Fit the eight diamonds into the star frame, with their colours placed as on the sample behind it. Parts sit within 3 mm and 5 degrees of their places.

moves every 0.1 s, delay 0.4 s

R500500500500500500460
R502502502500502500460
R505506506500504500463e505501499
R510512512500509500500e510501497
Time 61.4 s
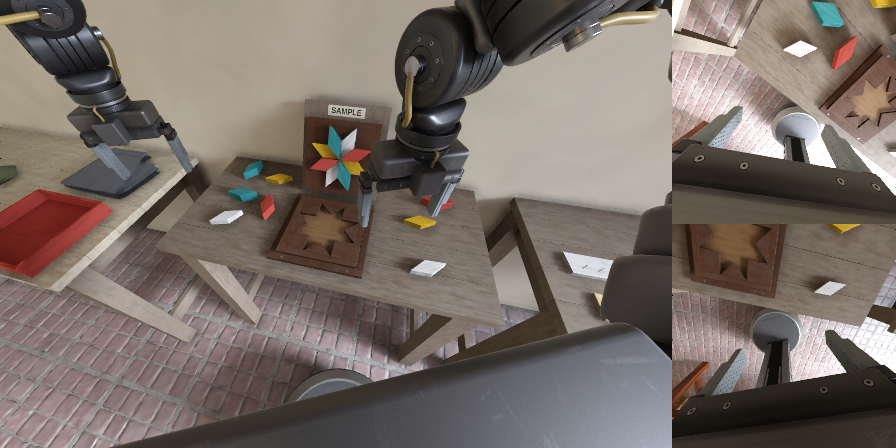C550 R525569313500600500598500520110e587495321 L408571346500600500598500519110e390494285 E489550

R514518519500513500500e513501495
R518523523500517500500e515501495
R519525526500518500500e515504497
R520526526500519500500e514507499
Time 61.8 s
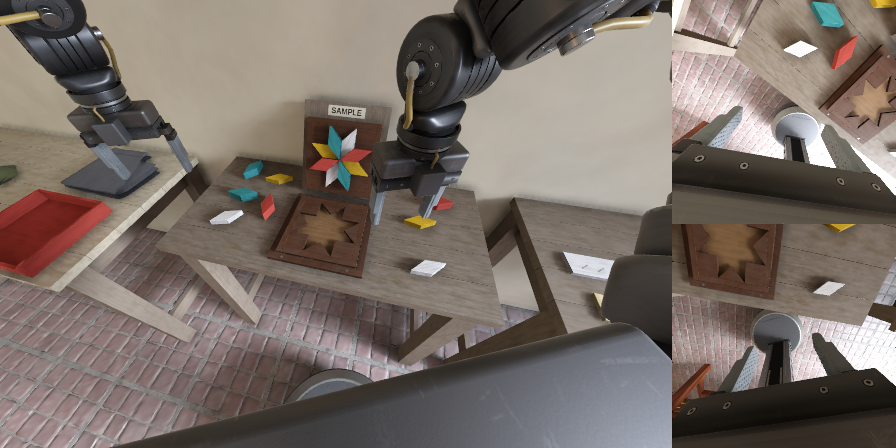C550 R527571314500600500599500516069e588495321 L408571346500600500598500519110e391495285 E489550

R520526526500519500500e512509501
R520526527501519500500e512513504
R520526526501519500500
R520526526501519500500
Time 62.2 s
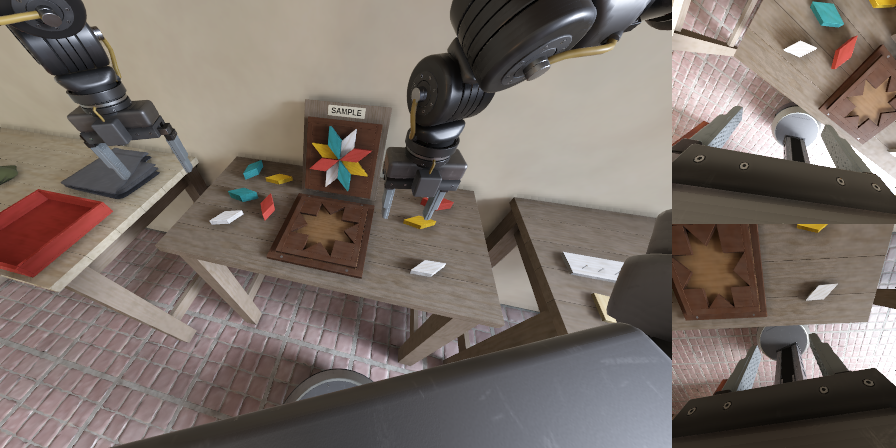C550 R534580324500600499600500492068e594496320 L407571346500600500598500519110e390494285 E489550

R520526526500519500500
R520525526500518500500
R520525526501518500500
R519525526501519500500
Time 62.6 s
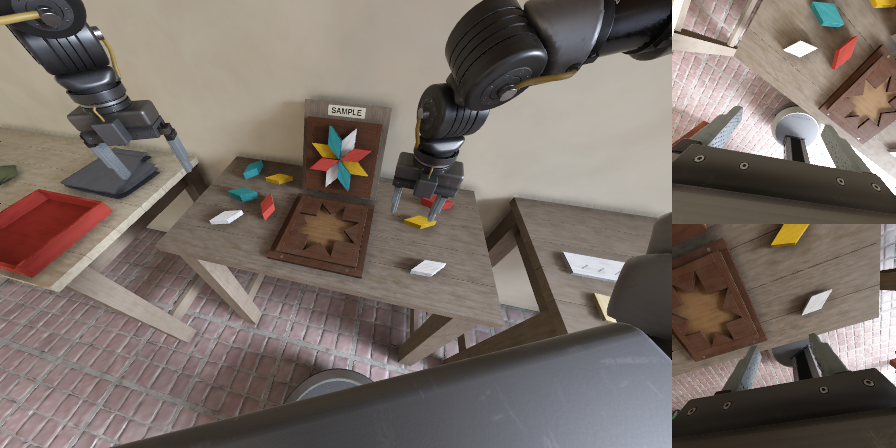C550 R542591335500600500594500465068e599502321 L408571346500600500598500519110e390495285 E489550

R519526526501519500500
R520526526500519500500
R520526526500518500500
R520526527501519499500
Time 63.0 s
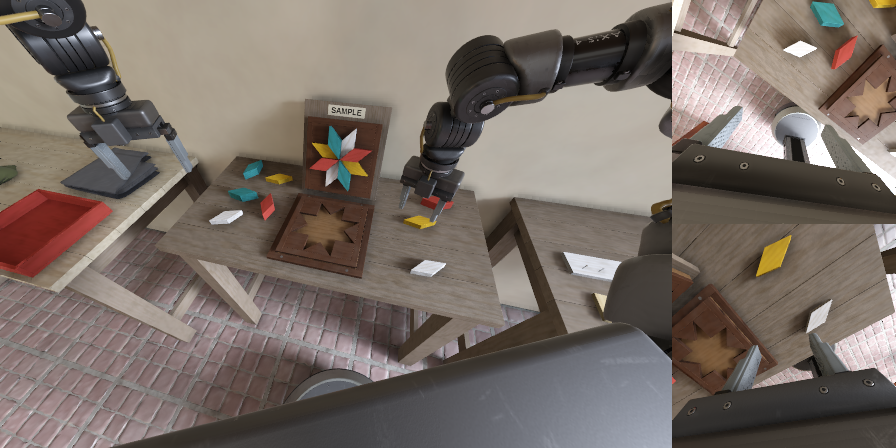C550 R550602346500600500581500442068e604511324 L407571346500600500598500519110e390494285 E489550

R520525526501519499500
R519525526501519500500
R519526525500518500500
R516527521500515500500
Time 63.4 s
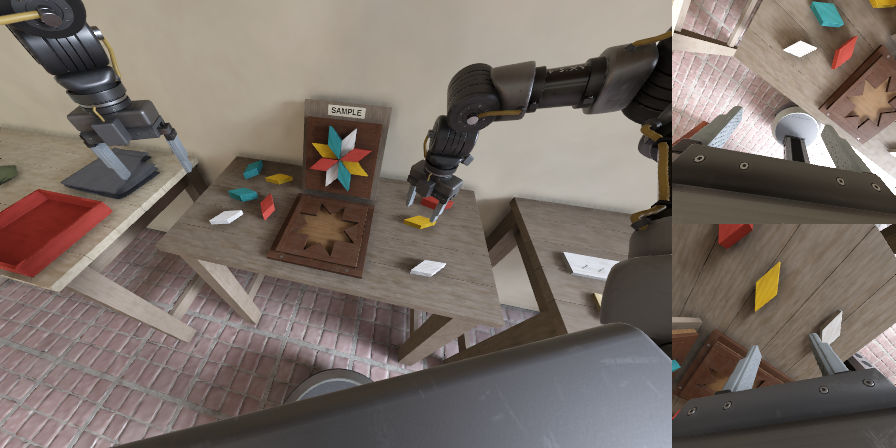C550 R558611355500600499565500424068e607520327 L407571346500600500598500519110e390494285 E489550

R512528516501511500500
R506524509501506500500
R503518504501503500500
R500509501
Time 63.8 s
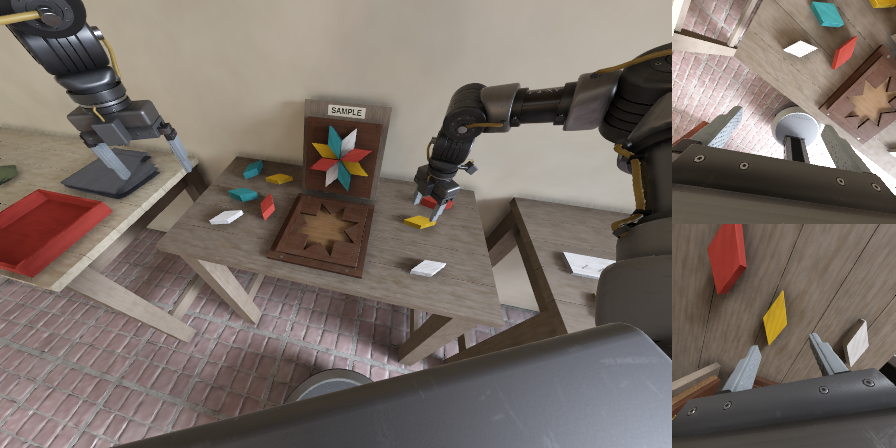C550 R567624367500600499540499408068e607528329 L407571346500600500598500519110e390494285 E489550

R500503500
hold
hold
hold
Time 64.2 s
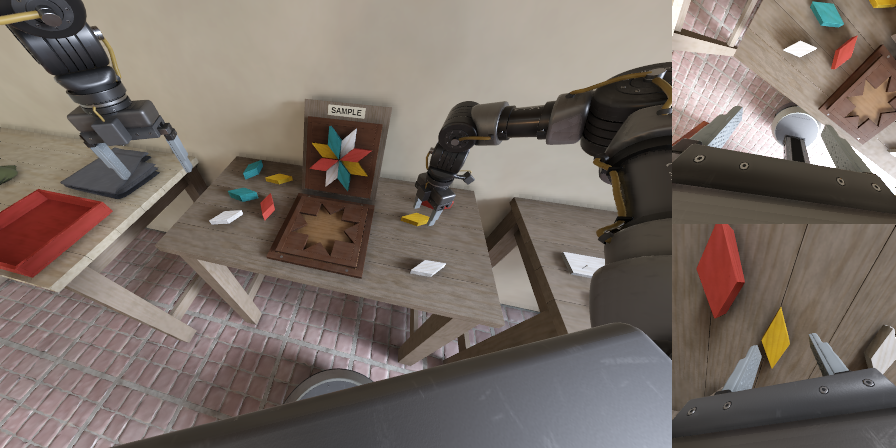C550 R569633371500600500532500405068e607535331 L407571346500600500598500519110e390494285 E489550

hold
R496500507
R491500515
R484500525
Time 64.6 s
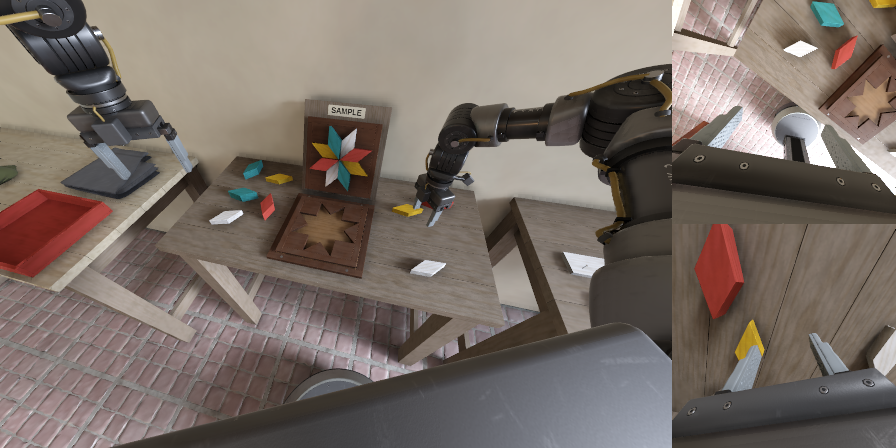C550 R569633371500600500532500405068e607536331 L407571346500600500598500519110e390494285 E489550

R481502531500499500500
R485509524
R493517512
R499518503500500500500
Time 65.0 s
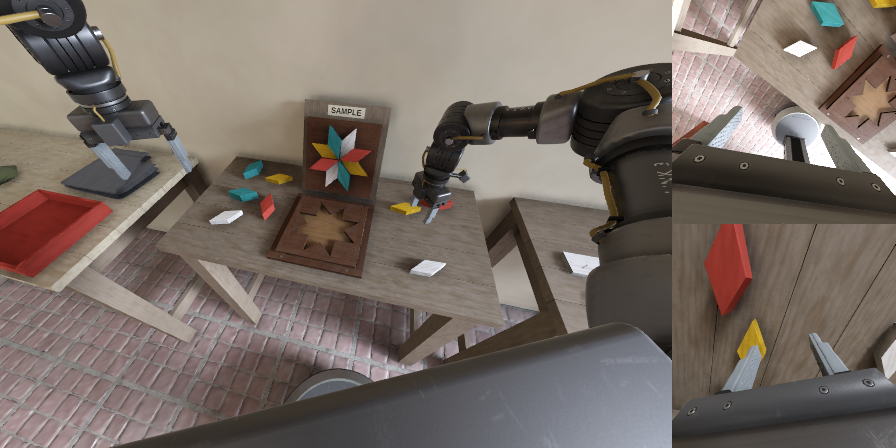C550 R567633375500600500532500405068e604536333 L407571346500600500598500519110e390494286 E489550

R501513501
R501508500500500500460
R500503500500500500460
R499500500500500500460
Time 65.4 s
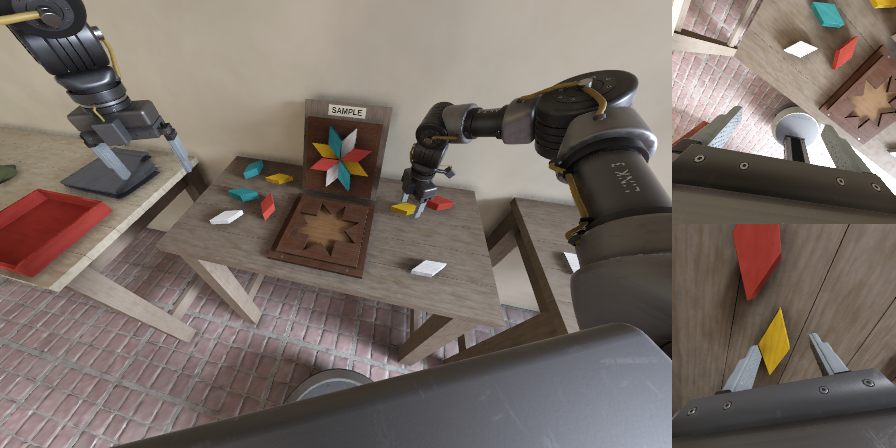C550 R562638383500600500533500405068e594539337 L408572346500600500598500519110e391494285 E489550

R500500499500500500460
R500500499500500500460
R500500500500500500490
R500500500500500500490
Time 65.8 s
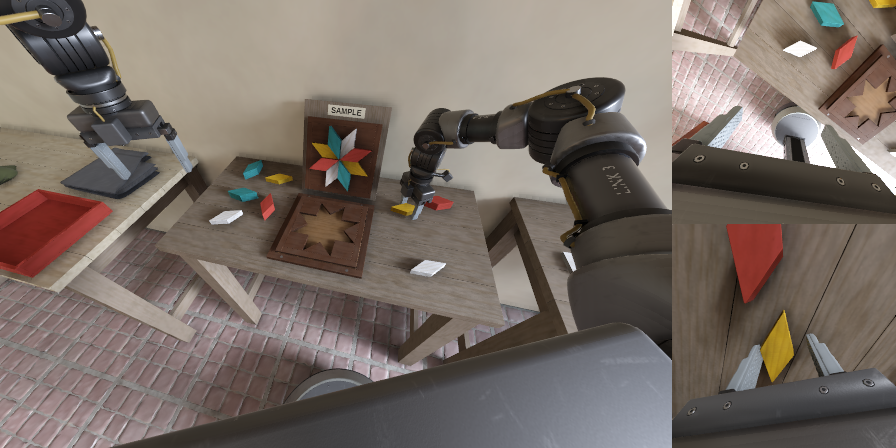C550 R562640383500600500533500405054e593542338 L408571346500600500598500519110e390494285 E489550

R500500500500500500490
hold
hold
hold
hold
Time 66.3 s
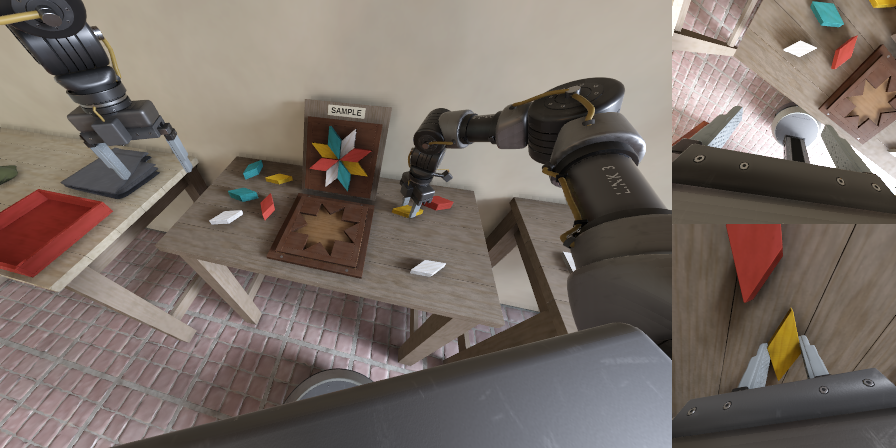C550 R562640383500600500533500405041e593542338 L407571346500600500598500519110e390494285 E489550

R500491500
R500480500
R498466499500501500500
R493460496500502500500
R476467488500506500500
R460482480500511499500
R450494476500514499500
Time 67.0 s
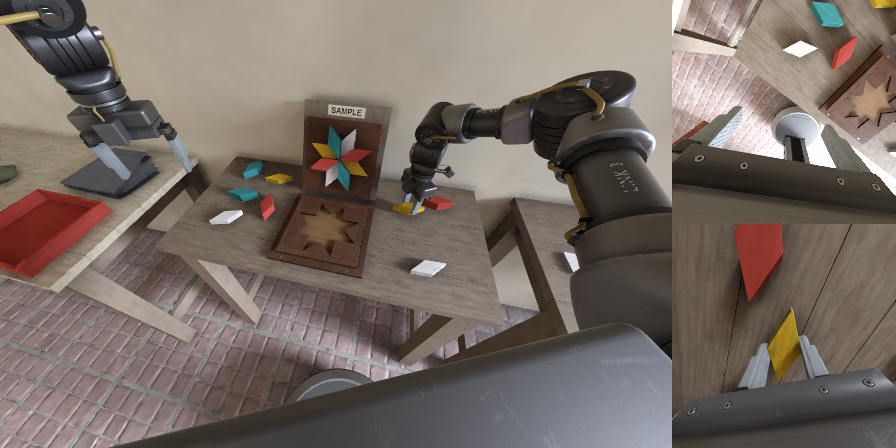C550 R562635383500600500533500405041e593540338 L407571346500600500598500519110e390494285 E489550

R447498476500514500500e475498507
R447500475500514501500
R447500475500515501500
R446500473500515500500
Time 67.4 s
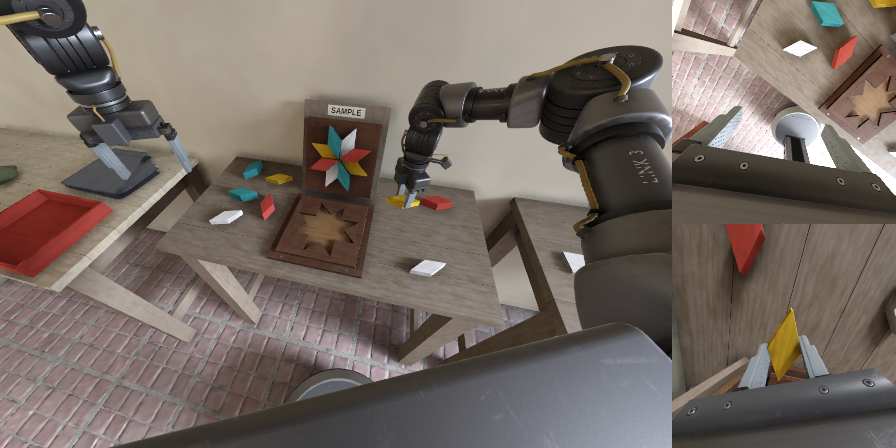C550 R553624379500600500524500403041e591532337 L407571346500600500598500519110e390495286 E489550

R446500474500515500500e461497505
R448500475500514500500e458494503
R451502477499514500500e459496501
R461509482499511501500e468508502
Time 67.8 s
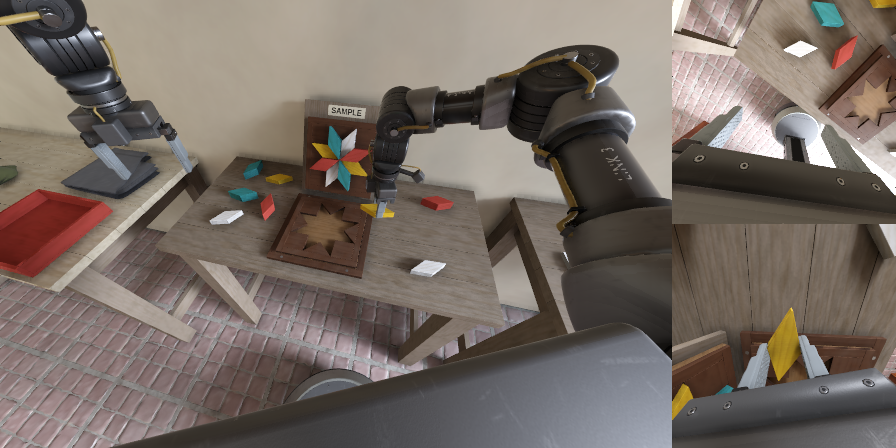C550 R529624367500600501501501400041e581533340 L407571346500600500598500519110e390495285 E489550

R475516488500507501500e478514502
R488518494
R497514498500501500500
R500508500
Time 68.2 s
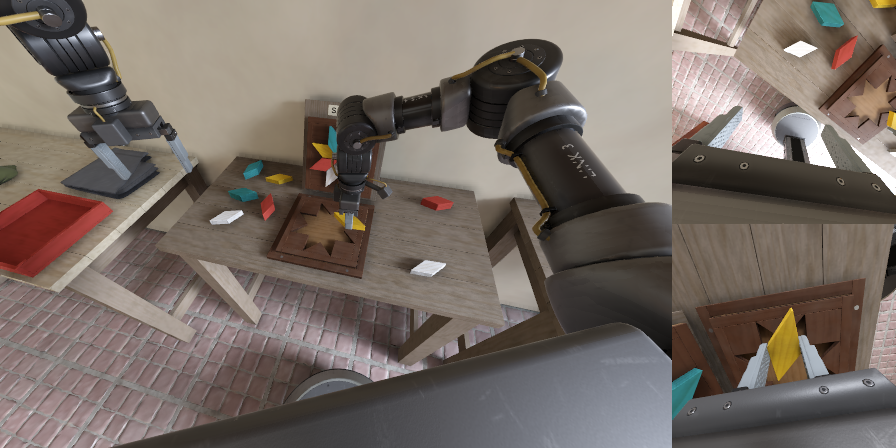C550 R508625357501600500481500402041e563531342 L408571346500600500598500519110e391494286 E489550

hold
hold
hold
hold
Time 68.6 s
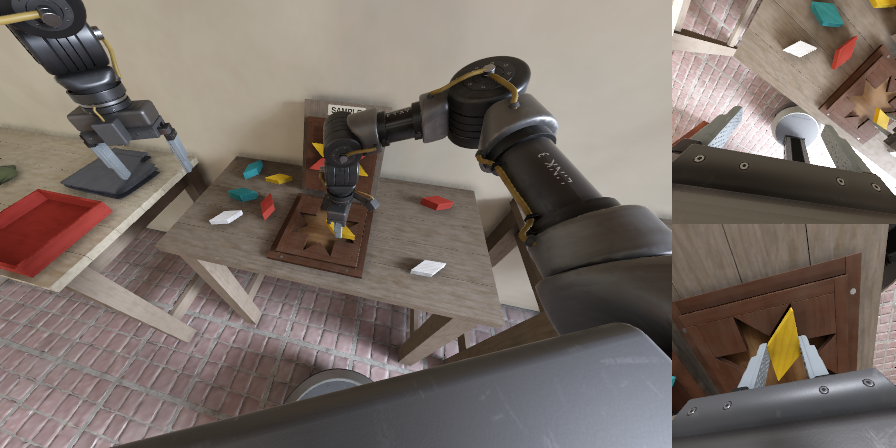C550 R503631355500600500477500403041e557536342 L407571346500600500598500519110e390494285 E489550

R500504501
R499508502
R499509502
R499507501
R500506500
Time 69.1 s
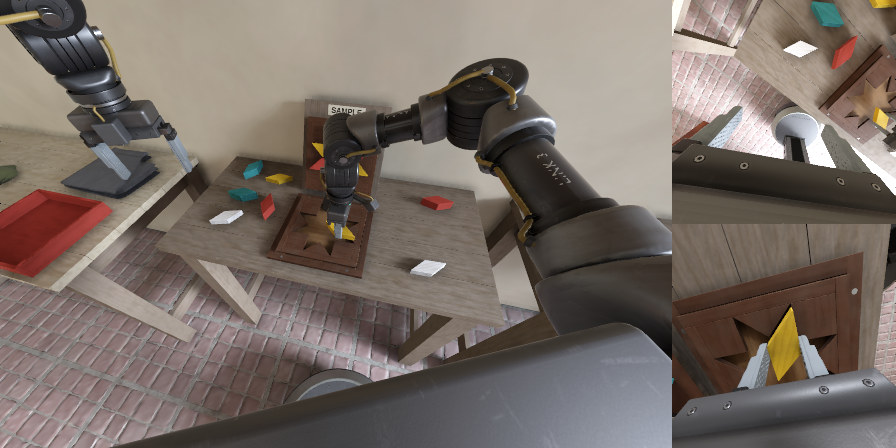C550 R503632355500600500477500403041e557537342 L408571346500600500598500519110e390494285 E489550

R500506499
R501505499
R501504499
R502503499
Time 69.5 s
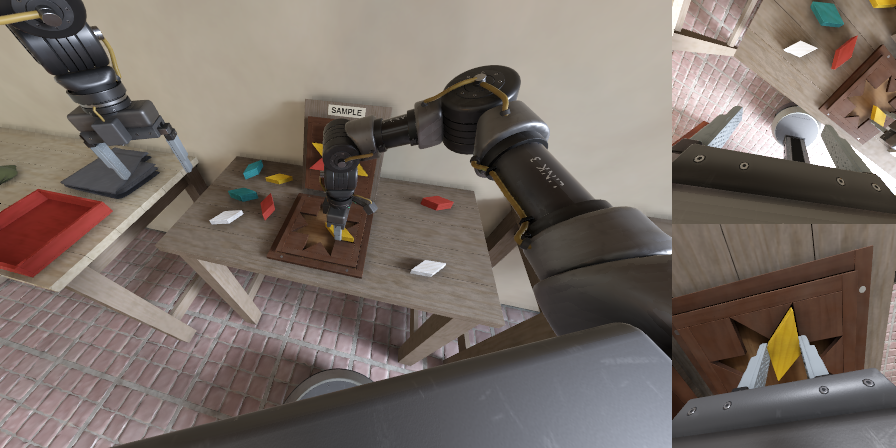C550 R503635356500600500477500403041e556539343 L408571346500600500598500519110e390494285 E489550

R502502498
R502500498
hold
hold
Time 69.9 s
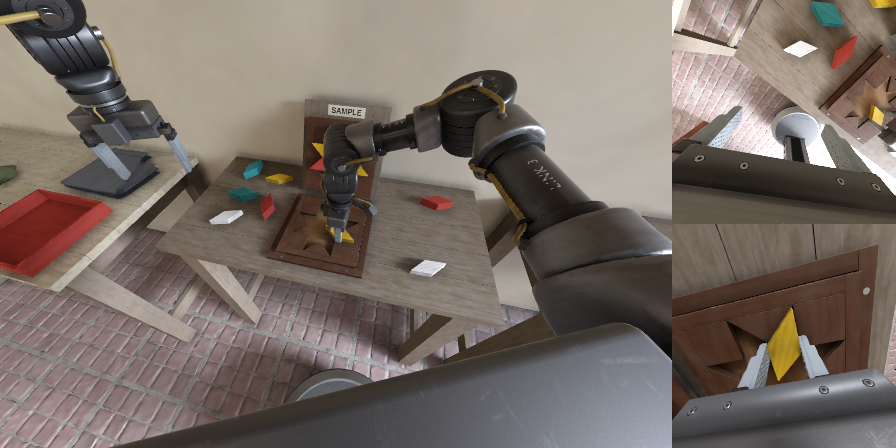C550 R503637356500600500477500403041e556541343 L408571346500600500598500519110e390494285 E489550

R501500499500500500500
hold
hold
R501500500500500500512
hold
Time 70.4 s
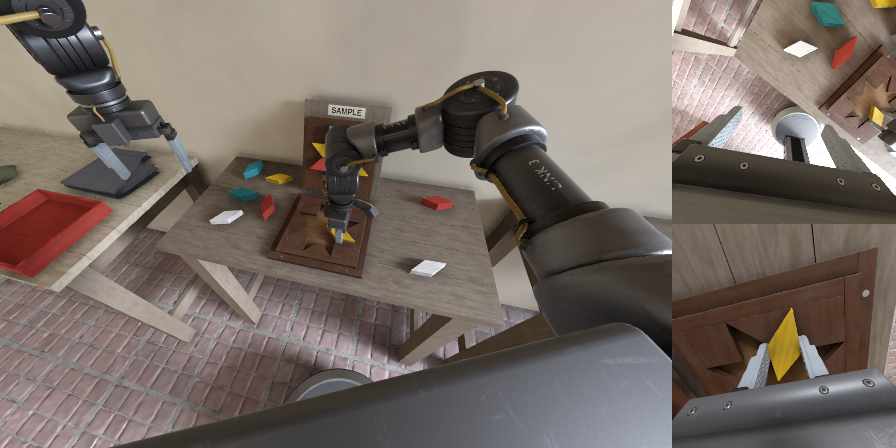C550 R503637355500600500477500403041e557541343 L408571346500600500598500519110e390494285 E489550

hold
hold
R499499500
R499493500
R501484499
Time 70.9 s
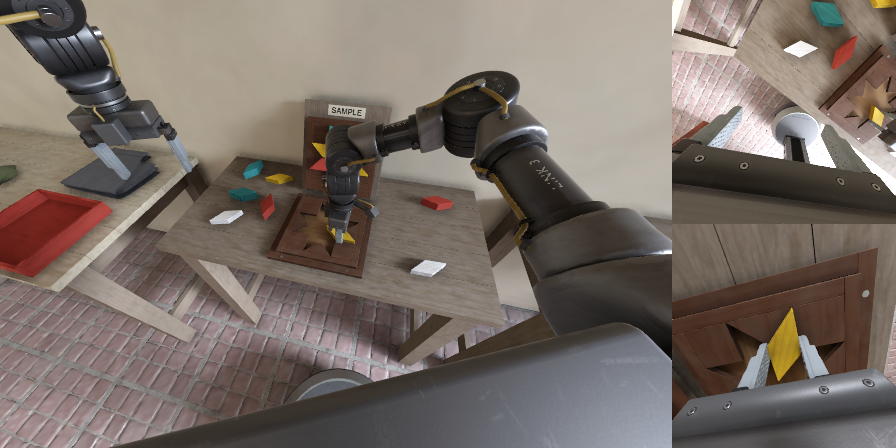C550 R504637355500600500477500403044e557541343 L408571346500600500598500519110e391494285 E489550

R510475495
R520472491500500500516
R534480485
R545492480500499500500
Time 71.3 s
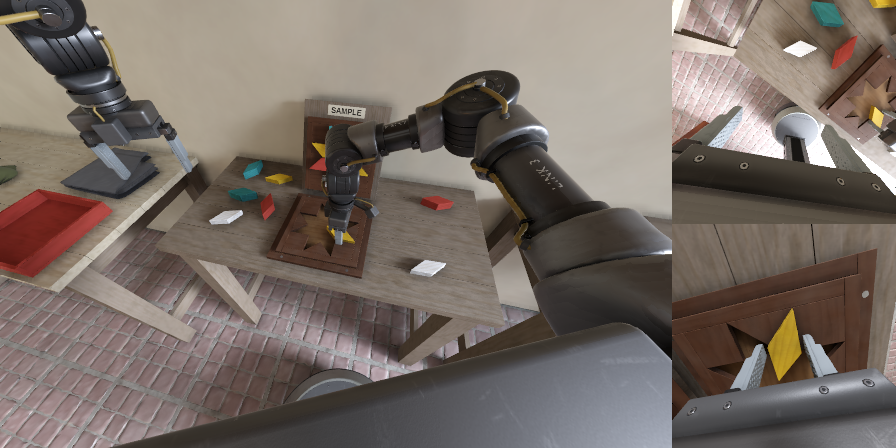C550 R503637355500600500477500403053e557540343 L407571346500600500598500519110e390494285 E489550

R550499478
R551500478
R550500478e547495488
R549500477499499499500e547495486
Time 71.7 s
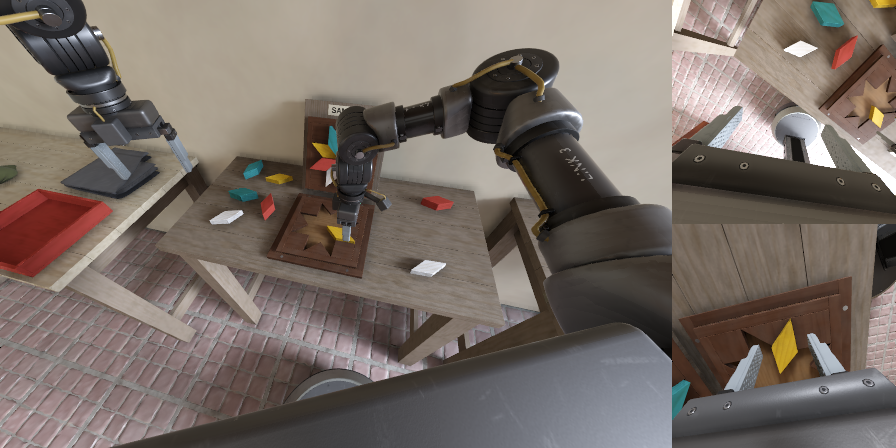C550 R511627352500600501477500403069e567534342 L408571346500600500598500519110e391495286 E489550

R549500477
R550500477
R550500478500499500500
R548501479
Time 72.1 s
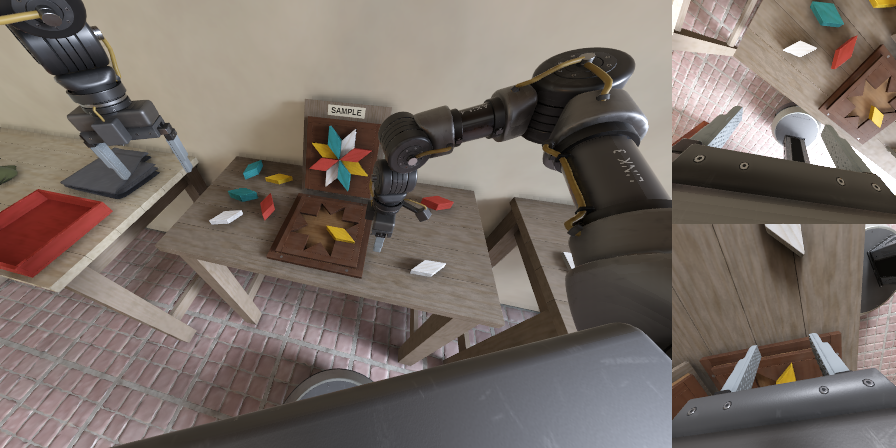C550 R532626343500600501478501403069e587532338 L407571346500600500598500519110e390494285 E489550

R538508483
R526515488
R513516494
R505512498
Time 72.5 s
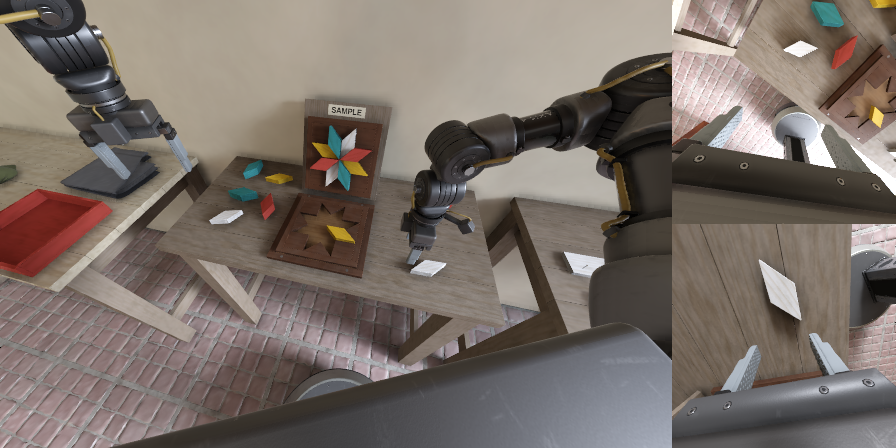C550 R552626333500600501479501402069e608533330 L408571346500600500598500519110e391494285 E489550

R501507500
hold
hold
hold
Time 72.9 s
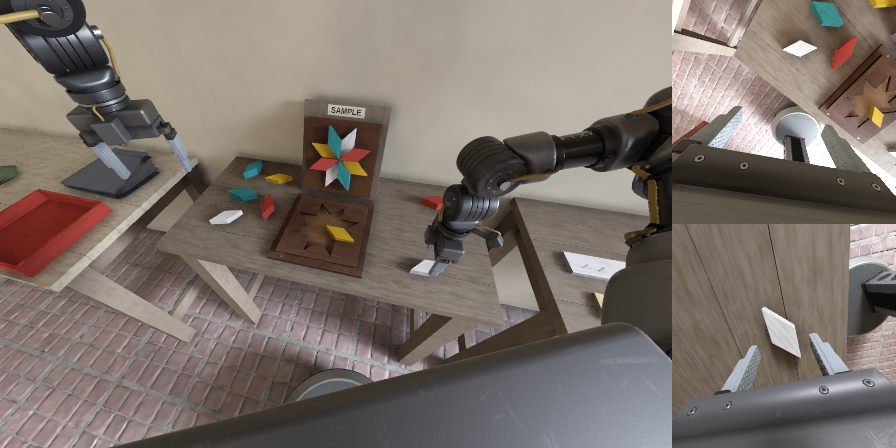C550 R564630328500600501480501402069e619538324 L407571346500600500598500519110e390494286 E489550

hold
R499504500500500500486
R500509500
R500513500500499500500e497505503
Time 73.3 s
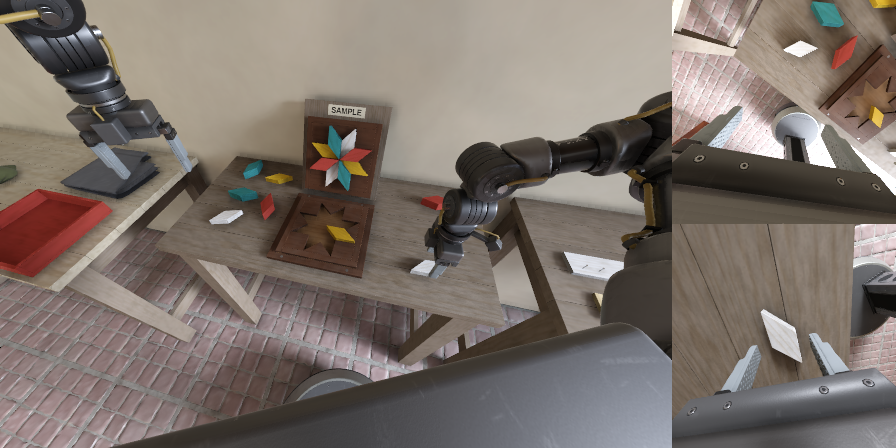C550 R564633328500600500480500402069e619539324 L407571346500600500598500519110e390494285 E489550

R500515500
R500512501
R500508500
R500504500
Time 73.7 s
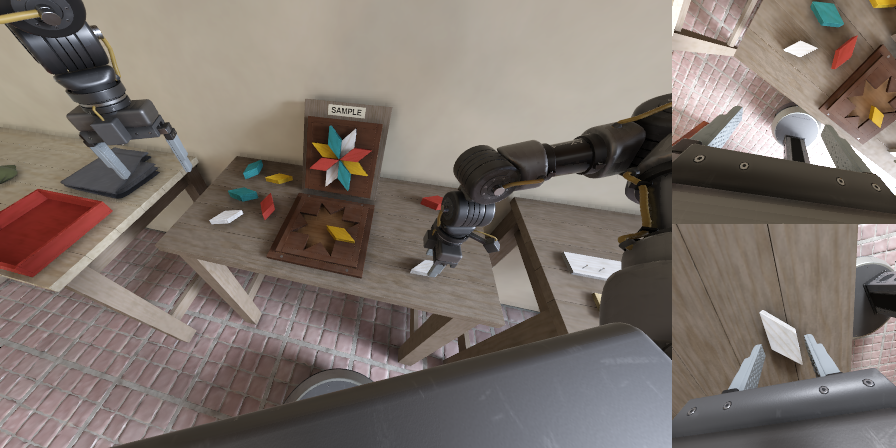C550 R564634328500600500480500402056e619540324 L408571346500600500598500519110e391494285 E489550

hold
hold
R500500500500500500460
R500500500500500500460
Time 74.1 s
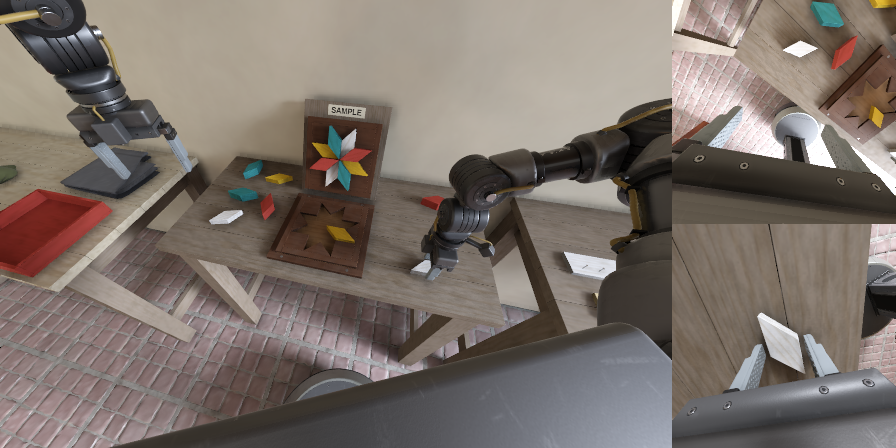C550 R564640328500600500480500402055e618543325 L408571346500600500598500519110e390494285 E489550

R500500500500500500460
R500499499500500500490
R500498499500500500490
R500492500500500500490
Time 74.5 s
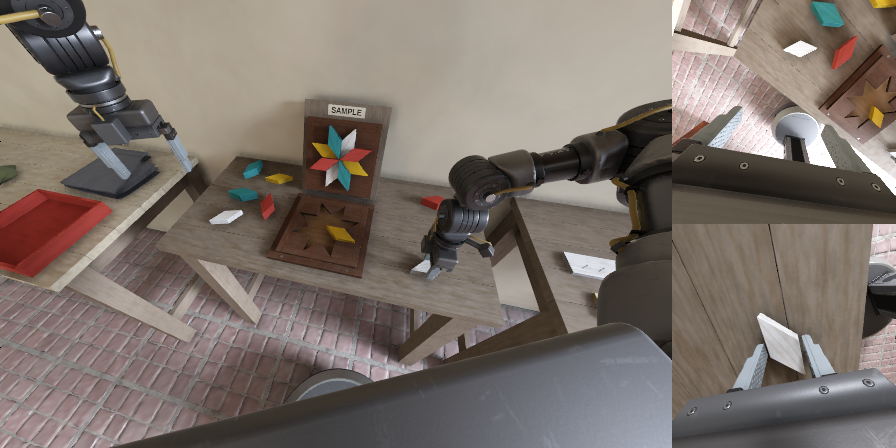C550 R564640328500600500480500402049e618543325 L407571346500600500598500519110e390494285 E489550

R499483500
R498470500
R494461502500498500500
R478467507500494500500
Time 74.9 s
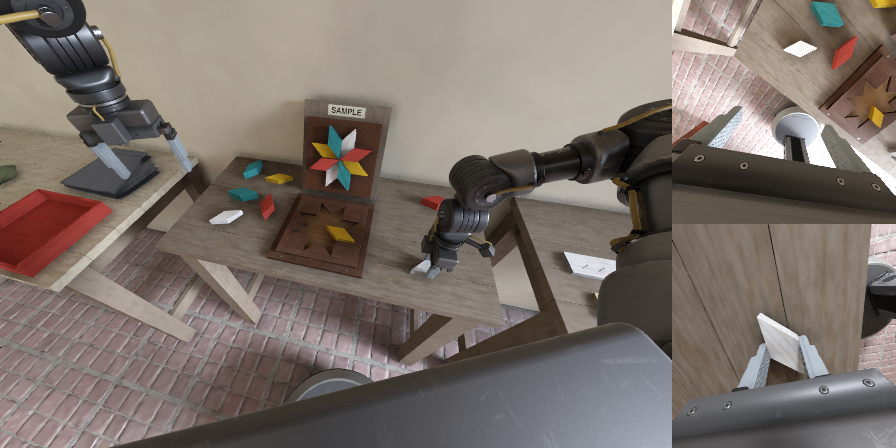C550 R564639328500600500480500402041e618543325 L407571346500600500598500519110e390494285 E489550

R461481511499490499500e461480522
R449492515499487499500e447487529
R445498517500486500500e446493526
R444500516500485501500e446497522
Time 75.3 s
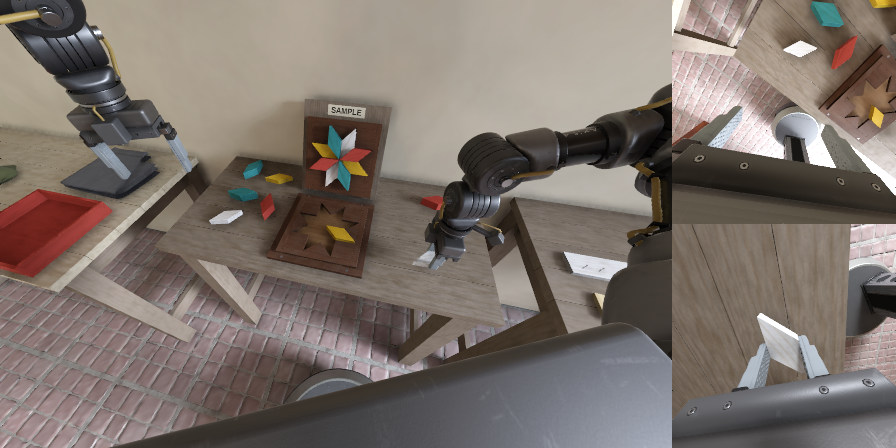C550 R563629328500600501481501402041e619536324 L407571346500600500598500519110e390494285 E489550

R446500515500485501500
R447499515500486501500
R446500515500486501500
R445500516500486500500
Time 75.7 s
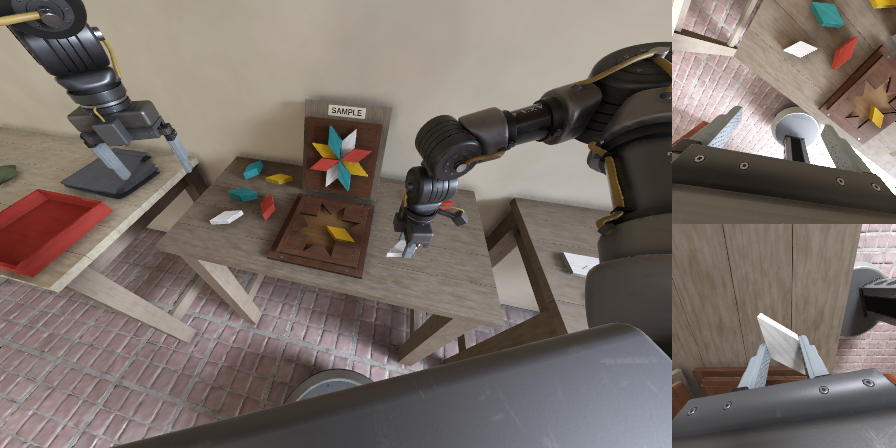C550 R542624335501600500501500400041e600530333 L408572346500600500598500519110e391494285 E489550

R445500516501486500500
R446500516501485500500
R446500515500485501500
R448500515500486501500e447498495
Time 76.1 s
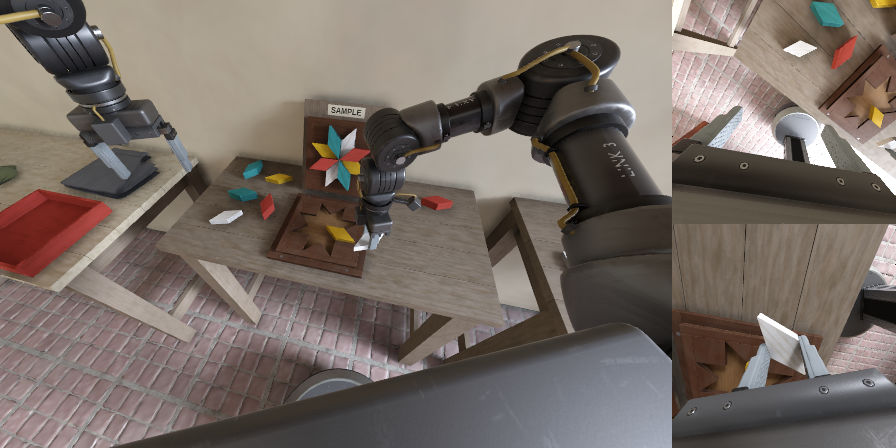C550 R520624341500600499521499402041e578530340 L407571346500600500598500519110e390494285 E489550

R451502515501487501500e449500493
R462509512501490500500
R476517507500494500500
R489518504
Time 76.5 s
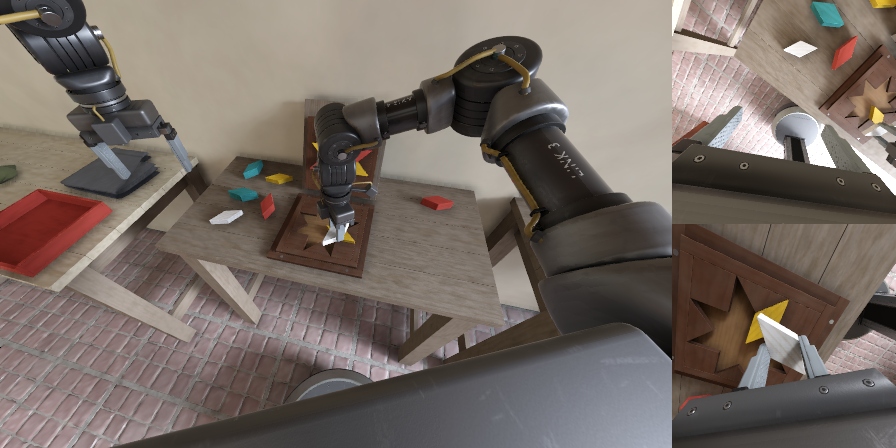C550 R497624348500600499541499409041e556531341 L408571346500600500598500519110e391494285 E489550

R497513501501499501500
R501507500
hold
hold
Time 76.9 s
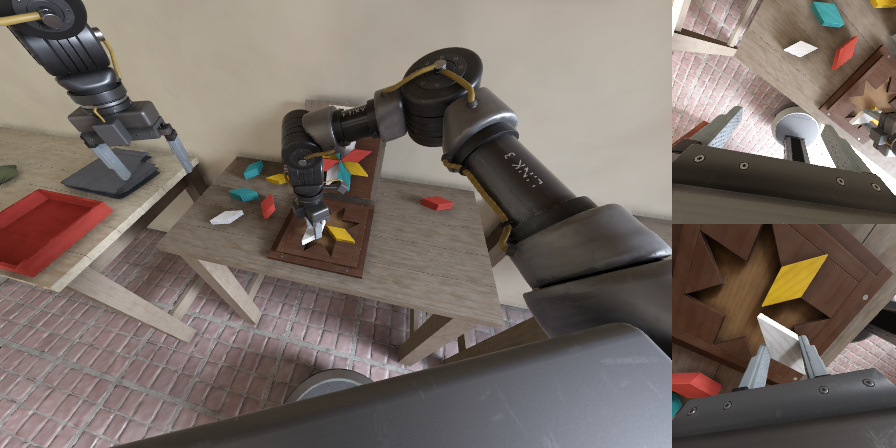C550 R483629352501600499552499415041e538534339 L408572346500600500598500519110e391495286 E489550

hold
hold
hold
R502503501
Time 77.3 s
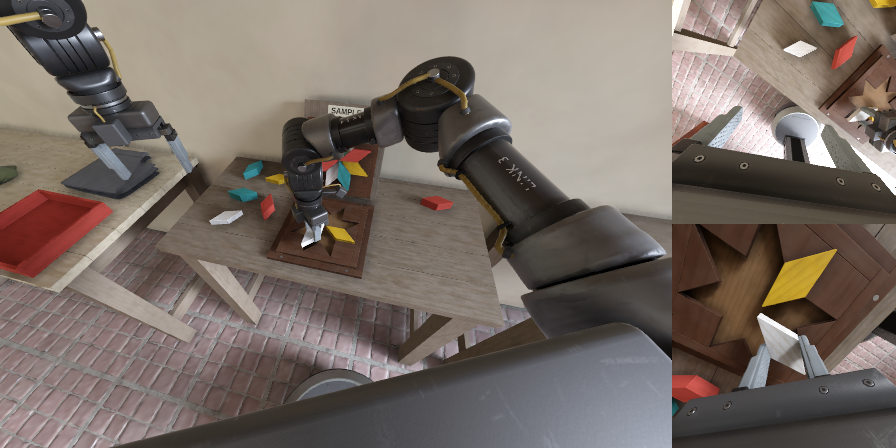C550 R483631352500600500553500415041e537536339 L407572346500600500598500519110e390495285 E489550

R504507503
R503508503
R501506501500501500500
R500505500
R500506499500500500500
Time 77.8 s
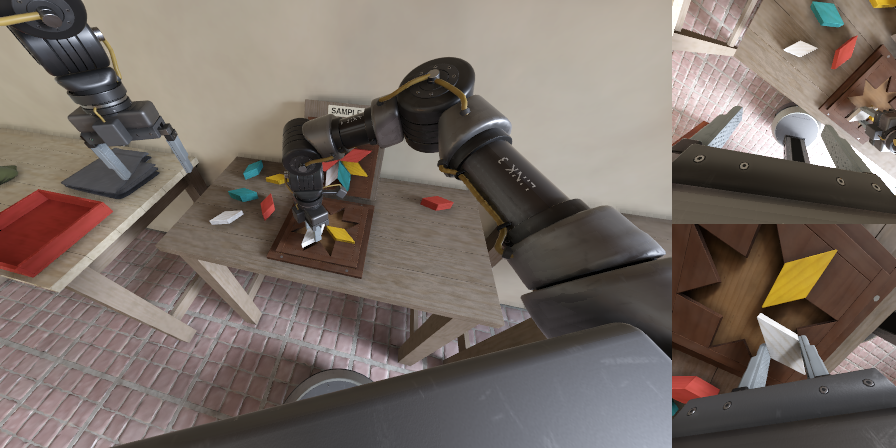C550 R483632352500600500553500415041e537536339 L408572346500600500598500519110e390495286 E489550

R499506499
R499505499
R499504498
R498503497
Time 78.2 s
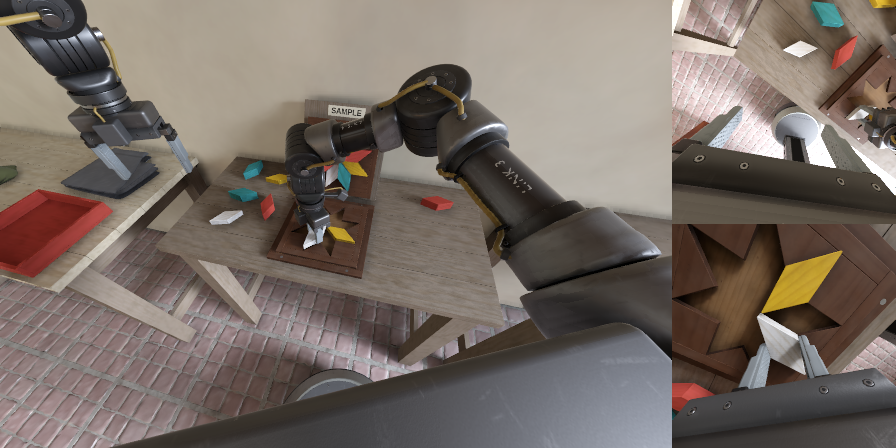C550 R484635353500600500552500415041e537538339 L408572346500600500598500519110e390495285 E489550

hold
hold
hold
R500501499500500500512
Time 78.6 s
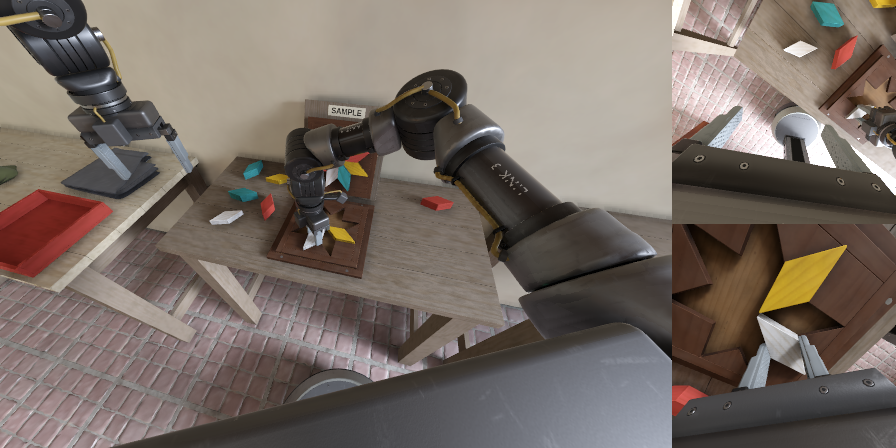C550 R483637352500600500552500415041e537540339 L408572346500600500598500519110e390495285 E489550

hold
hold
hold
hold
hold
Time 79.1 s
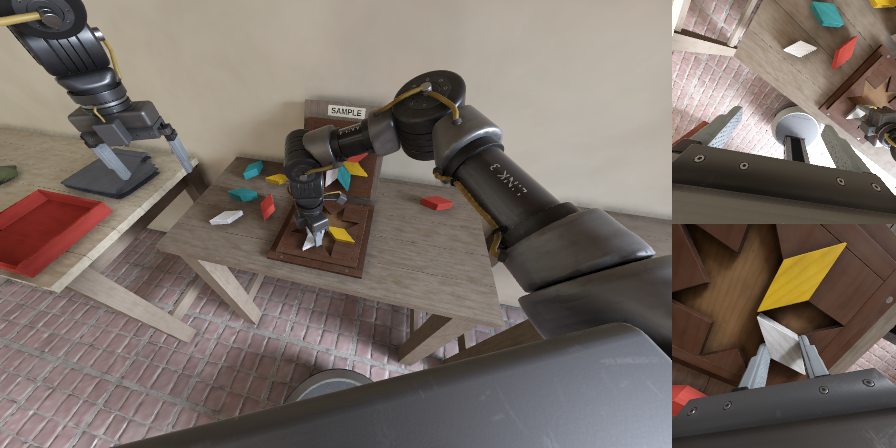C550 R483637352500600500552500415041e536540339 L407572346500600500598500519110e390495285 E489550

R500495500
R500487500
R503476499500501500500
R510466497500502500500
R524467494500505500516
R540479490500508500500
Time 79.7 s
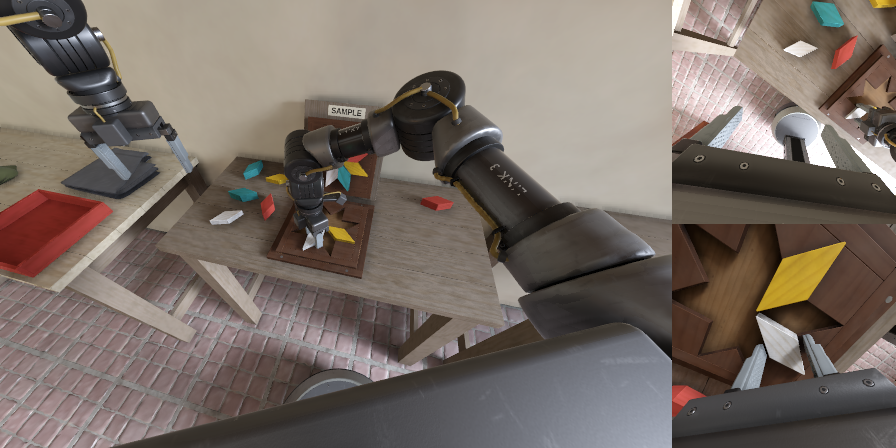C550 R483637352500600500552500415053e536540339 L408572346500600500598500519110e390495285 E489550

R552490487499511500500
R555494486499511500500
R556495486499512500500
R556495485500512500500
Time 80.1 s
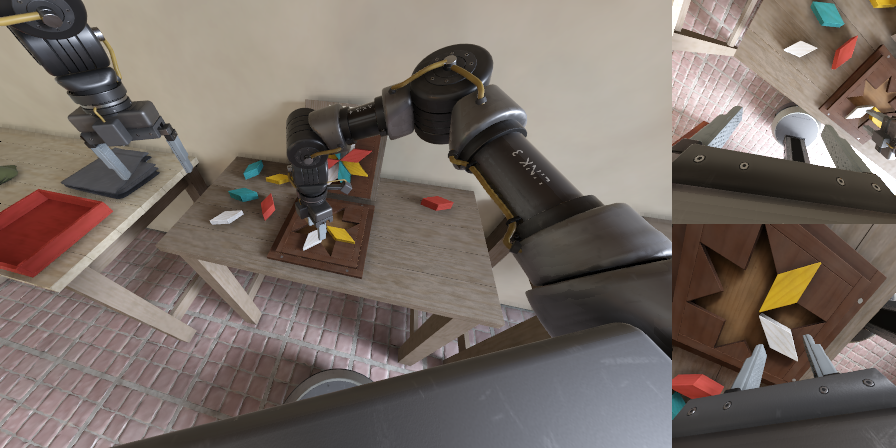C550 R488625351500600500549500413053e543532340 L408572346500600500598500519110e391495286 E489550

R556495485500512500500e555493492
R555495485500511500500e553494489
R556495485499511499500
R555494486499511499500
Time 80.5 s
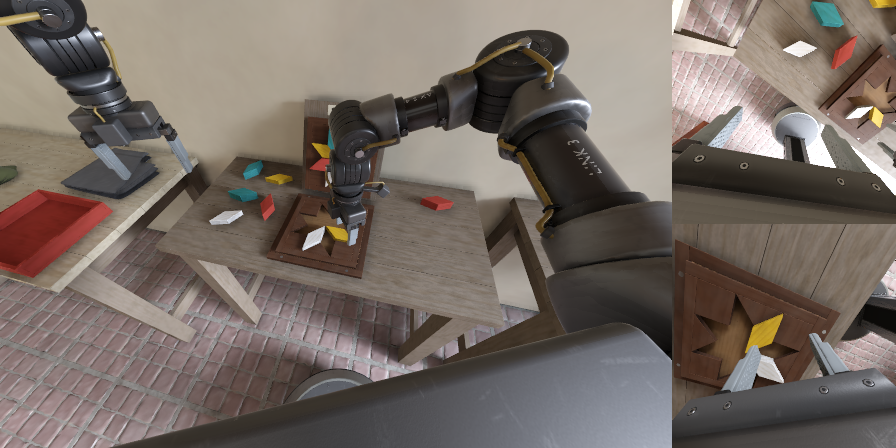C550 R509622345500600500535500406069e565529341 L407572346500600500598500519110e390495285 E489550

R555495486499512500500
R556495486500512500500
R555495486500511499500e551494470
R554495486499511499500e547490466
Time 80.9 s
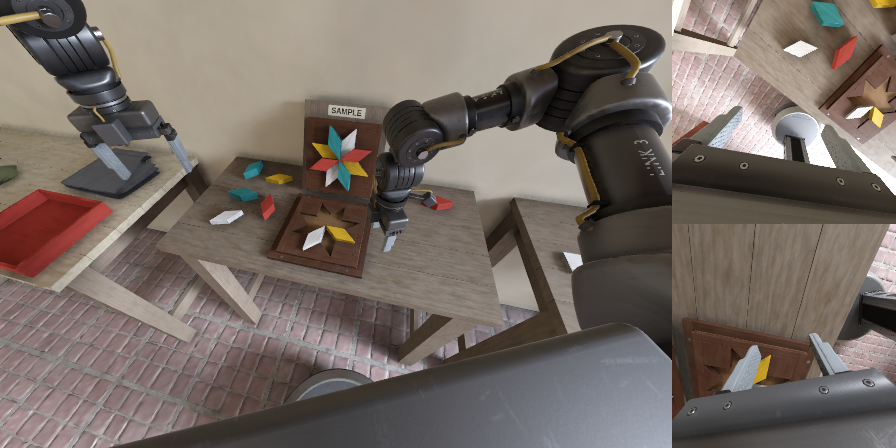C550 R532620339500600500519500402069e589527337 L407572346500600500598500519110e390495285 E489550

R550495486499511499500e546494465
R542496488500509500500
R532497492500506500500
R522498495500504499500
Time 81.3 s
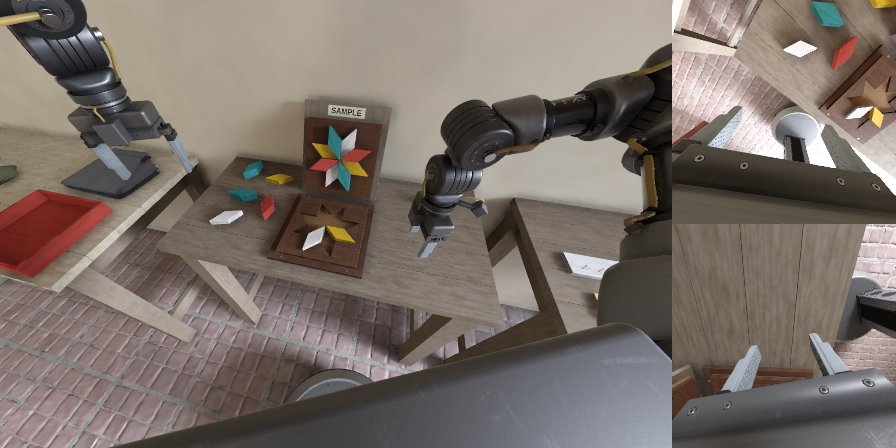C550 R552618334499600500505500400069e611527326 L407572346500600500598500519110e390495285 E489550

R511499497500503499500
R504499499
hold
hold
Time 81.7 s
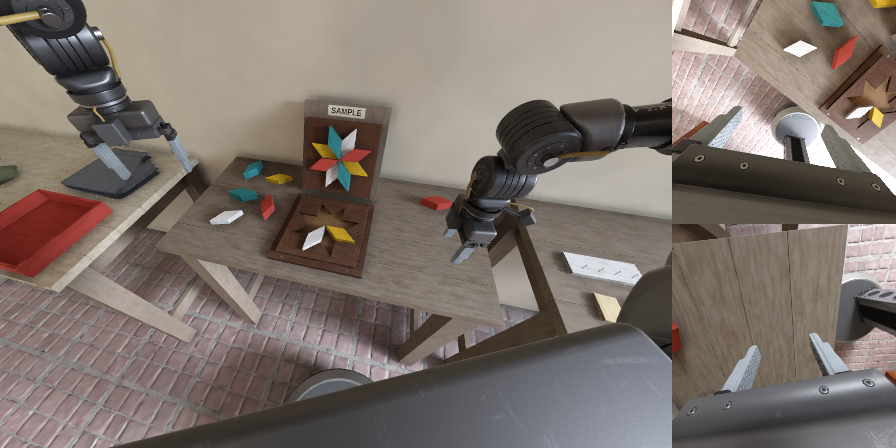C550 R573616329499600500490500401069e628527313 L407571346500600500598500519110e390495286 E489550

hold
B501500501
B508500506
B522500517
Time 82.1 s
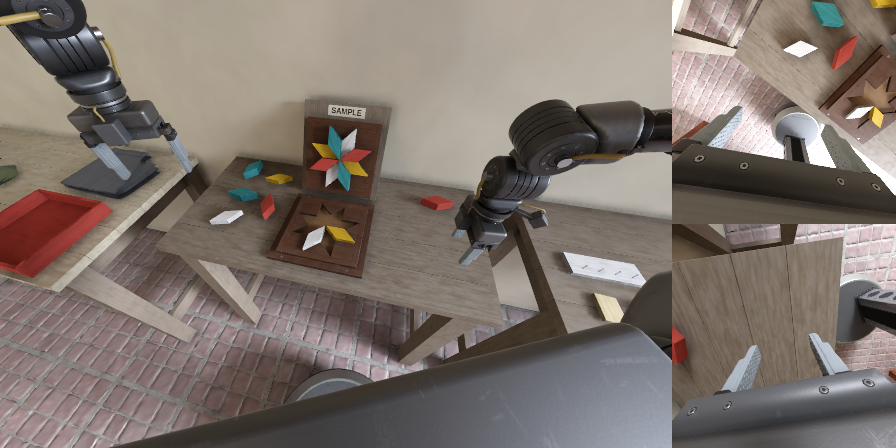C550 R576615328500600500487500401069e631528310 L408572346500600500598500519110e390495285 E489550

B537501530
R497502506 L496504506 B549502539
L496504505 B556502543
B556502542
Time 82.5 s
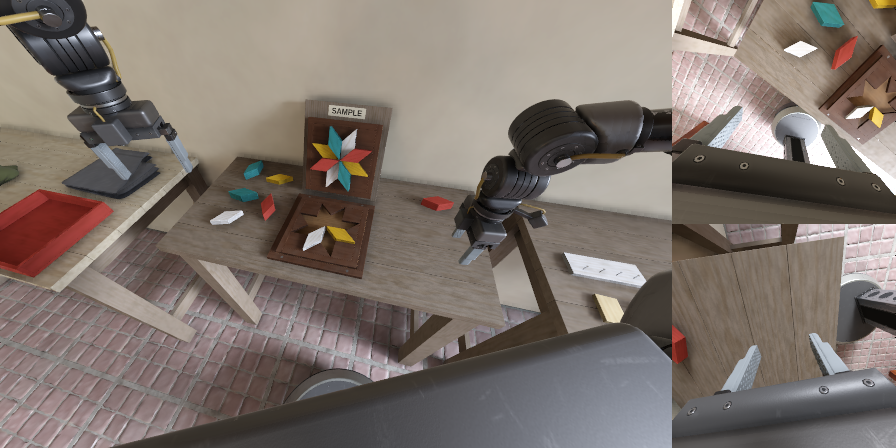C550 R576615328500600500487500401069e630528311 L407571346500600500598500519110e390495286 E489550

B552502540
B542501533
B530501522
B514500511
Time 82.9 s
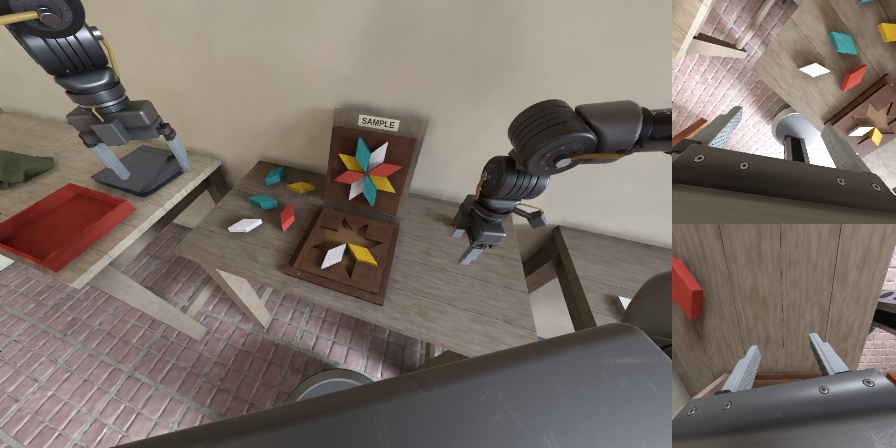C550 R576615328500600500487500401069e628528316 L407571346500600500598500519110e388495287 E489550

R502499497 L502498497 B503500498
B499500484
R502499496 B499500471
L502500502 B500500459
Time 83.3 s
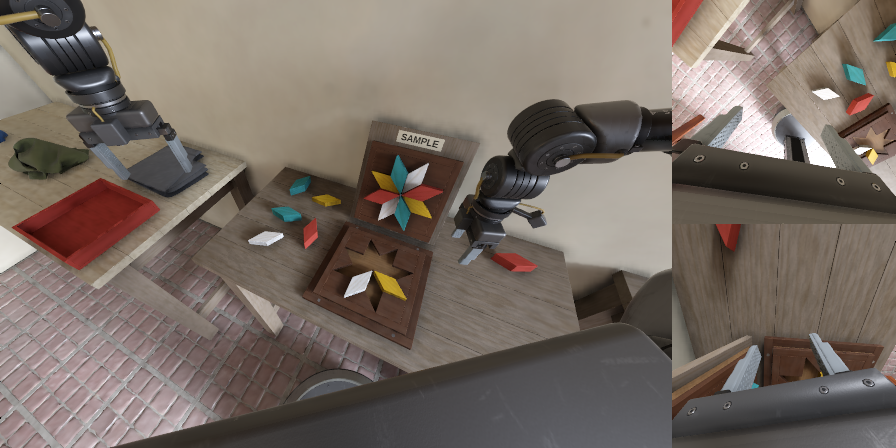C550 R576616328500600499487499401069e631527310 L407572345500600500598500519110e391494284 E489550

R501501502 B500500448
R501501501 L502501502 B500500440
L502499499 B500500432
B500500427
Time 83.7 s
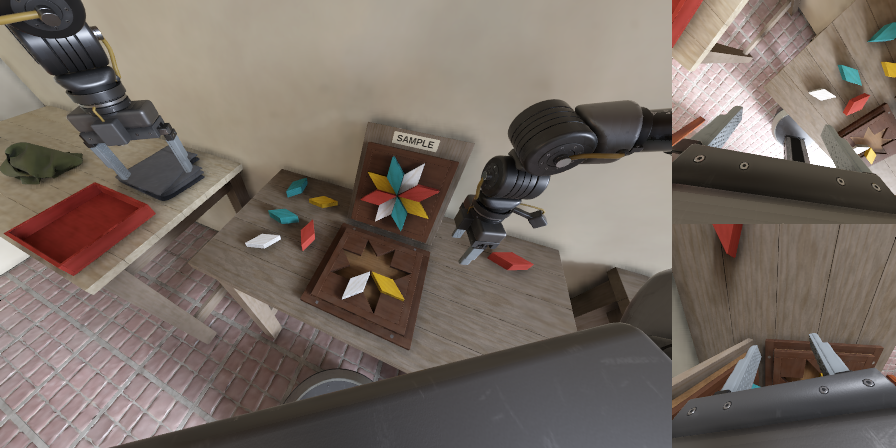C550 R576615328500600500487500401069e631528312 L407571346500600501598500519110e390495286 E489550

R501499499 B500500424
B500500422
R500500500 B500500425
B500500429
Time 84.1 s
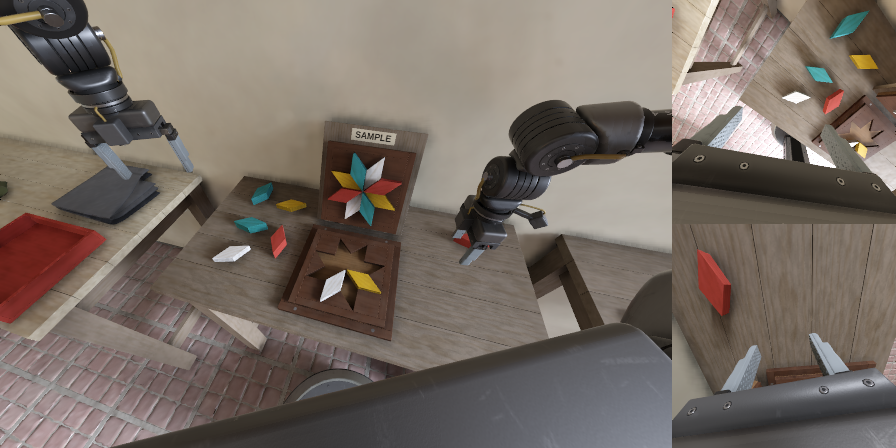C550 R576616327500600500487500401069e634528306 L408572346500600500598500519110e393494288 E489550

B500500434
B500500441
B500500451
B500500463
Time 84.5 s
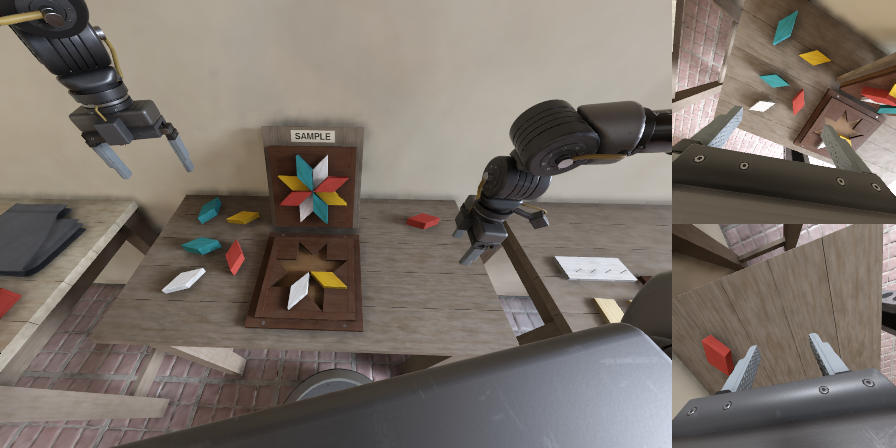C550 R576615327500600500487500401069e631528310 L408572346500600500598500519110e391495285 E489550

R498499501 L498500499 B500500475
B500500487
R498500500 L497500499
hold
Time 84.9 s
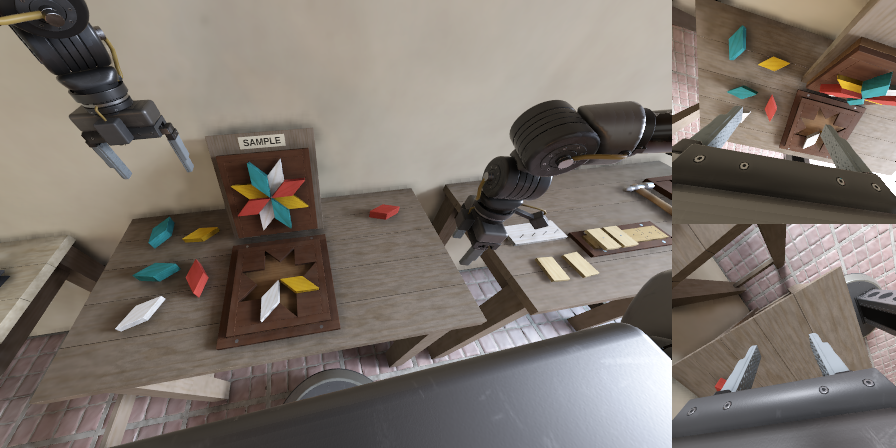C550 R576616327500600500487500401069e631528310 L408571346500600500598500519110e390495286 E489550

R499500500
hold
hold
hold
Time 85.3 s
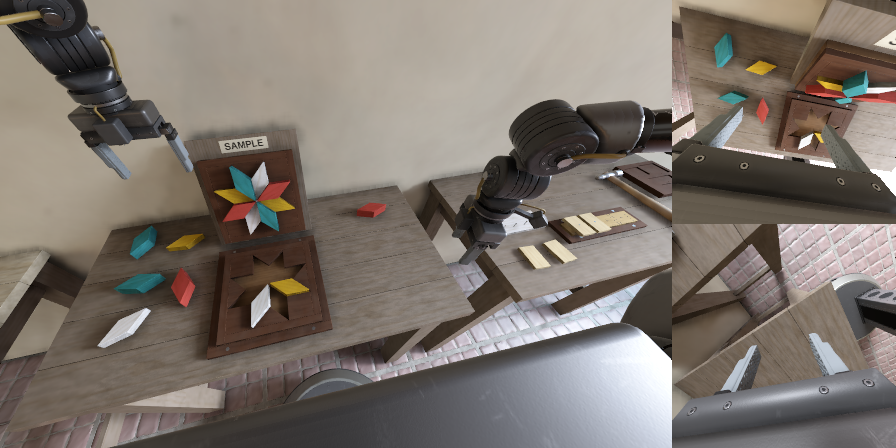C550 R576615328500600500487500401069e631528310 L408571346500600500598500519110e390495286 E489550

L500500499
hold
hold
hold
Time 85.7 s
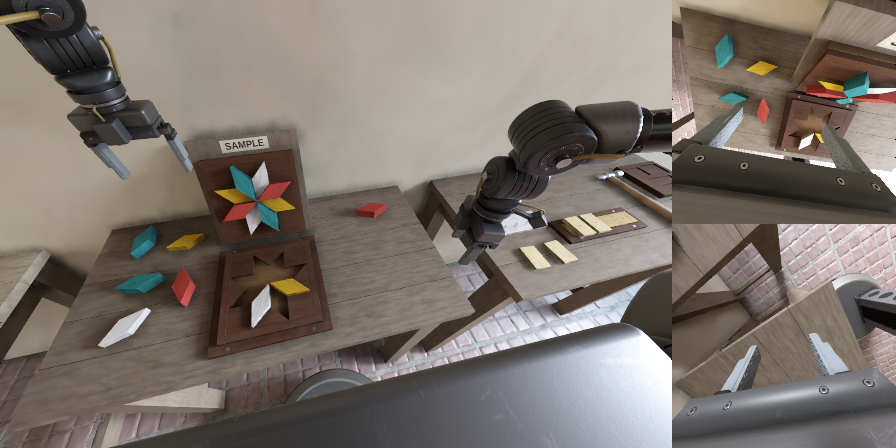C550 R576616328500600500487500401069e630528311 L407571346500600500598500519110e390495285 E489550

E503500
E521500
E550500
E577500
E590500
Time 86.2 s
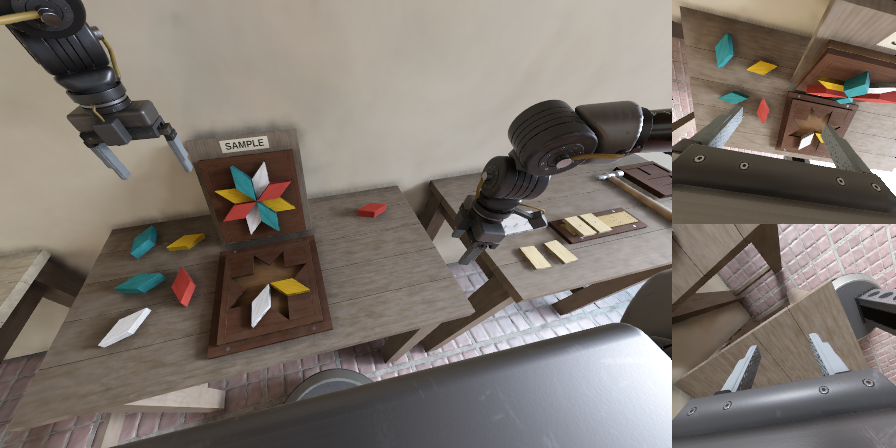C550 R576616328500600500487500401069e631528311 L408571346500600500598500519110e390495285 E489550

E579500
E552500
hold
hold
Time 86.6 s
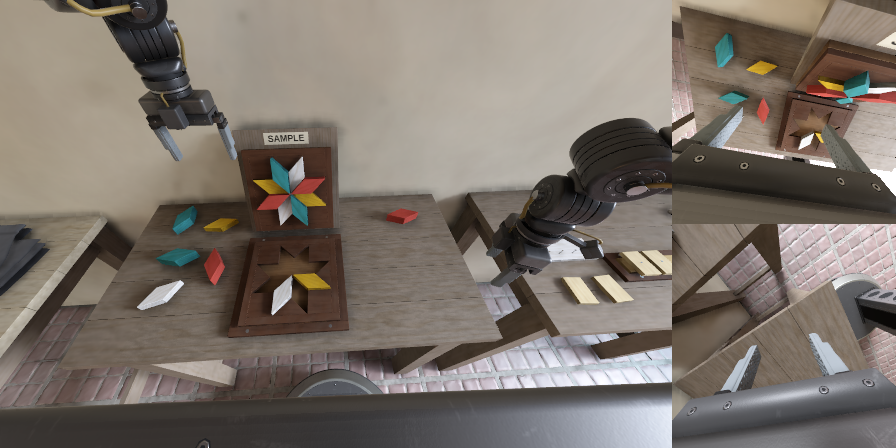C550 R595616309500600500466500406069e645528281 L434571363500600500600500498110e404495307 E501550

hold
hold
hold
hold
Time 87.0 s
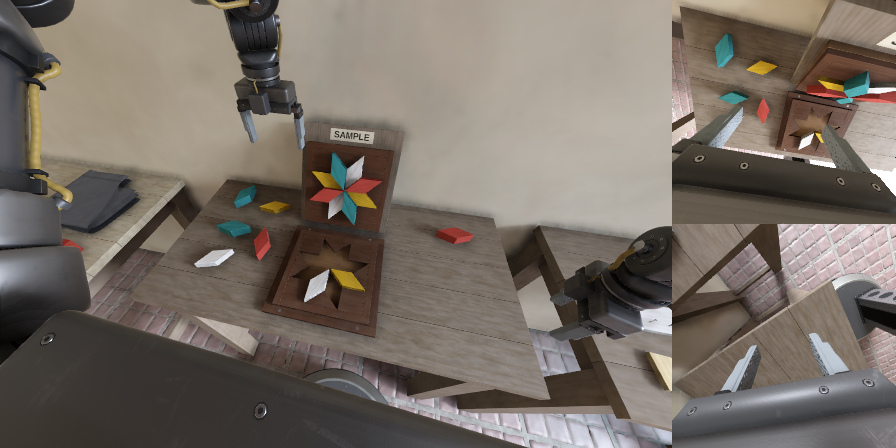C550 R610616286500600500446500416069e652528247 L465571374500600500597500476110e424495327 E514550

L498505501500502500460
L496513503500506500460
L492524506500510500460
L489532509500514500462
L486538511500517500500
L486540511500518500500
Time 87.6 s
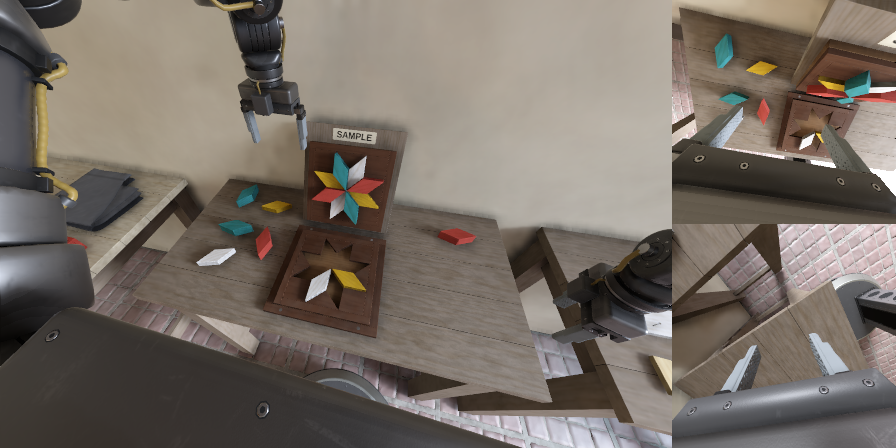C550 R610616285500600500446500416069e652528246 L466573375500600500596500473110e424495328 E514550

L487541511500518500500e490527513
L487540511500518500500e489532514
L486541511500518500500e489533513
L486540511501518500500e491531511
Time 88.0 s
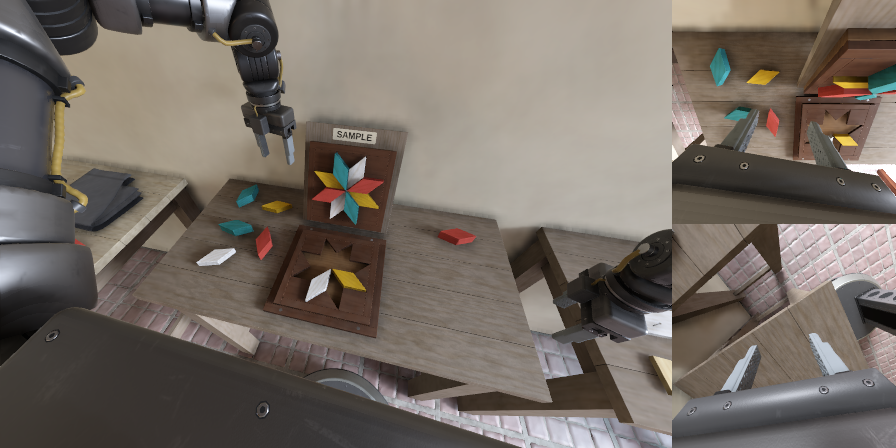C550 R610615285500600500446500416069e652528246 L461586378500600500589500454069e421501331 E514550

L486541511501518500500e492531510
L487541510500518500500e493532509
L487540510500518500500e494532508
L488539510500516500500e496532507
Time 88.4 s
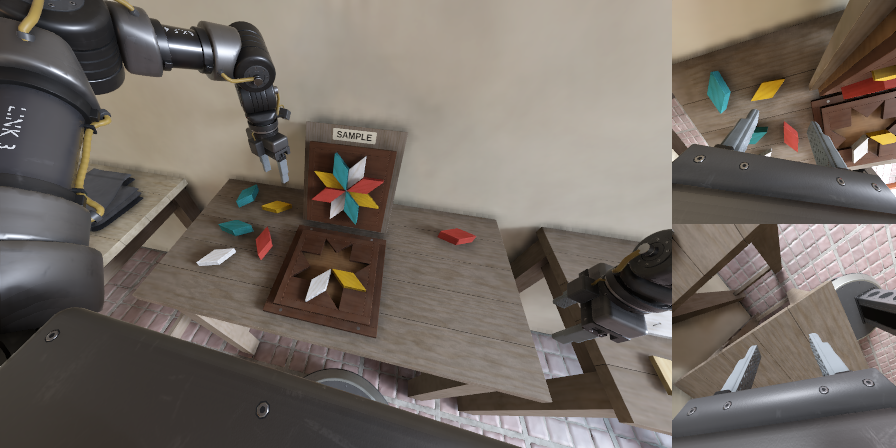C550 R610616285500600500446500416069e652528246 L456603383500600500574500432069e418514337 E514550

L491537507500512500500e497530506
L495531504501508500500
L498522502
L499513501
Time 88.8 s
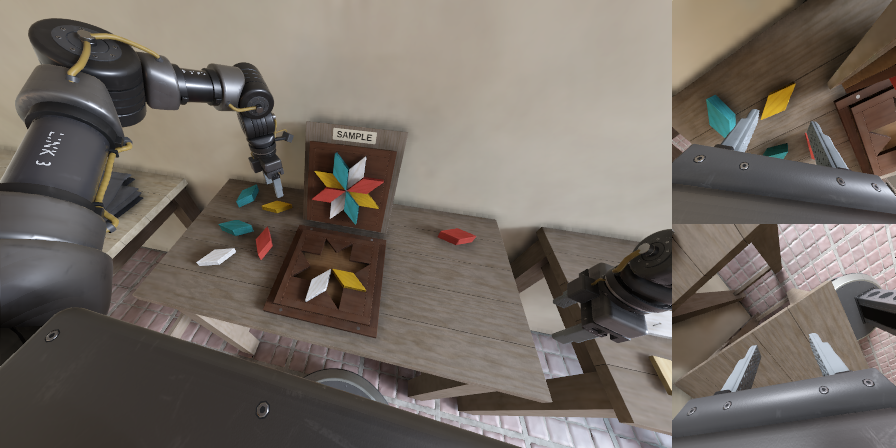C550 R610615285500600500446500416069e652528246 L450620387500600500554500416069e415527341 E514550

L500506500500500500500
hold
hold
hold
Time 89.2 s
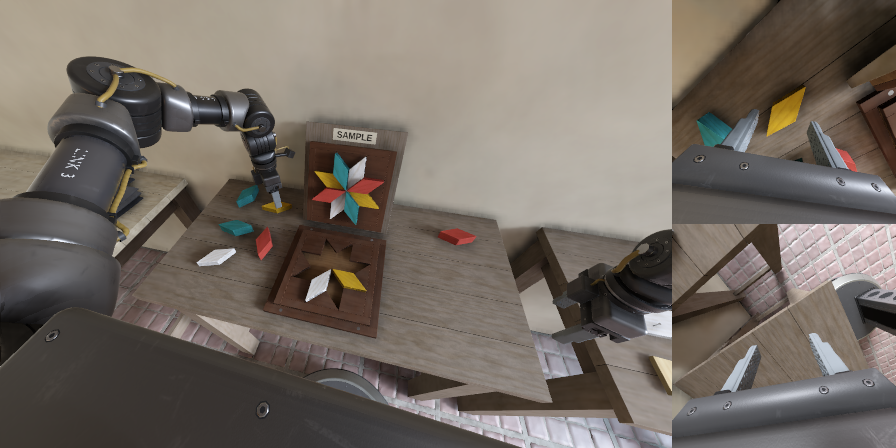C550 R610616285500600500446500416069e652528246 L448632389500600500545500411069e415537343 E514550

hold
L500504500500500500486
L500509500
L500513499
L500515499
L499512500
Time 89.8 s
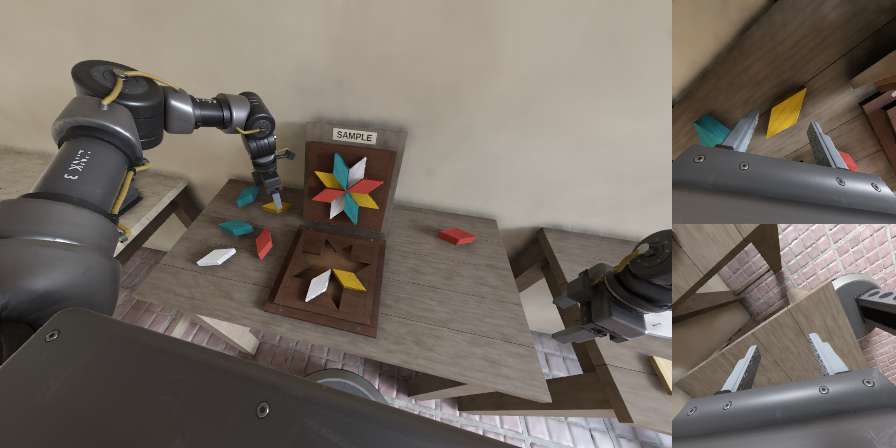C550 R610616285500600500446500416069e652528246 L448633389500600500545500411069e415538343 E514550

L500508500
L500504500
hold
hold
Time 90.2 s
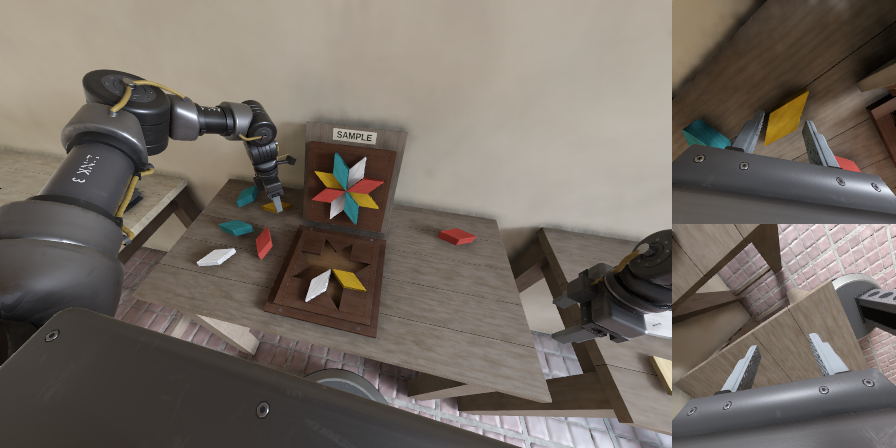C550 R610616285500600500446500416069e652528246 L448638389500600500545500411055e416541344 E514550

L500499500500500500460
L500499500500500500460
L500500500500500500460
L500500499500500500460
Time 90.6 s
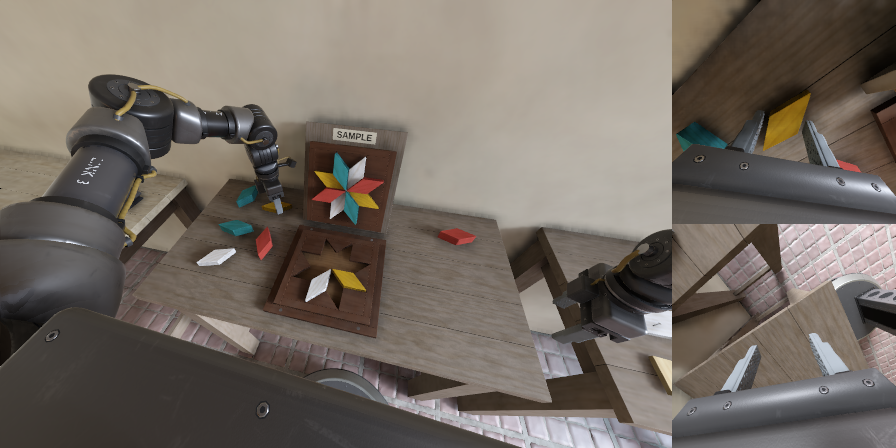C550 R610616285500600500446500416069e652528246 L448640389500600500545500411055e416543344 E514550

L500499499
L500493500
L500484500
L500472499
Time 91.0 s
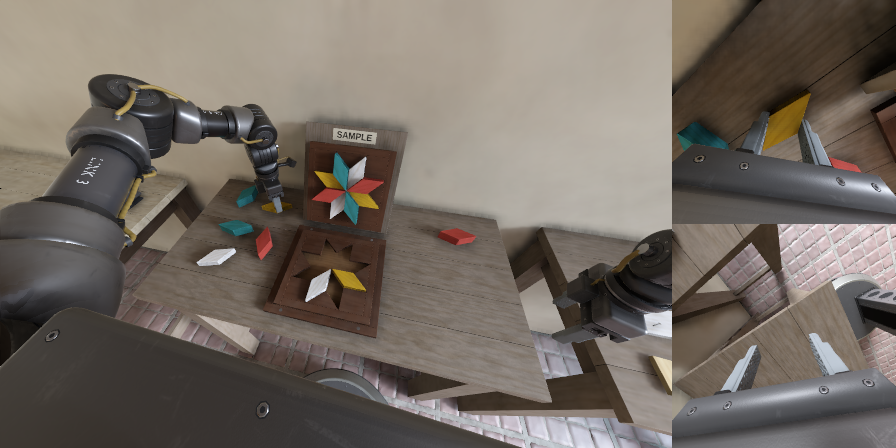C550 R610616285500600500446500416069e652528246 L448640389500600500545500411041e416543344 E514550

L502464496500501500500
L510467485500505500500e494475494
L519477471500510500500e494478494
L525488461499514500500
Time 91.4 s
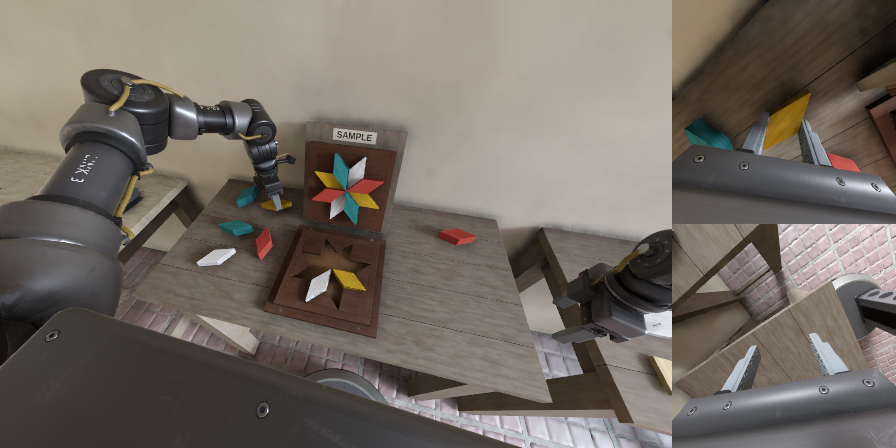C550 R610616285500600500446500416069e652528246 L448636389500600500545500411041e415541344 E514550

L529496457499516500500
L530500456499516500500
L529500456500516499500
L529499455500516499500
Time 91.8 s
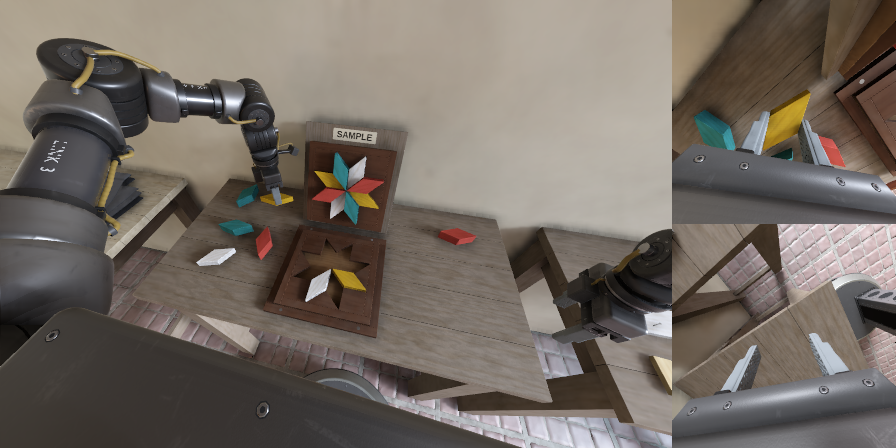C550 R610615285500600500446500416069e652528246 L452624383500600501539501408041e413531341 E514550

L529500455499516500500e516494503
L530500455499516500500e523494504
L530500456499516500500e525495504
L529501458499515500500e527498504
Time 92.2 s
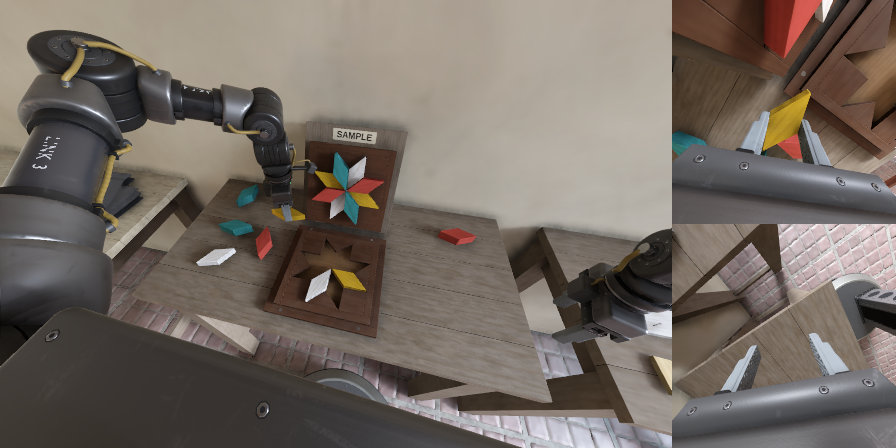C550 R610615285500600500446500416069e652528246 L465623363500600501514501401041e413529341 E514550

L526503461500514500500e529500504
L519510470500511500500e523506505
L512516482500507499500e517512504
L505517492e509512503
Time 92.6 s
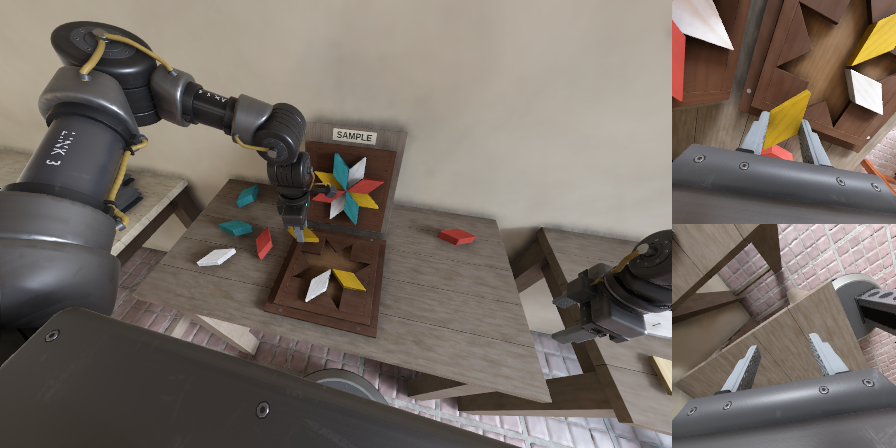C550 R610616285500600500446500416069e652528246 L476624347500600500494500400041e421527343 E514550

L501513498
L500507500
hold
hold
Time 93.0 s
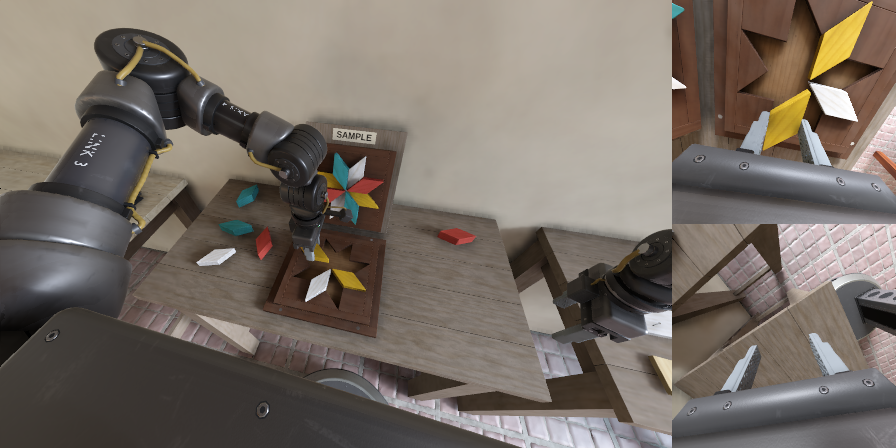C550 R610616285500600500446500416069e652528246 L485628334500600500478501402041e431529344 E514550

hold
hold
L502503499
L504507498
L504508498
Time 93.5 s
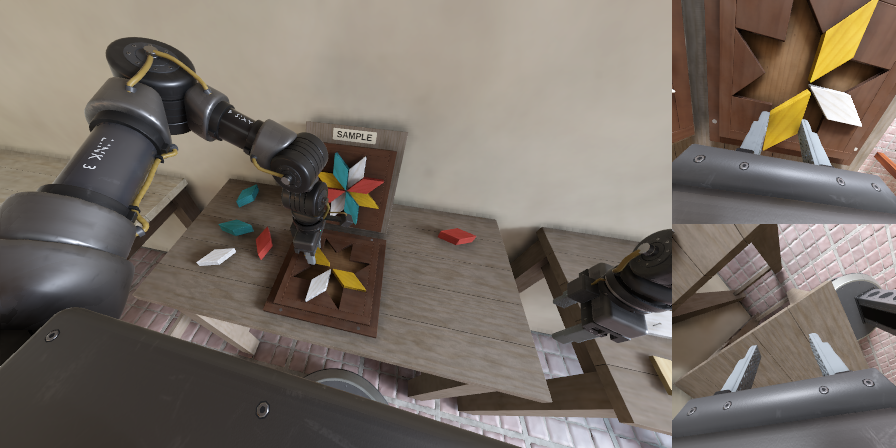C550 R610615285500600500446500416069e652528246 L485631334501600500478501402041e432532345 E514550

L502507499500501500500
L500506500
L499506500
L499505500
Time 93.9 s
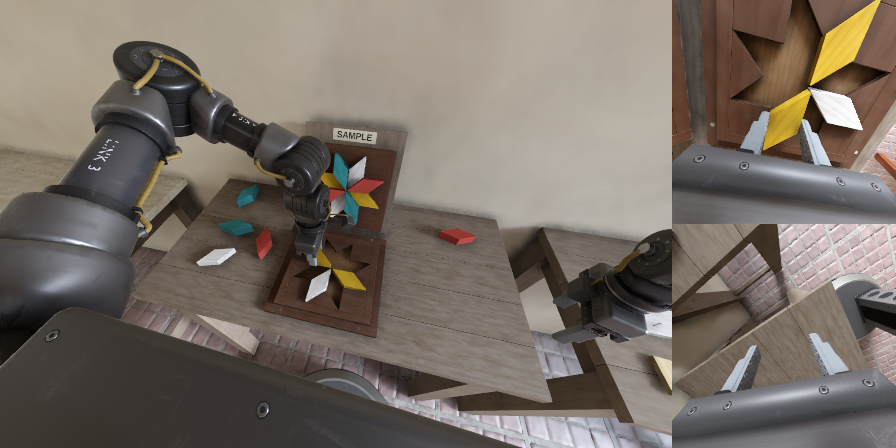C550 R610615285500600500446500416069e652528246 L486632333501600500478500402041e434533345 E514550

L499504501
L498503502
L497503502
hold
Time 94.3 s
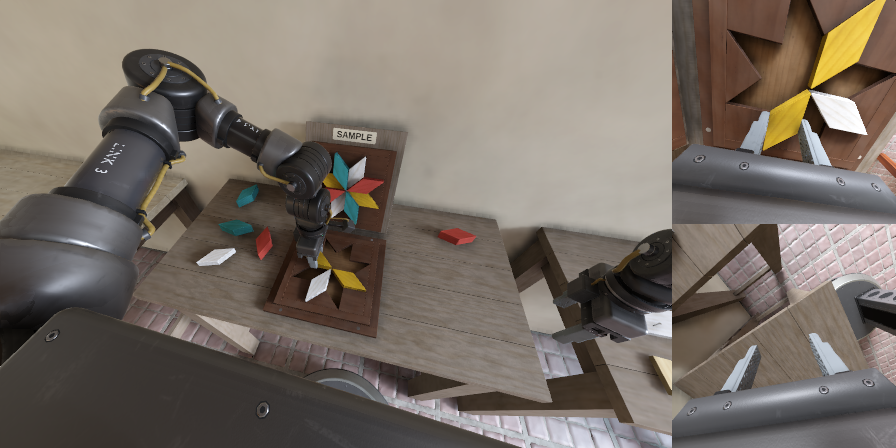C550 R610615285500600500446500416069e652528246 L486635333501600500477500403041e435535346 E514550

L498501501
hold
hold
hold
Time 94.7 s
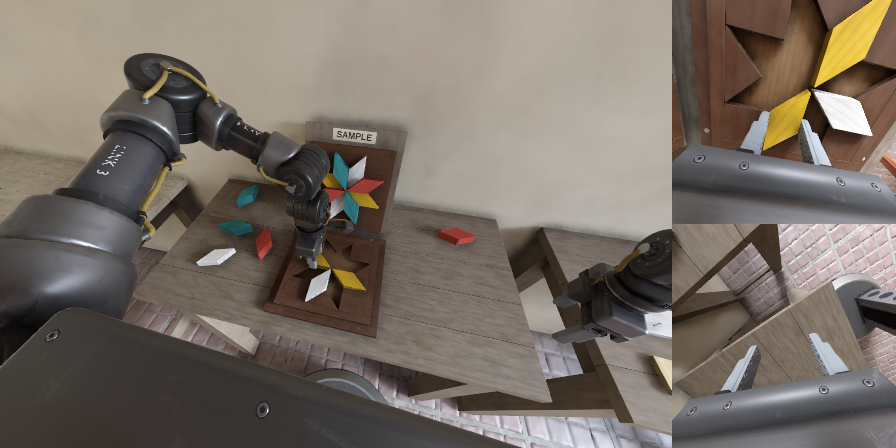C550 R610615285500600500446500416069e652528246 L485636334501600500477500403041e434536346 E514550

L499501500500500501512
hold
L500500500500500500500
hold
L500495500
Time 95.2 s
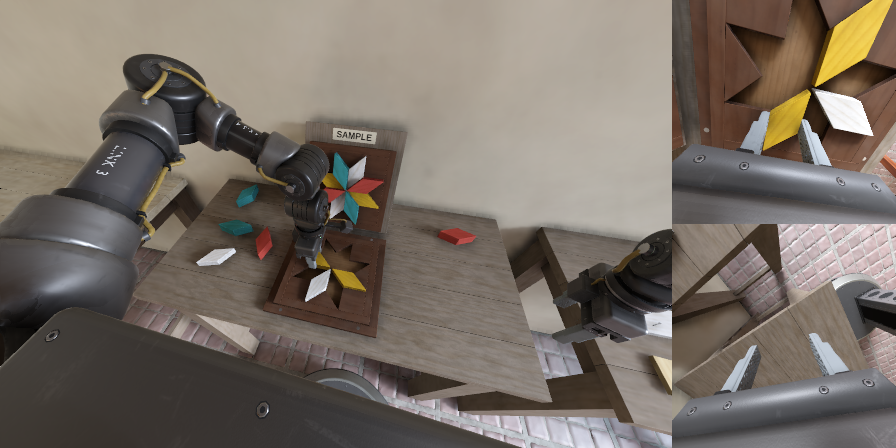C550 R610615285500600500446500416069e652528246 L485637334501600500477500403041e433537346 E514550

L500487500
L493479500500499500516
L480473501500498500500
L464477501500496500500
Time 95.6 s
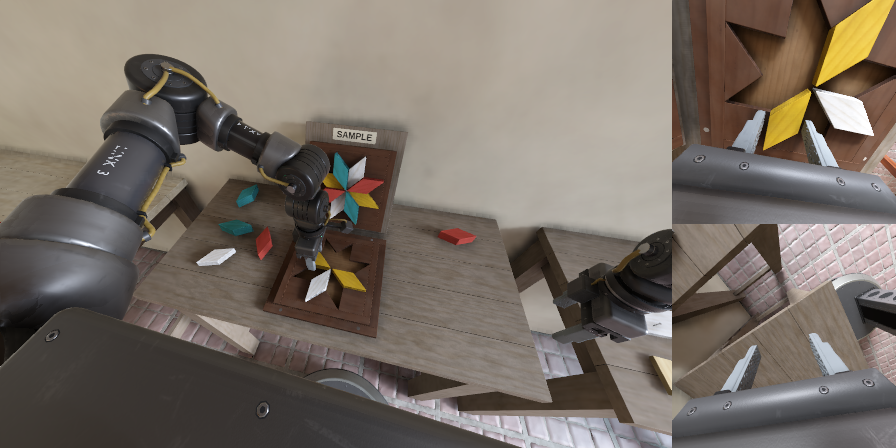C550 R610615285500600500446500416069e652528246 L485637334500600500478500403053e434537346 E514550

L451488502500494500500e449489489
L444497503499493500500e443497486
L441500503499493501500e441502483
L441500503500493501500e441503478
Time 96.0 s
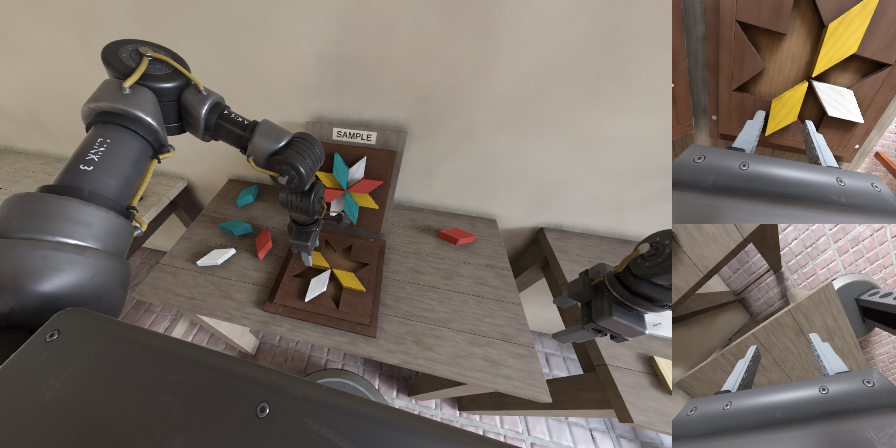C550 R610616285500600500446500416069e652528246 L481629334500600500479500402053e428531344 E514550

L442500503500493501500e442504474
L442500502500493501500e444505470
L442500503500493501500e446507467
L443500503500493500500e449510463
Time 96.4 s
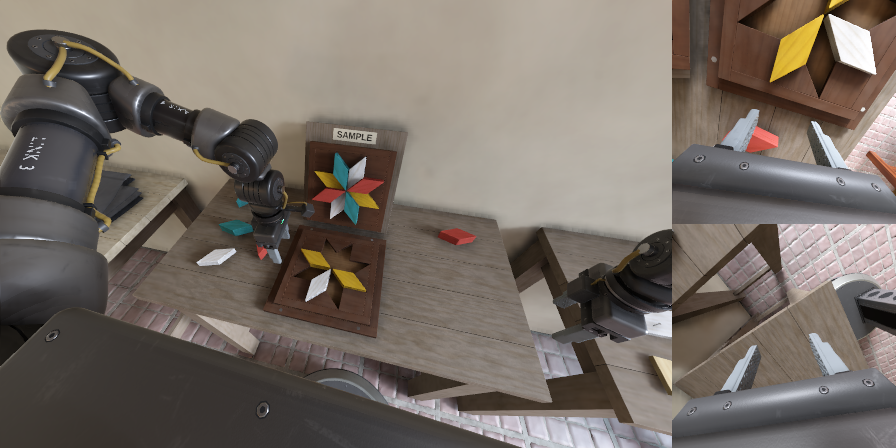C550 R610616285500600500446500416069e652528246 L460626335500600500488500401069e406529339 E514550

L443500503500493500500e452511460
L450503502500494500500
L460510502500495501500
L474515502500496501500
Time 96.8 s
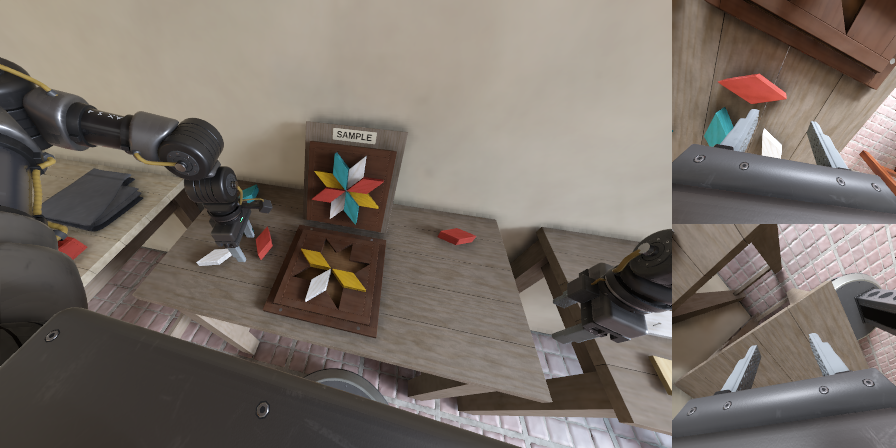C550 R610615285500600500446500416069e652528246 L439626336500600500497500400069e382531327 E514550

L487516501
L497511501
L500504500
hold
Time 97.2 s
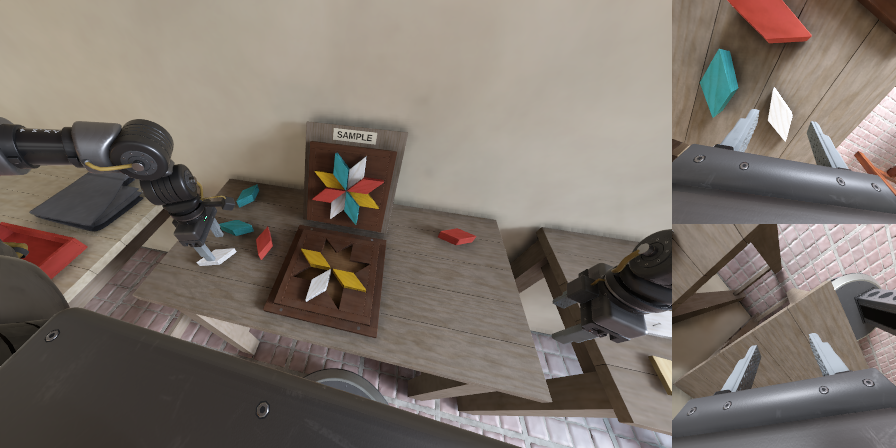C550 R610616285500600500446500416069e652528246 L416628337500600500507500400069e366537312 E514550

hold
hold
hold
L501505500500500500486
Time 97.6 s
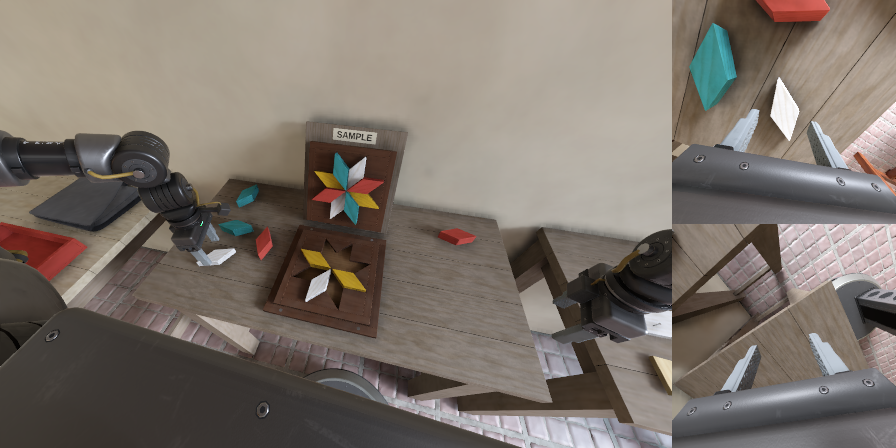C550 R610616285500600500446500416069e652528246 L412633338500600499508499400069e364540310 E514550

L501510500
L501514500
L501515500
L501512500
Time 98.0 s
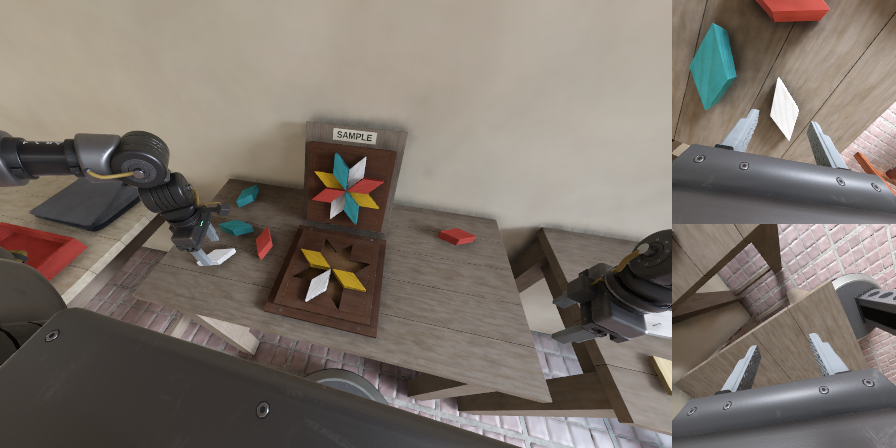C550 R610616285500600500446500416069e652528246 L412633338500600500508500400069e364540311 E514550

L501508500e500510501
L501504500e499506500
L500502499e500503500
hold
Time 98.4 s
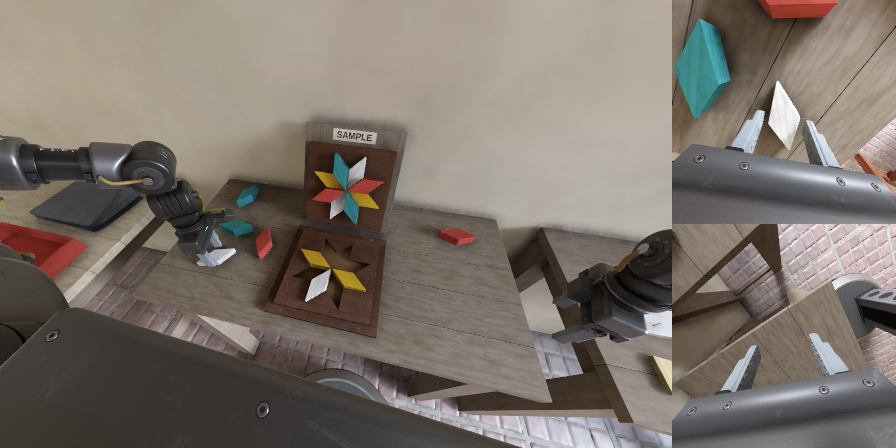C550 R610616285500600500446500416069e652528246 L413638338500600500508500400055e365542312 E514550

L500500500500500500460
L500499500500500500460
L500500500500500500460
L500500499500500500460
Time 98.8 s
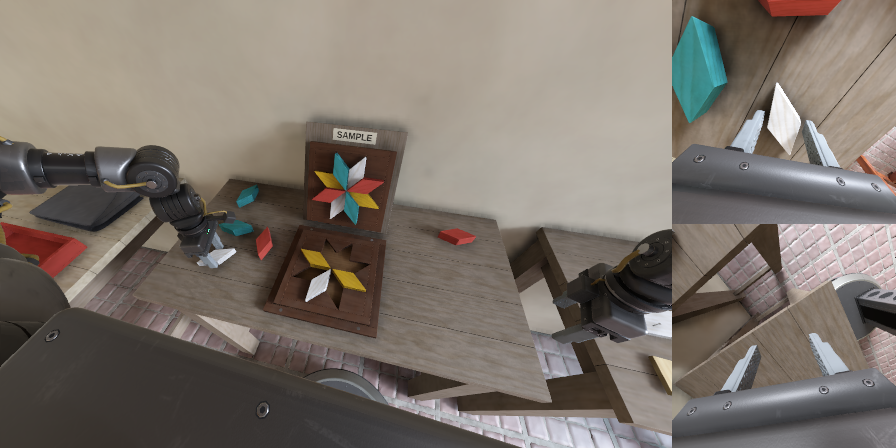C550 R610616285500600500446500416069e652528246 L413640338500600500508500400055e365544313 E514550

L500499500500500500490
L500493500500500500490
L500484500500500500490
L501471499
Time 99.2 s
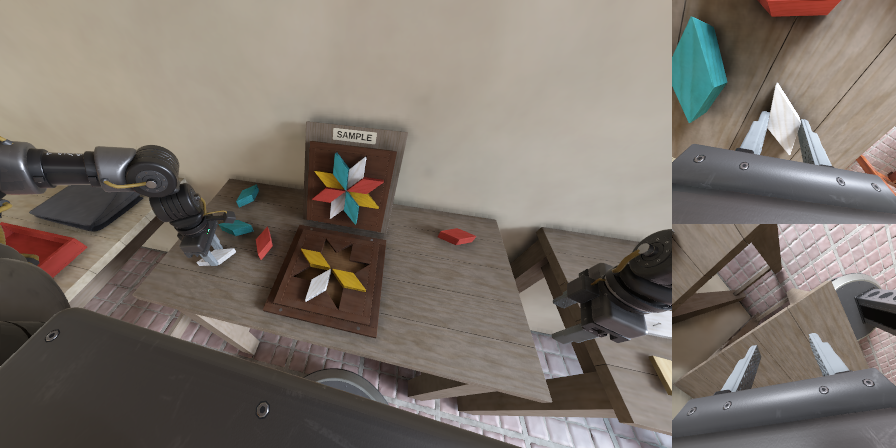C550 R610616285500600500446500416069e652528246 L413640338500600500509500400041e365544313 E514550

L505462500500499500500
L521467500500497500500
L537479500500494501500
L549491500500493501500e538482536
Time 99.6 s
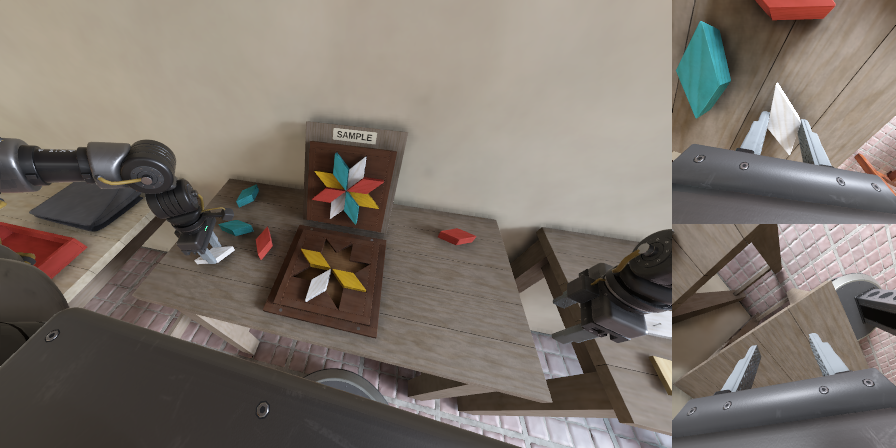C550 R610616285500600500446500416069e652528246 L413635337500600500508500400041e365543312 E514550

L554497500500492500500e543485537
L555500500500492499500e548489536
L554500499500492499500e549492533
L555500499500492499500e550492530
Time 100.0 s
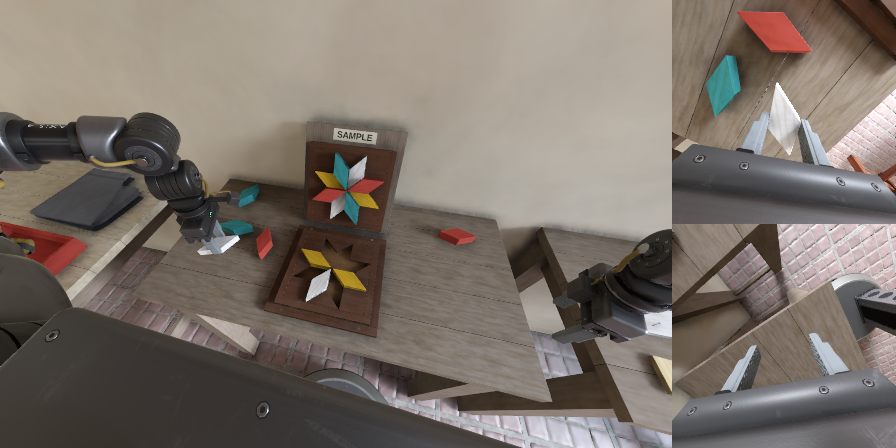C550 R610615285500600500446500416069e653528247 L421624338499600500513500401041e369536316 E514550

L555500499500492499500
L555500500500492499500
L555499500500492500500
L554500500500492500500
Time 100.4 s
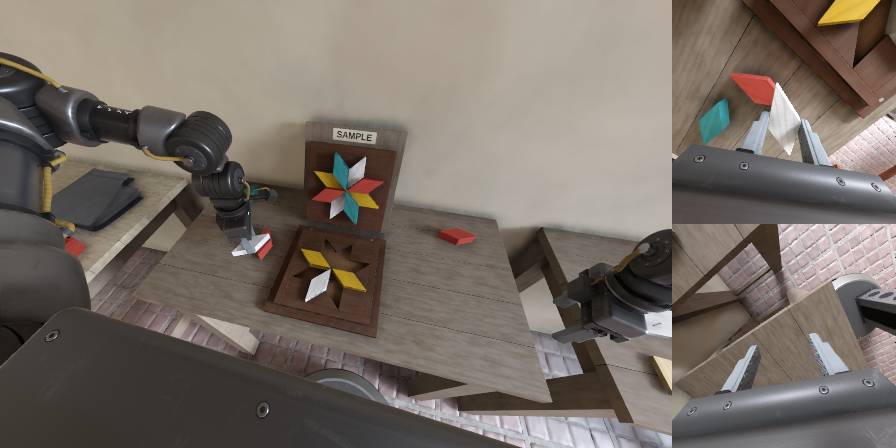C550 R610615285500600500446500416069e652528246 L443624337499600500524501403041e388531331 E514550

L554500500500492499500e554498512
L555500500500492499500
L554500499500492500500
L553501499501492500500
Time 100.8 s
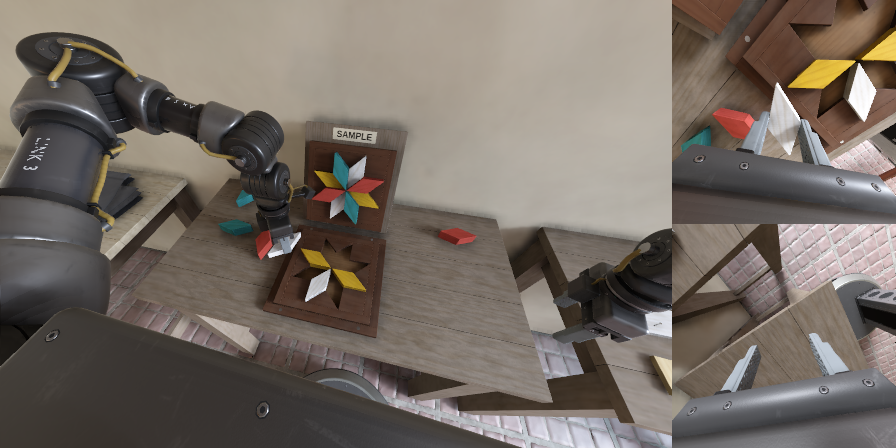C550 R610615285500600500446500416069e652527246 L469623337499600500536500407041e411529340 E514550

L549502500501493499500
L537509500500495499500
L523516500500497499500e523512500
L510518500e513510500
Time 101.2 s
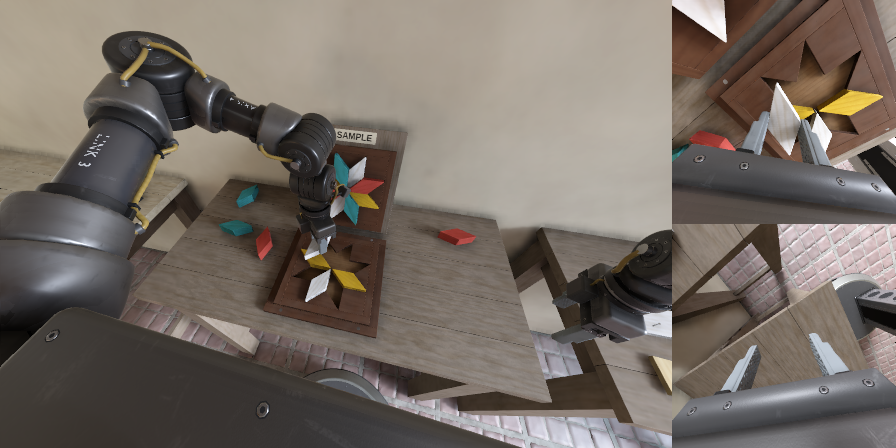C550 R610616285500600500446500416069e652528246 L491624337499600500547500412041e434530345 E514550

L502513501e506507500
L500506500500500500500e501505501
hold
hold
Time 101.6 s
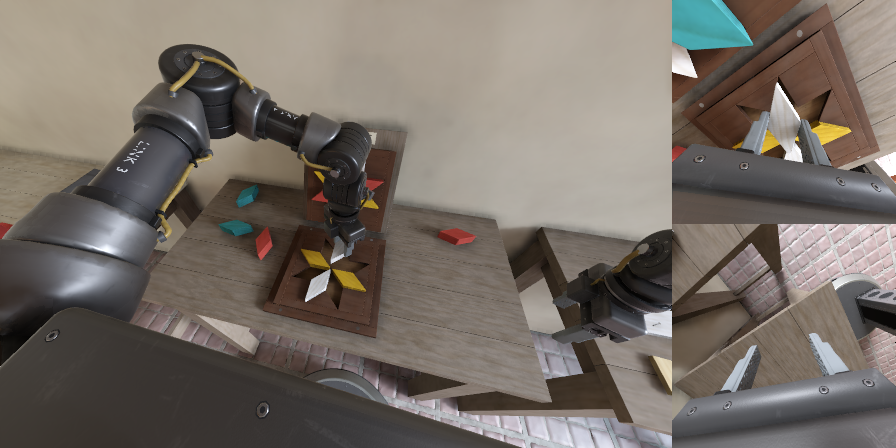C550 R610616285500600500446500416069e652528246 L505628337500600500553500415041e449533345 E514550

hold
L499500500
hold
hold
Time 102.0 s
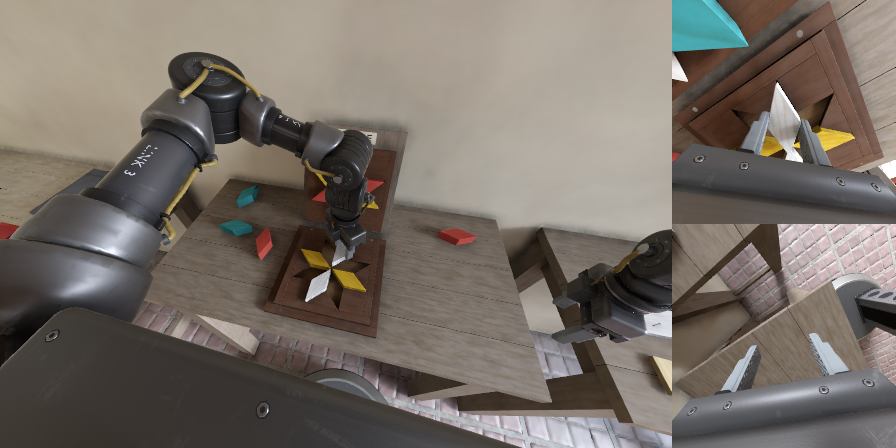C550 R610616285500600500446500416069e652528246 L505631337500600500553500415041e451536345 E514550

hold
L499504499500499500500
L497507497
L497508498
L499506499
L500506500
L500506500
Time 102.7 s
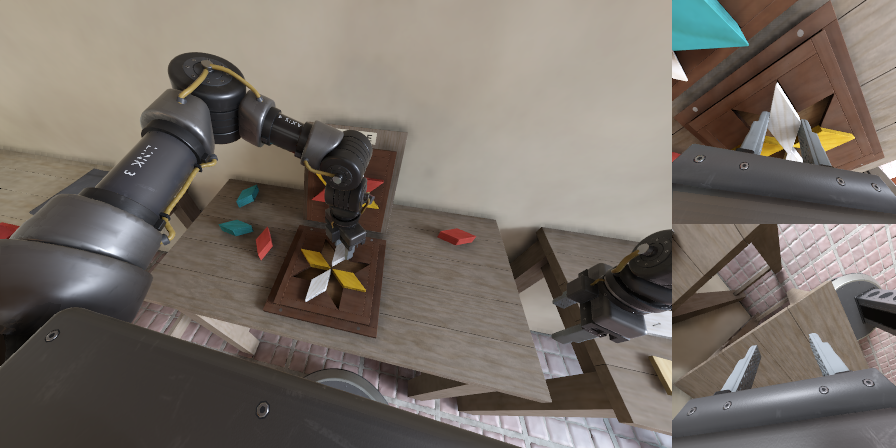C550 R610616285500600500446500416069e652528246 L505632337500600500553500415041e451536345 E514550

L500505500
L501504501
L501504502
L502503503
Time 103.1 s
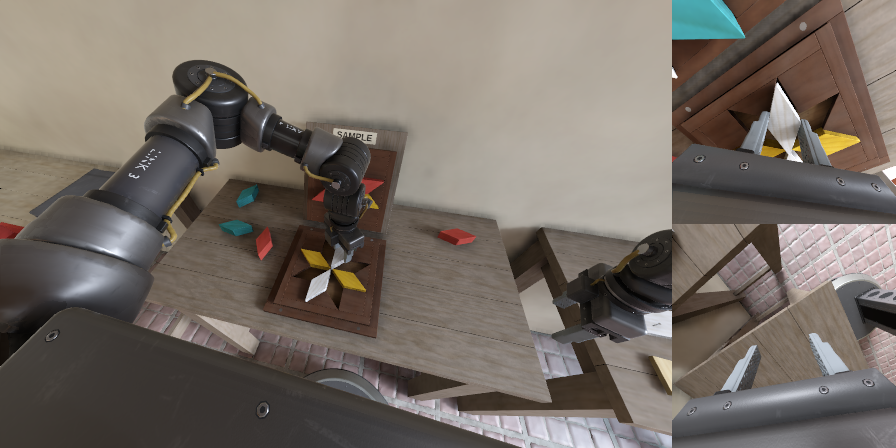C550 R610616285500600500446500416069e652528246 L504635336500600500554500416041e451539345 E514550

hold
L501501501
L500501501
hold
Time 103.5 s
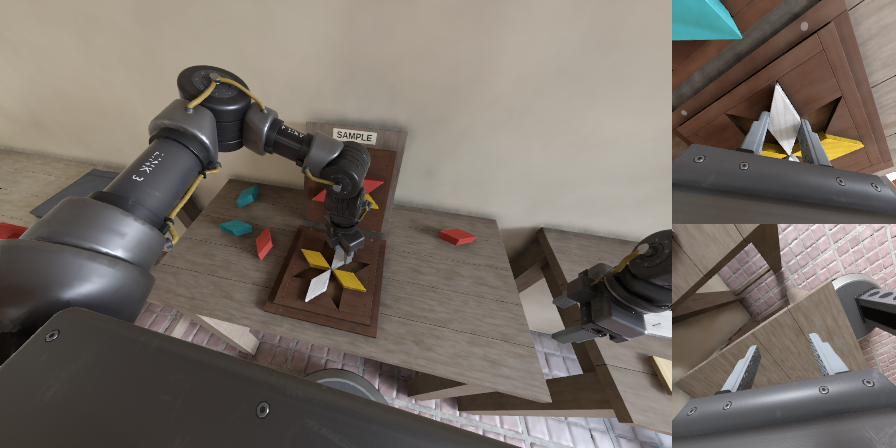C550 R610616285500600500446500416069e652528246 L505637337500600500554500416041e451540346 E514550

hold
L500501501501500500512
hold
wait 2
L499495500
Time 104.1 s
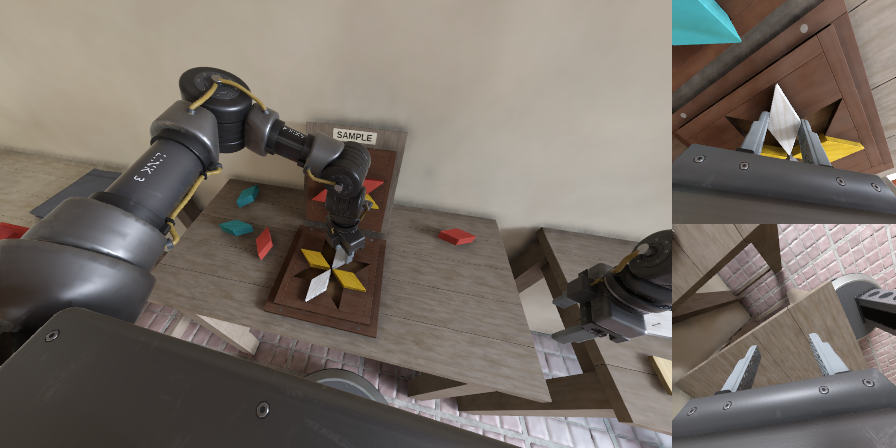C550 R610616285500600500446500416069e652528246 L505637337500600500553500415041e451541346 E514550

L500487499
L493479503500499500516
L482473508
L467477514e464479499
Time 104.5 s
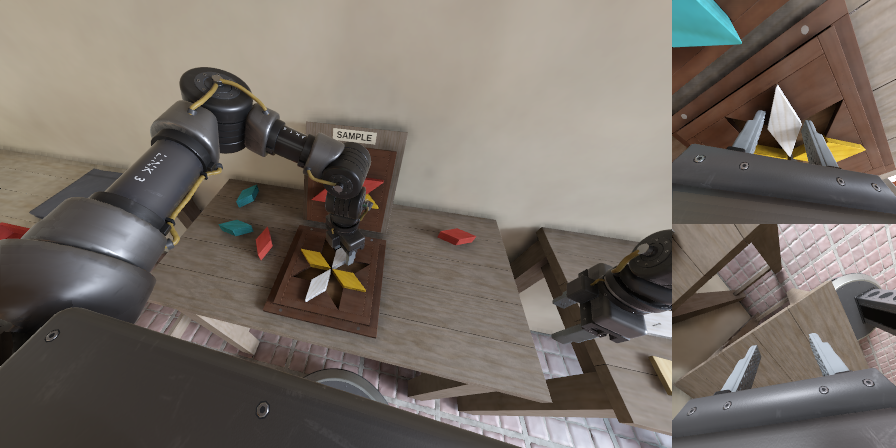C550 R610616285500600500446500416069e652528246 L505637337500600501553501415053e451541345 E514550

L455487519499499500500e454486499
L448497522499498500500e449495498
L447500523500498500500
L447501524
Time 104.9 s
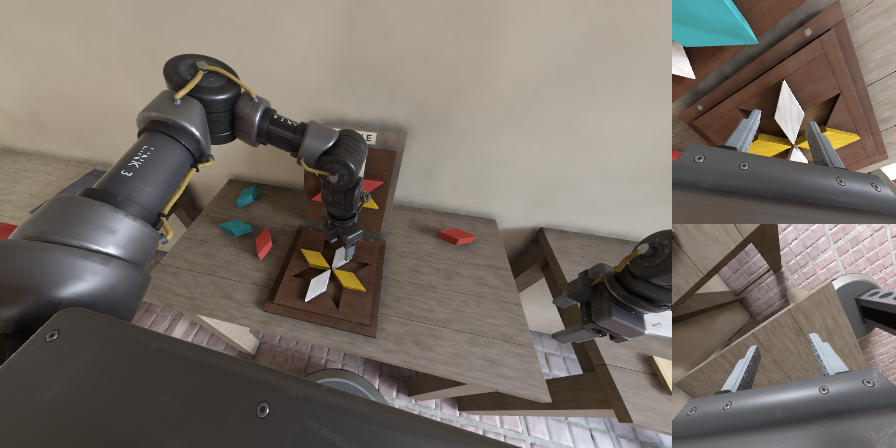C550 R610616285500600500446500416069e652528246 L503631338500600501554501416064e447535345 E514550

L448500525500498500500
L449500528
L451500531500498500500e463498489
L453500535
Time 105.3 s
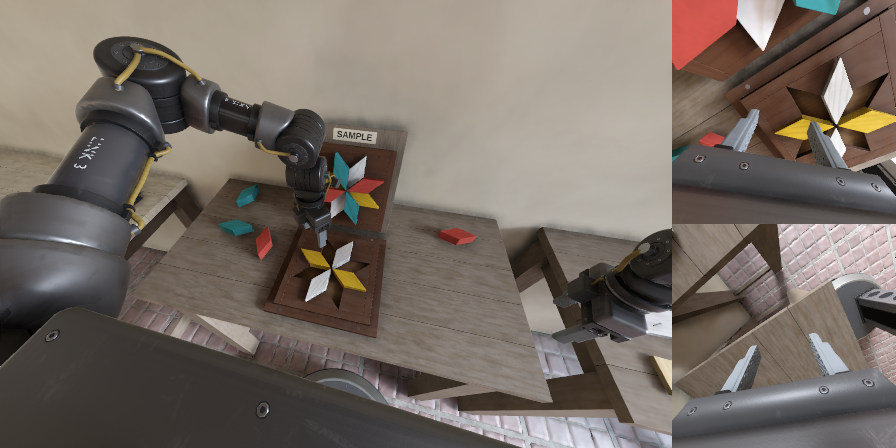C550 R610615285500600500446500416069e652528246 L482626347500600500556500417069e427531344 E514550

L456499538501498501500
L459500539
L461500541500498500500
L461500542500498500500
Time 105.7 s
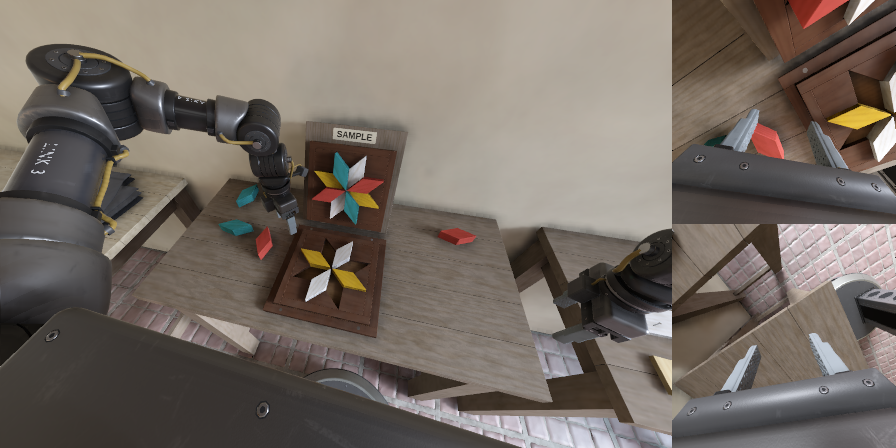C550 R610615285500600500446500416069e652528246 L464626357501600500557500418069e408532340 E514550

L461500543e504501502
L461500543501498501500
L463499543
L467503538
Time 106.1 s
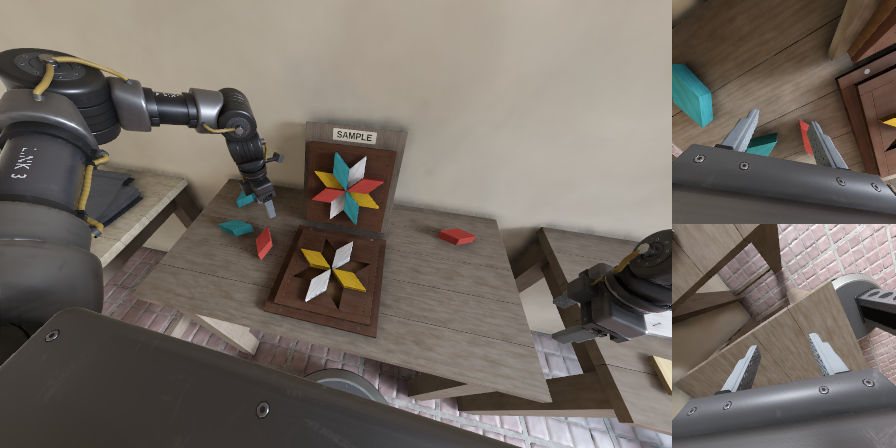C550 R610616285500600500446500416069e652528246 L445626373500600500559500419069e401533338 E514550

L474510531501499500500e520521510
L484516520
L492516509
L498511503
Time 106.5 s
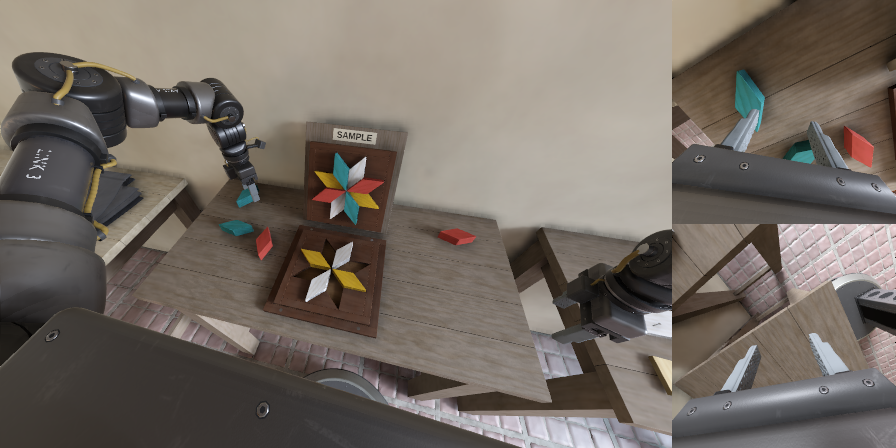C550 R610616285500600500446500416069e652528246 L427626393500600500562500421069e404535339 E514550

hold
hold
hold
hold
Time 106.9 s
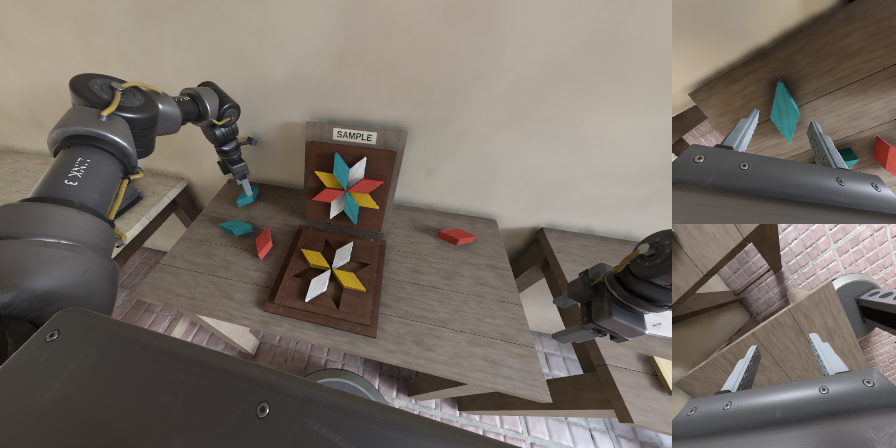C550 R610616285500600500446500416069e652528246 L419631402501600500562500422069e411542342 E514550

hold
L501505499500499500486
L502509499
L502511500
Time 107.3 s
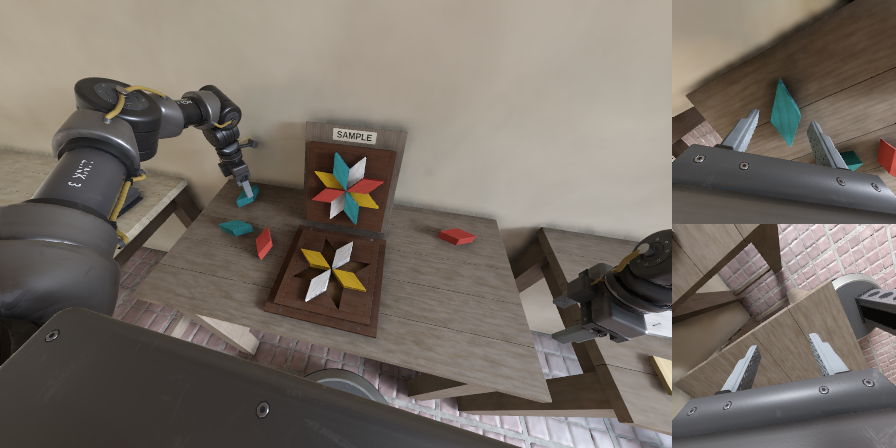C550 R610616285500600500446500416069e652528246 L419633402500600501562500422069e411543343 E514550

L502509500e502511501
L501506500e502509500
L500502500
hold
L500498500500500500460
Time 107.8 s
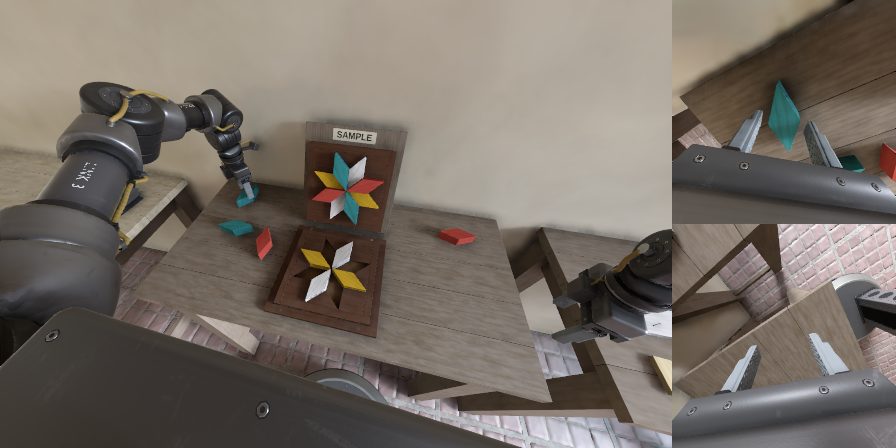C550 R610616285500600500446500416069e652528246 L420636402500600501563500422055e411545343 E514550

L500500499500500500460
L500501499500500500460
L500500500500500500460
L500499500500500500490
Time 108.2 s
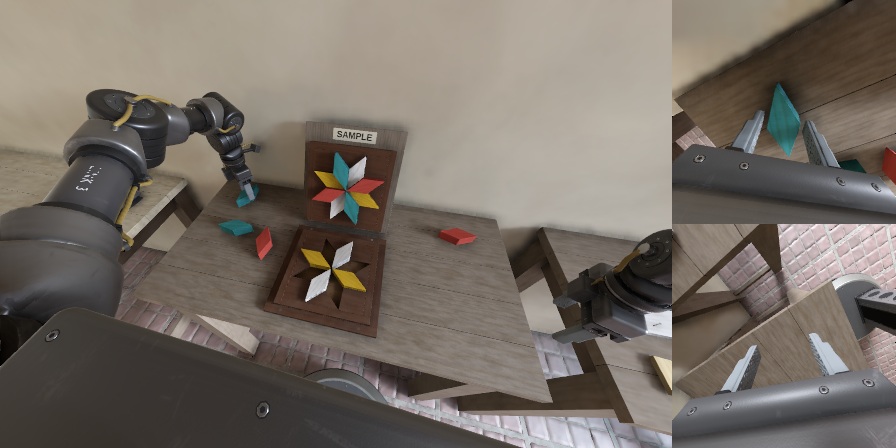C550 R610615285500600500446500416069e652528246 L420637402500600501563500422055e411547343 E514550

L500492500500500500490
L500482500500500500490
L502469499500501500500
L504461497500504500500
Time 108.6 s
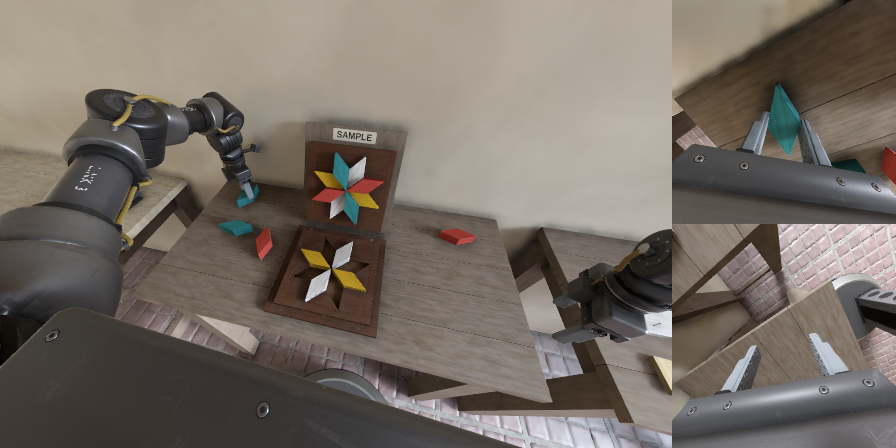C550 R610615285500600500446500416069e652528246 L420637402500600501563500422041e411547343 E514550

L510467491500510500500
L515480486499515500500
L519492483499518500500
L520498483500519500500
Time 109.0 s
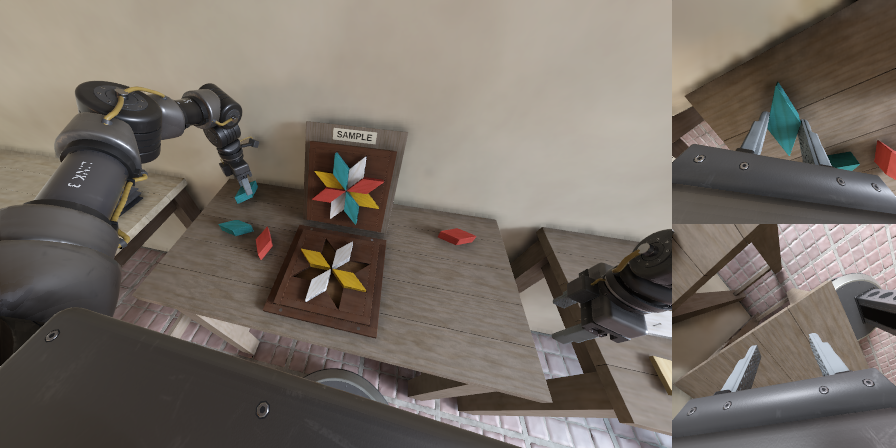C550 R610615285500600500446500416069e652528246 L420630402500600501563500422041e410543342 E514550

L521500483500520500500
L520500483500520500500
L521499482499520500500e500491498
L521499482499519500500
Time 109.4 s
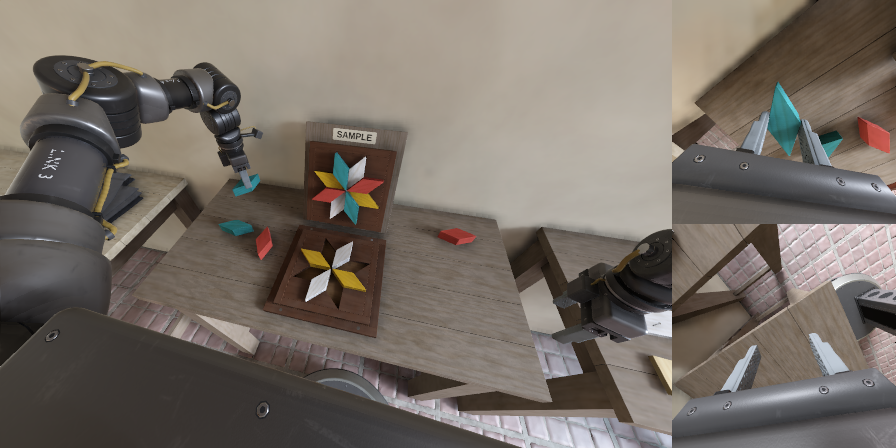C550 R610616285500600500446500416069e652528246 L426621397500600500547500412041e407535341 E514550

L521500483500519500500
L521500483500520500500
L520500483499520500500
L520500483499519500500
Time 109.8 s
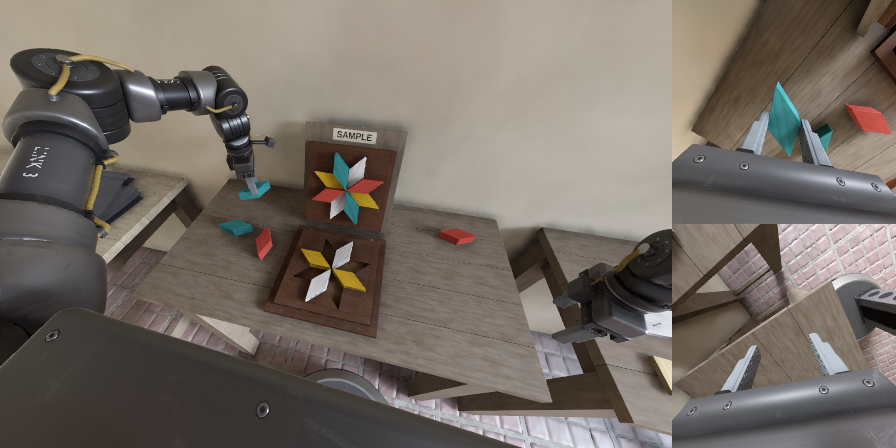C550 R610615285500600500446500416069e652528246 L434621390500600500520500402041e405533339 E514550

L521500482500519500500
L521499483500519499500
L520499483500520499500
L520500483499520500500e508493501
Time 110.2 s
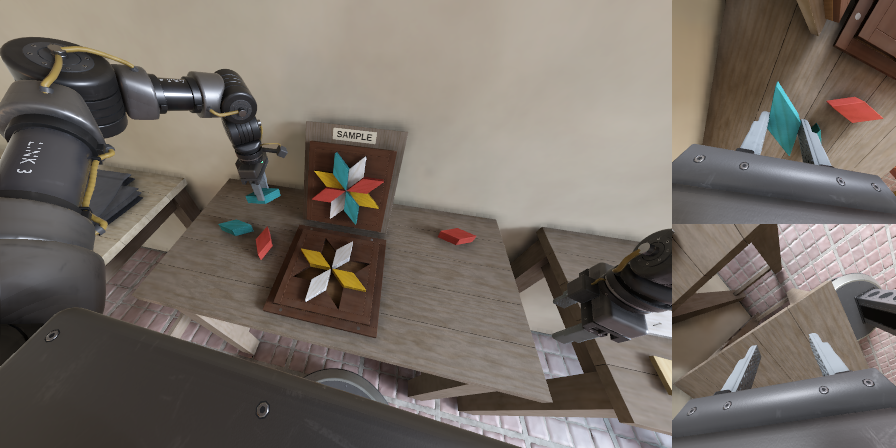C550 R610615285500600500446500416069e652528246 L443621383500600500492500400041e406530339 E514550

L520500483499519500500
L520500483500519500500
L521500483500520500500
L520500483500519500500
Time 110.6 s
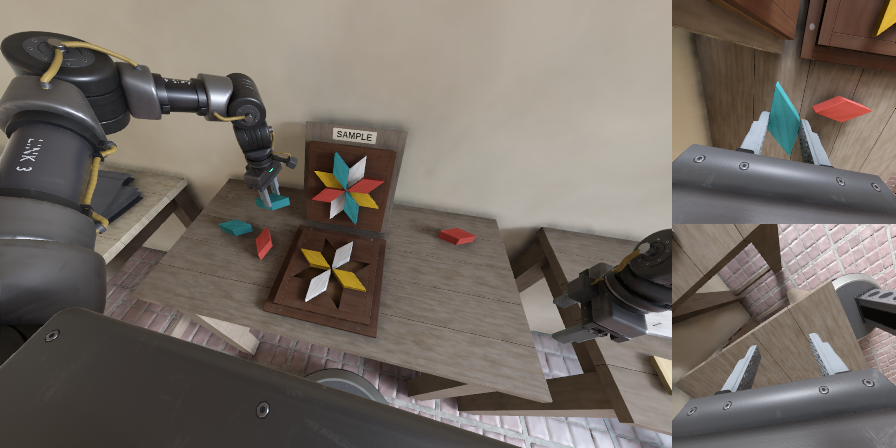C550 R610615285500600500446500416069e652528246 L451621376500600500465500406041e407529339 E514550

L520499483500519500500
L520499483500519499500
L521500482499520499500
L520500482499520500500
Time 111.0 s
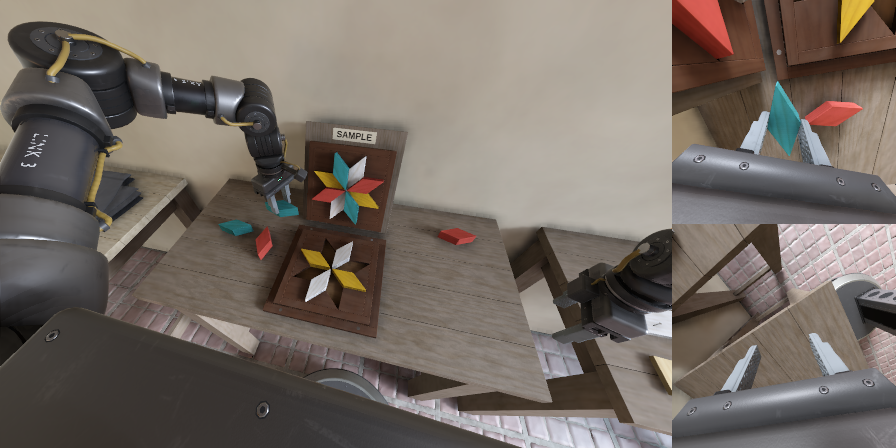C550 R610615285500600500446500416069e652528246 L460621369500600500440500420041e412527340 E514550

L520500483500519500500e517493502
L521500483500519500500
L520500483500520500500
L520500483500520500500
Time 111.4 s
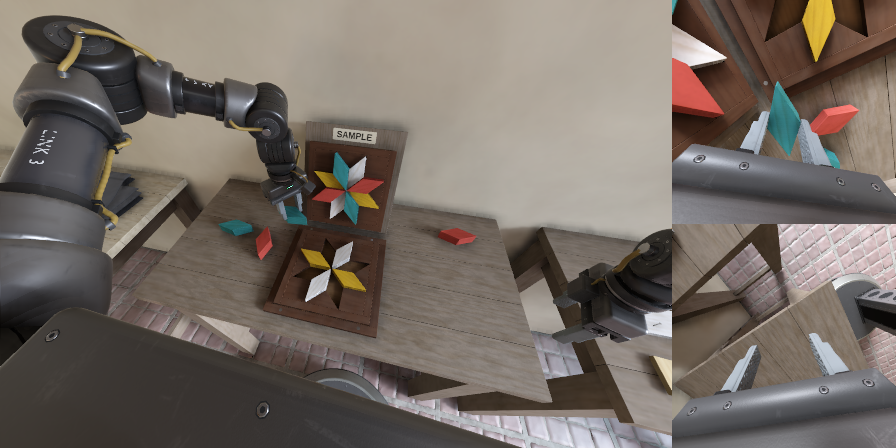C550 R610615285500600500446500416069e652528246 L468621362500600500420500440041e416526341 E514550

L520499483500519500500
L521499483500519500500
L520500483500519499500
L520500483500520499500
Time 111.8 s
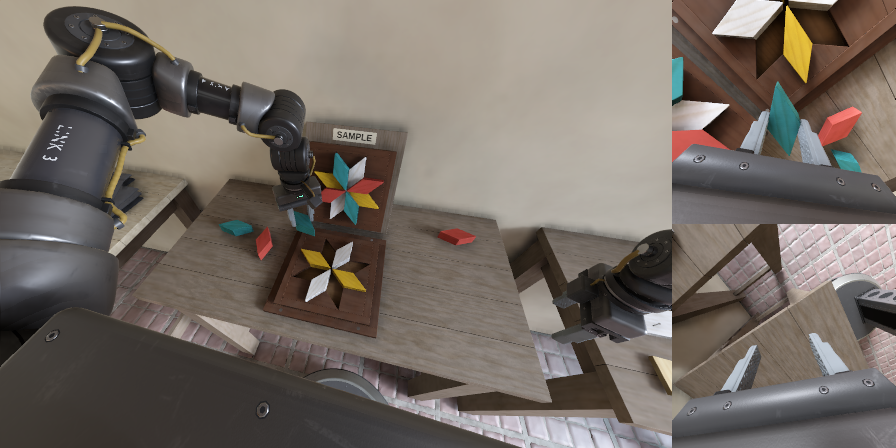C550 R610616285500600500446500416069e652528246 L477621354500600500407500464041e424524342 E514550

L519501483500519500500
L518503484500517500500
L515510487499514500500
L512516491499511500500e516507502
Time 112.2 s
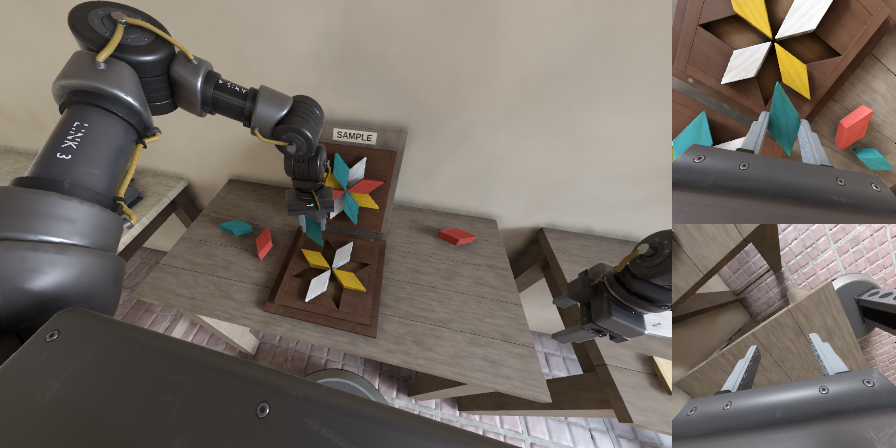C550 R610616285500600500446500416069e652528246 L484621348500600500401500488041e431523343 E514550

L506516495500506500500
L502513498
hold
L499502500
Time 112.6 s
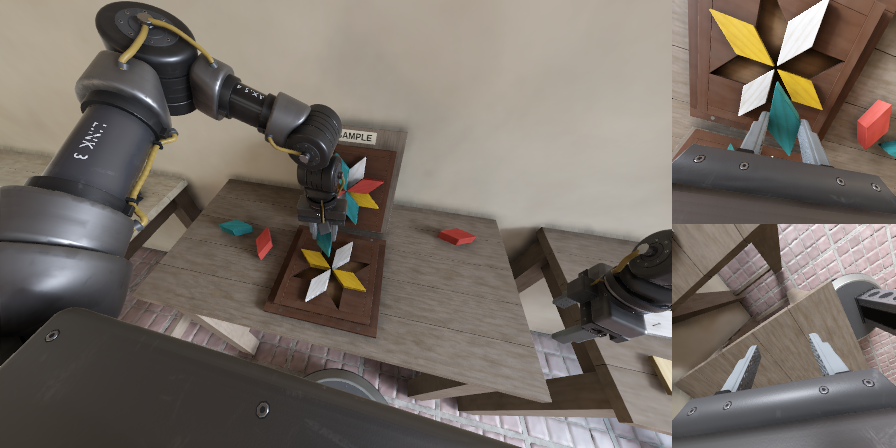C550 R610616285500600500446500416069e652528246 L492622342500600500401500514041e439524343 E514550

hold
hold
hold
L500500499500501500500
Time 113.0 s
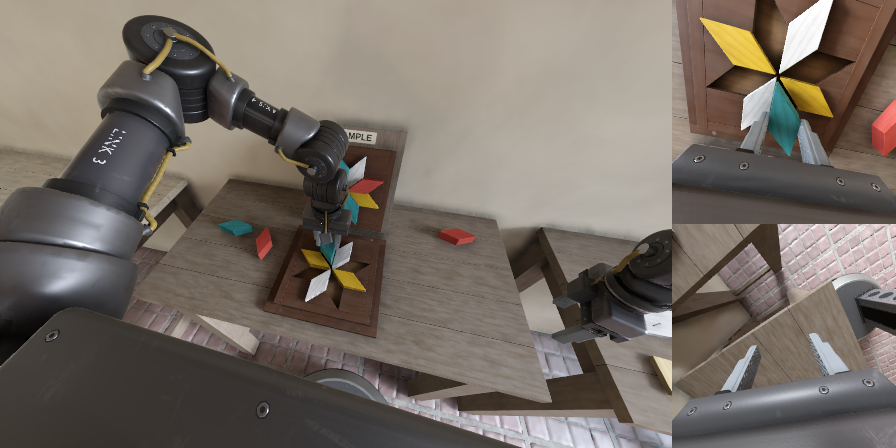C550 R610616285500600500446500416069e652528246 L494628340500600500402500522041e442526344 E514550

L500501499
L500503499
L500504499
L500505498
L500504497
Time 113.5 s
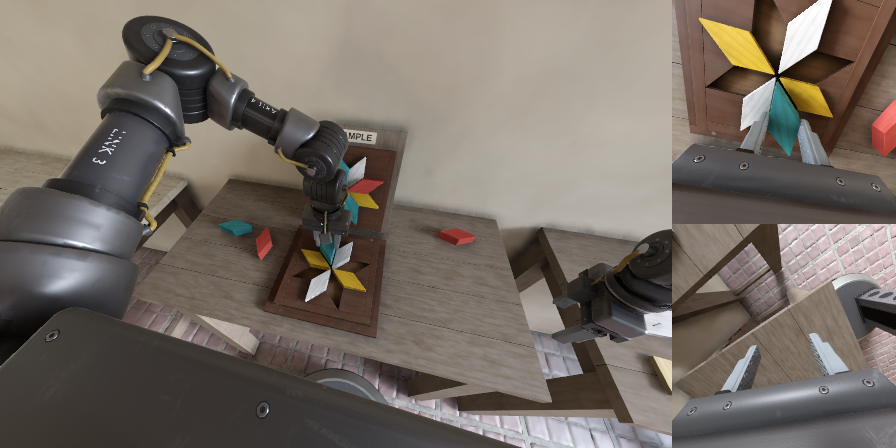C550 R610616285500600500446500416069e652528246 L494628340500600500403500522041e442526344 E514550

L500504497
L500504498
L500505499
L500505500
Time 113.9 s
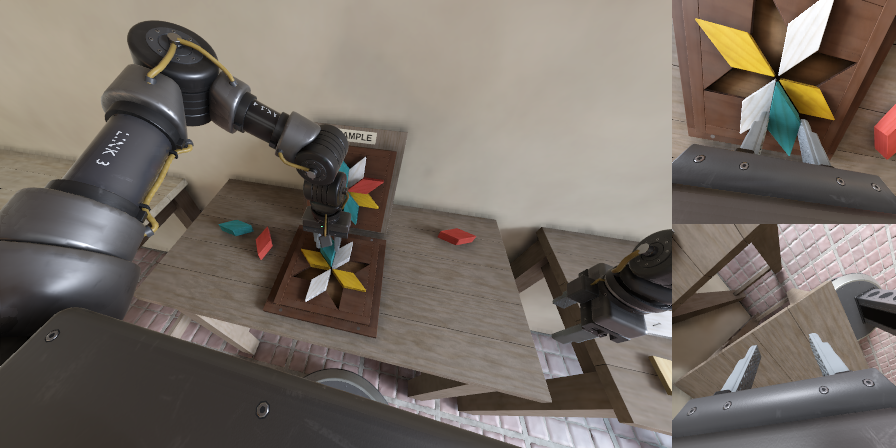C550 R610616285500600500446500416069e652528246 L494630339500600500403500523041e443528344 E514550

L500505502
L499506503
L499505502
L500503501
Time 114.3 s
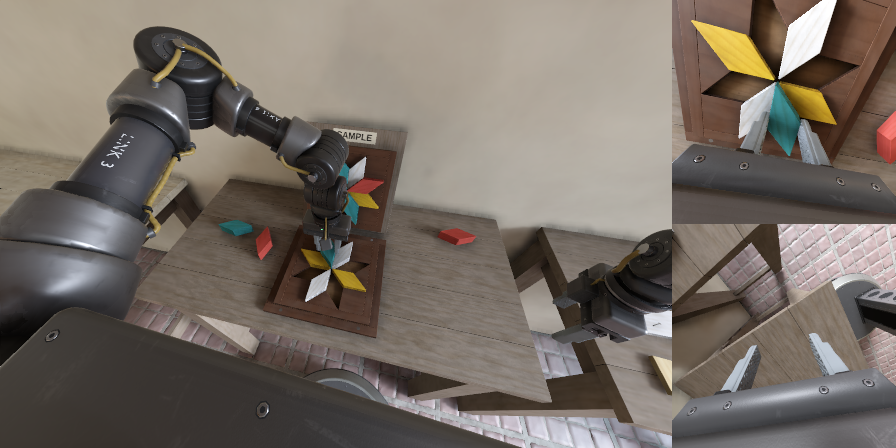C550 R610616285500600500446500416069e652528246 L494632338500600500403500523041e443529344 E514550

hold
L500501500
hold
hold
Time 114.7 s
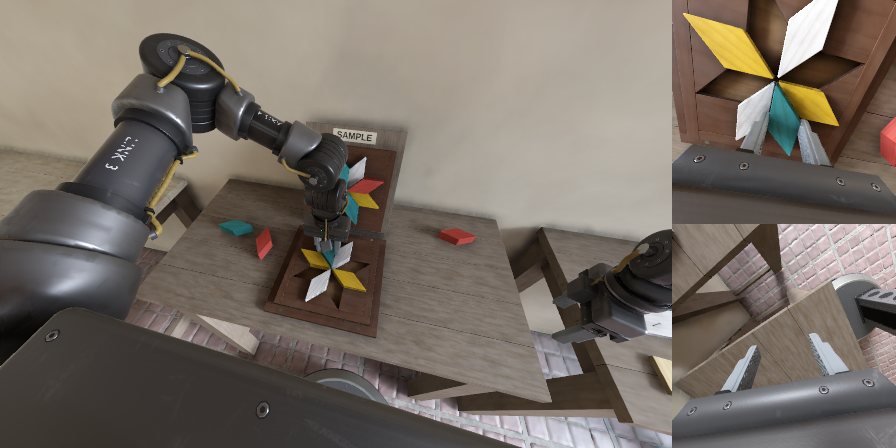C550 R610616285500600500446500416069e652528246 L494634339500600500403500522041e443531345 E514550

L500501500500501500512
hold
hold
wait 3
L499495500
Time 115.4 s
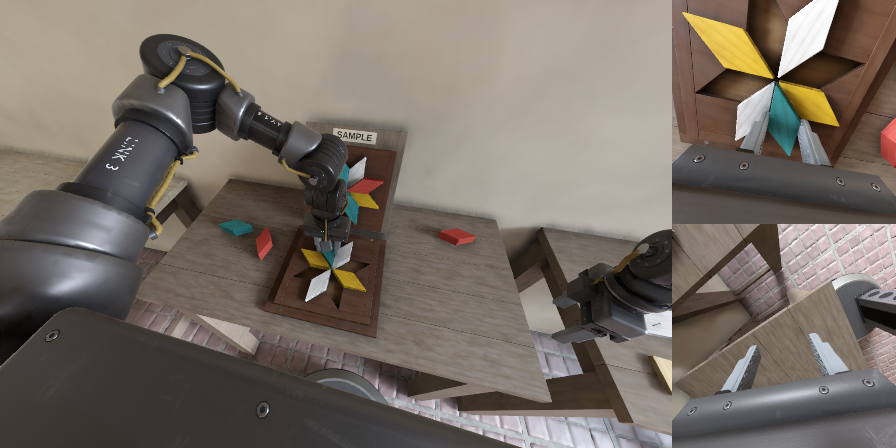C550 R610616285500600500446500416069e652528246 L494634339500600500403500522044e443531345 E514550

L499488500500499500500
L489482502500496500516
L473481506500491500500
L457485509500487500500
L448493511500484500500e448493494
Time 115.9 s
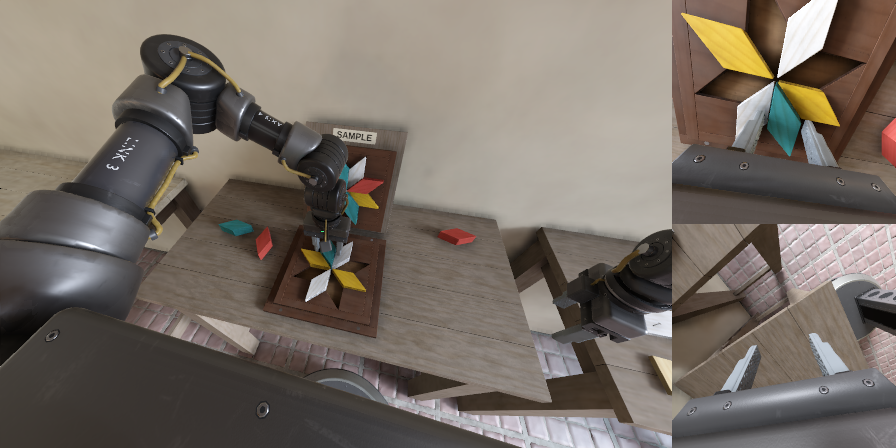C550 R610616285500600500446500416069e652528246 L494634339500600500403500523053e443531345 E514550

L444498512500482500500e445498492
L444500511500482500500e445501489
L444500511500482500500e446503486
L446501511500482500500
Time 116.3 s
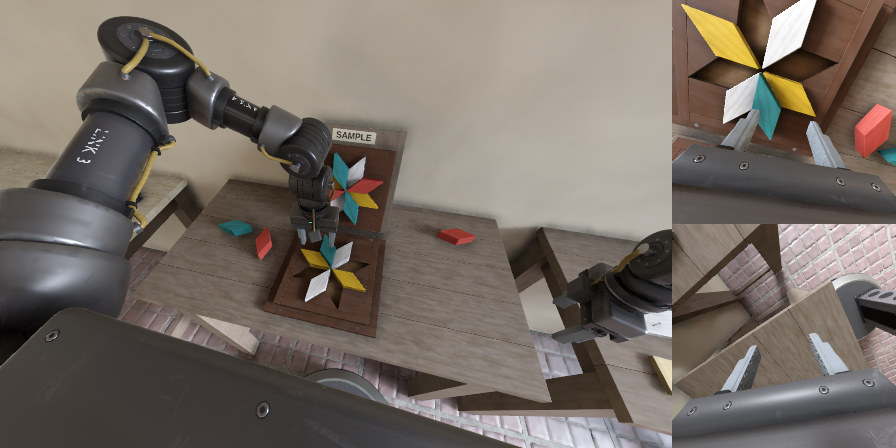C550 R610616285500600500446500416069e652528246 L487627341500600500401500515068e432526344 E514550

L451504510500484500500e452514484
L462511508500488500500e464520488
L476516505500493501500
L489516503500496501500
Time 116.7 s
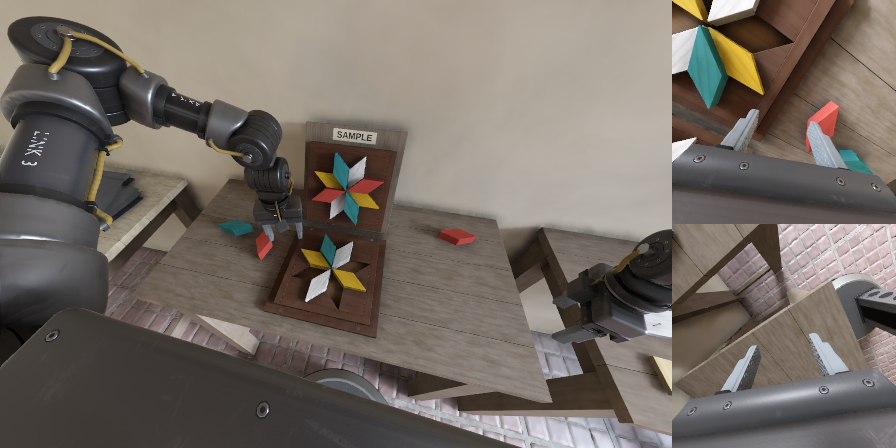C550 R610616285500600500446500416069e652528246 L462626346500600500401500487069e409526339 E514550

L498510501
hold
hold
L500500500
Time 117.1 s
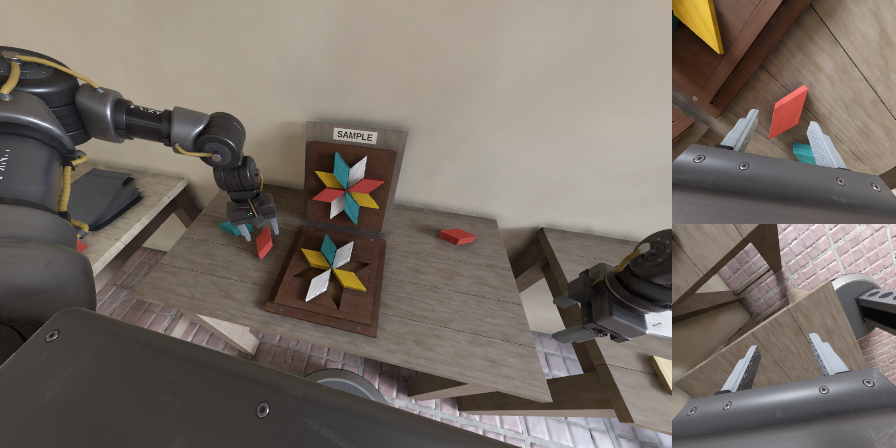C550 R610615285500600500446500416069e653528246 L446630349501600500405501469069e394532334 E514550

hold
hold
hold
L501504499500500500486
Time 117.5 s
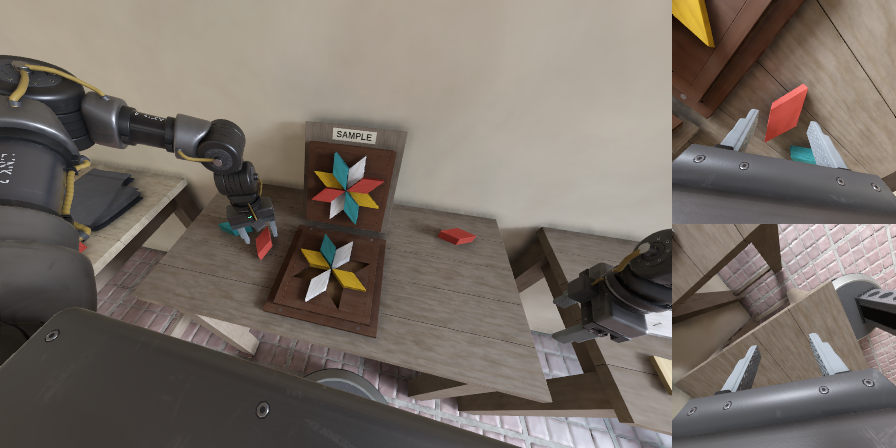C550 R610615285500600500446500416069e652528246 L445633349500600500405500468069e394534334 E514550

L501509499
L500511499
L500509500
hold
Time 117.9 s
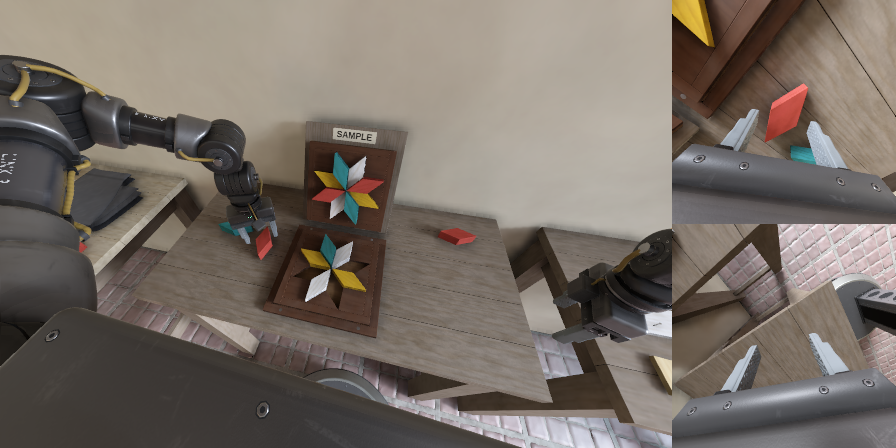C550 R610615285500600500446500416069e652528246 L445633350500600500405500468069e394534334 E514550

hold
L500500499
L500500500500500500460
L500500500500500500460
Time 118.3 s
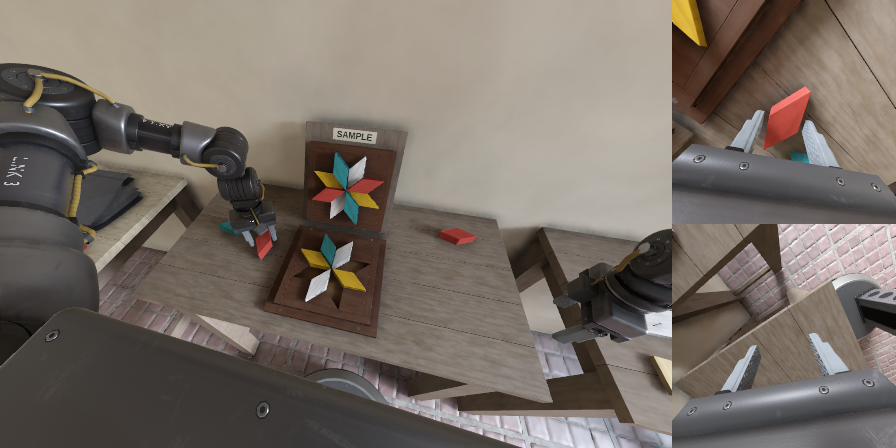C550 R610615285500600500446500416069e652528246 L445637349500600500405500468055e394536335 E514550

L500500500500500500460
L500500500500500500460
hold
hold
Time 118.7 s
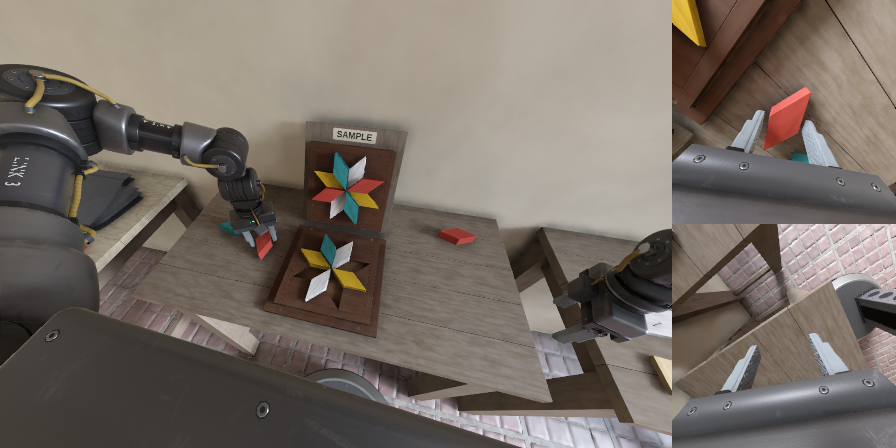C550 R610615285500600500446500416069e652528246 L445637349500600500405500468047e395537335 E514550

L500496500
L500488500
L501476499
L503463498500502500500
L506463494500507500500
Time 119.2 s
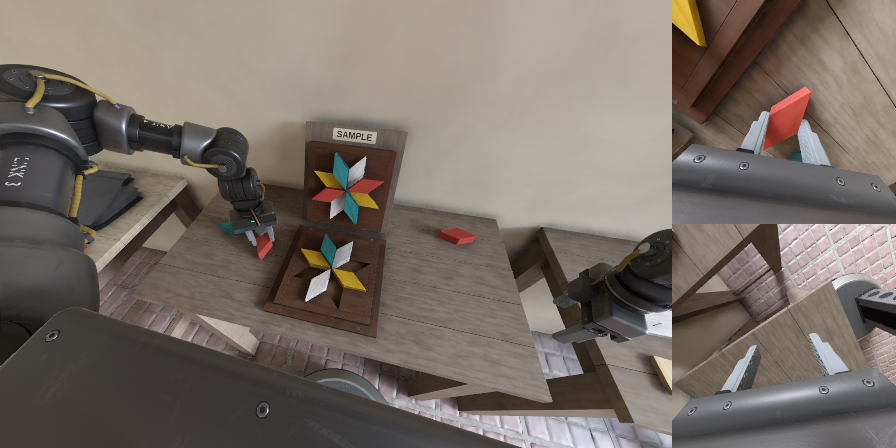C550 R610615285500600500446500416069e652528246 L445637349500600500405500468041e395537335 E514550

L512473491500513500500e507479498
L517487488500517500500
L519495487500519500500
L519499487500519500500
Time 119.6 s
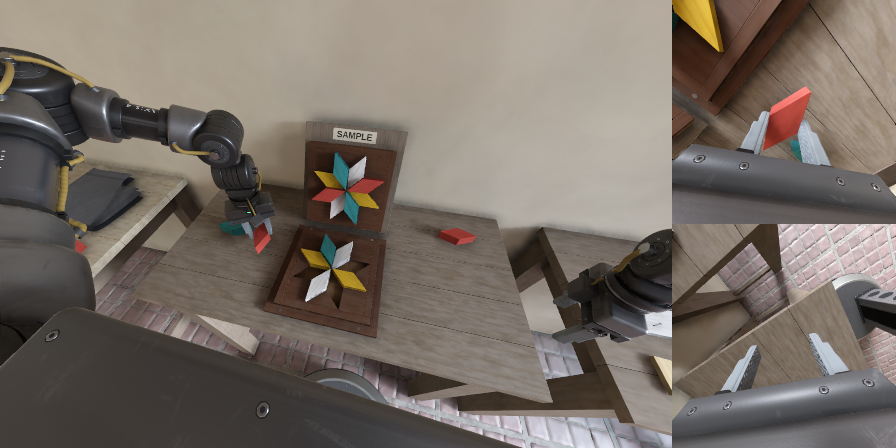C550 R610615285500600500446500416069e652528246 L446626349500600500405500470041e393531334 E514550

L519500487500519500500
L519500487500520500500
L519500487500520500500
L519500487500519500500
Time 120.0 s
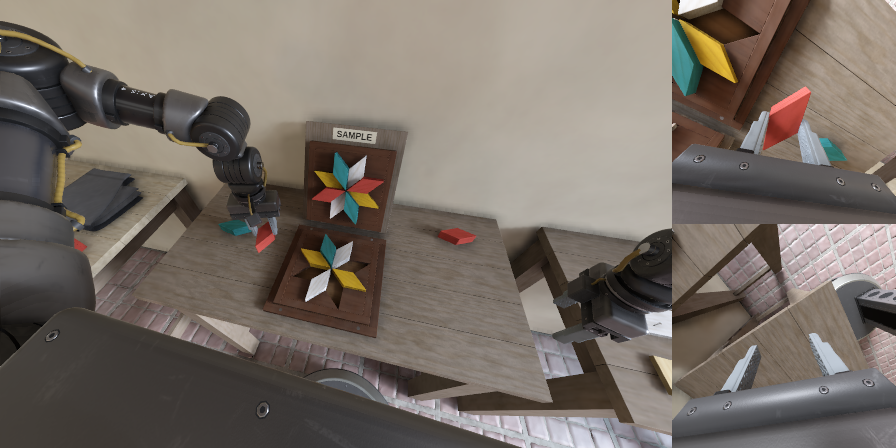C550 R610615285500600500446500416069e652528246 L453620344500600500400500494041e397525334 E514550

L519500487500519500500e520495506
L518500487500520500500e520496506
L519500486500520500500e521496506
L519500486499520500500e522497505
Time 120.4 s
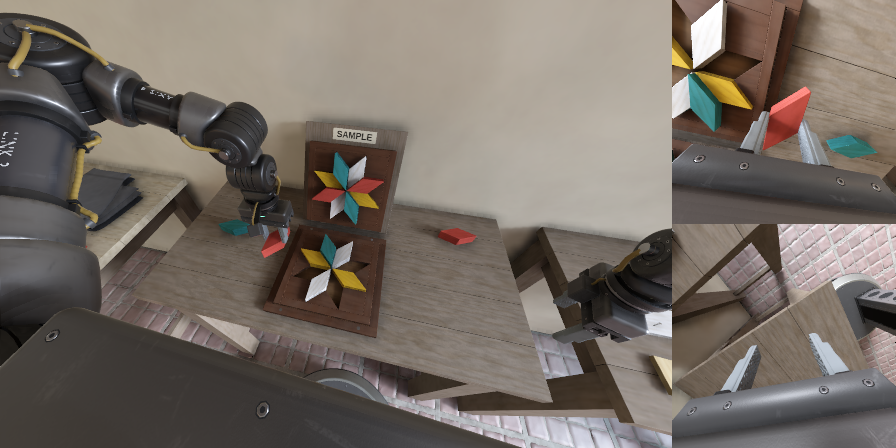C550 R610615285500600500446500416069e652528246 L460620339500600501402500518041e405524337 E514550

L519500487499519500500
L519499487500519500500
L519499487500519499500
L518501487500519499500
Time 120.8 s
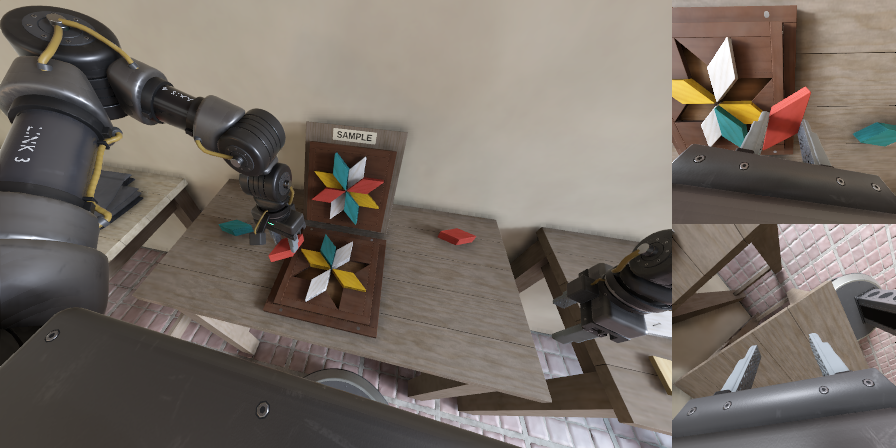C550 R610616285500600500446500416069e652528246 L469621333500600501412500548041e414523340 E514550

L517503488500518500500
L515507489500516500500
L512512492500512500500
L508516494500508500500
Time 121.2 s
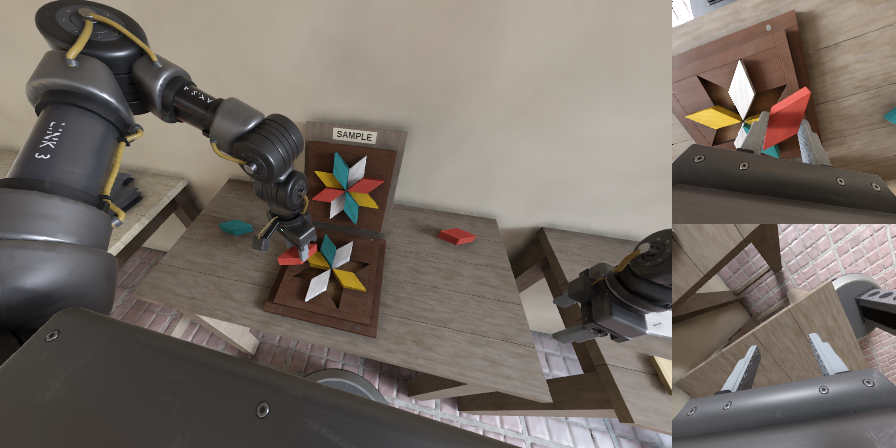C550 R610615285500600500446500416069e652528246 L476620328500600500429500570041e423522341 E514550

L503515497500504500500
L501510500
L500504500
hold
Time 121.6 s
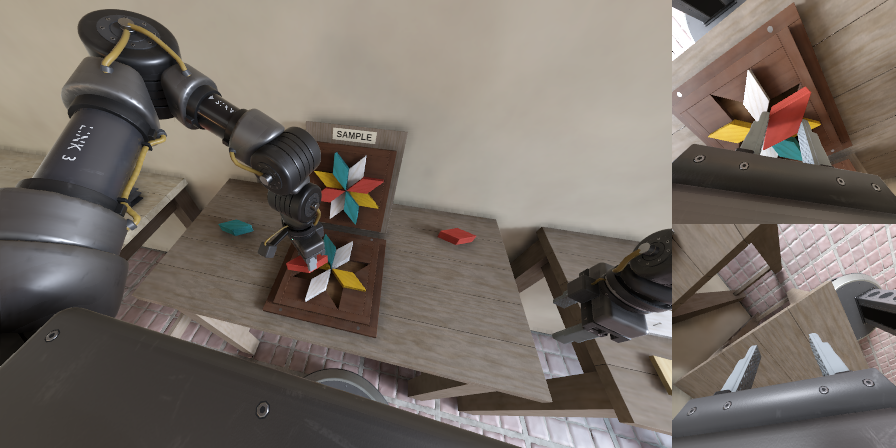C550 R610615285500600500446500416069e652528246 L482624324500600500445500584041e432525343 E514550

hold
hold
hold
L500501500500501500500
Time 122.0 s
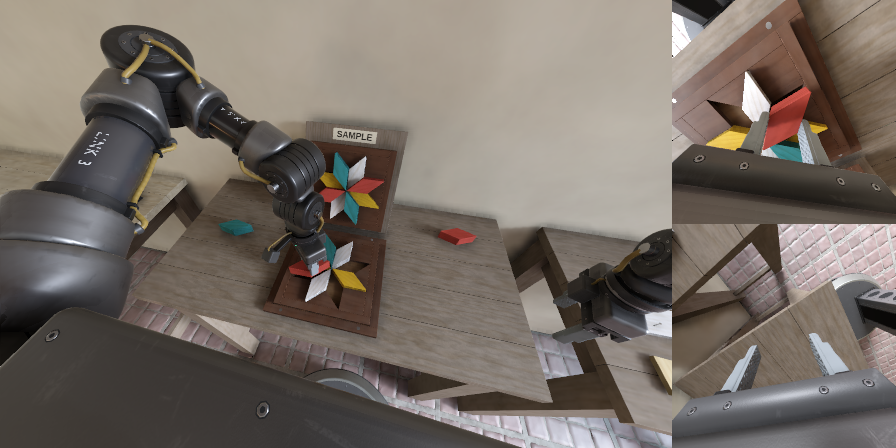C550 R610615285500600500446500416069e652528246 L483628323500600500447500585041e434528344 E514550

hold
L500503499
L500504500
L501504500
L503504500
L503504500
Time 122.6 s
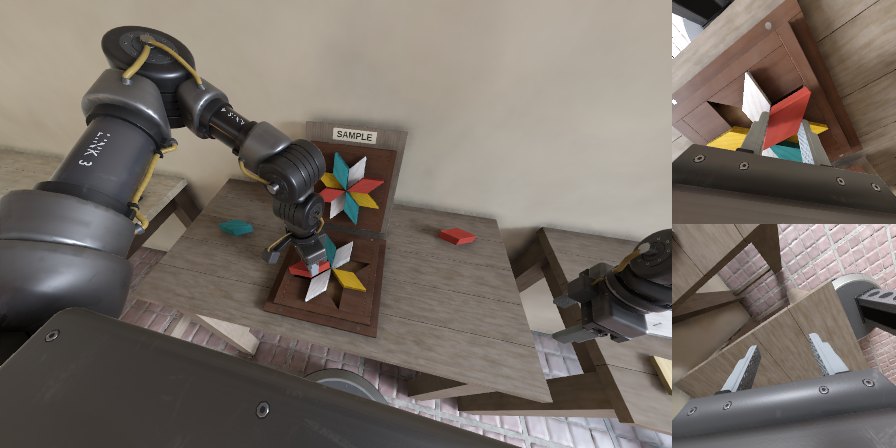C550 R610615285500600500446500416069e652528246 L483628323500600500448500585041e434529344 E514550

L502504500e505500500
L500504500
L500505500
L499506500
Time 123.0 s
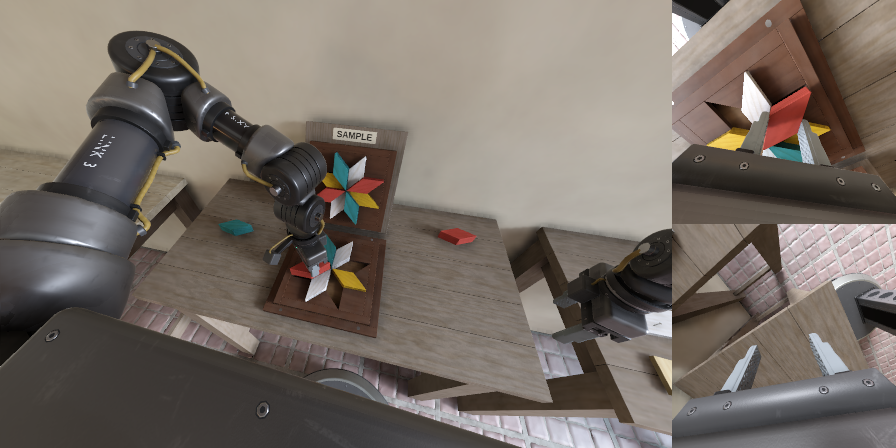C550 R610615285500600500446500416069e652528246 L483630323500600500448500585041e435530345 E514550

L498506499
L497505499
L498503500
hold
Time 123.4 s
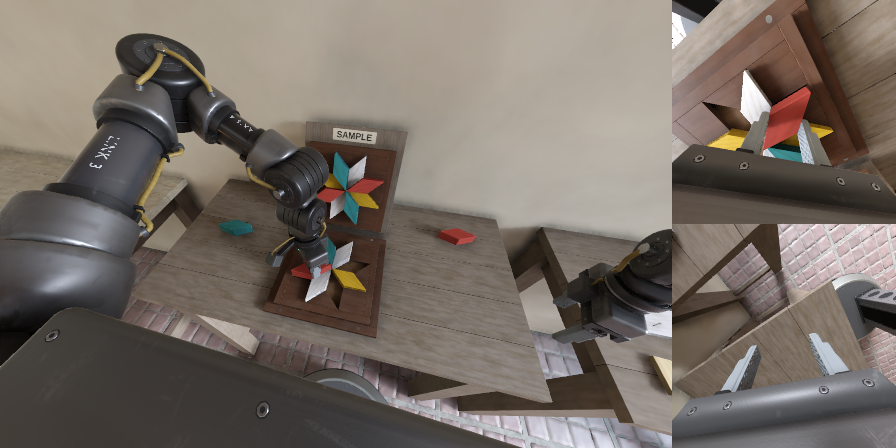C550 R610616285500600500446500416069e652528246 L484632323500600500448500585041e436531345 E514550

hold
L500501500500500500512
hold
hold
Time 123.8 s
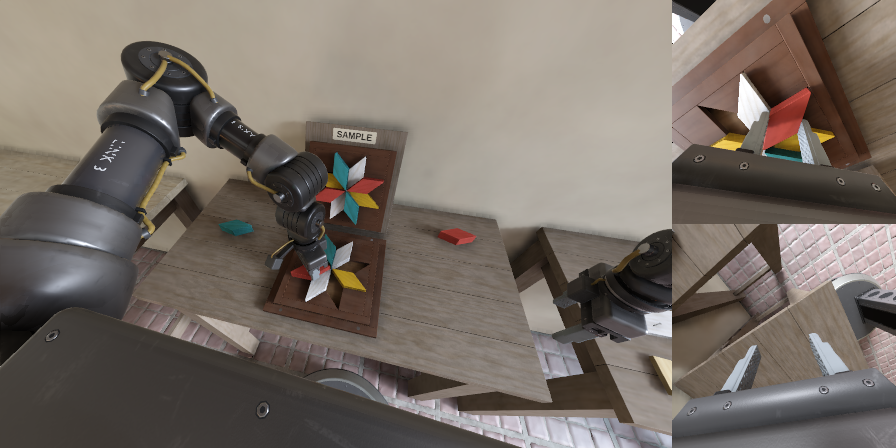C550 R610615285500600500446500416069e652528246 L483634323500600500448500585041e436533345 E514550

hold
L499495500
L499487500
L491481506500501500516
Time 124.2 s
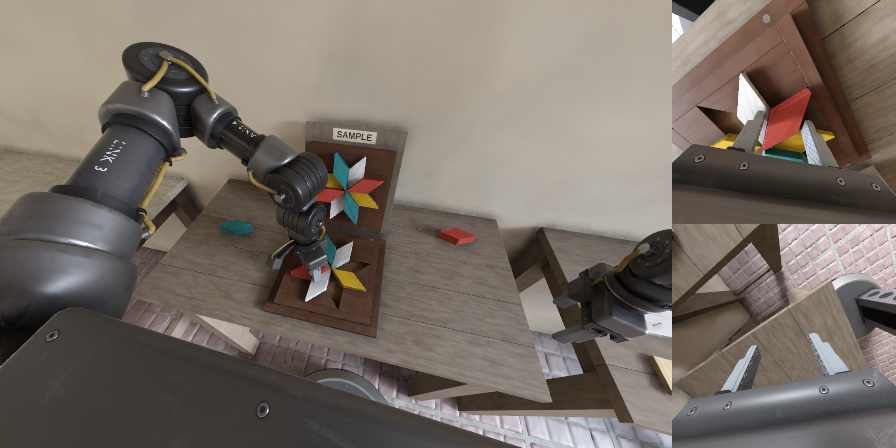C550 R610615285500600500446500416069e652528246 L483634323500600500448500585053e436533345 E514550

L476480515500502500500
L462485524500503500500
L454493529500504500500
L451499531500505500500e444498486
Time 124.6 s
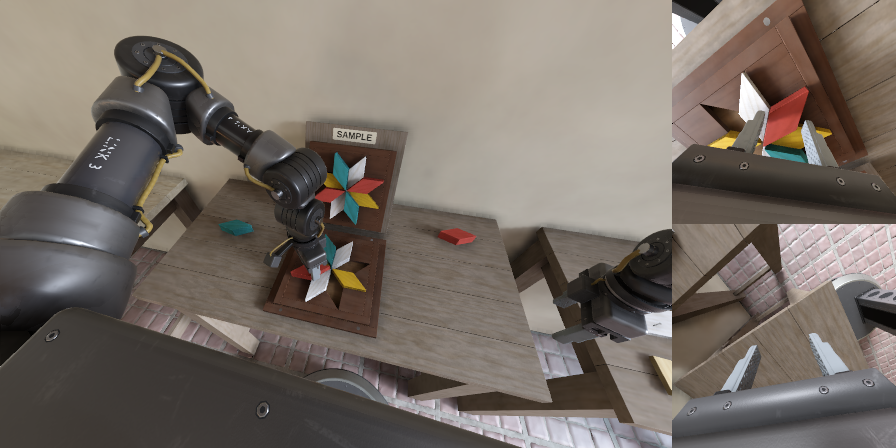C550 R610615285500600500446500416069e652528246 L483632323500600500447500585053e435531345 E514550

L451501531500505500500
L452500531500504500500
L452499531500504500500
L452500531500504500500
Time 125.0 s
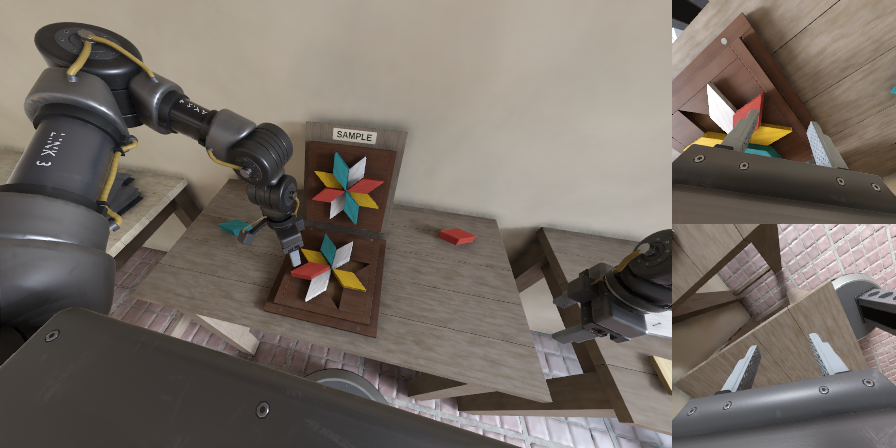C550 R610615285500600500446500416069e652528246 L467626334500600500452500588069e417527342 E514550

L451500531501504500500
L451500531501504501500e472502483
L453500531501505501500
L459504527500504501500e482511490
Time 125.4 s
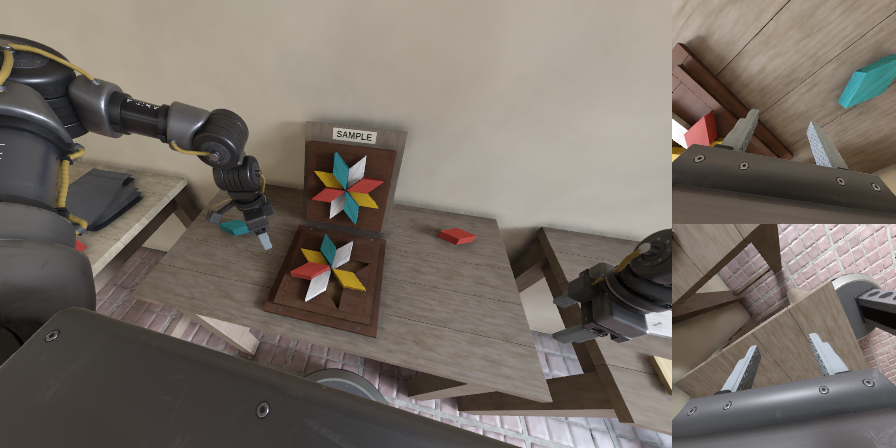C550 R610615285500600500446500416069e652528246 L447626347501600500457500590069e396529334 E514550

L466511522500503500500
L478516514500502500500
L490515506
L498510501
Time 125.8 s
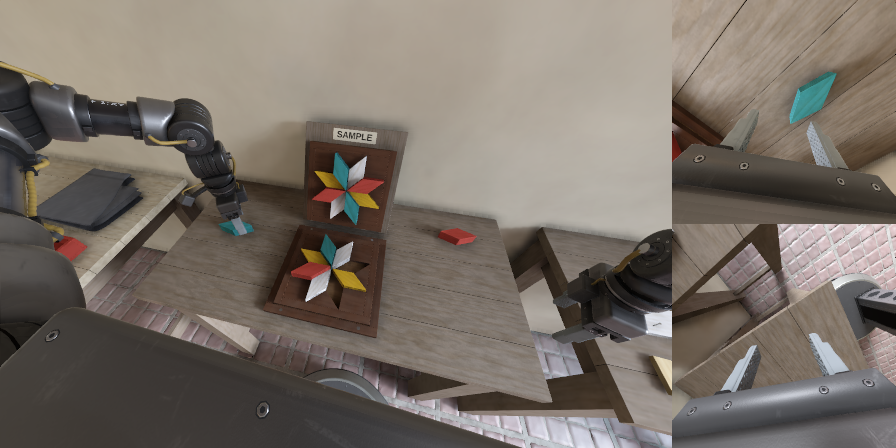C550 R610615285500600500446500416069e652528246 L427626359500600500463500593069e384530327 E514550

L501504500
hold
L500500500
hold
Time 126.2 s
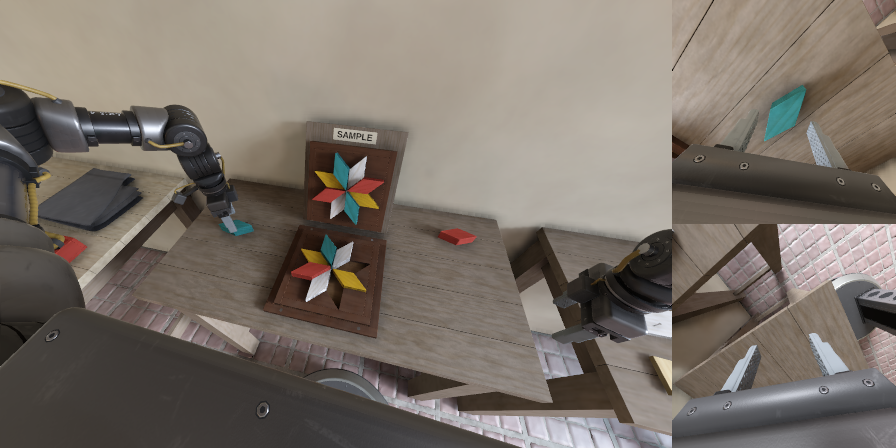C550 R610615285500600500446500416069e652528246 L420632364501600500465501594069e380536325 E514550

hold
hold
L501505500500500500486
L501509499
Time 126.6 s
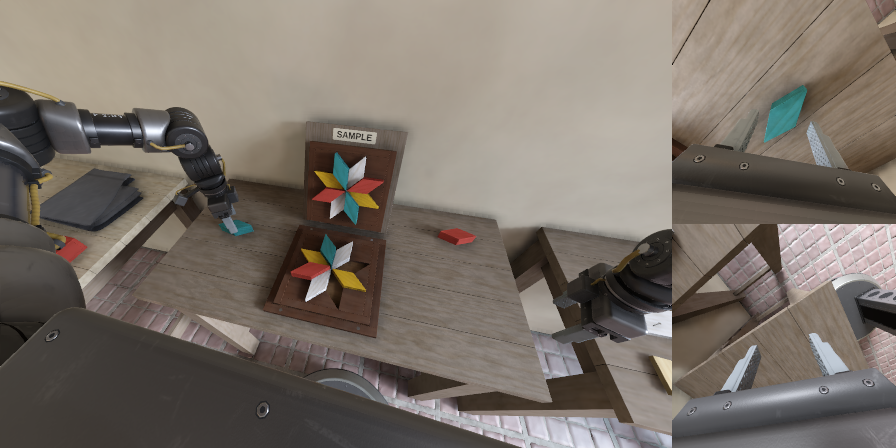C550 R610616285500600500446500416069e652528246 L419633364500600500465500594069e380536326 E514550

L500511499
L500508499e498508500
L500505500
hold
hold
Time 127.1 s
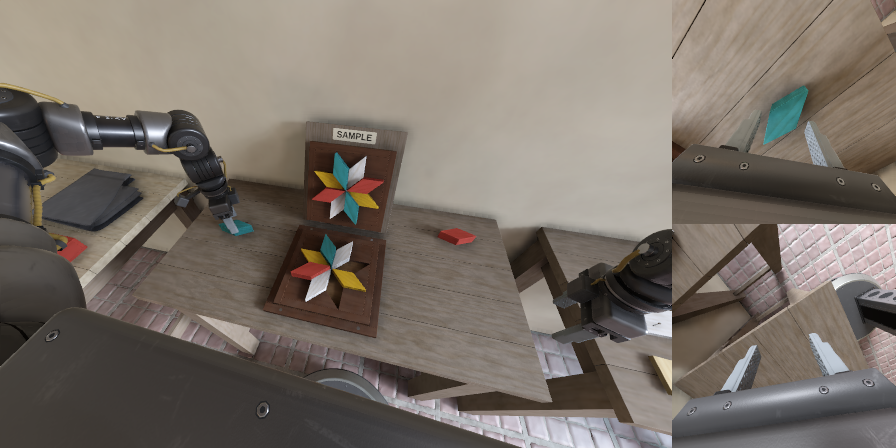C550 R610616285500600500446500416069e652528246 L420635364500600500465500594055e380537326 E514550

L500500500500501500460
L500500500500501500460
L500500499500500500460
L500499499500500500460
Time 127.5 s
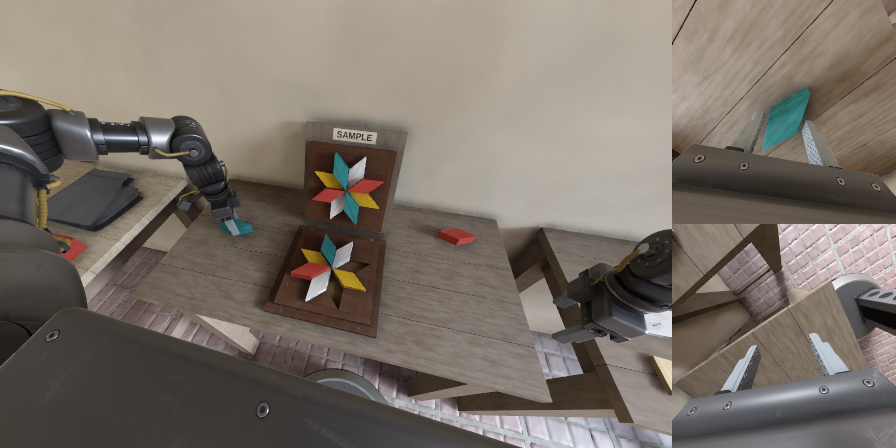C550 R610616285500600500446500416069e652528246 L420637364500600500465500594055e380540327 E514550

L500499500500500500490
L500500500500500500490
L500499500500500500490
L500491500
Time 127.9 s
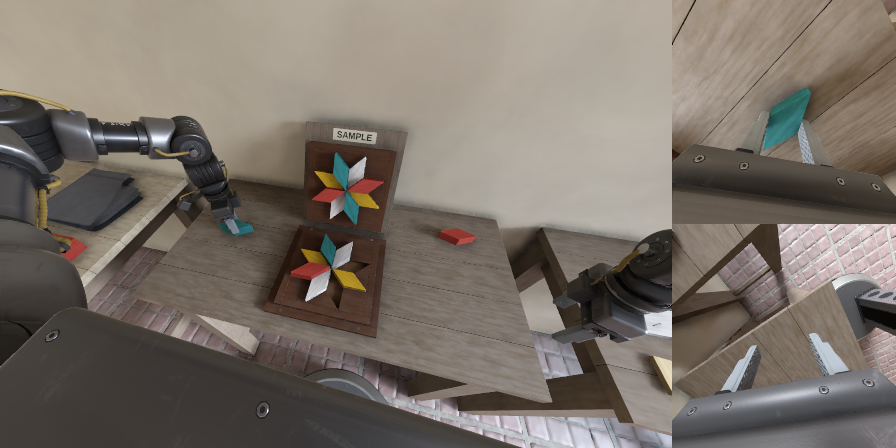C550 R610616285500600500446500416069e652528246 L420637364500600500466500594041e380540327 E514550

L501481500
L503468499500501500500
L506461495500503500500
L518468487500509500500
L531482479500515501500
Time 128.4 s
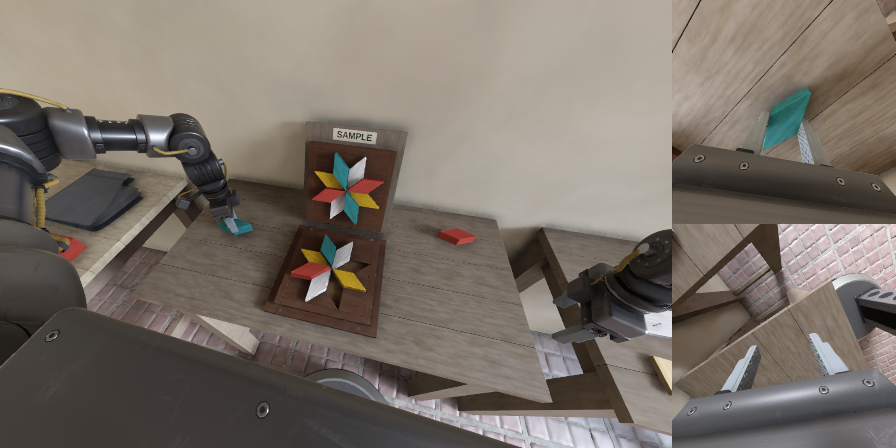C550 R610616285500600500446500416069e652528246 L420636364500600500466500594041e380539326 E514550

L538493475500519501500
L541498474499520500500e519490512
L541500473499520500500
L540500472500520500500
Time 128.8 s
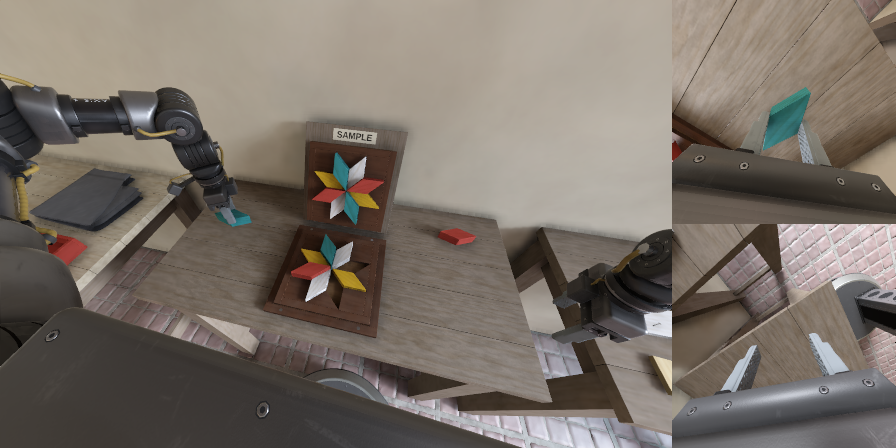C550 R610616285500600500446500416069e652528246 L425622361501600501474500597041e379533325 E514550

L541500472500520499500
L541500473499520499500
L541500474499520500500
L541500473500520500500e542493516
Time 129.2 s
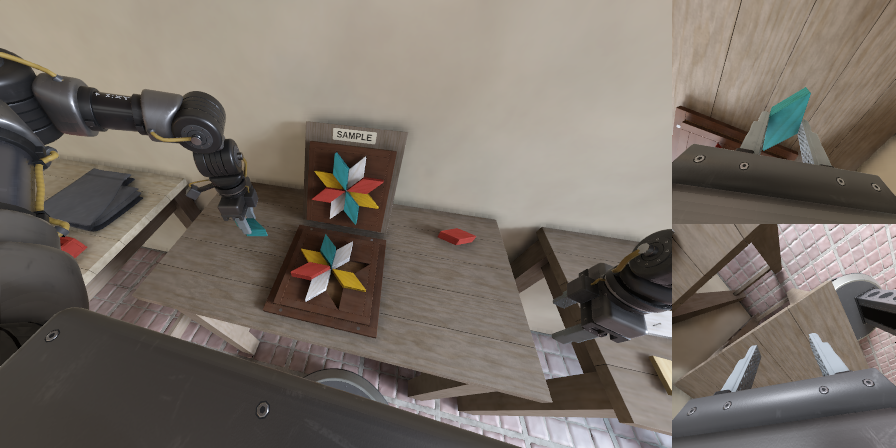C550 R610616285500600500446500416069e652528246 L441621350499600501502499600041e387529329 E514550

L540500473500519500500e544492514
L540500473500519500500
L541500472499520500500
L541500473499520500500
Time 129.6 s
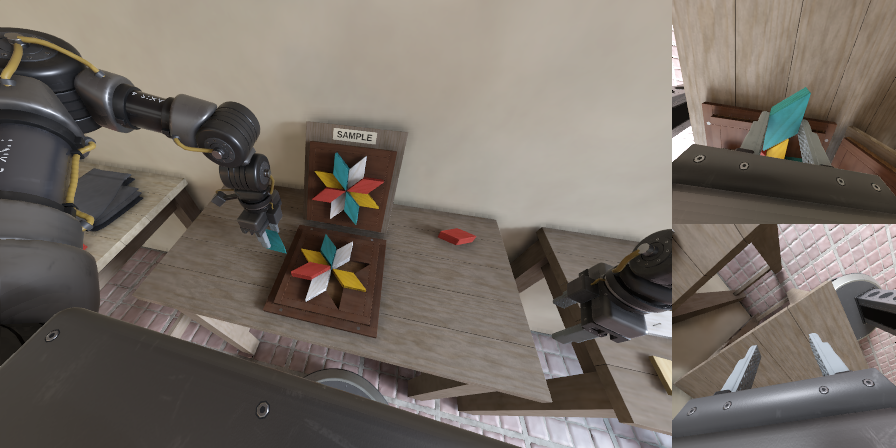C550 R610615285500600500446500416069e652528246 L458621338500600500531500595041e401527336 E514550

L540500473500520500500
L541500473500520499500e553496502
L540500473500520499500
L537501475500519500500
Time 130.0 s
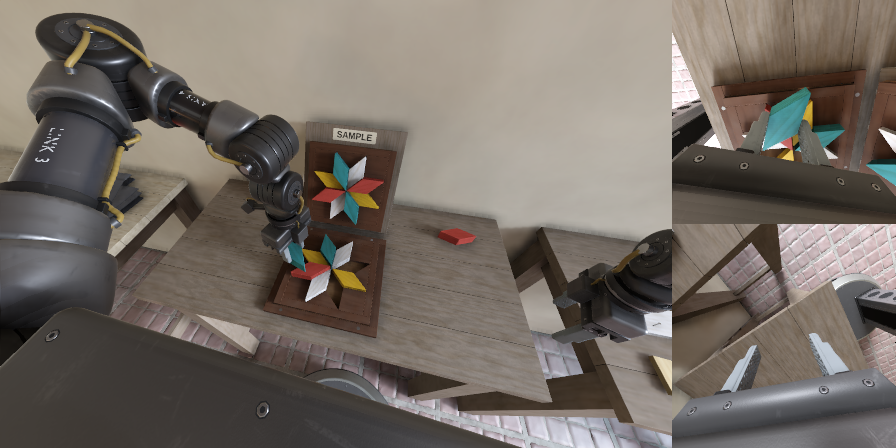C550 R610616285500600500446500416069e652528246 L473621329499600501553500585041e420525342 E514550

L530509480500514500500
L521516486499510500500
L510517494499505499500
L503514498500502499500
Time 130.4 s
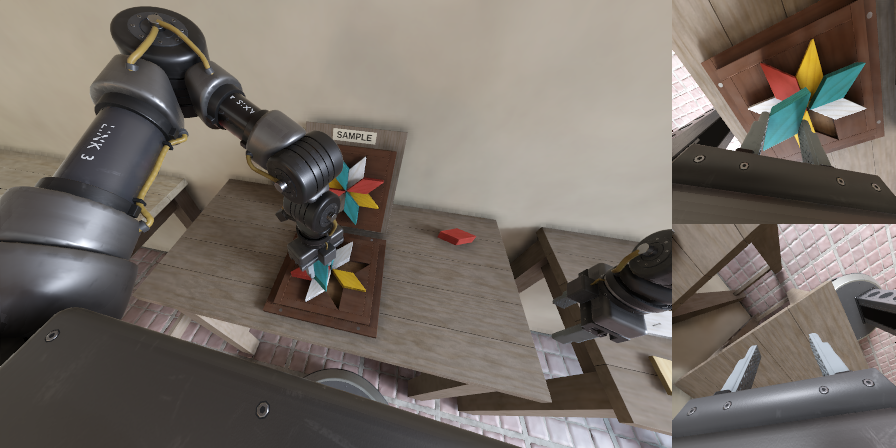C550 R610616285500600500446500416069e652528246 L490621317500600501575500566041e442524343 E514550

L500508500
hold
hold
hold
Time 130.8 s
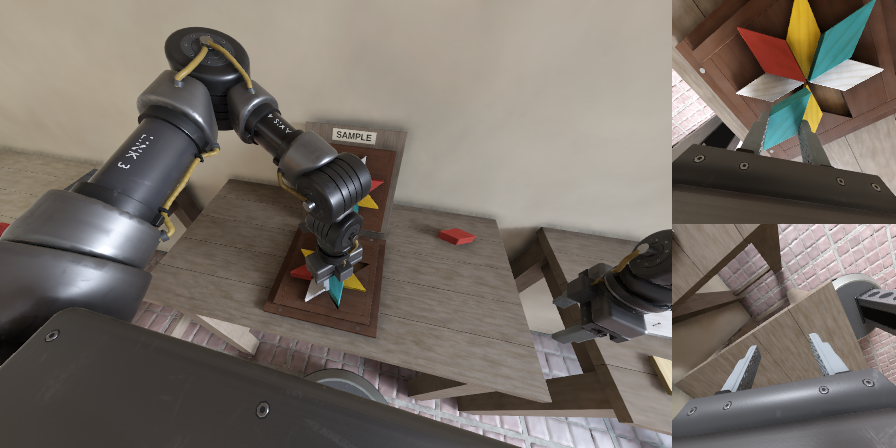C550 R610616285500600500446500416069e652528246 L499627311500600500585500553041e455529343 E514550

hold
hold
L499501500
L499502501
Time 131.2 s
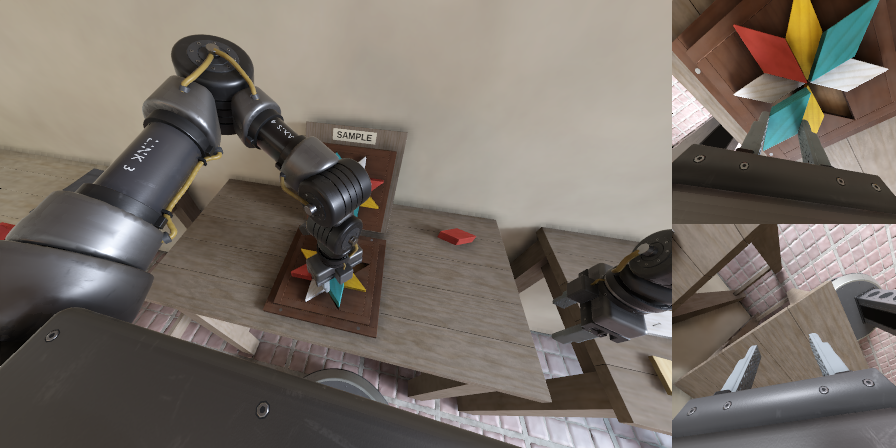C550 R610616285500600500446500416069e652528246 L499628311500600500585500553041e456531343 E514550

L499503501
L499504500
L499504501
L499504502
L500504503
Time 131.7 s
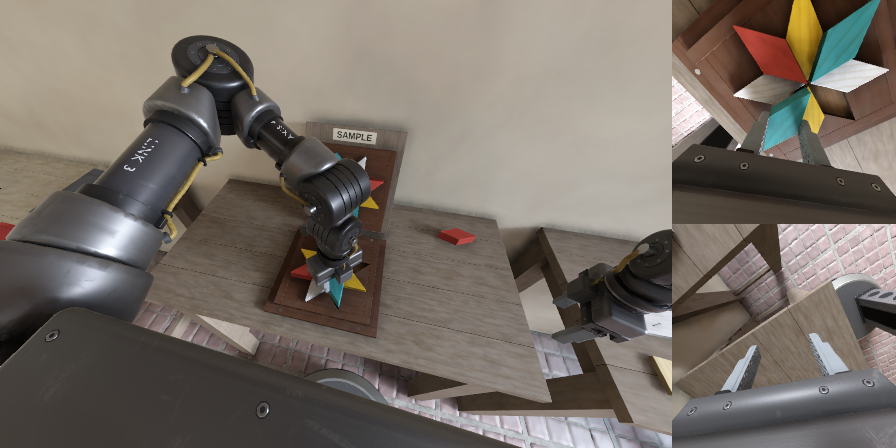C550 R610616285500600500446500416069e652528246 L499629311500600500585500553041e456531343 E514550

L500505502
L500505501
L500505500500501500500
L500505498
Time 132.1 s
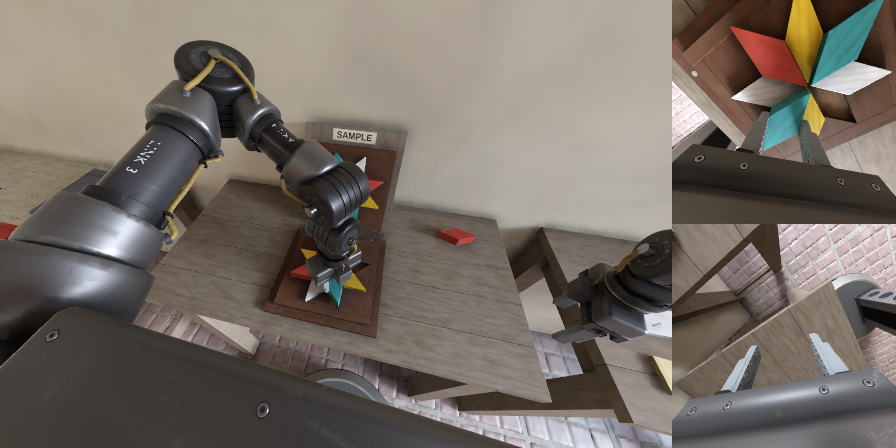C550 R610616285500600500446500416069e652528246 L499630312500600500585500553041e455533344 E514550

L500505497
L500505498
L500504499
hold
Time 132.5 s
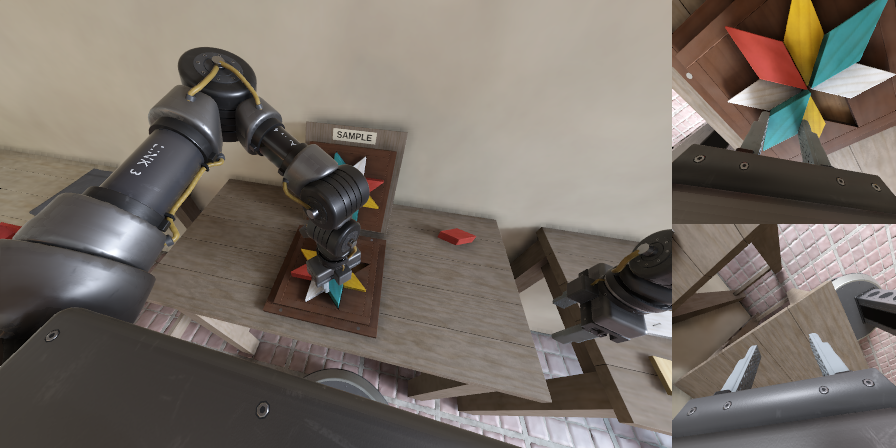C550 R610616285500600500446500416069e652528246 L499632313500600500585500553041e456535344 E514550

hold
R498501507 L500501499500500500512
R496502516 L500500500
R492504529 L500493500
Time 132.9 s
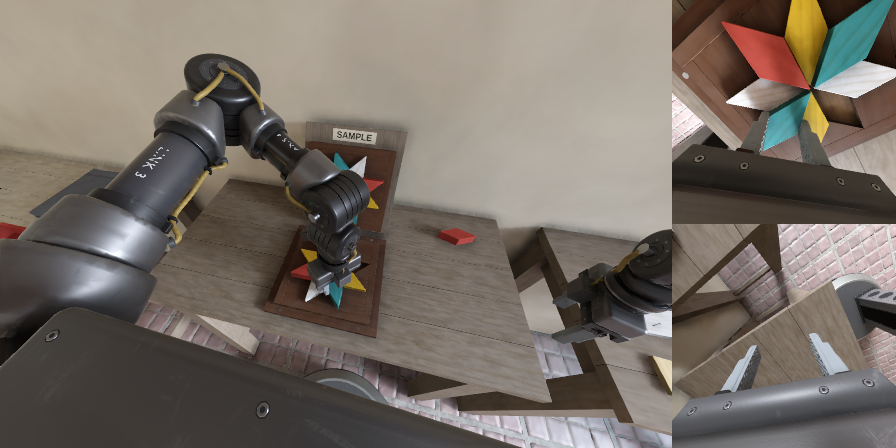C550 R610616285500600500446500416069e652528246 L499634312500600500585500553041e456536344 E514550

R489506540 L497483502500500500516
R487507548 L486474506e482474497
R487507550 L472472512
R487507550 L459478517
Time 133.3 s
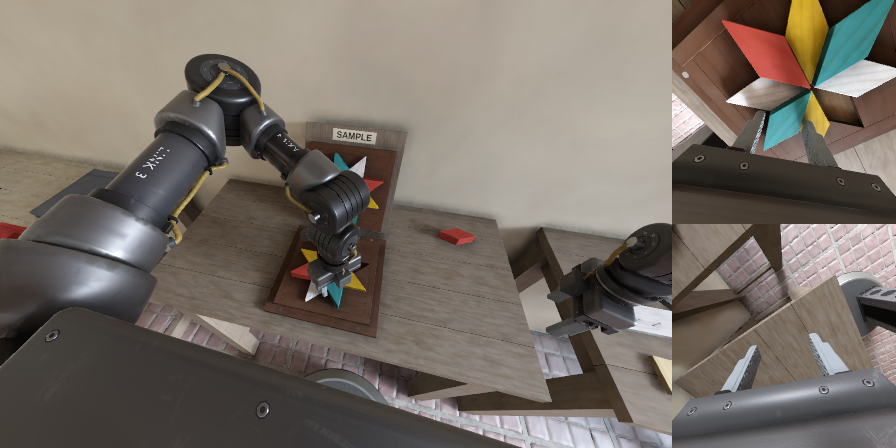C550 R609616290500600500446500416069e651528249 L499634312500600500585500553053e456536344 E514550

R486507551e473499540 L450486521
R486507551e471501539 L446492524
R486507551e471505537 L445493524
R487508551e469507536 L446492523
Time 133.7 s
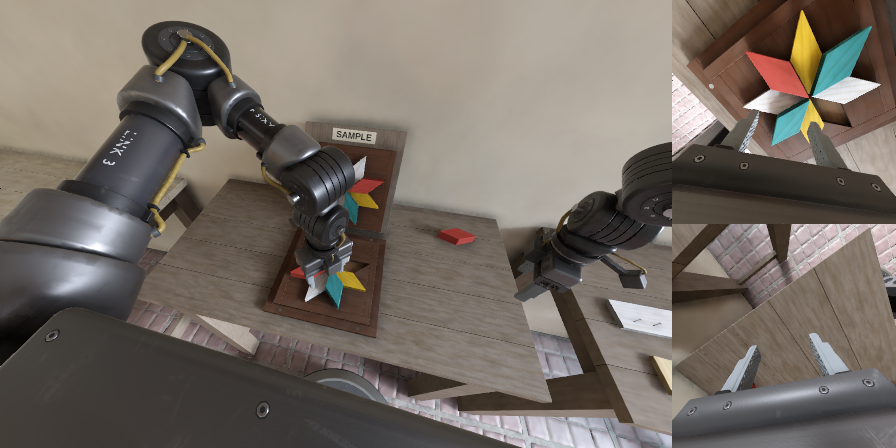C550 R604619309500600499446499416069e643527266 L491624315500600501585500552069e448527343 E514550

R488508550 L448492523
R488508549 L448492523
R488508547 L448493523e443501474
R491513537 L454494520
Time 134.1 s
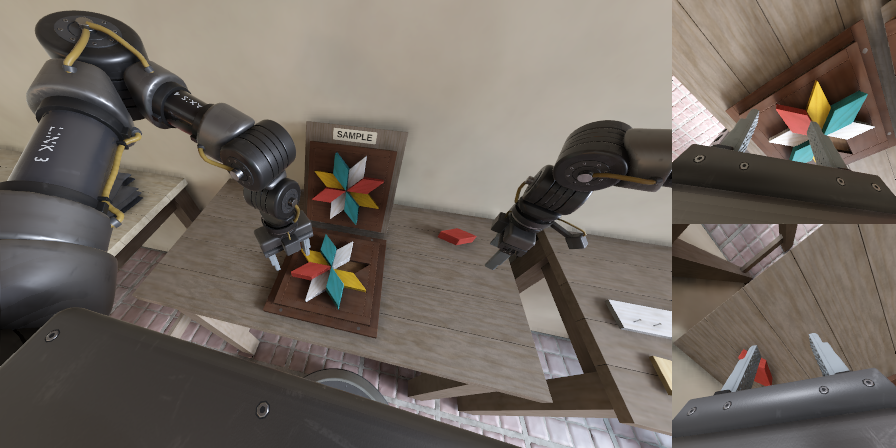C550 R599622330500600499446499416069e632528282 L470620324500600500585500553069e421525341 E514550

R494518524 L462495516
R499518511 L474495511
R501514504 L485497507
L494498503
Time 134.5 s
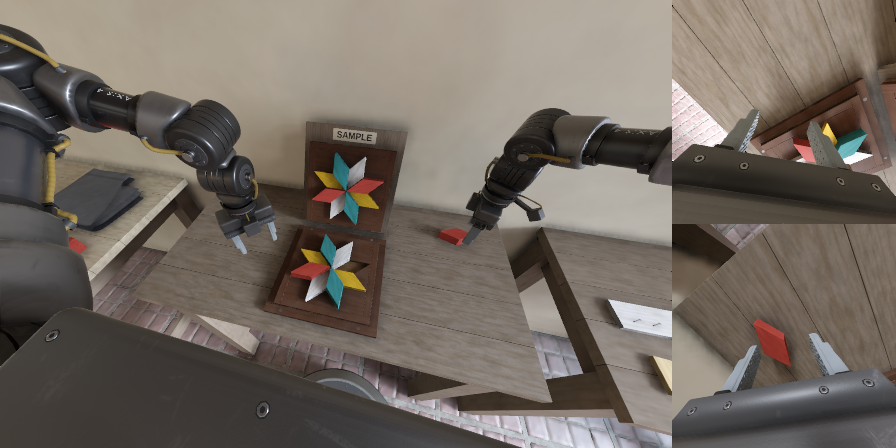C550 R594626350500600499446499416069e617532296 L448617334500600500585500553069e395525332 E514550

hold
hold
hold
R500500499
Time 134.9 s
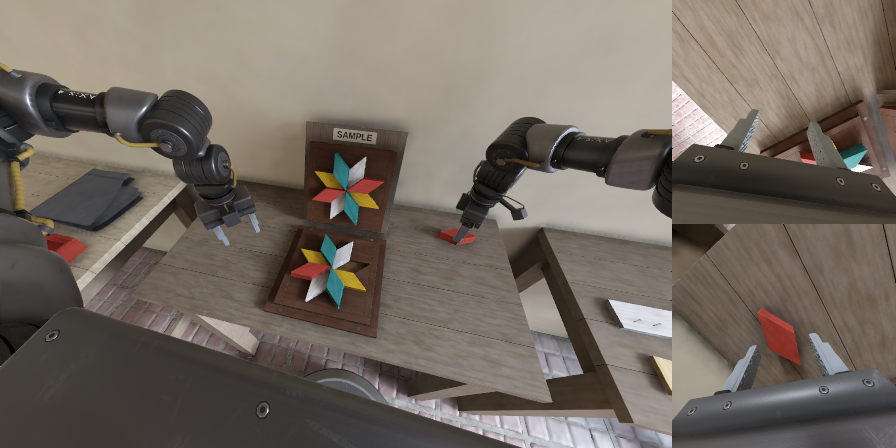C550 R593632354500600500446500416069e611538301 L439616338500600500585500553069e383526326 E514550

hold
hold
hold
R500505501500500500486
R501510502
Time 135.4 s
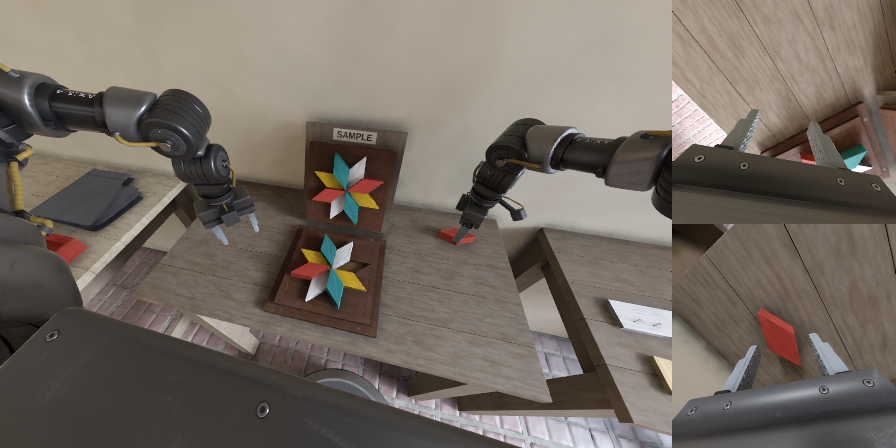C550 R593633354500600500446500416069e611538301 L438615338500600500585500553069e383526325 E514550

R502512502
R502509501 L500500500
R501506500
hold
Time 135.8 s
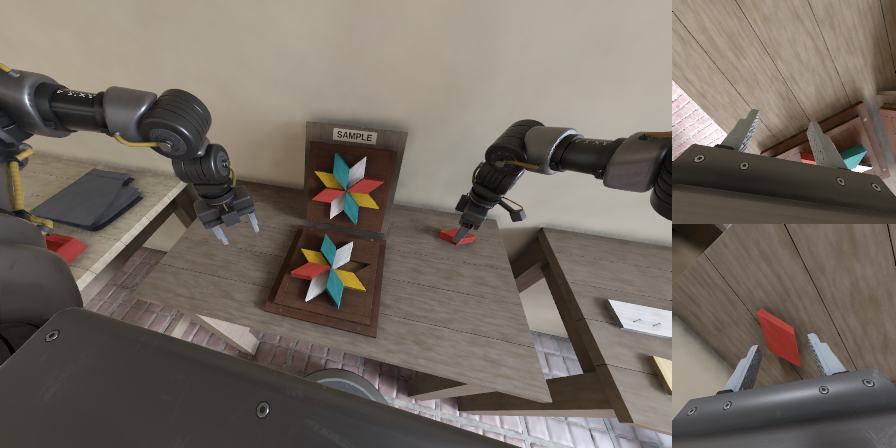C550 R593634354500600500446500416058e611538301 L438615338500600500585500553069e383526325 E514550

hold
R500499500500500500460
R500499500500500500460
R500500500500500500460
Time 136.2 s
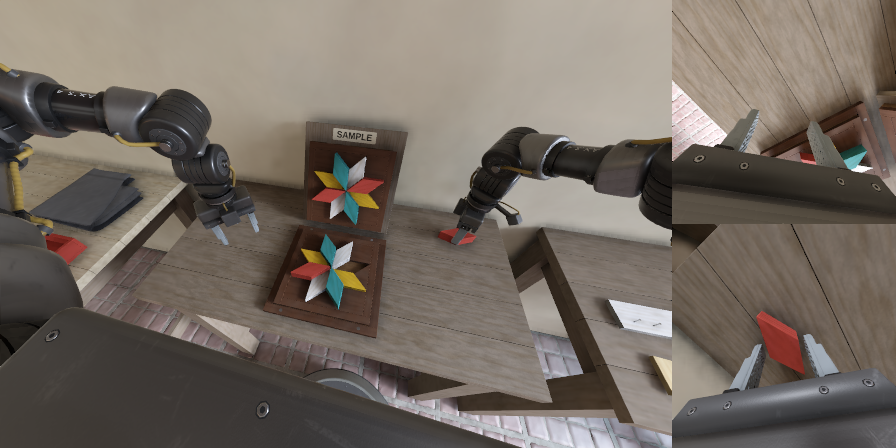C550 R593637355500600500446500416055e611541302 L438615338500600500585500553069e383526325 E514550

R500500500500500500460
R500500500500500500490
R501500500500500500490
R501499500500500500490
R500492500
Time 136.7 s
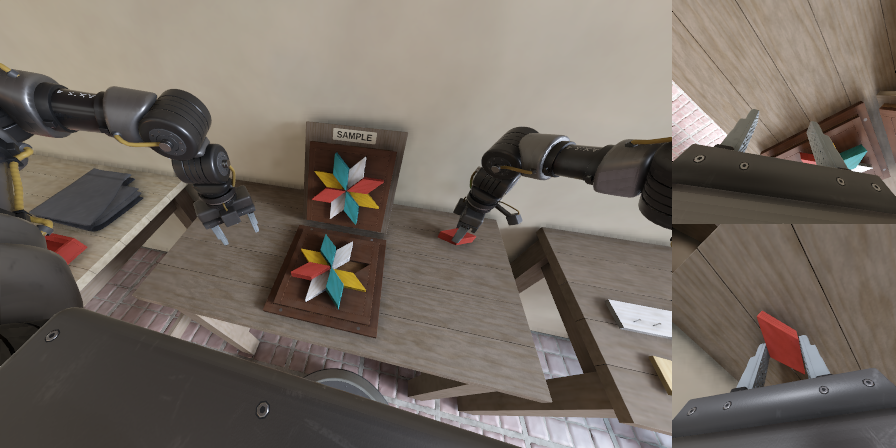C550 R593637355500600500446500416041e611541302 L438615338500600500585500553069e383526325 E514550

R499482499
R498468499
R493461497500499500500
R477467492500497500500
R460481487500495500500
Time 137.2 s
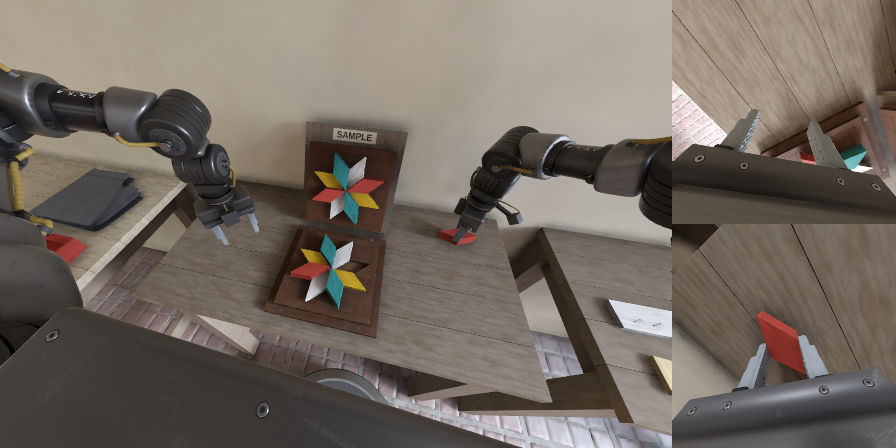C550 R593636355500600500446500416041e611540302 L438615338500600500585500553069e383526325 E514550

R449493483500494500500
R446498483500494500500
R445499482500493500500
R446500482499493500500
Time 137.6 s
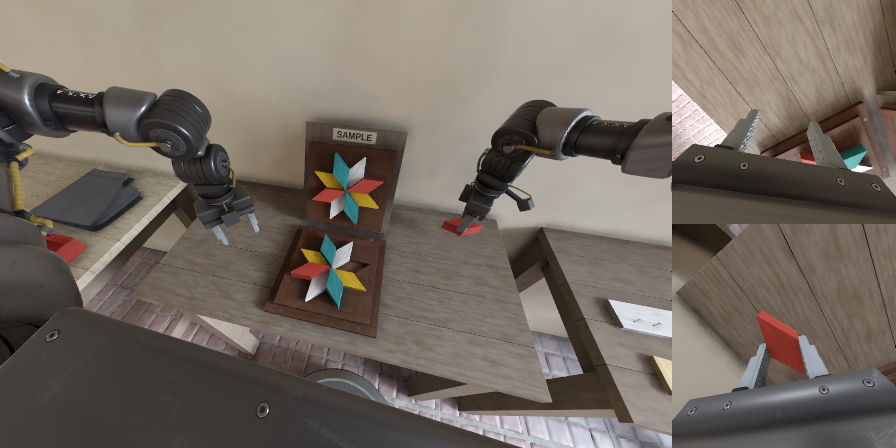C550 R589623354500600500447500415041e611531300 L438615338500600500585500553069e383526325 E514550

R445500481499493500500e471497512
R445500482500493500500e468497512
R445500482500493500500e467498511
R445500482500493501500e465500511
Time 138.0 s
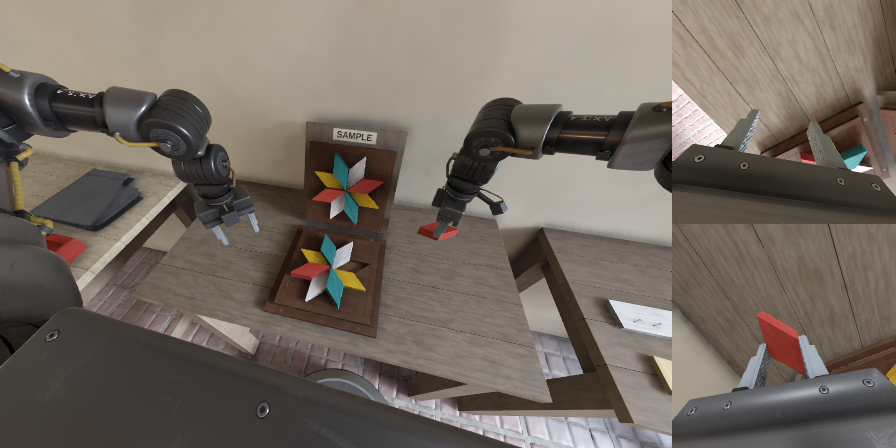C550 R568621347500600501455501411041e605529303 L438616338500600500585500553069e383526325 E514550

R446500481500494500500
R447500482500494500500
R446501482500493500500
R450502484500494501500
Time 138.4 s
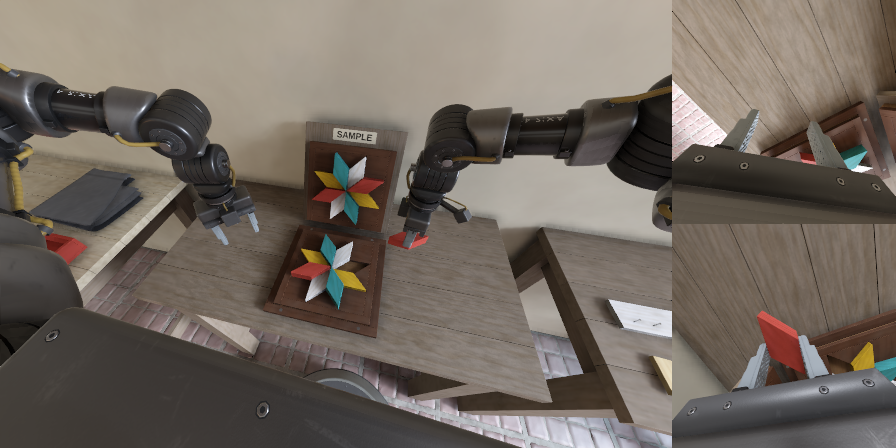C550 R548621340501600500463501407041e592528308 L438615338500600500585500553069e383526325 E514550

R461509487500495501500
R475517491
R489518496500498500500
R497514499
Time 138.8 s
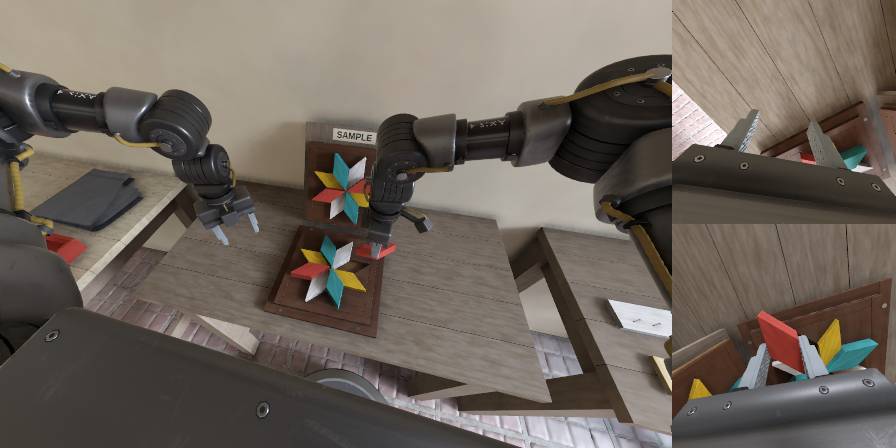C550 R526621333501600500472501404041e575529311 L438616338500600500585500553069e383527325 E514550

R500507500
hold
hold
hold
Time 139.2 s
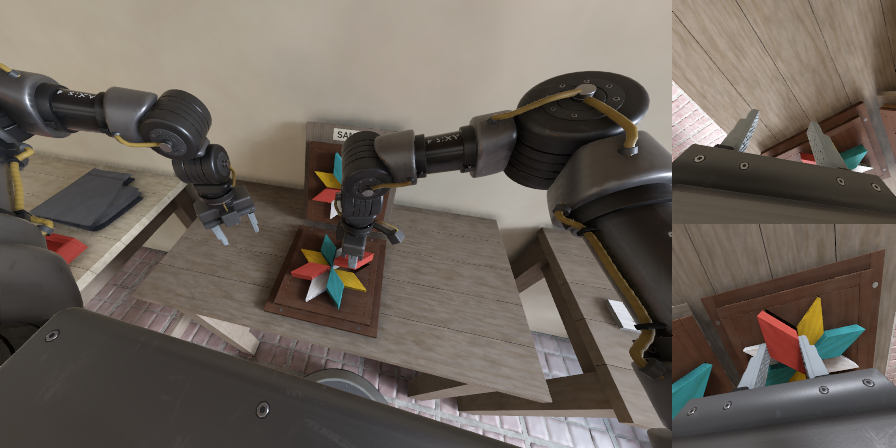C550 R511627328500600500478500403041e565533313 L438616338500600500585500553069e383526325 E514550

hold
R499500500500501500500
R498500499
R498502499
R499503500
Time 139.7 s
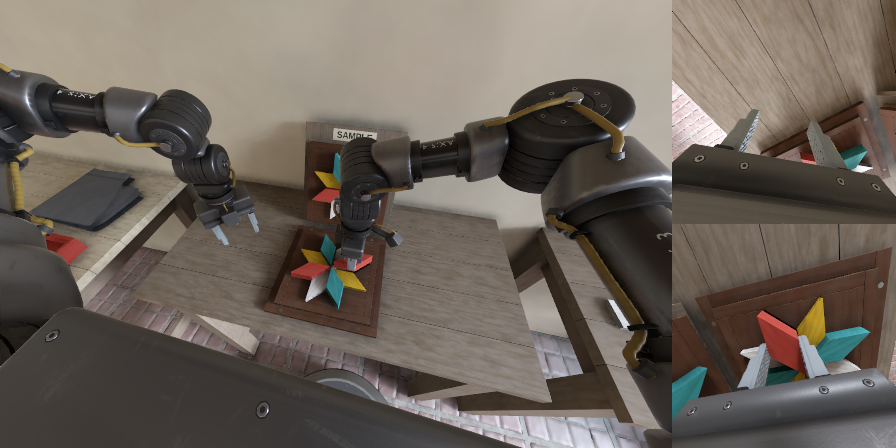C550 R511629328500600500478500402041e565535313 L438616338500600500585500553069e383526325 E514550

R499504500
R498504499
R498504499
R498504500
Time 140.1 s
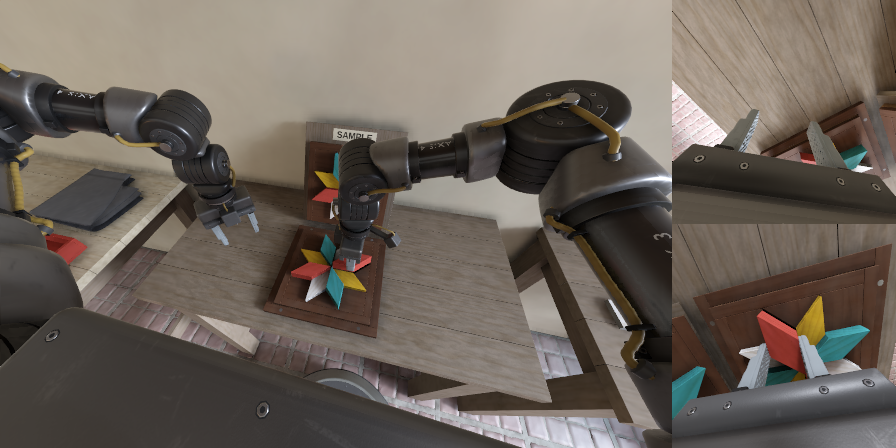C550 R510629328501600500477501403041e564535313 L438616338500600500585500553069e383526325 E514550

R499505500
R500505500
R501505500
R502506500
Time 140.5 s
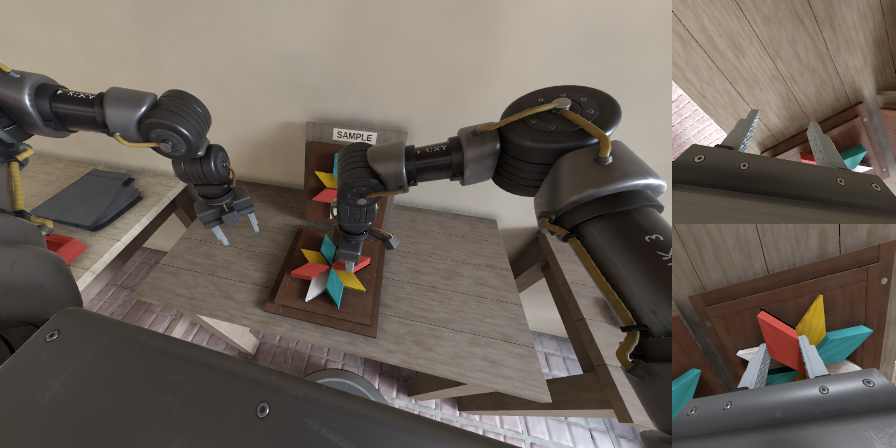C550 R510631327501600500477501403041e563536314 L438616338500600500585500553069e383526325 E514550

R502505500
R502503500
hold
hold
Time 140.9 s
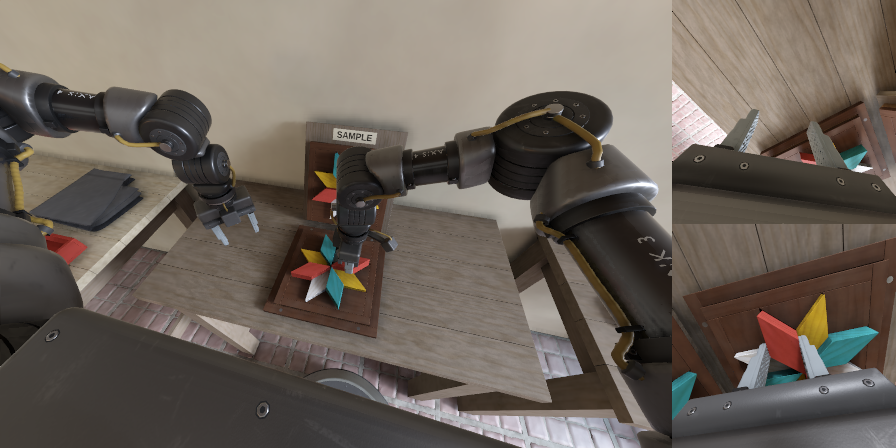C550 R510633328500600500477500403041e563538314 L438616338500600500585500553069e383526325 E514550

hold
R500501499500500500512
hold
hold
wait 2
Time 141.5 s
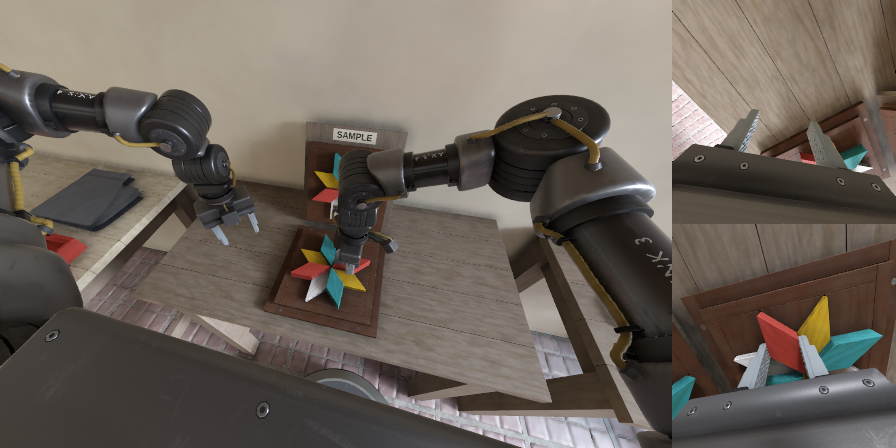C550 R510634328500600500477500403041e564539314 L438616338500600500585500553069e383527325 E514550

hold
R501495500
R501489500
R502479499
R504468496
R512463490500500500540
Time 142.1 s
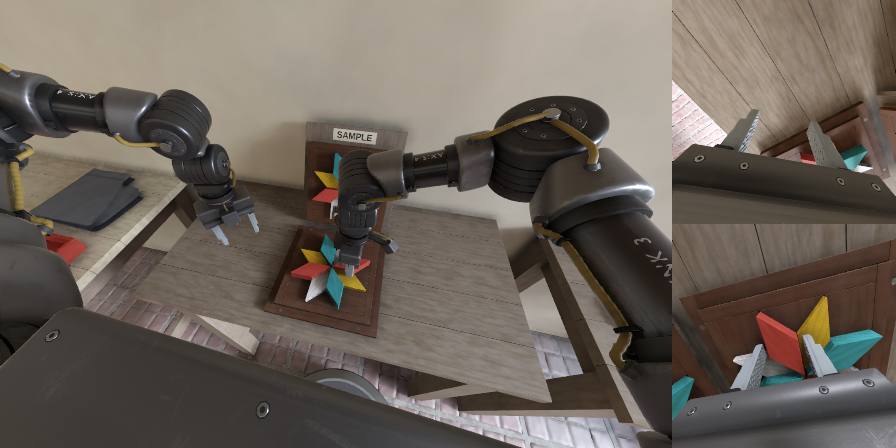C550 R510635327500600500477500403053e563539314 L438616338500600500585500553069e383527325 E514550

R524468480500500500540e527472492
R533474473499500500540e533466488
R536478469499500500539e535468486
R538479468e538475485
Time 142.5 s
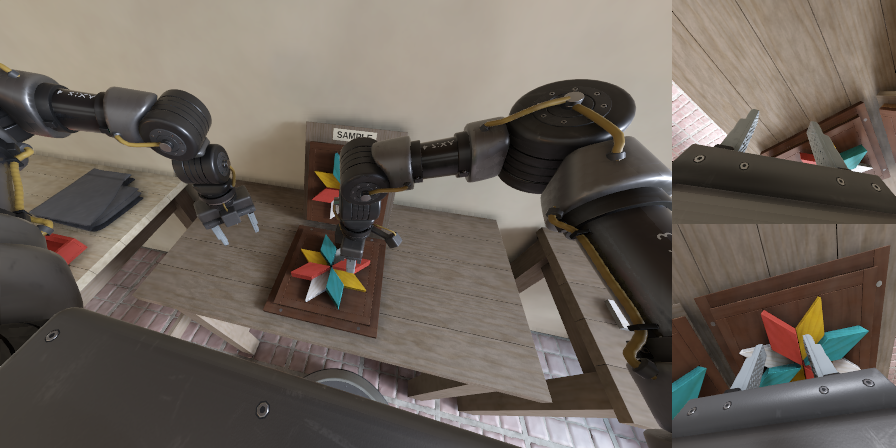C550 R511626327500600500477501403053e566533313 L438616338500600500585500553069e383526325 E514550

R537480468e539480484
R533482472
R528486476
R521490482
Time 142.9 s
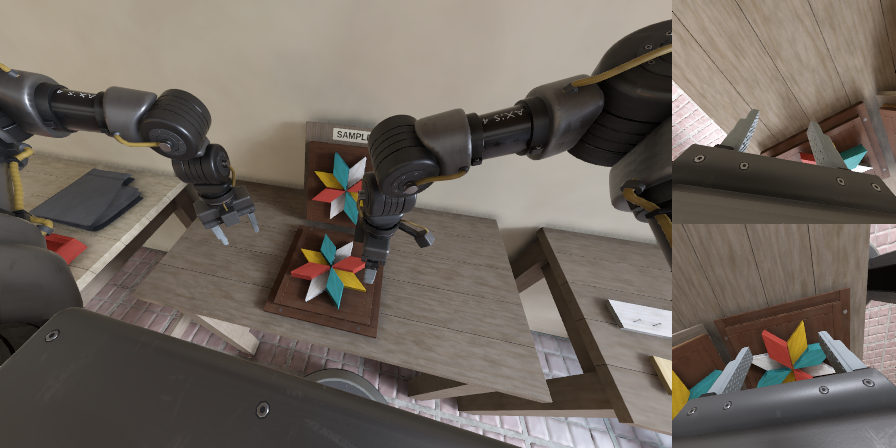C550 R522615317500600501478501403100e578520309 L438615338500600500585500553069e383526325 E514550

R514493488
R507496494
hold
hold
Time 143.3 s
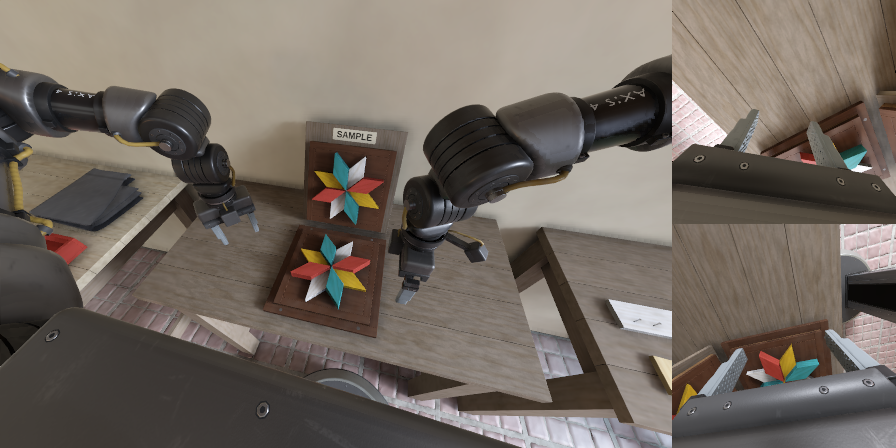C550 R535608307500600501477501403110e592513302 L438615338500600500585500553069e383526325 E514550

R500500500
hold
hold
hold
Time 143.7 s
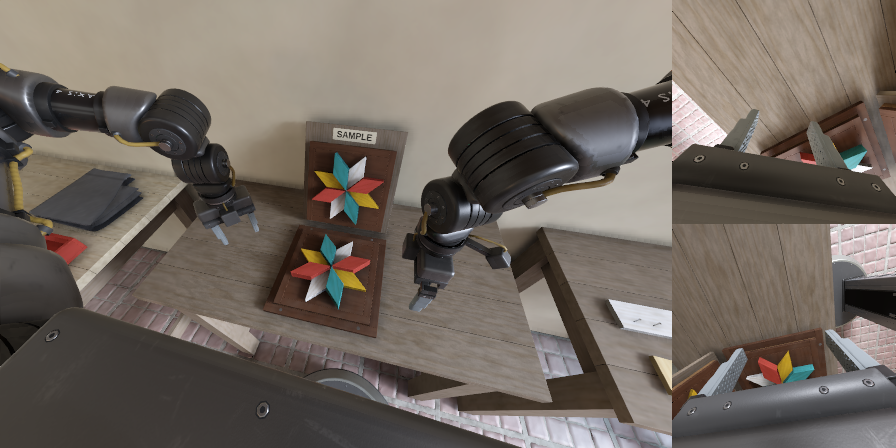C550 R540605302500600500477500403110e596512300 L438615338500600500585500553069e383526325 E514550

hold
hold
hold
hold
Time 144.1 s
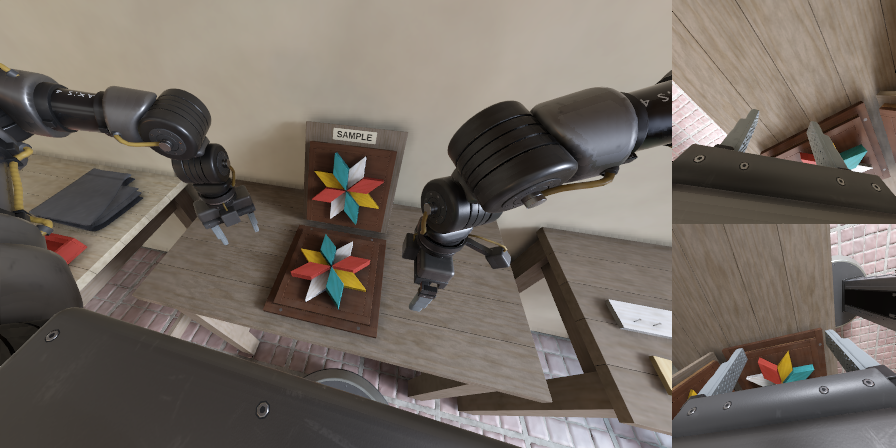C550 R540605302500600500477500403110e596512300 L438615338500600500585500553069e383526325 E514550

hold
hold
hold
hold
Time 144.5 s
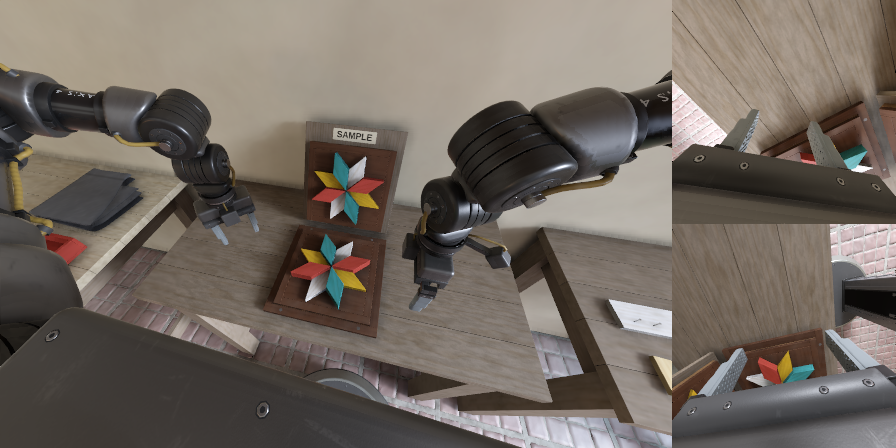C550 R540605302500600500477500403110e596512300 L438615338500600500585500553069e383526325 E514550

done
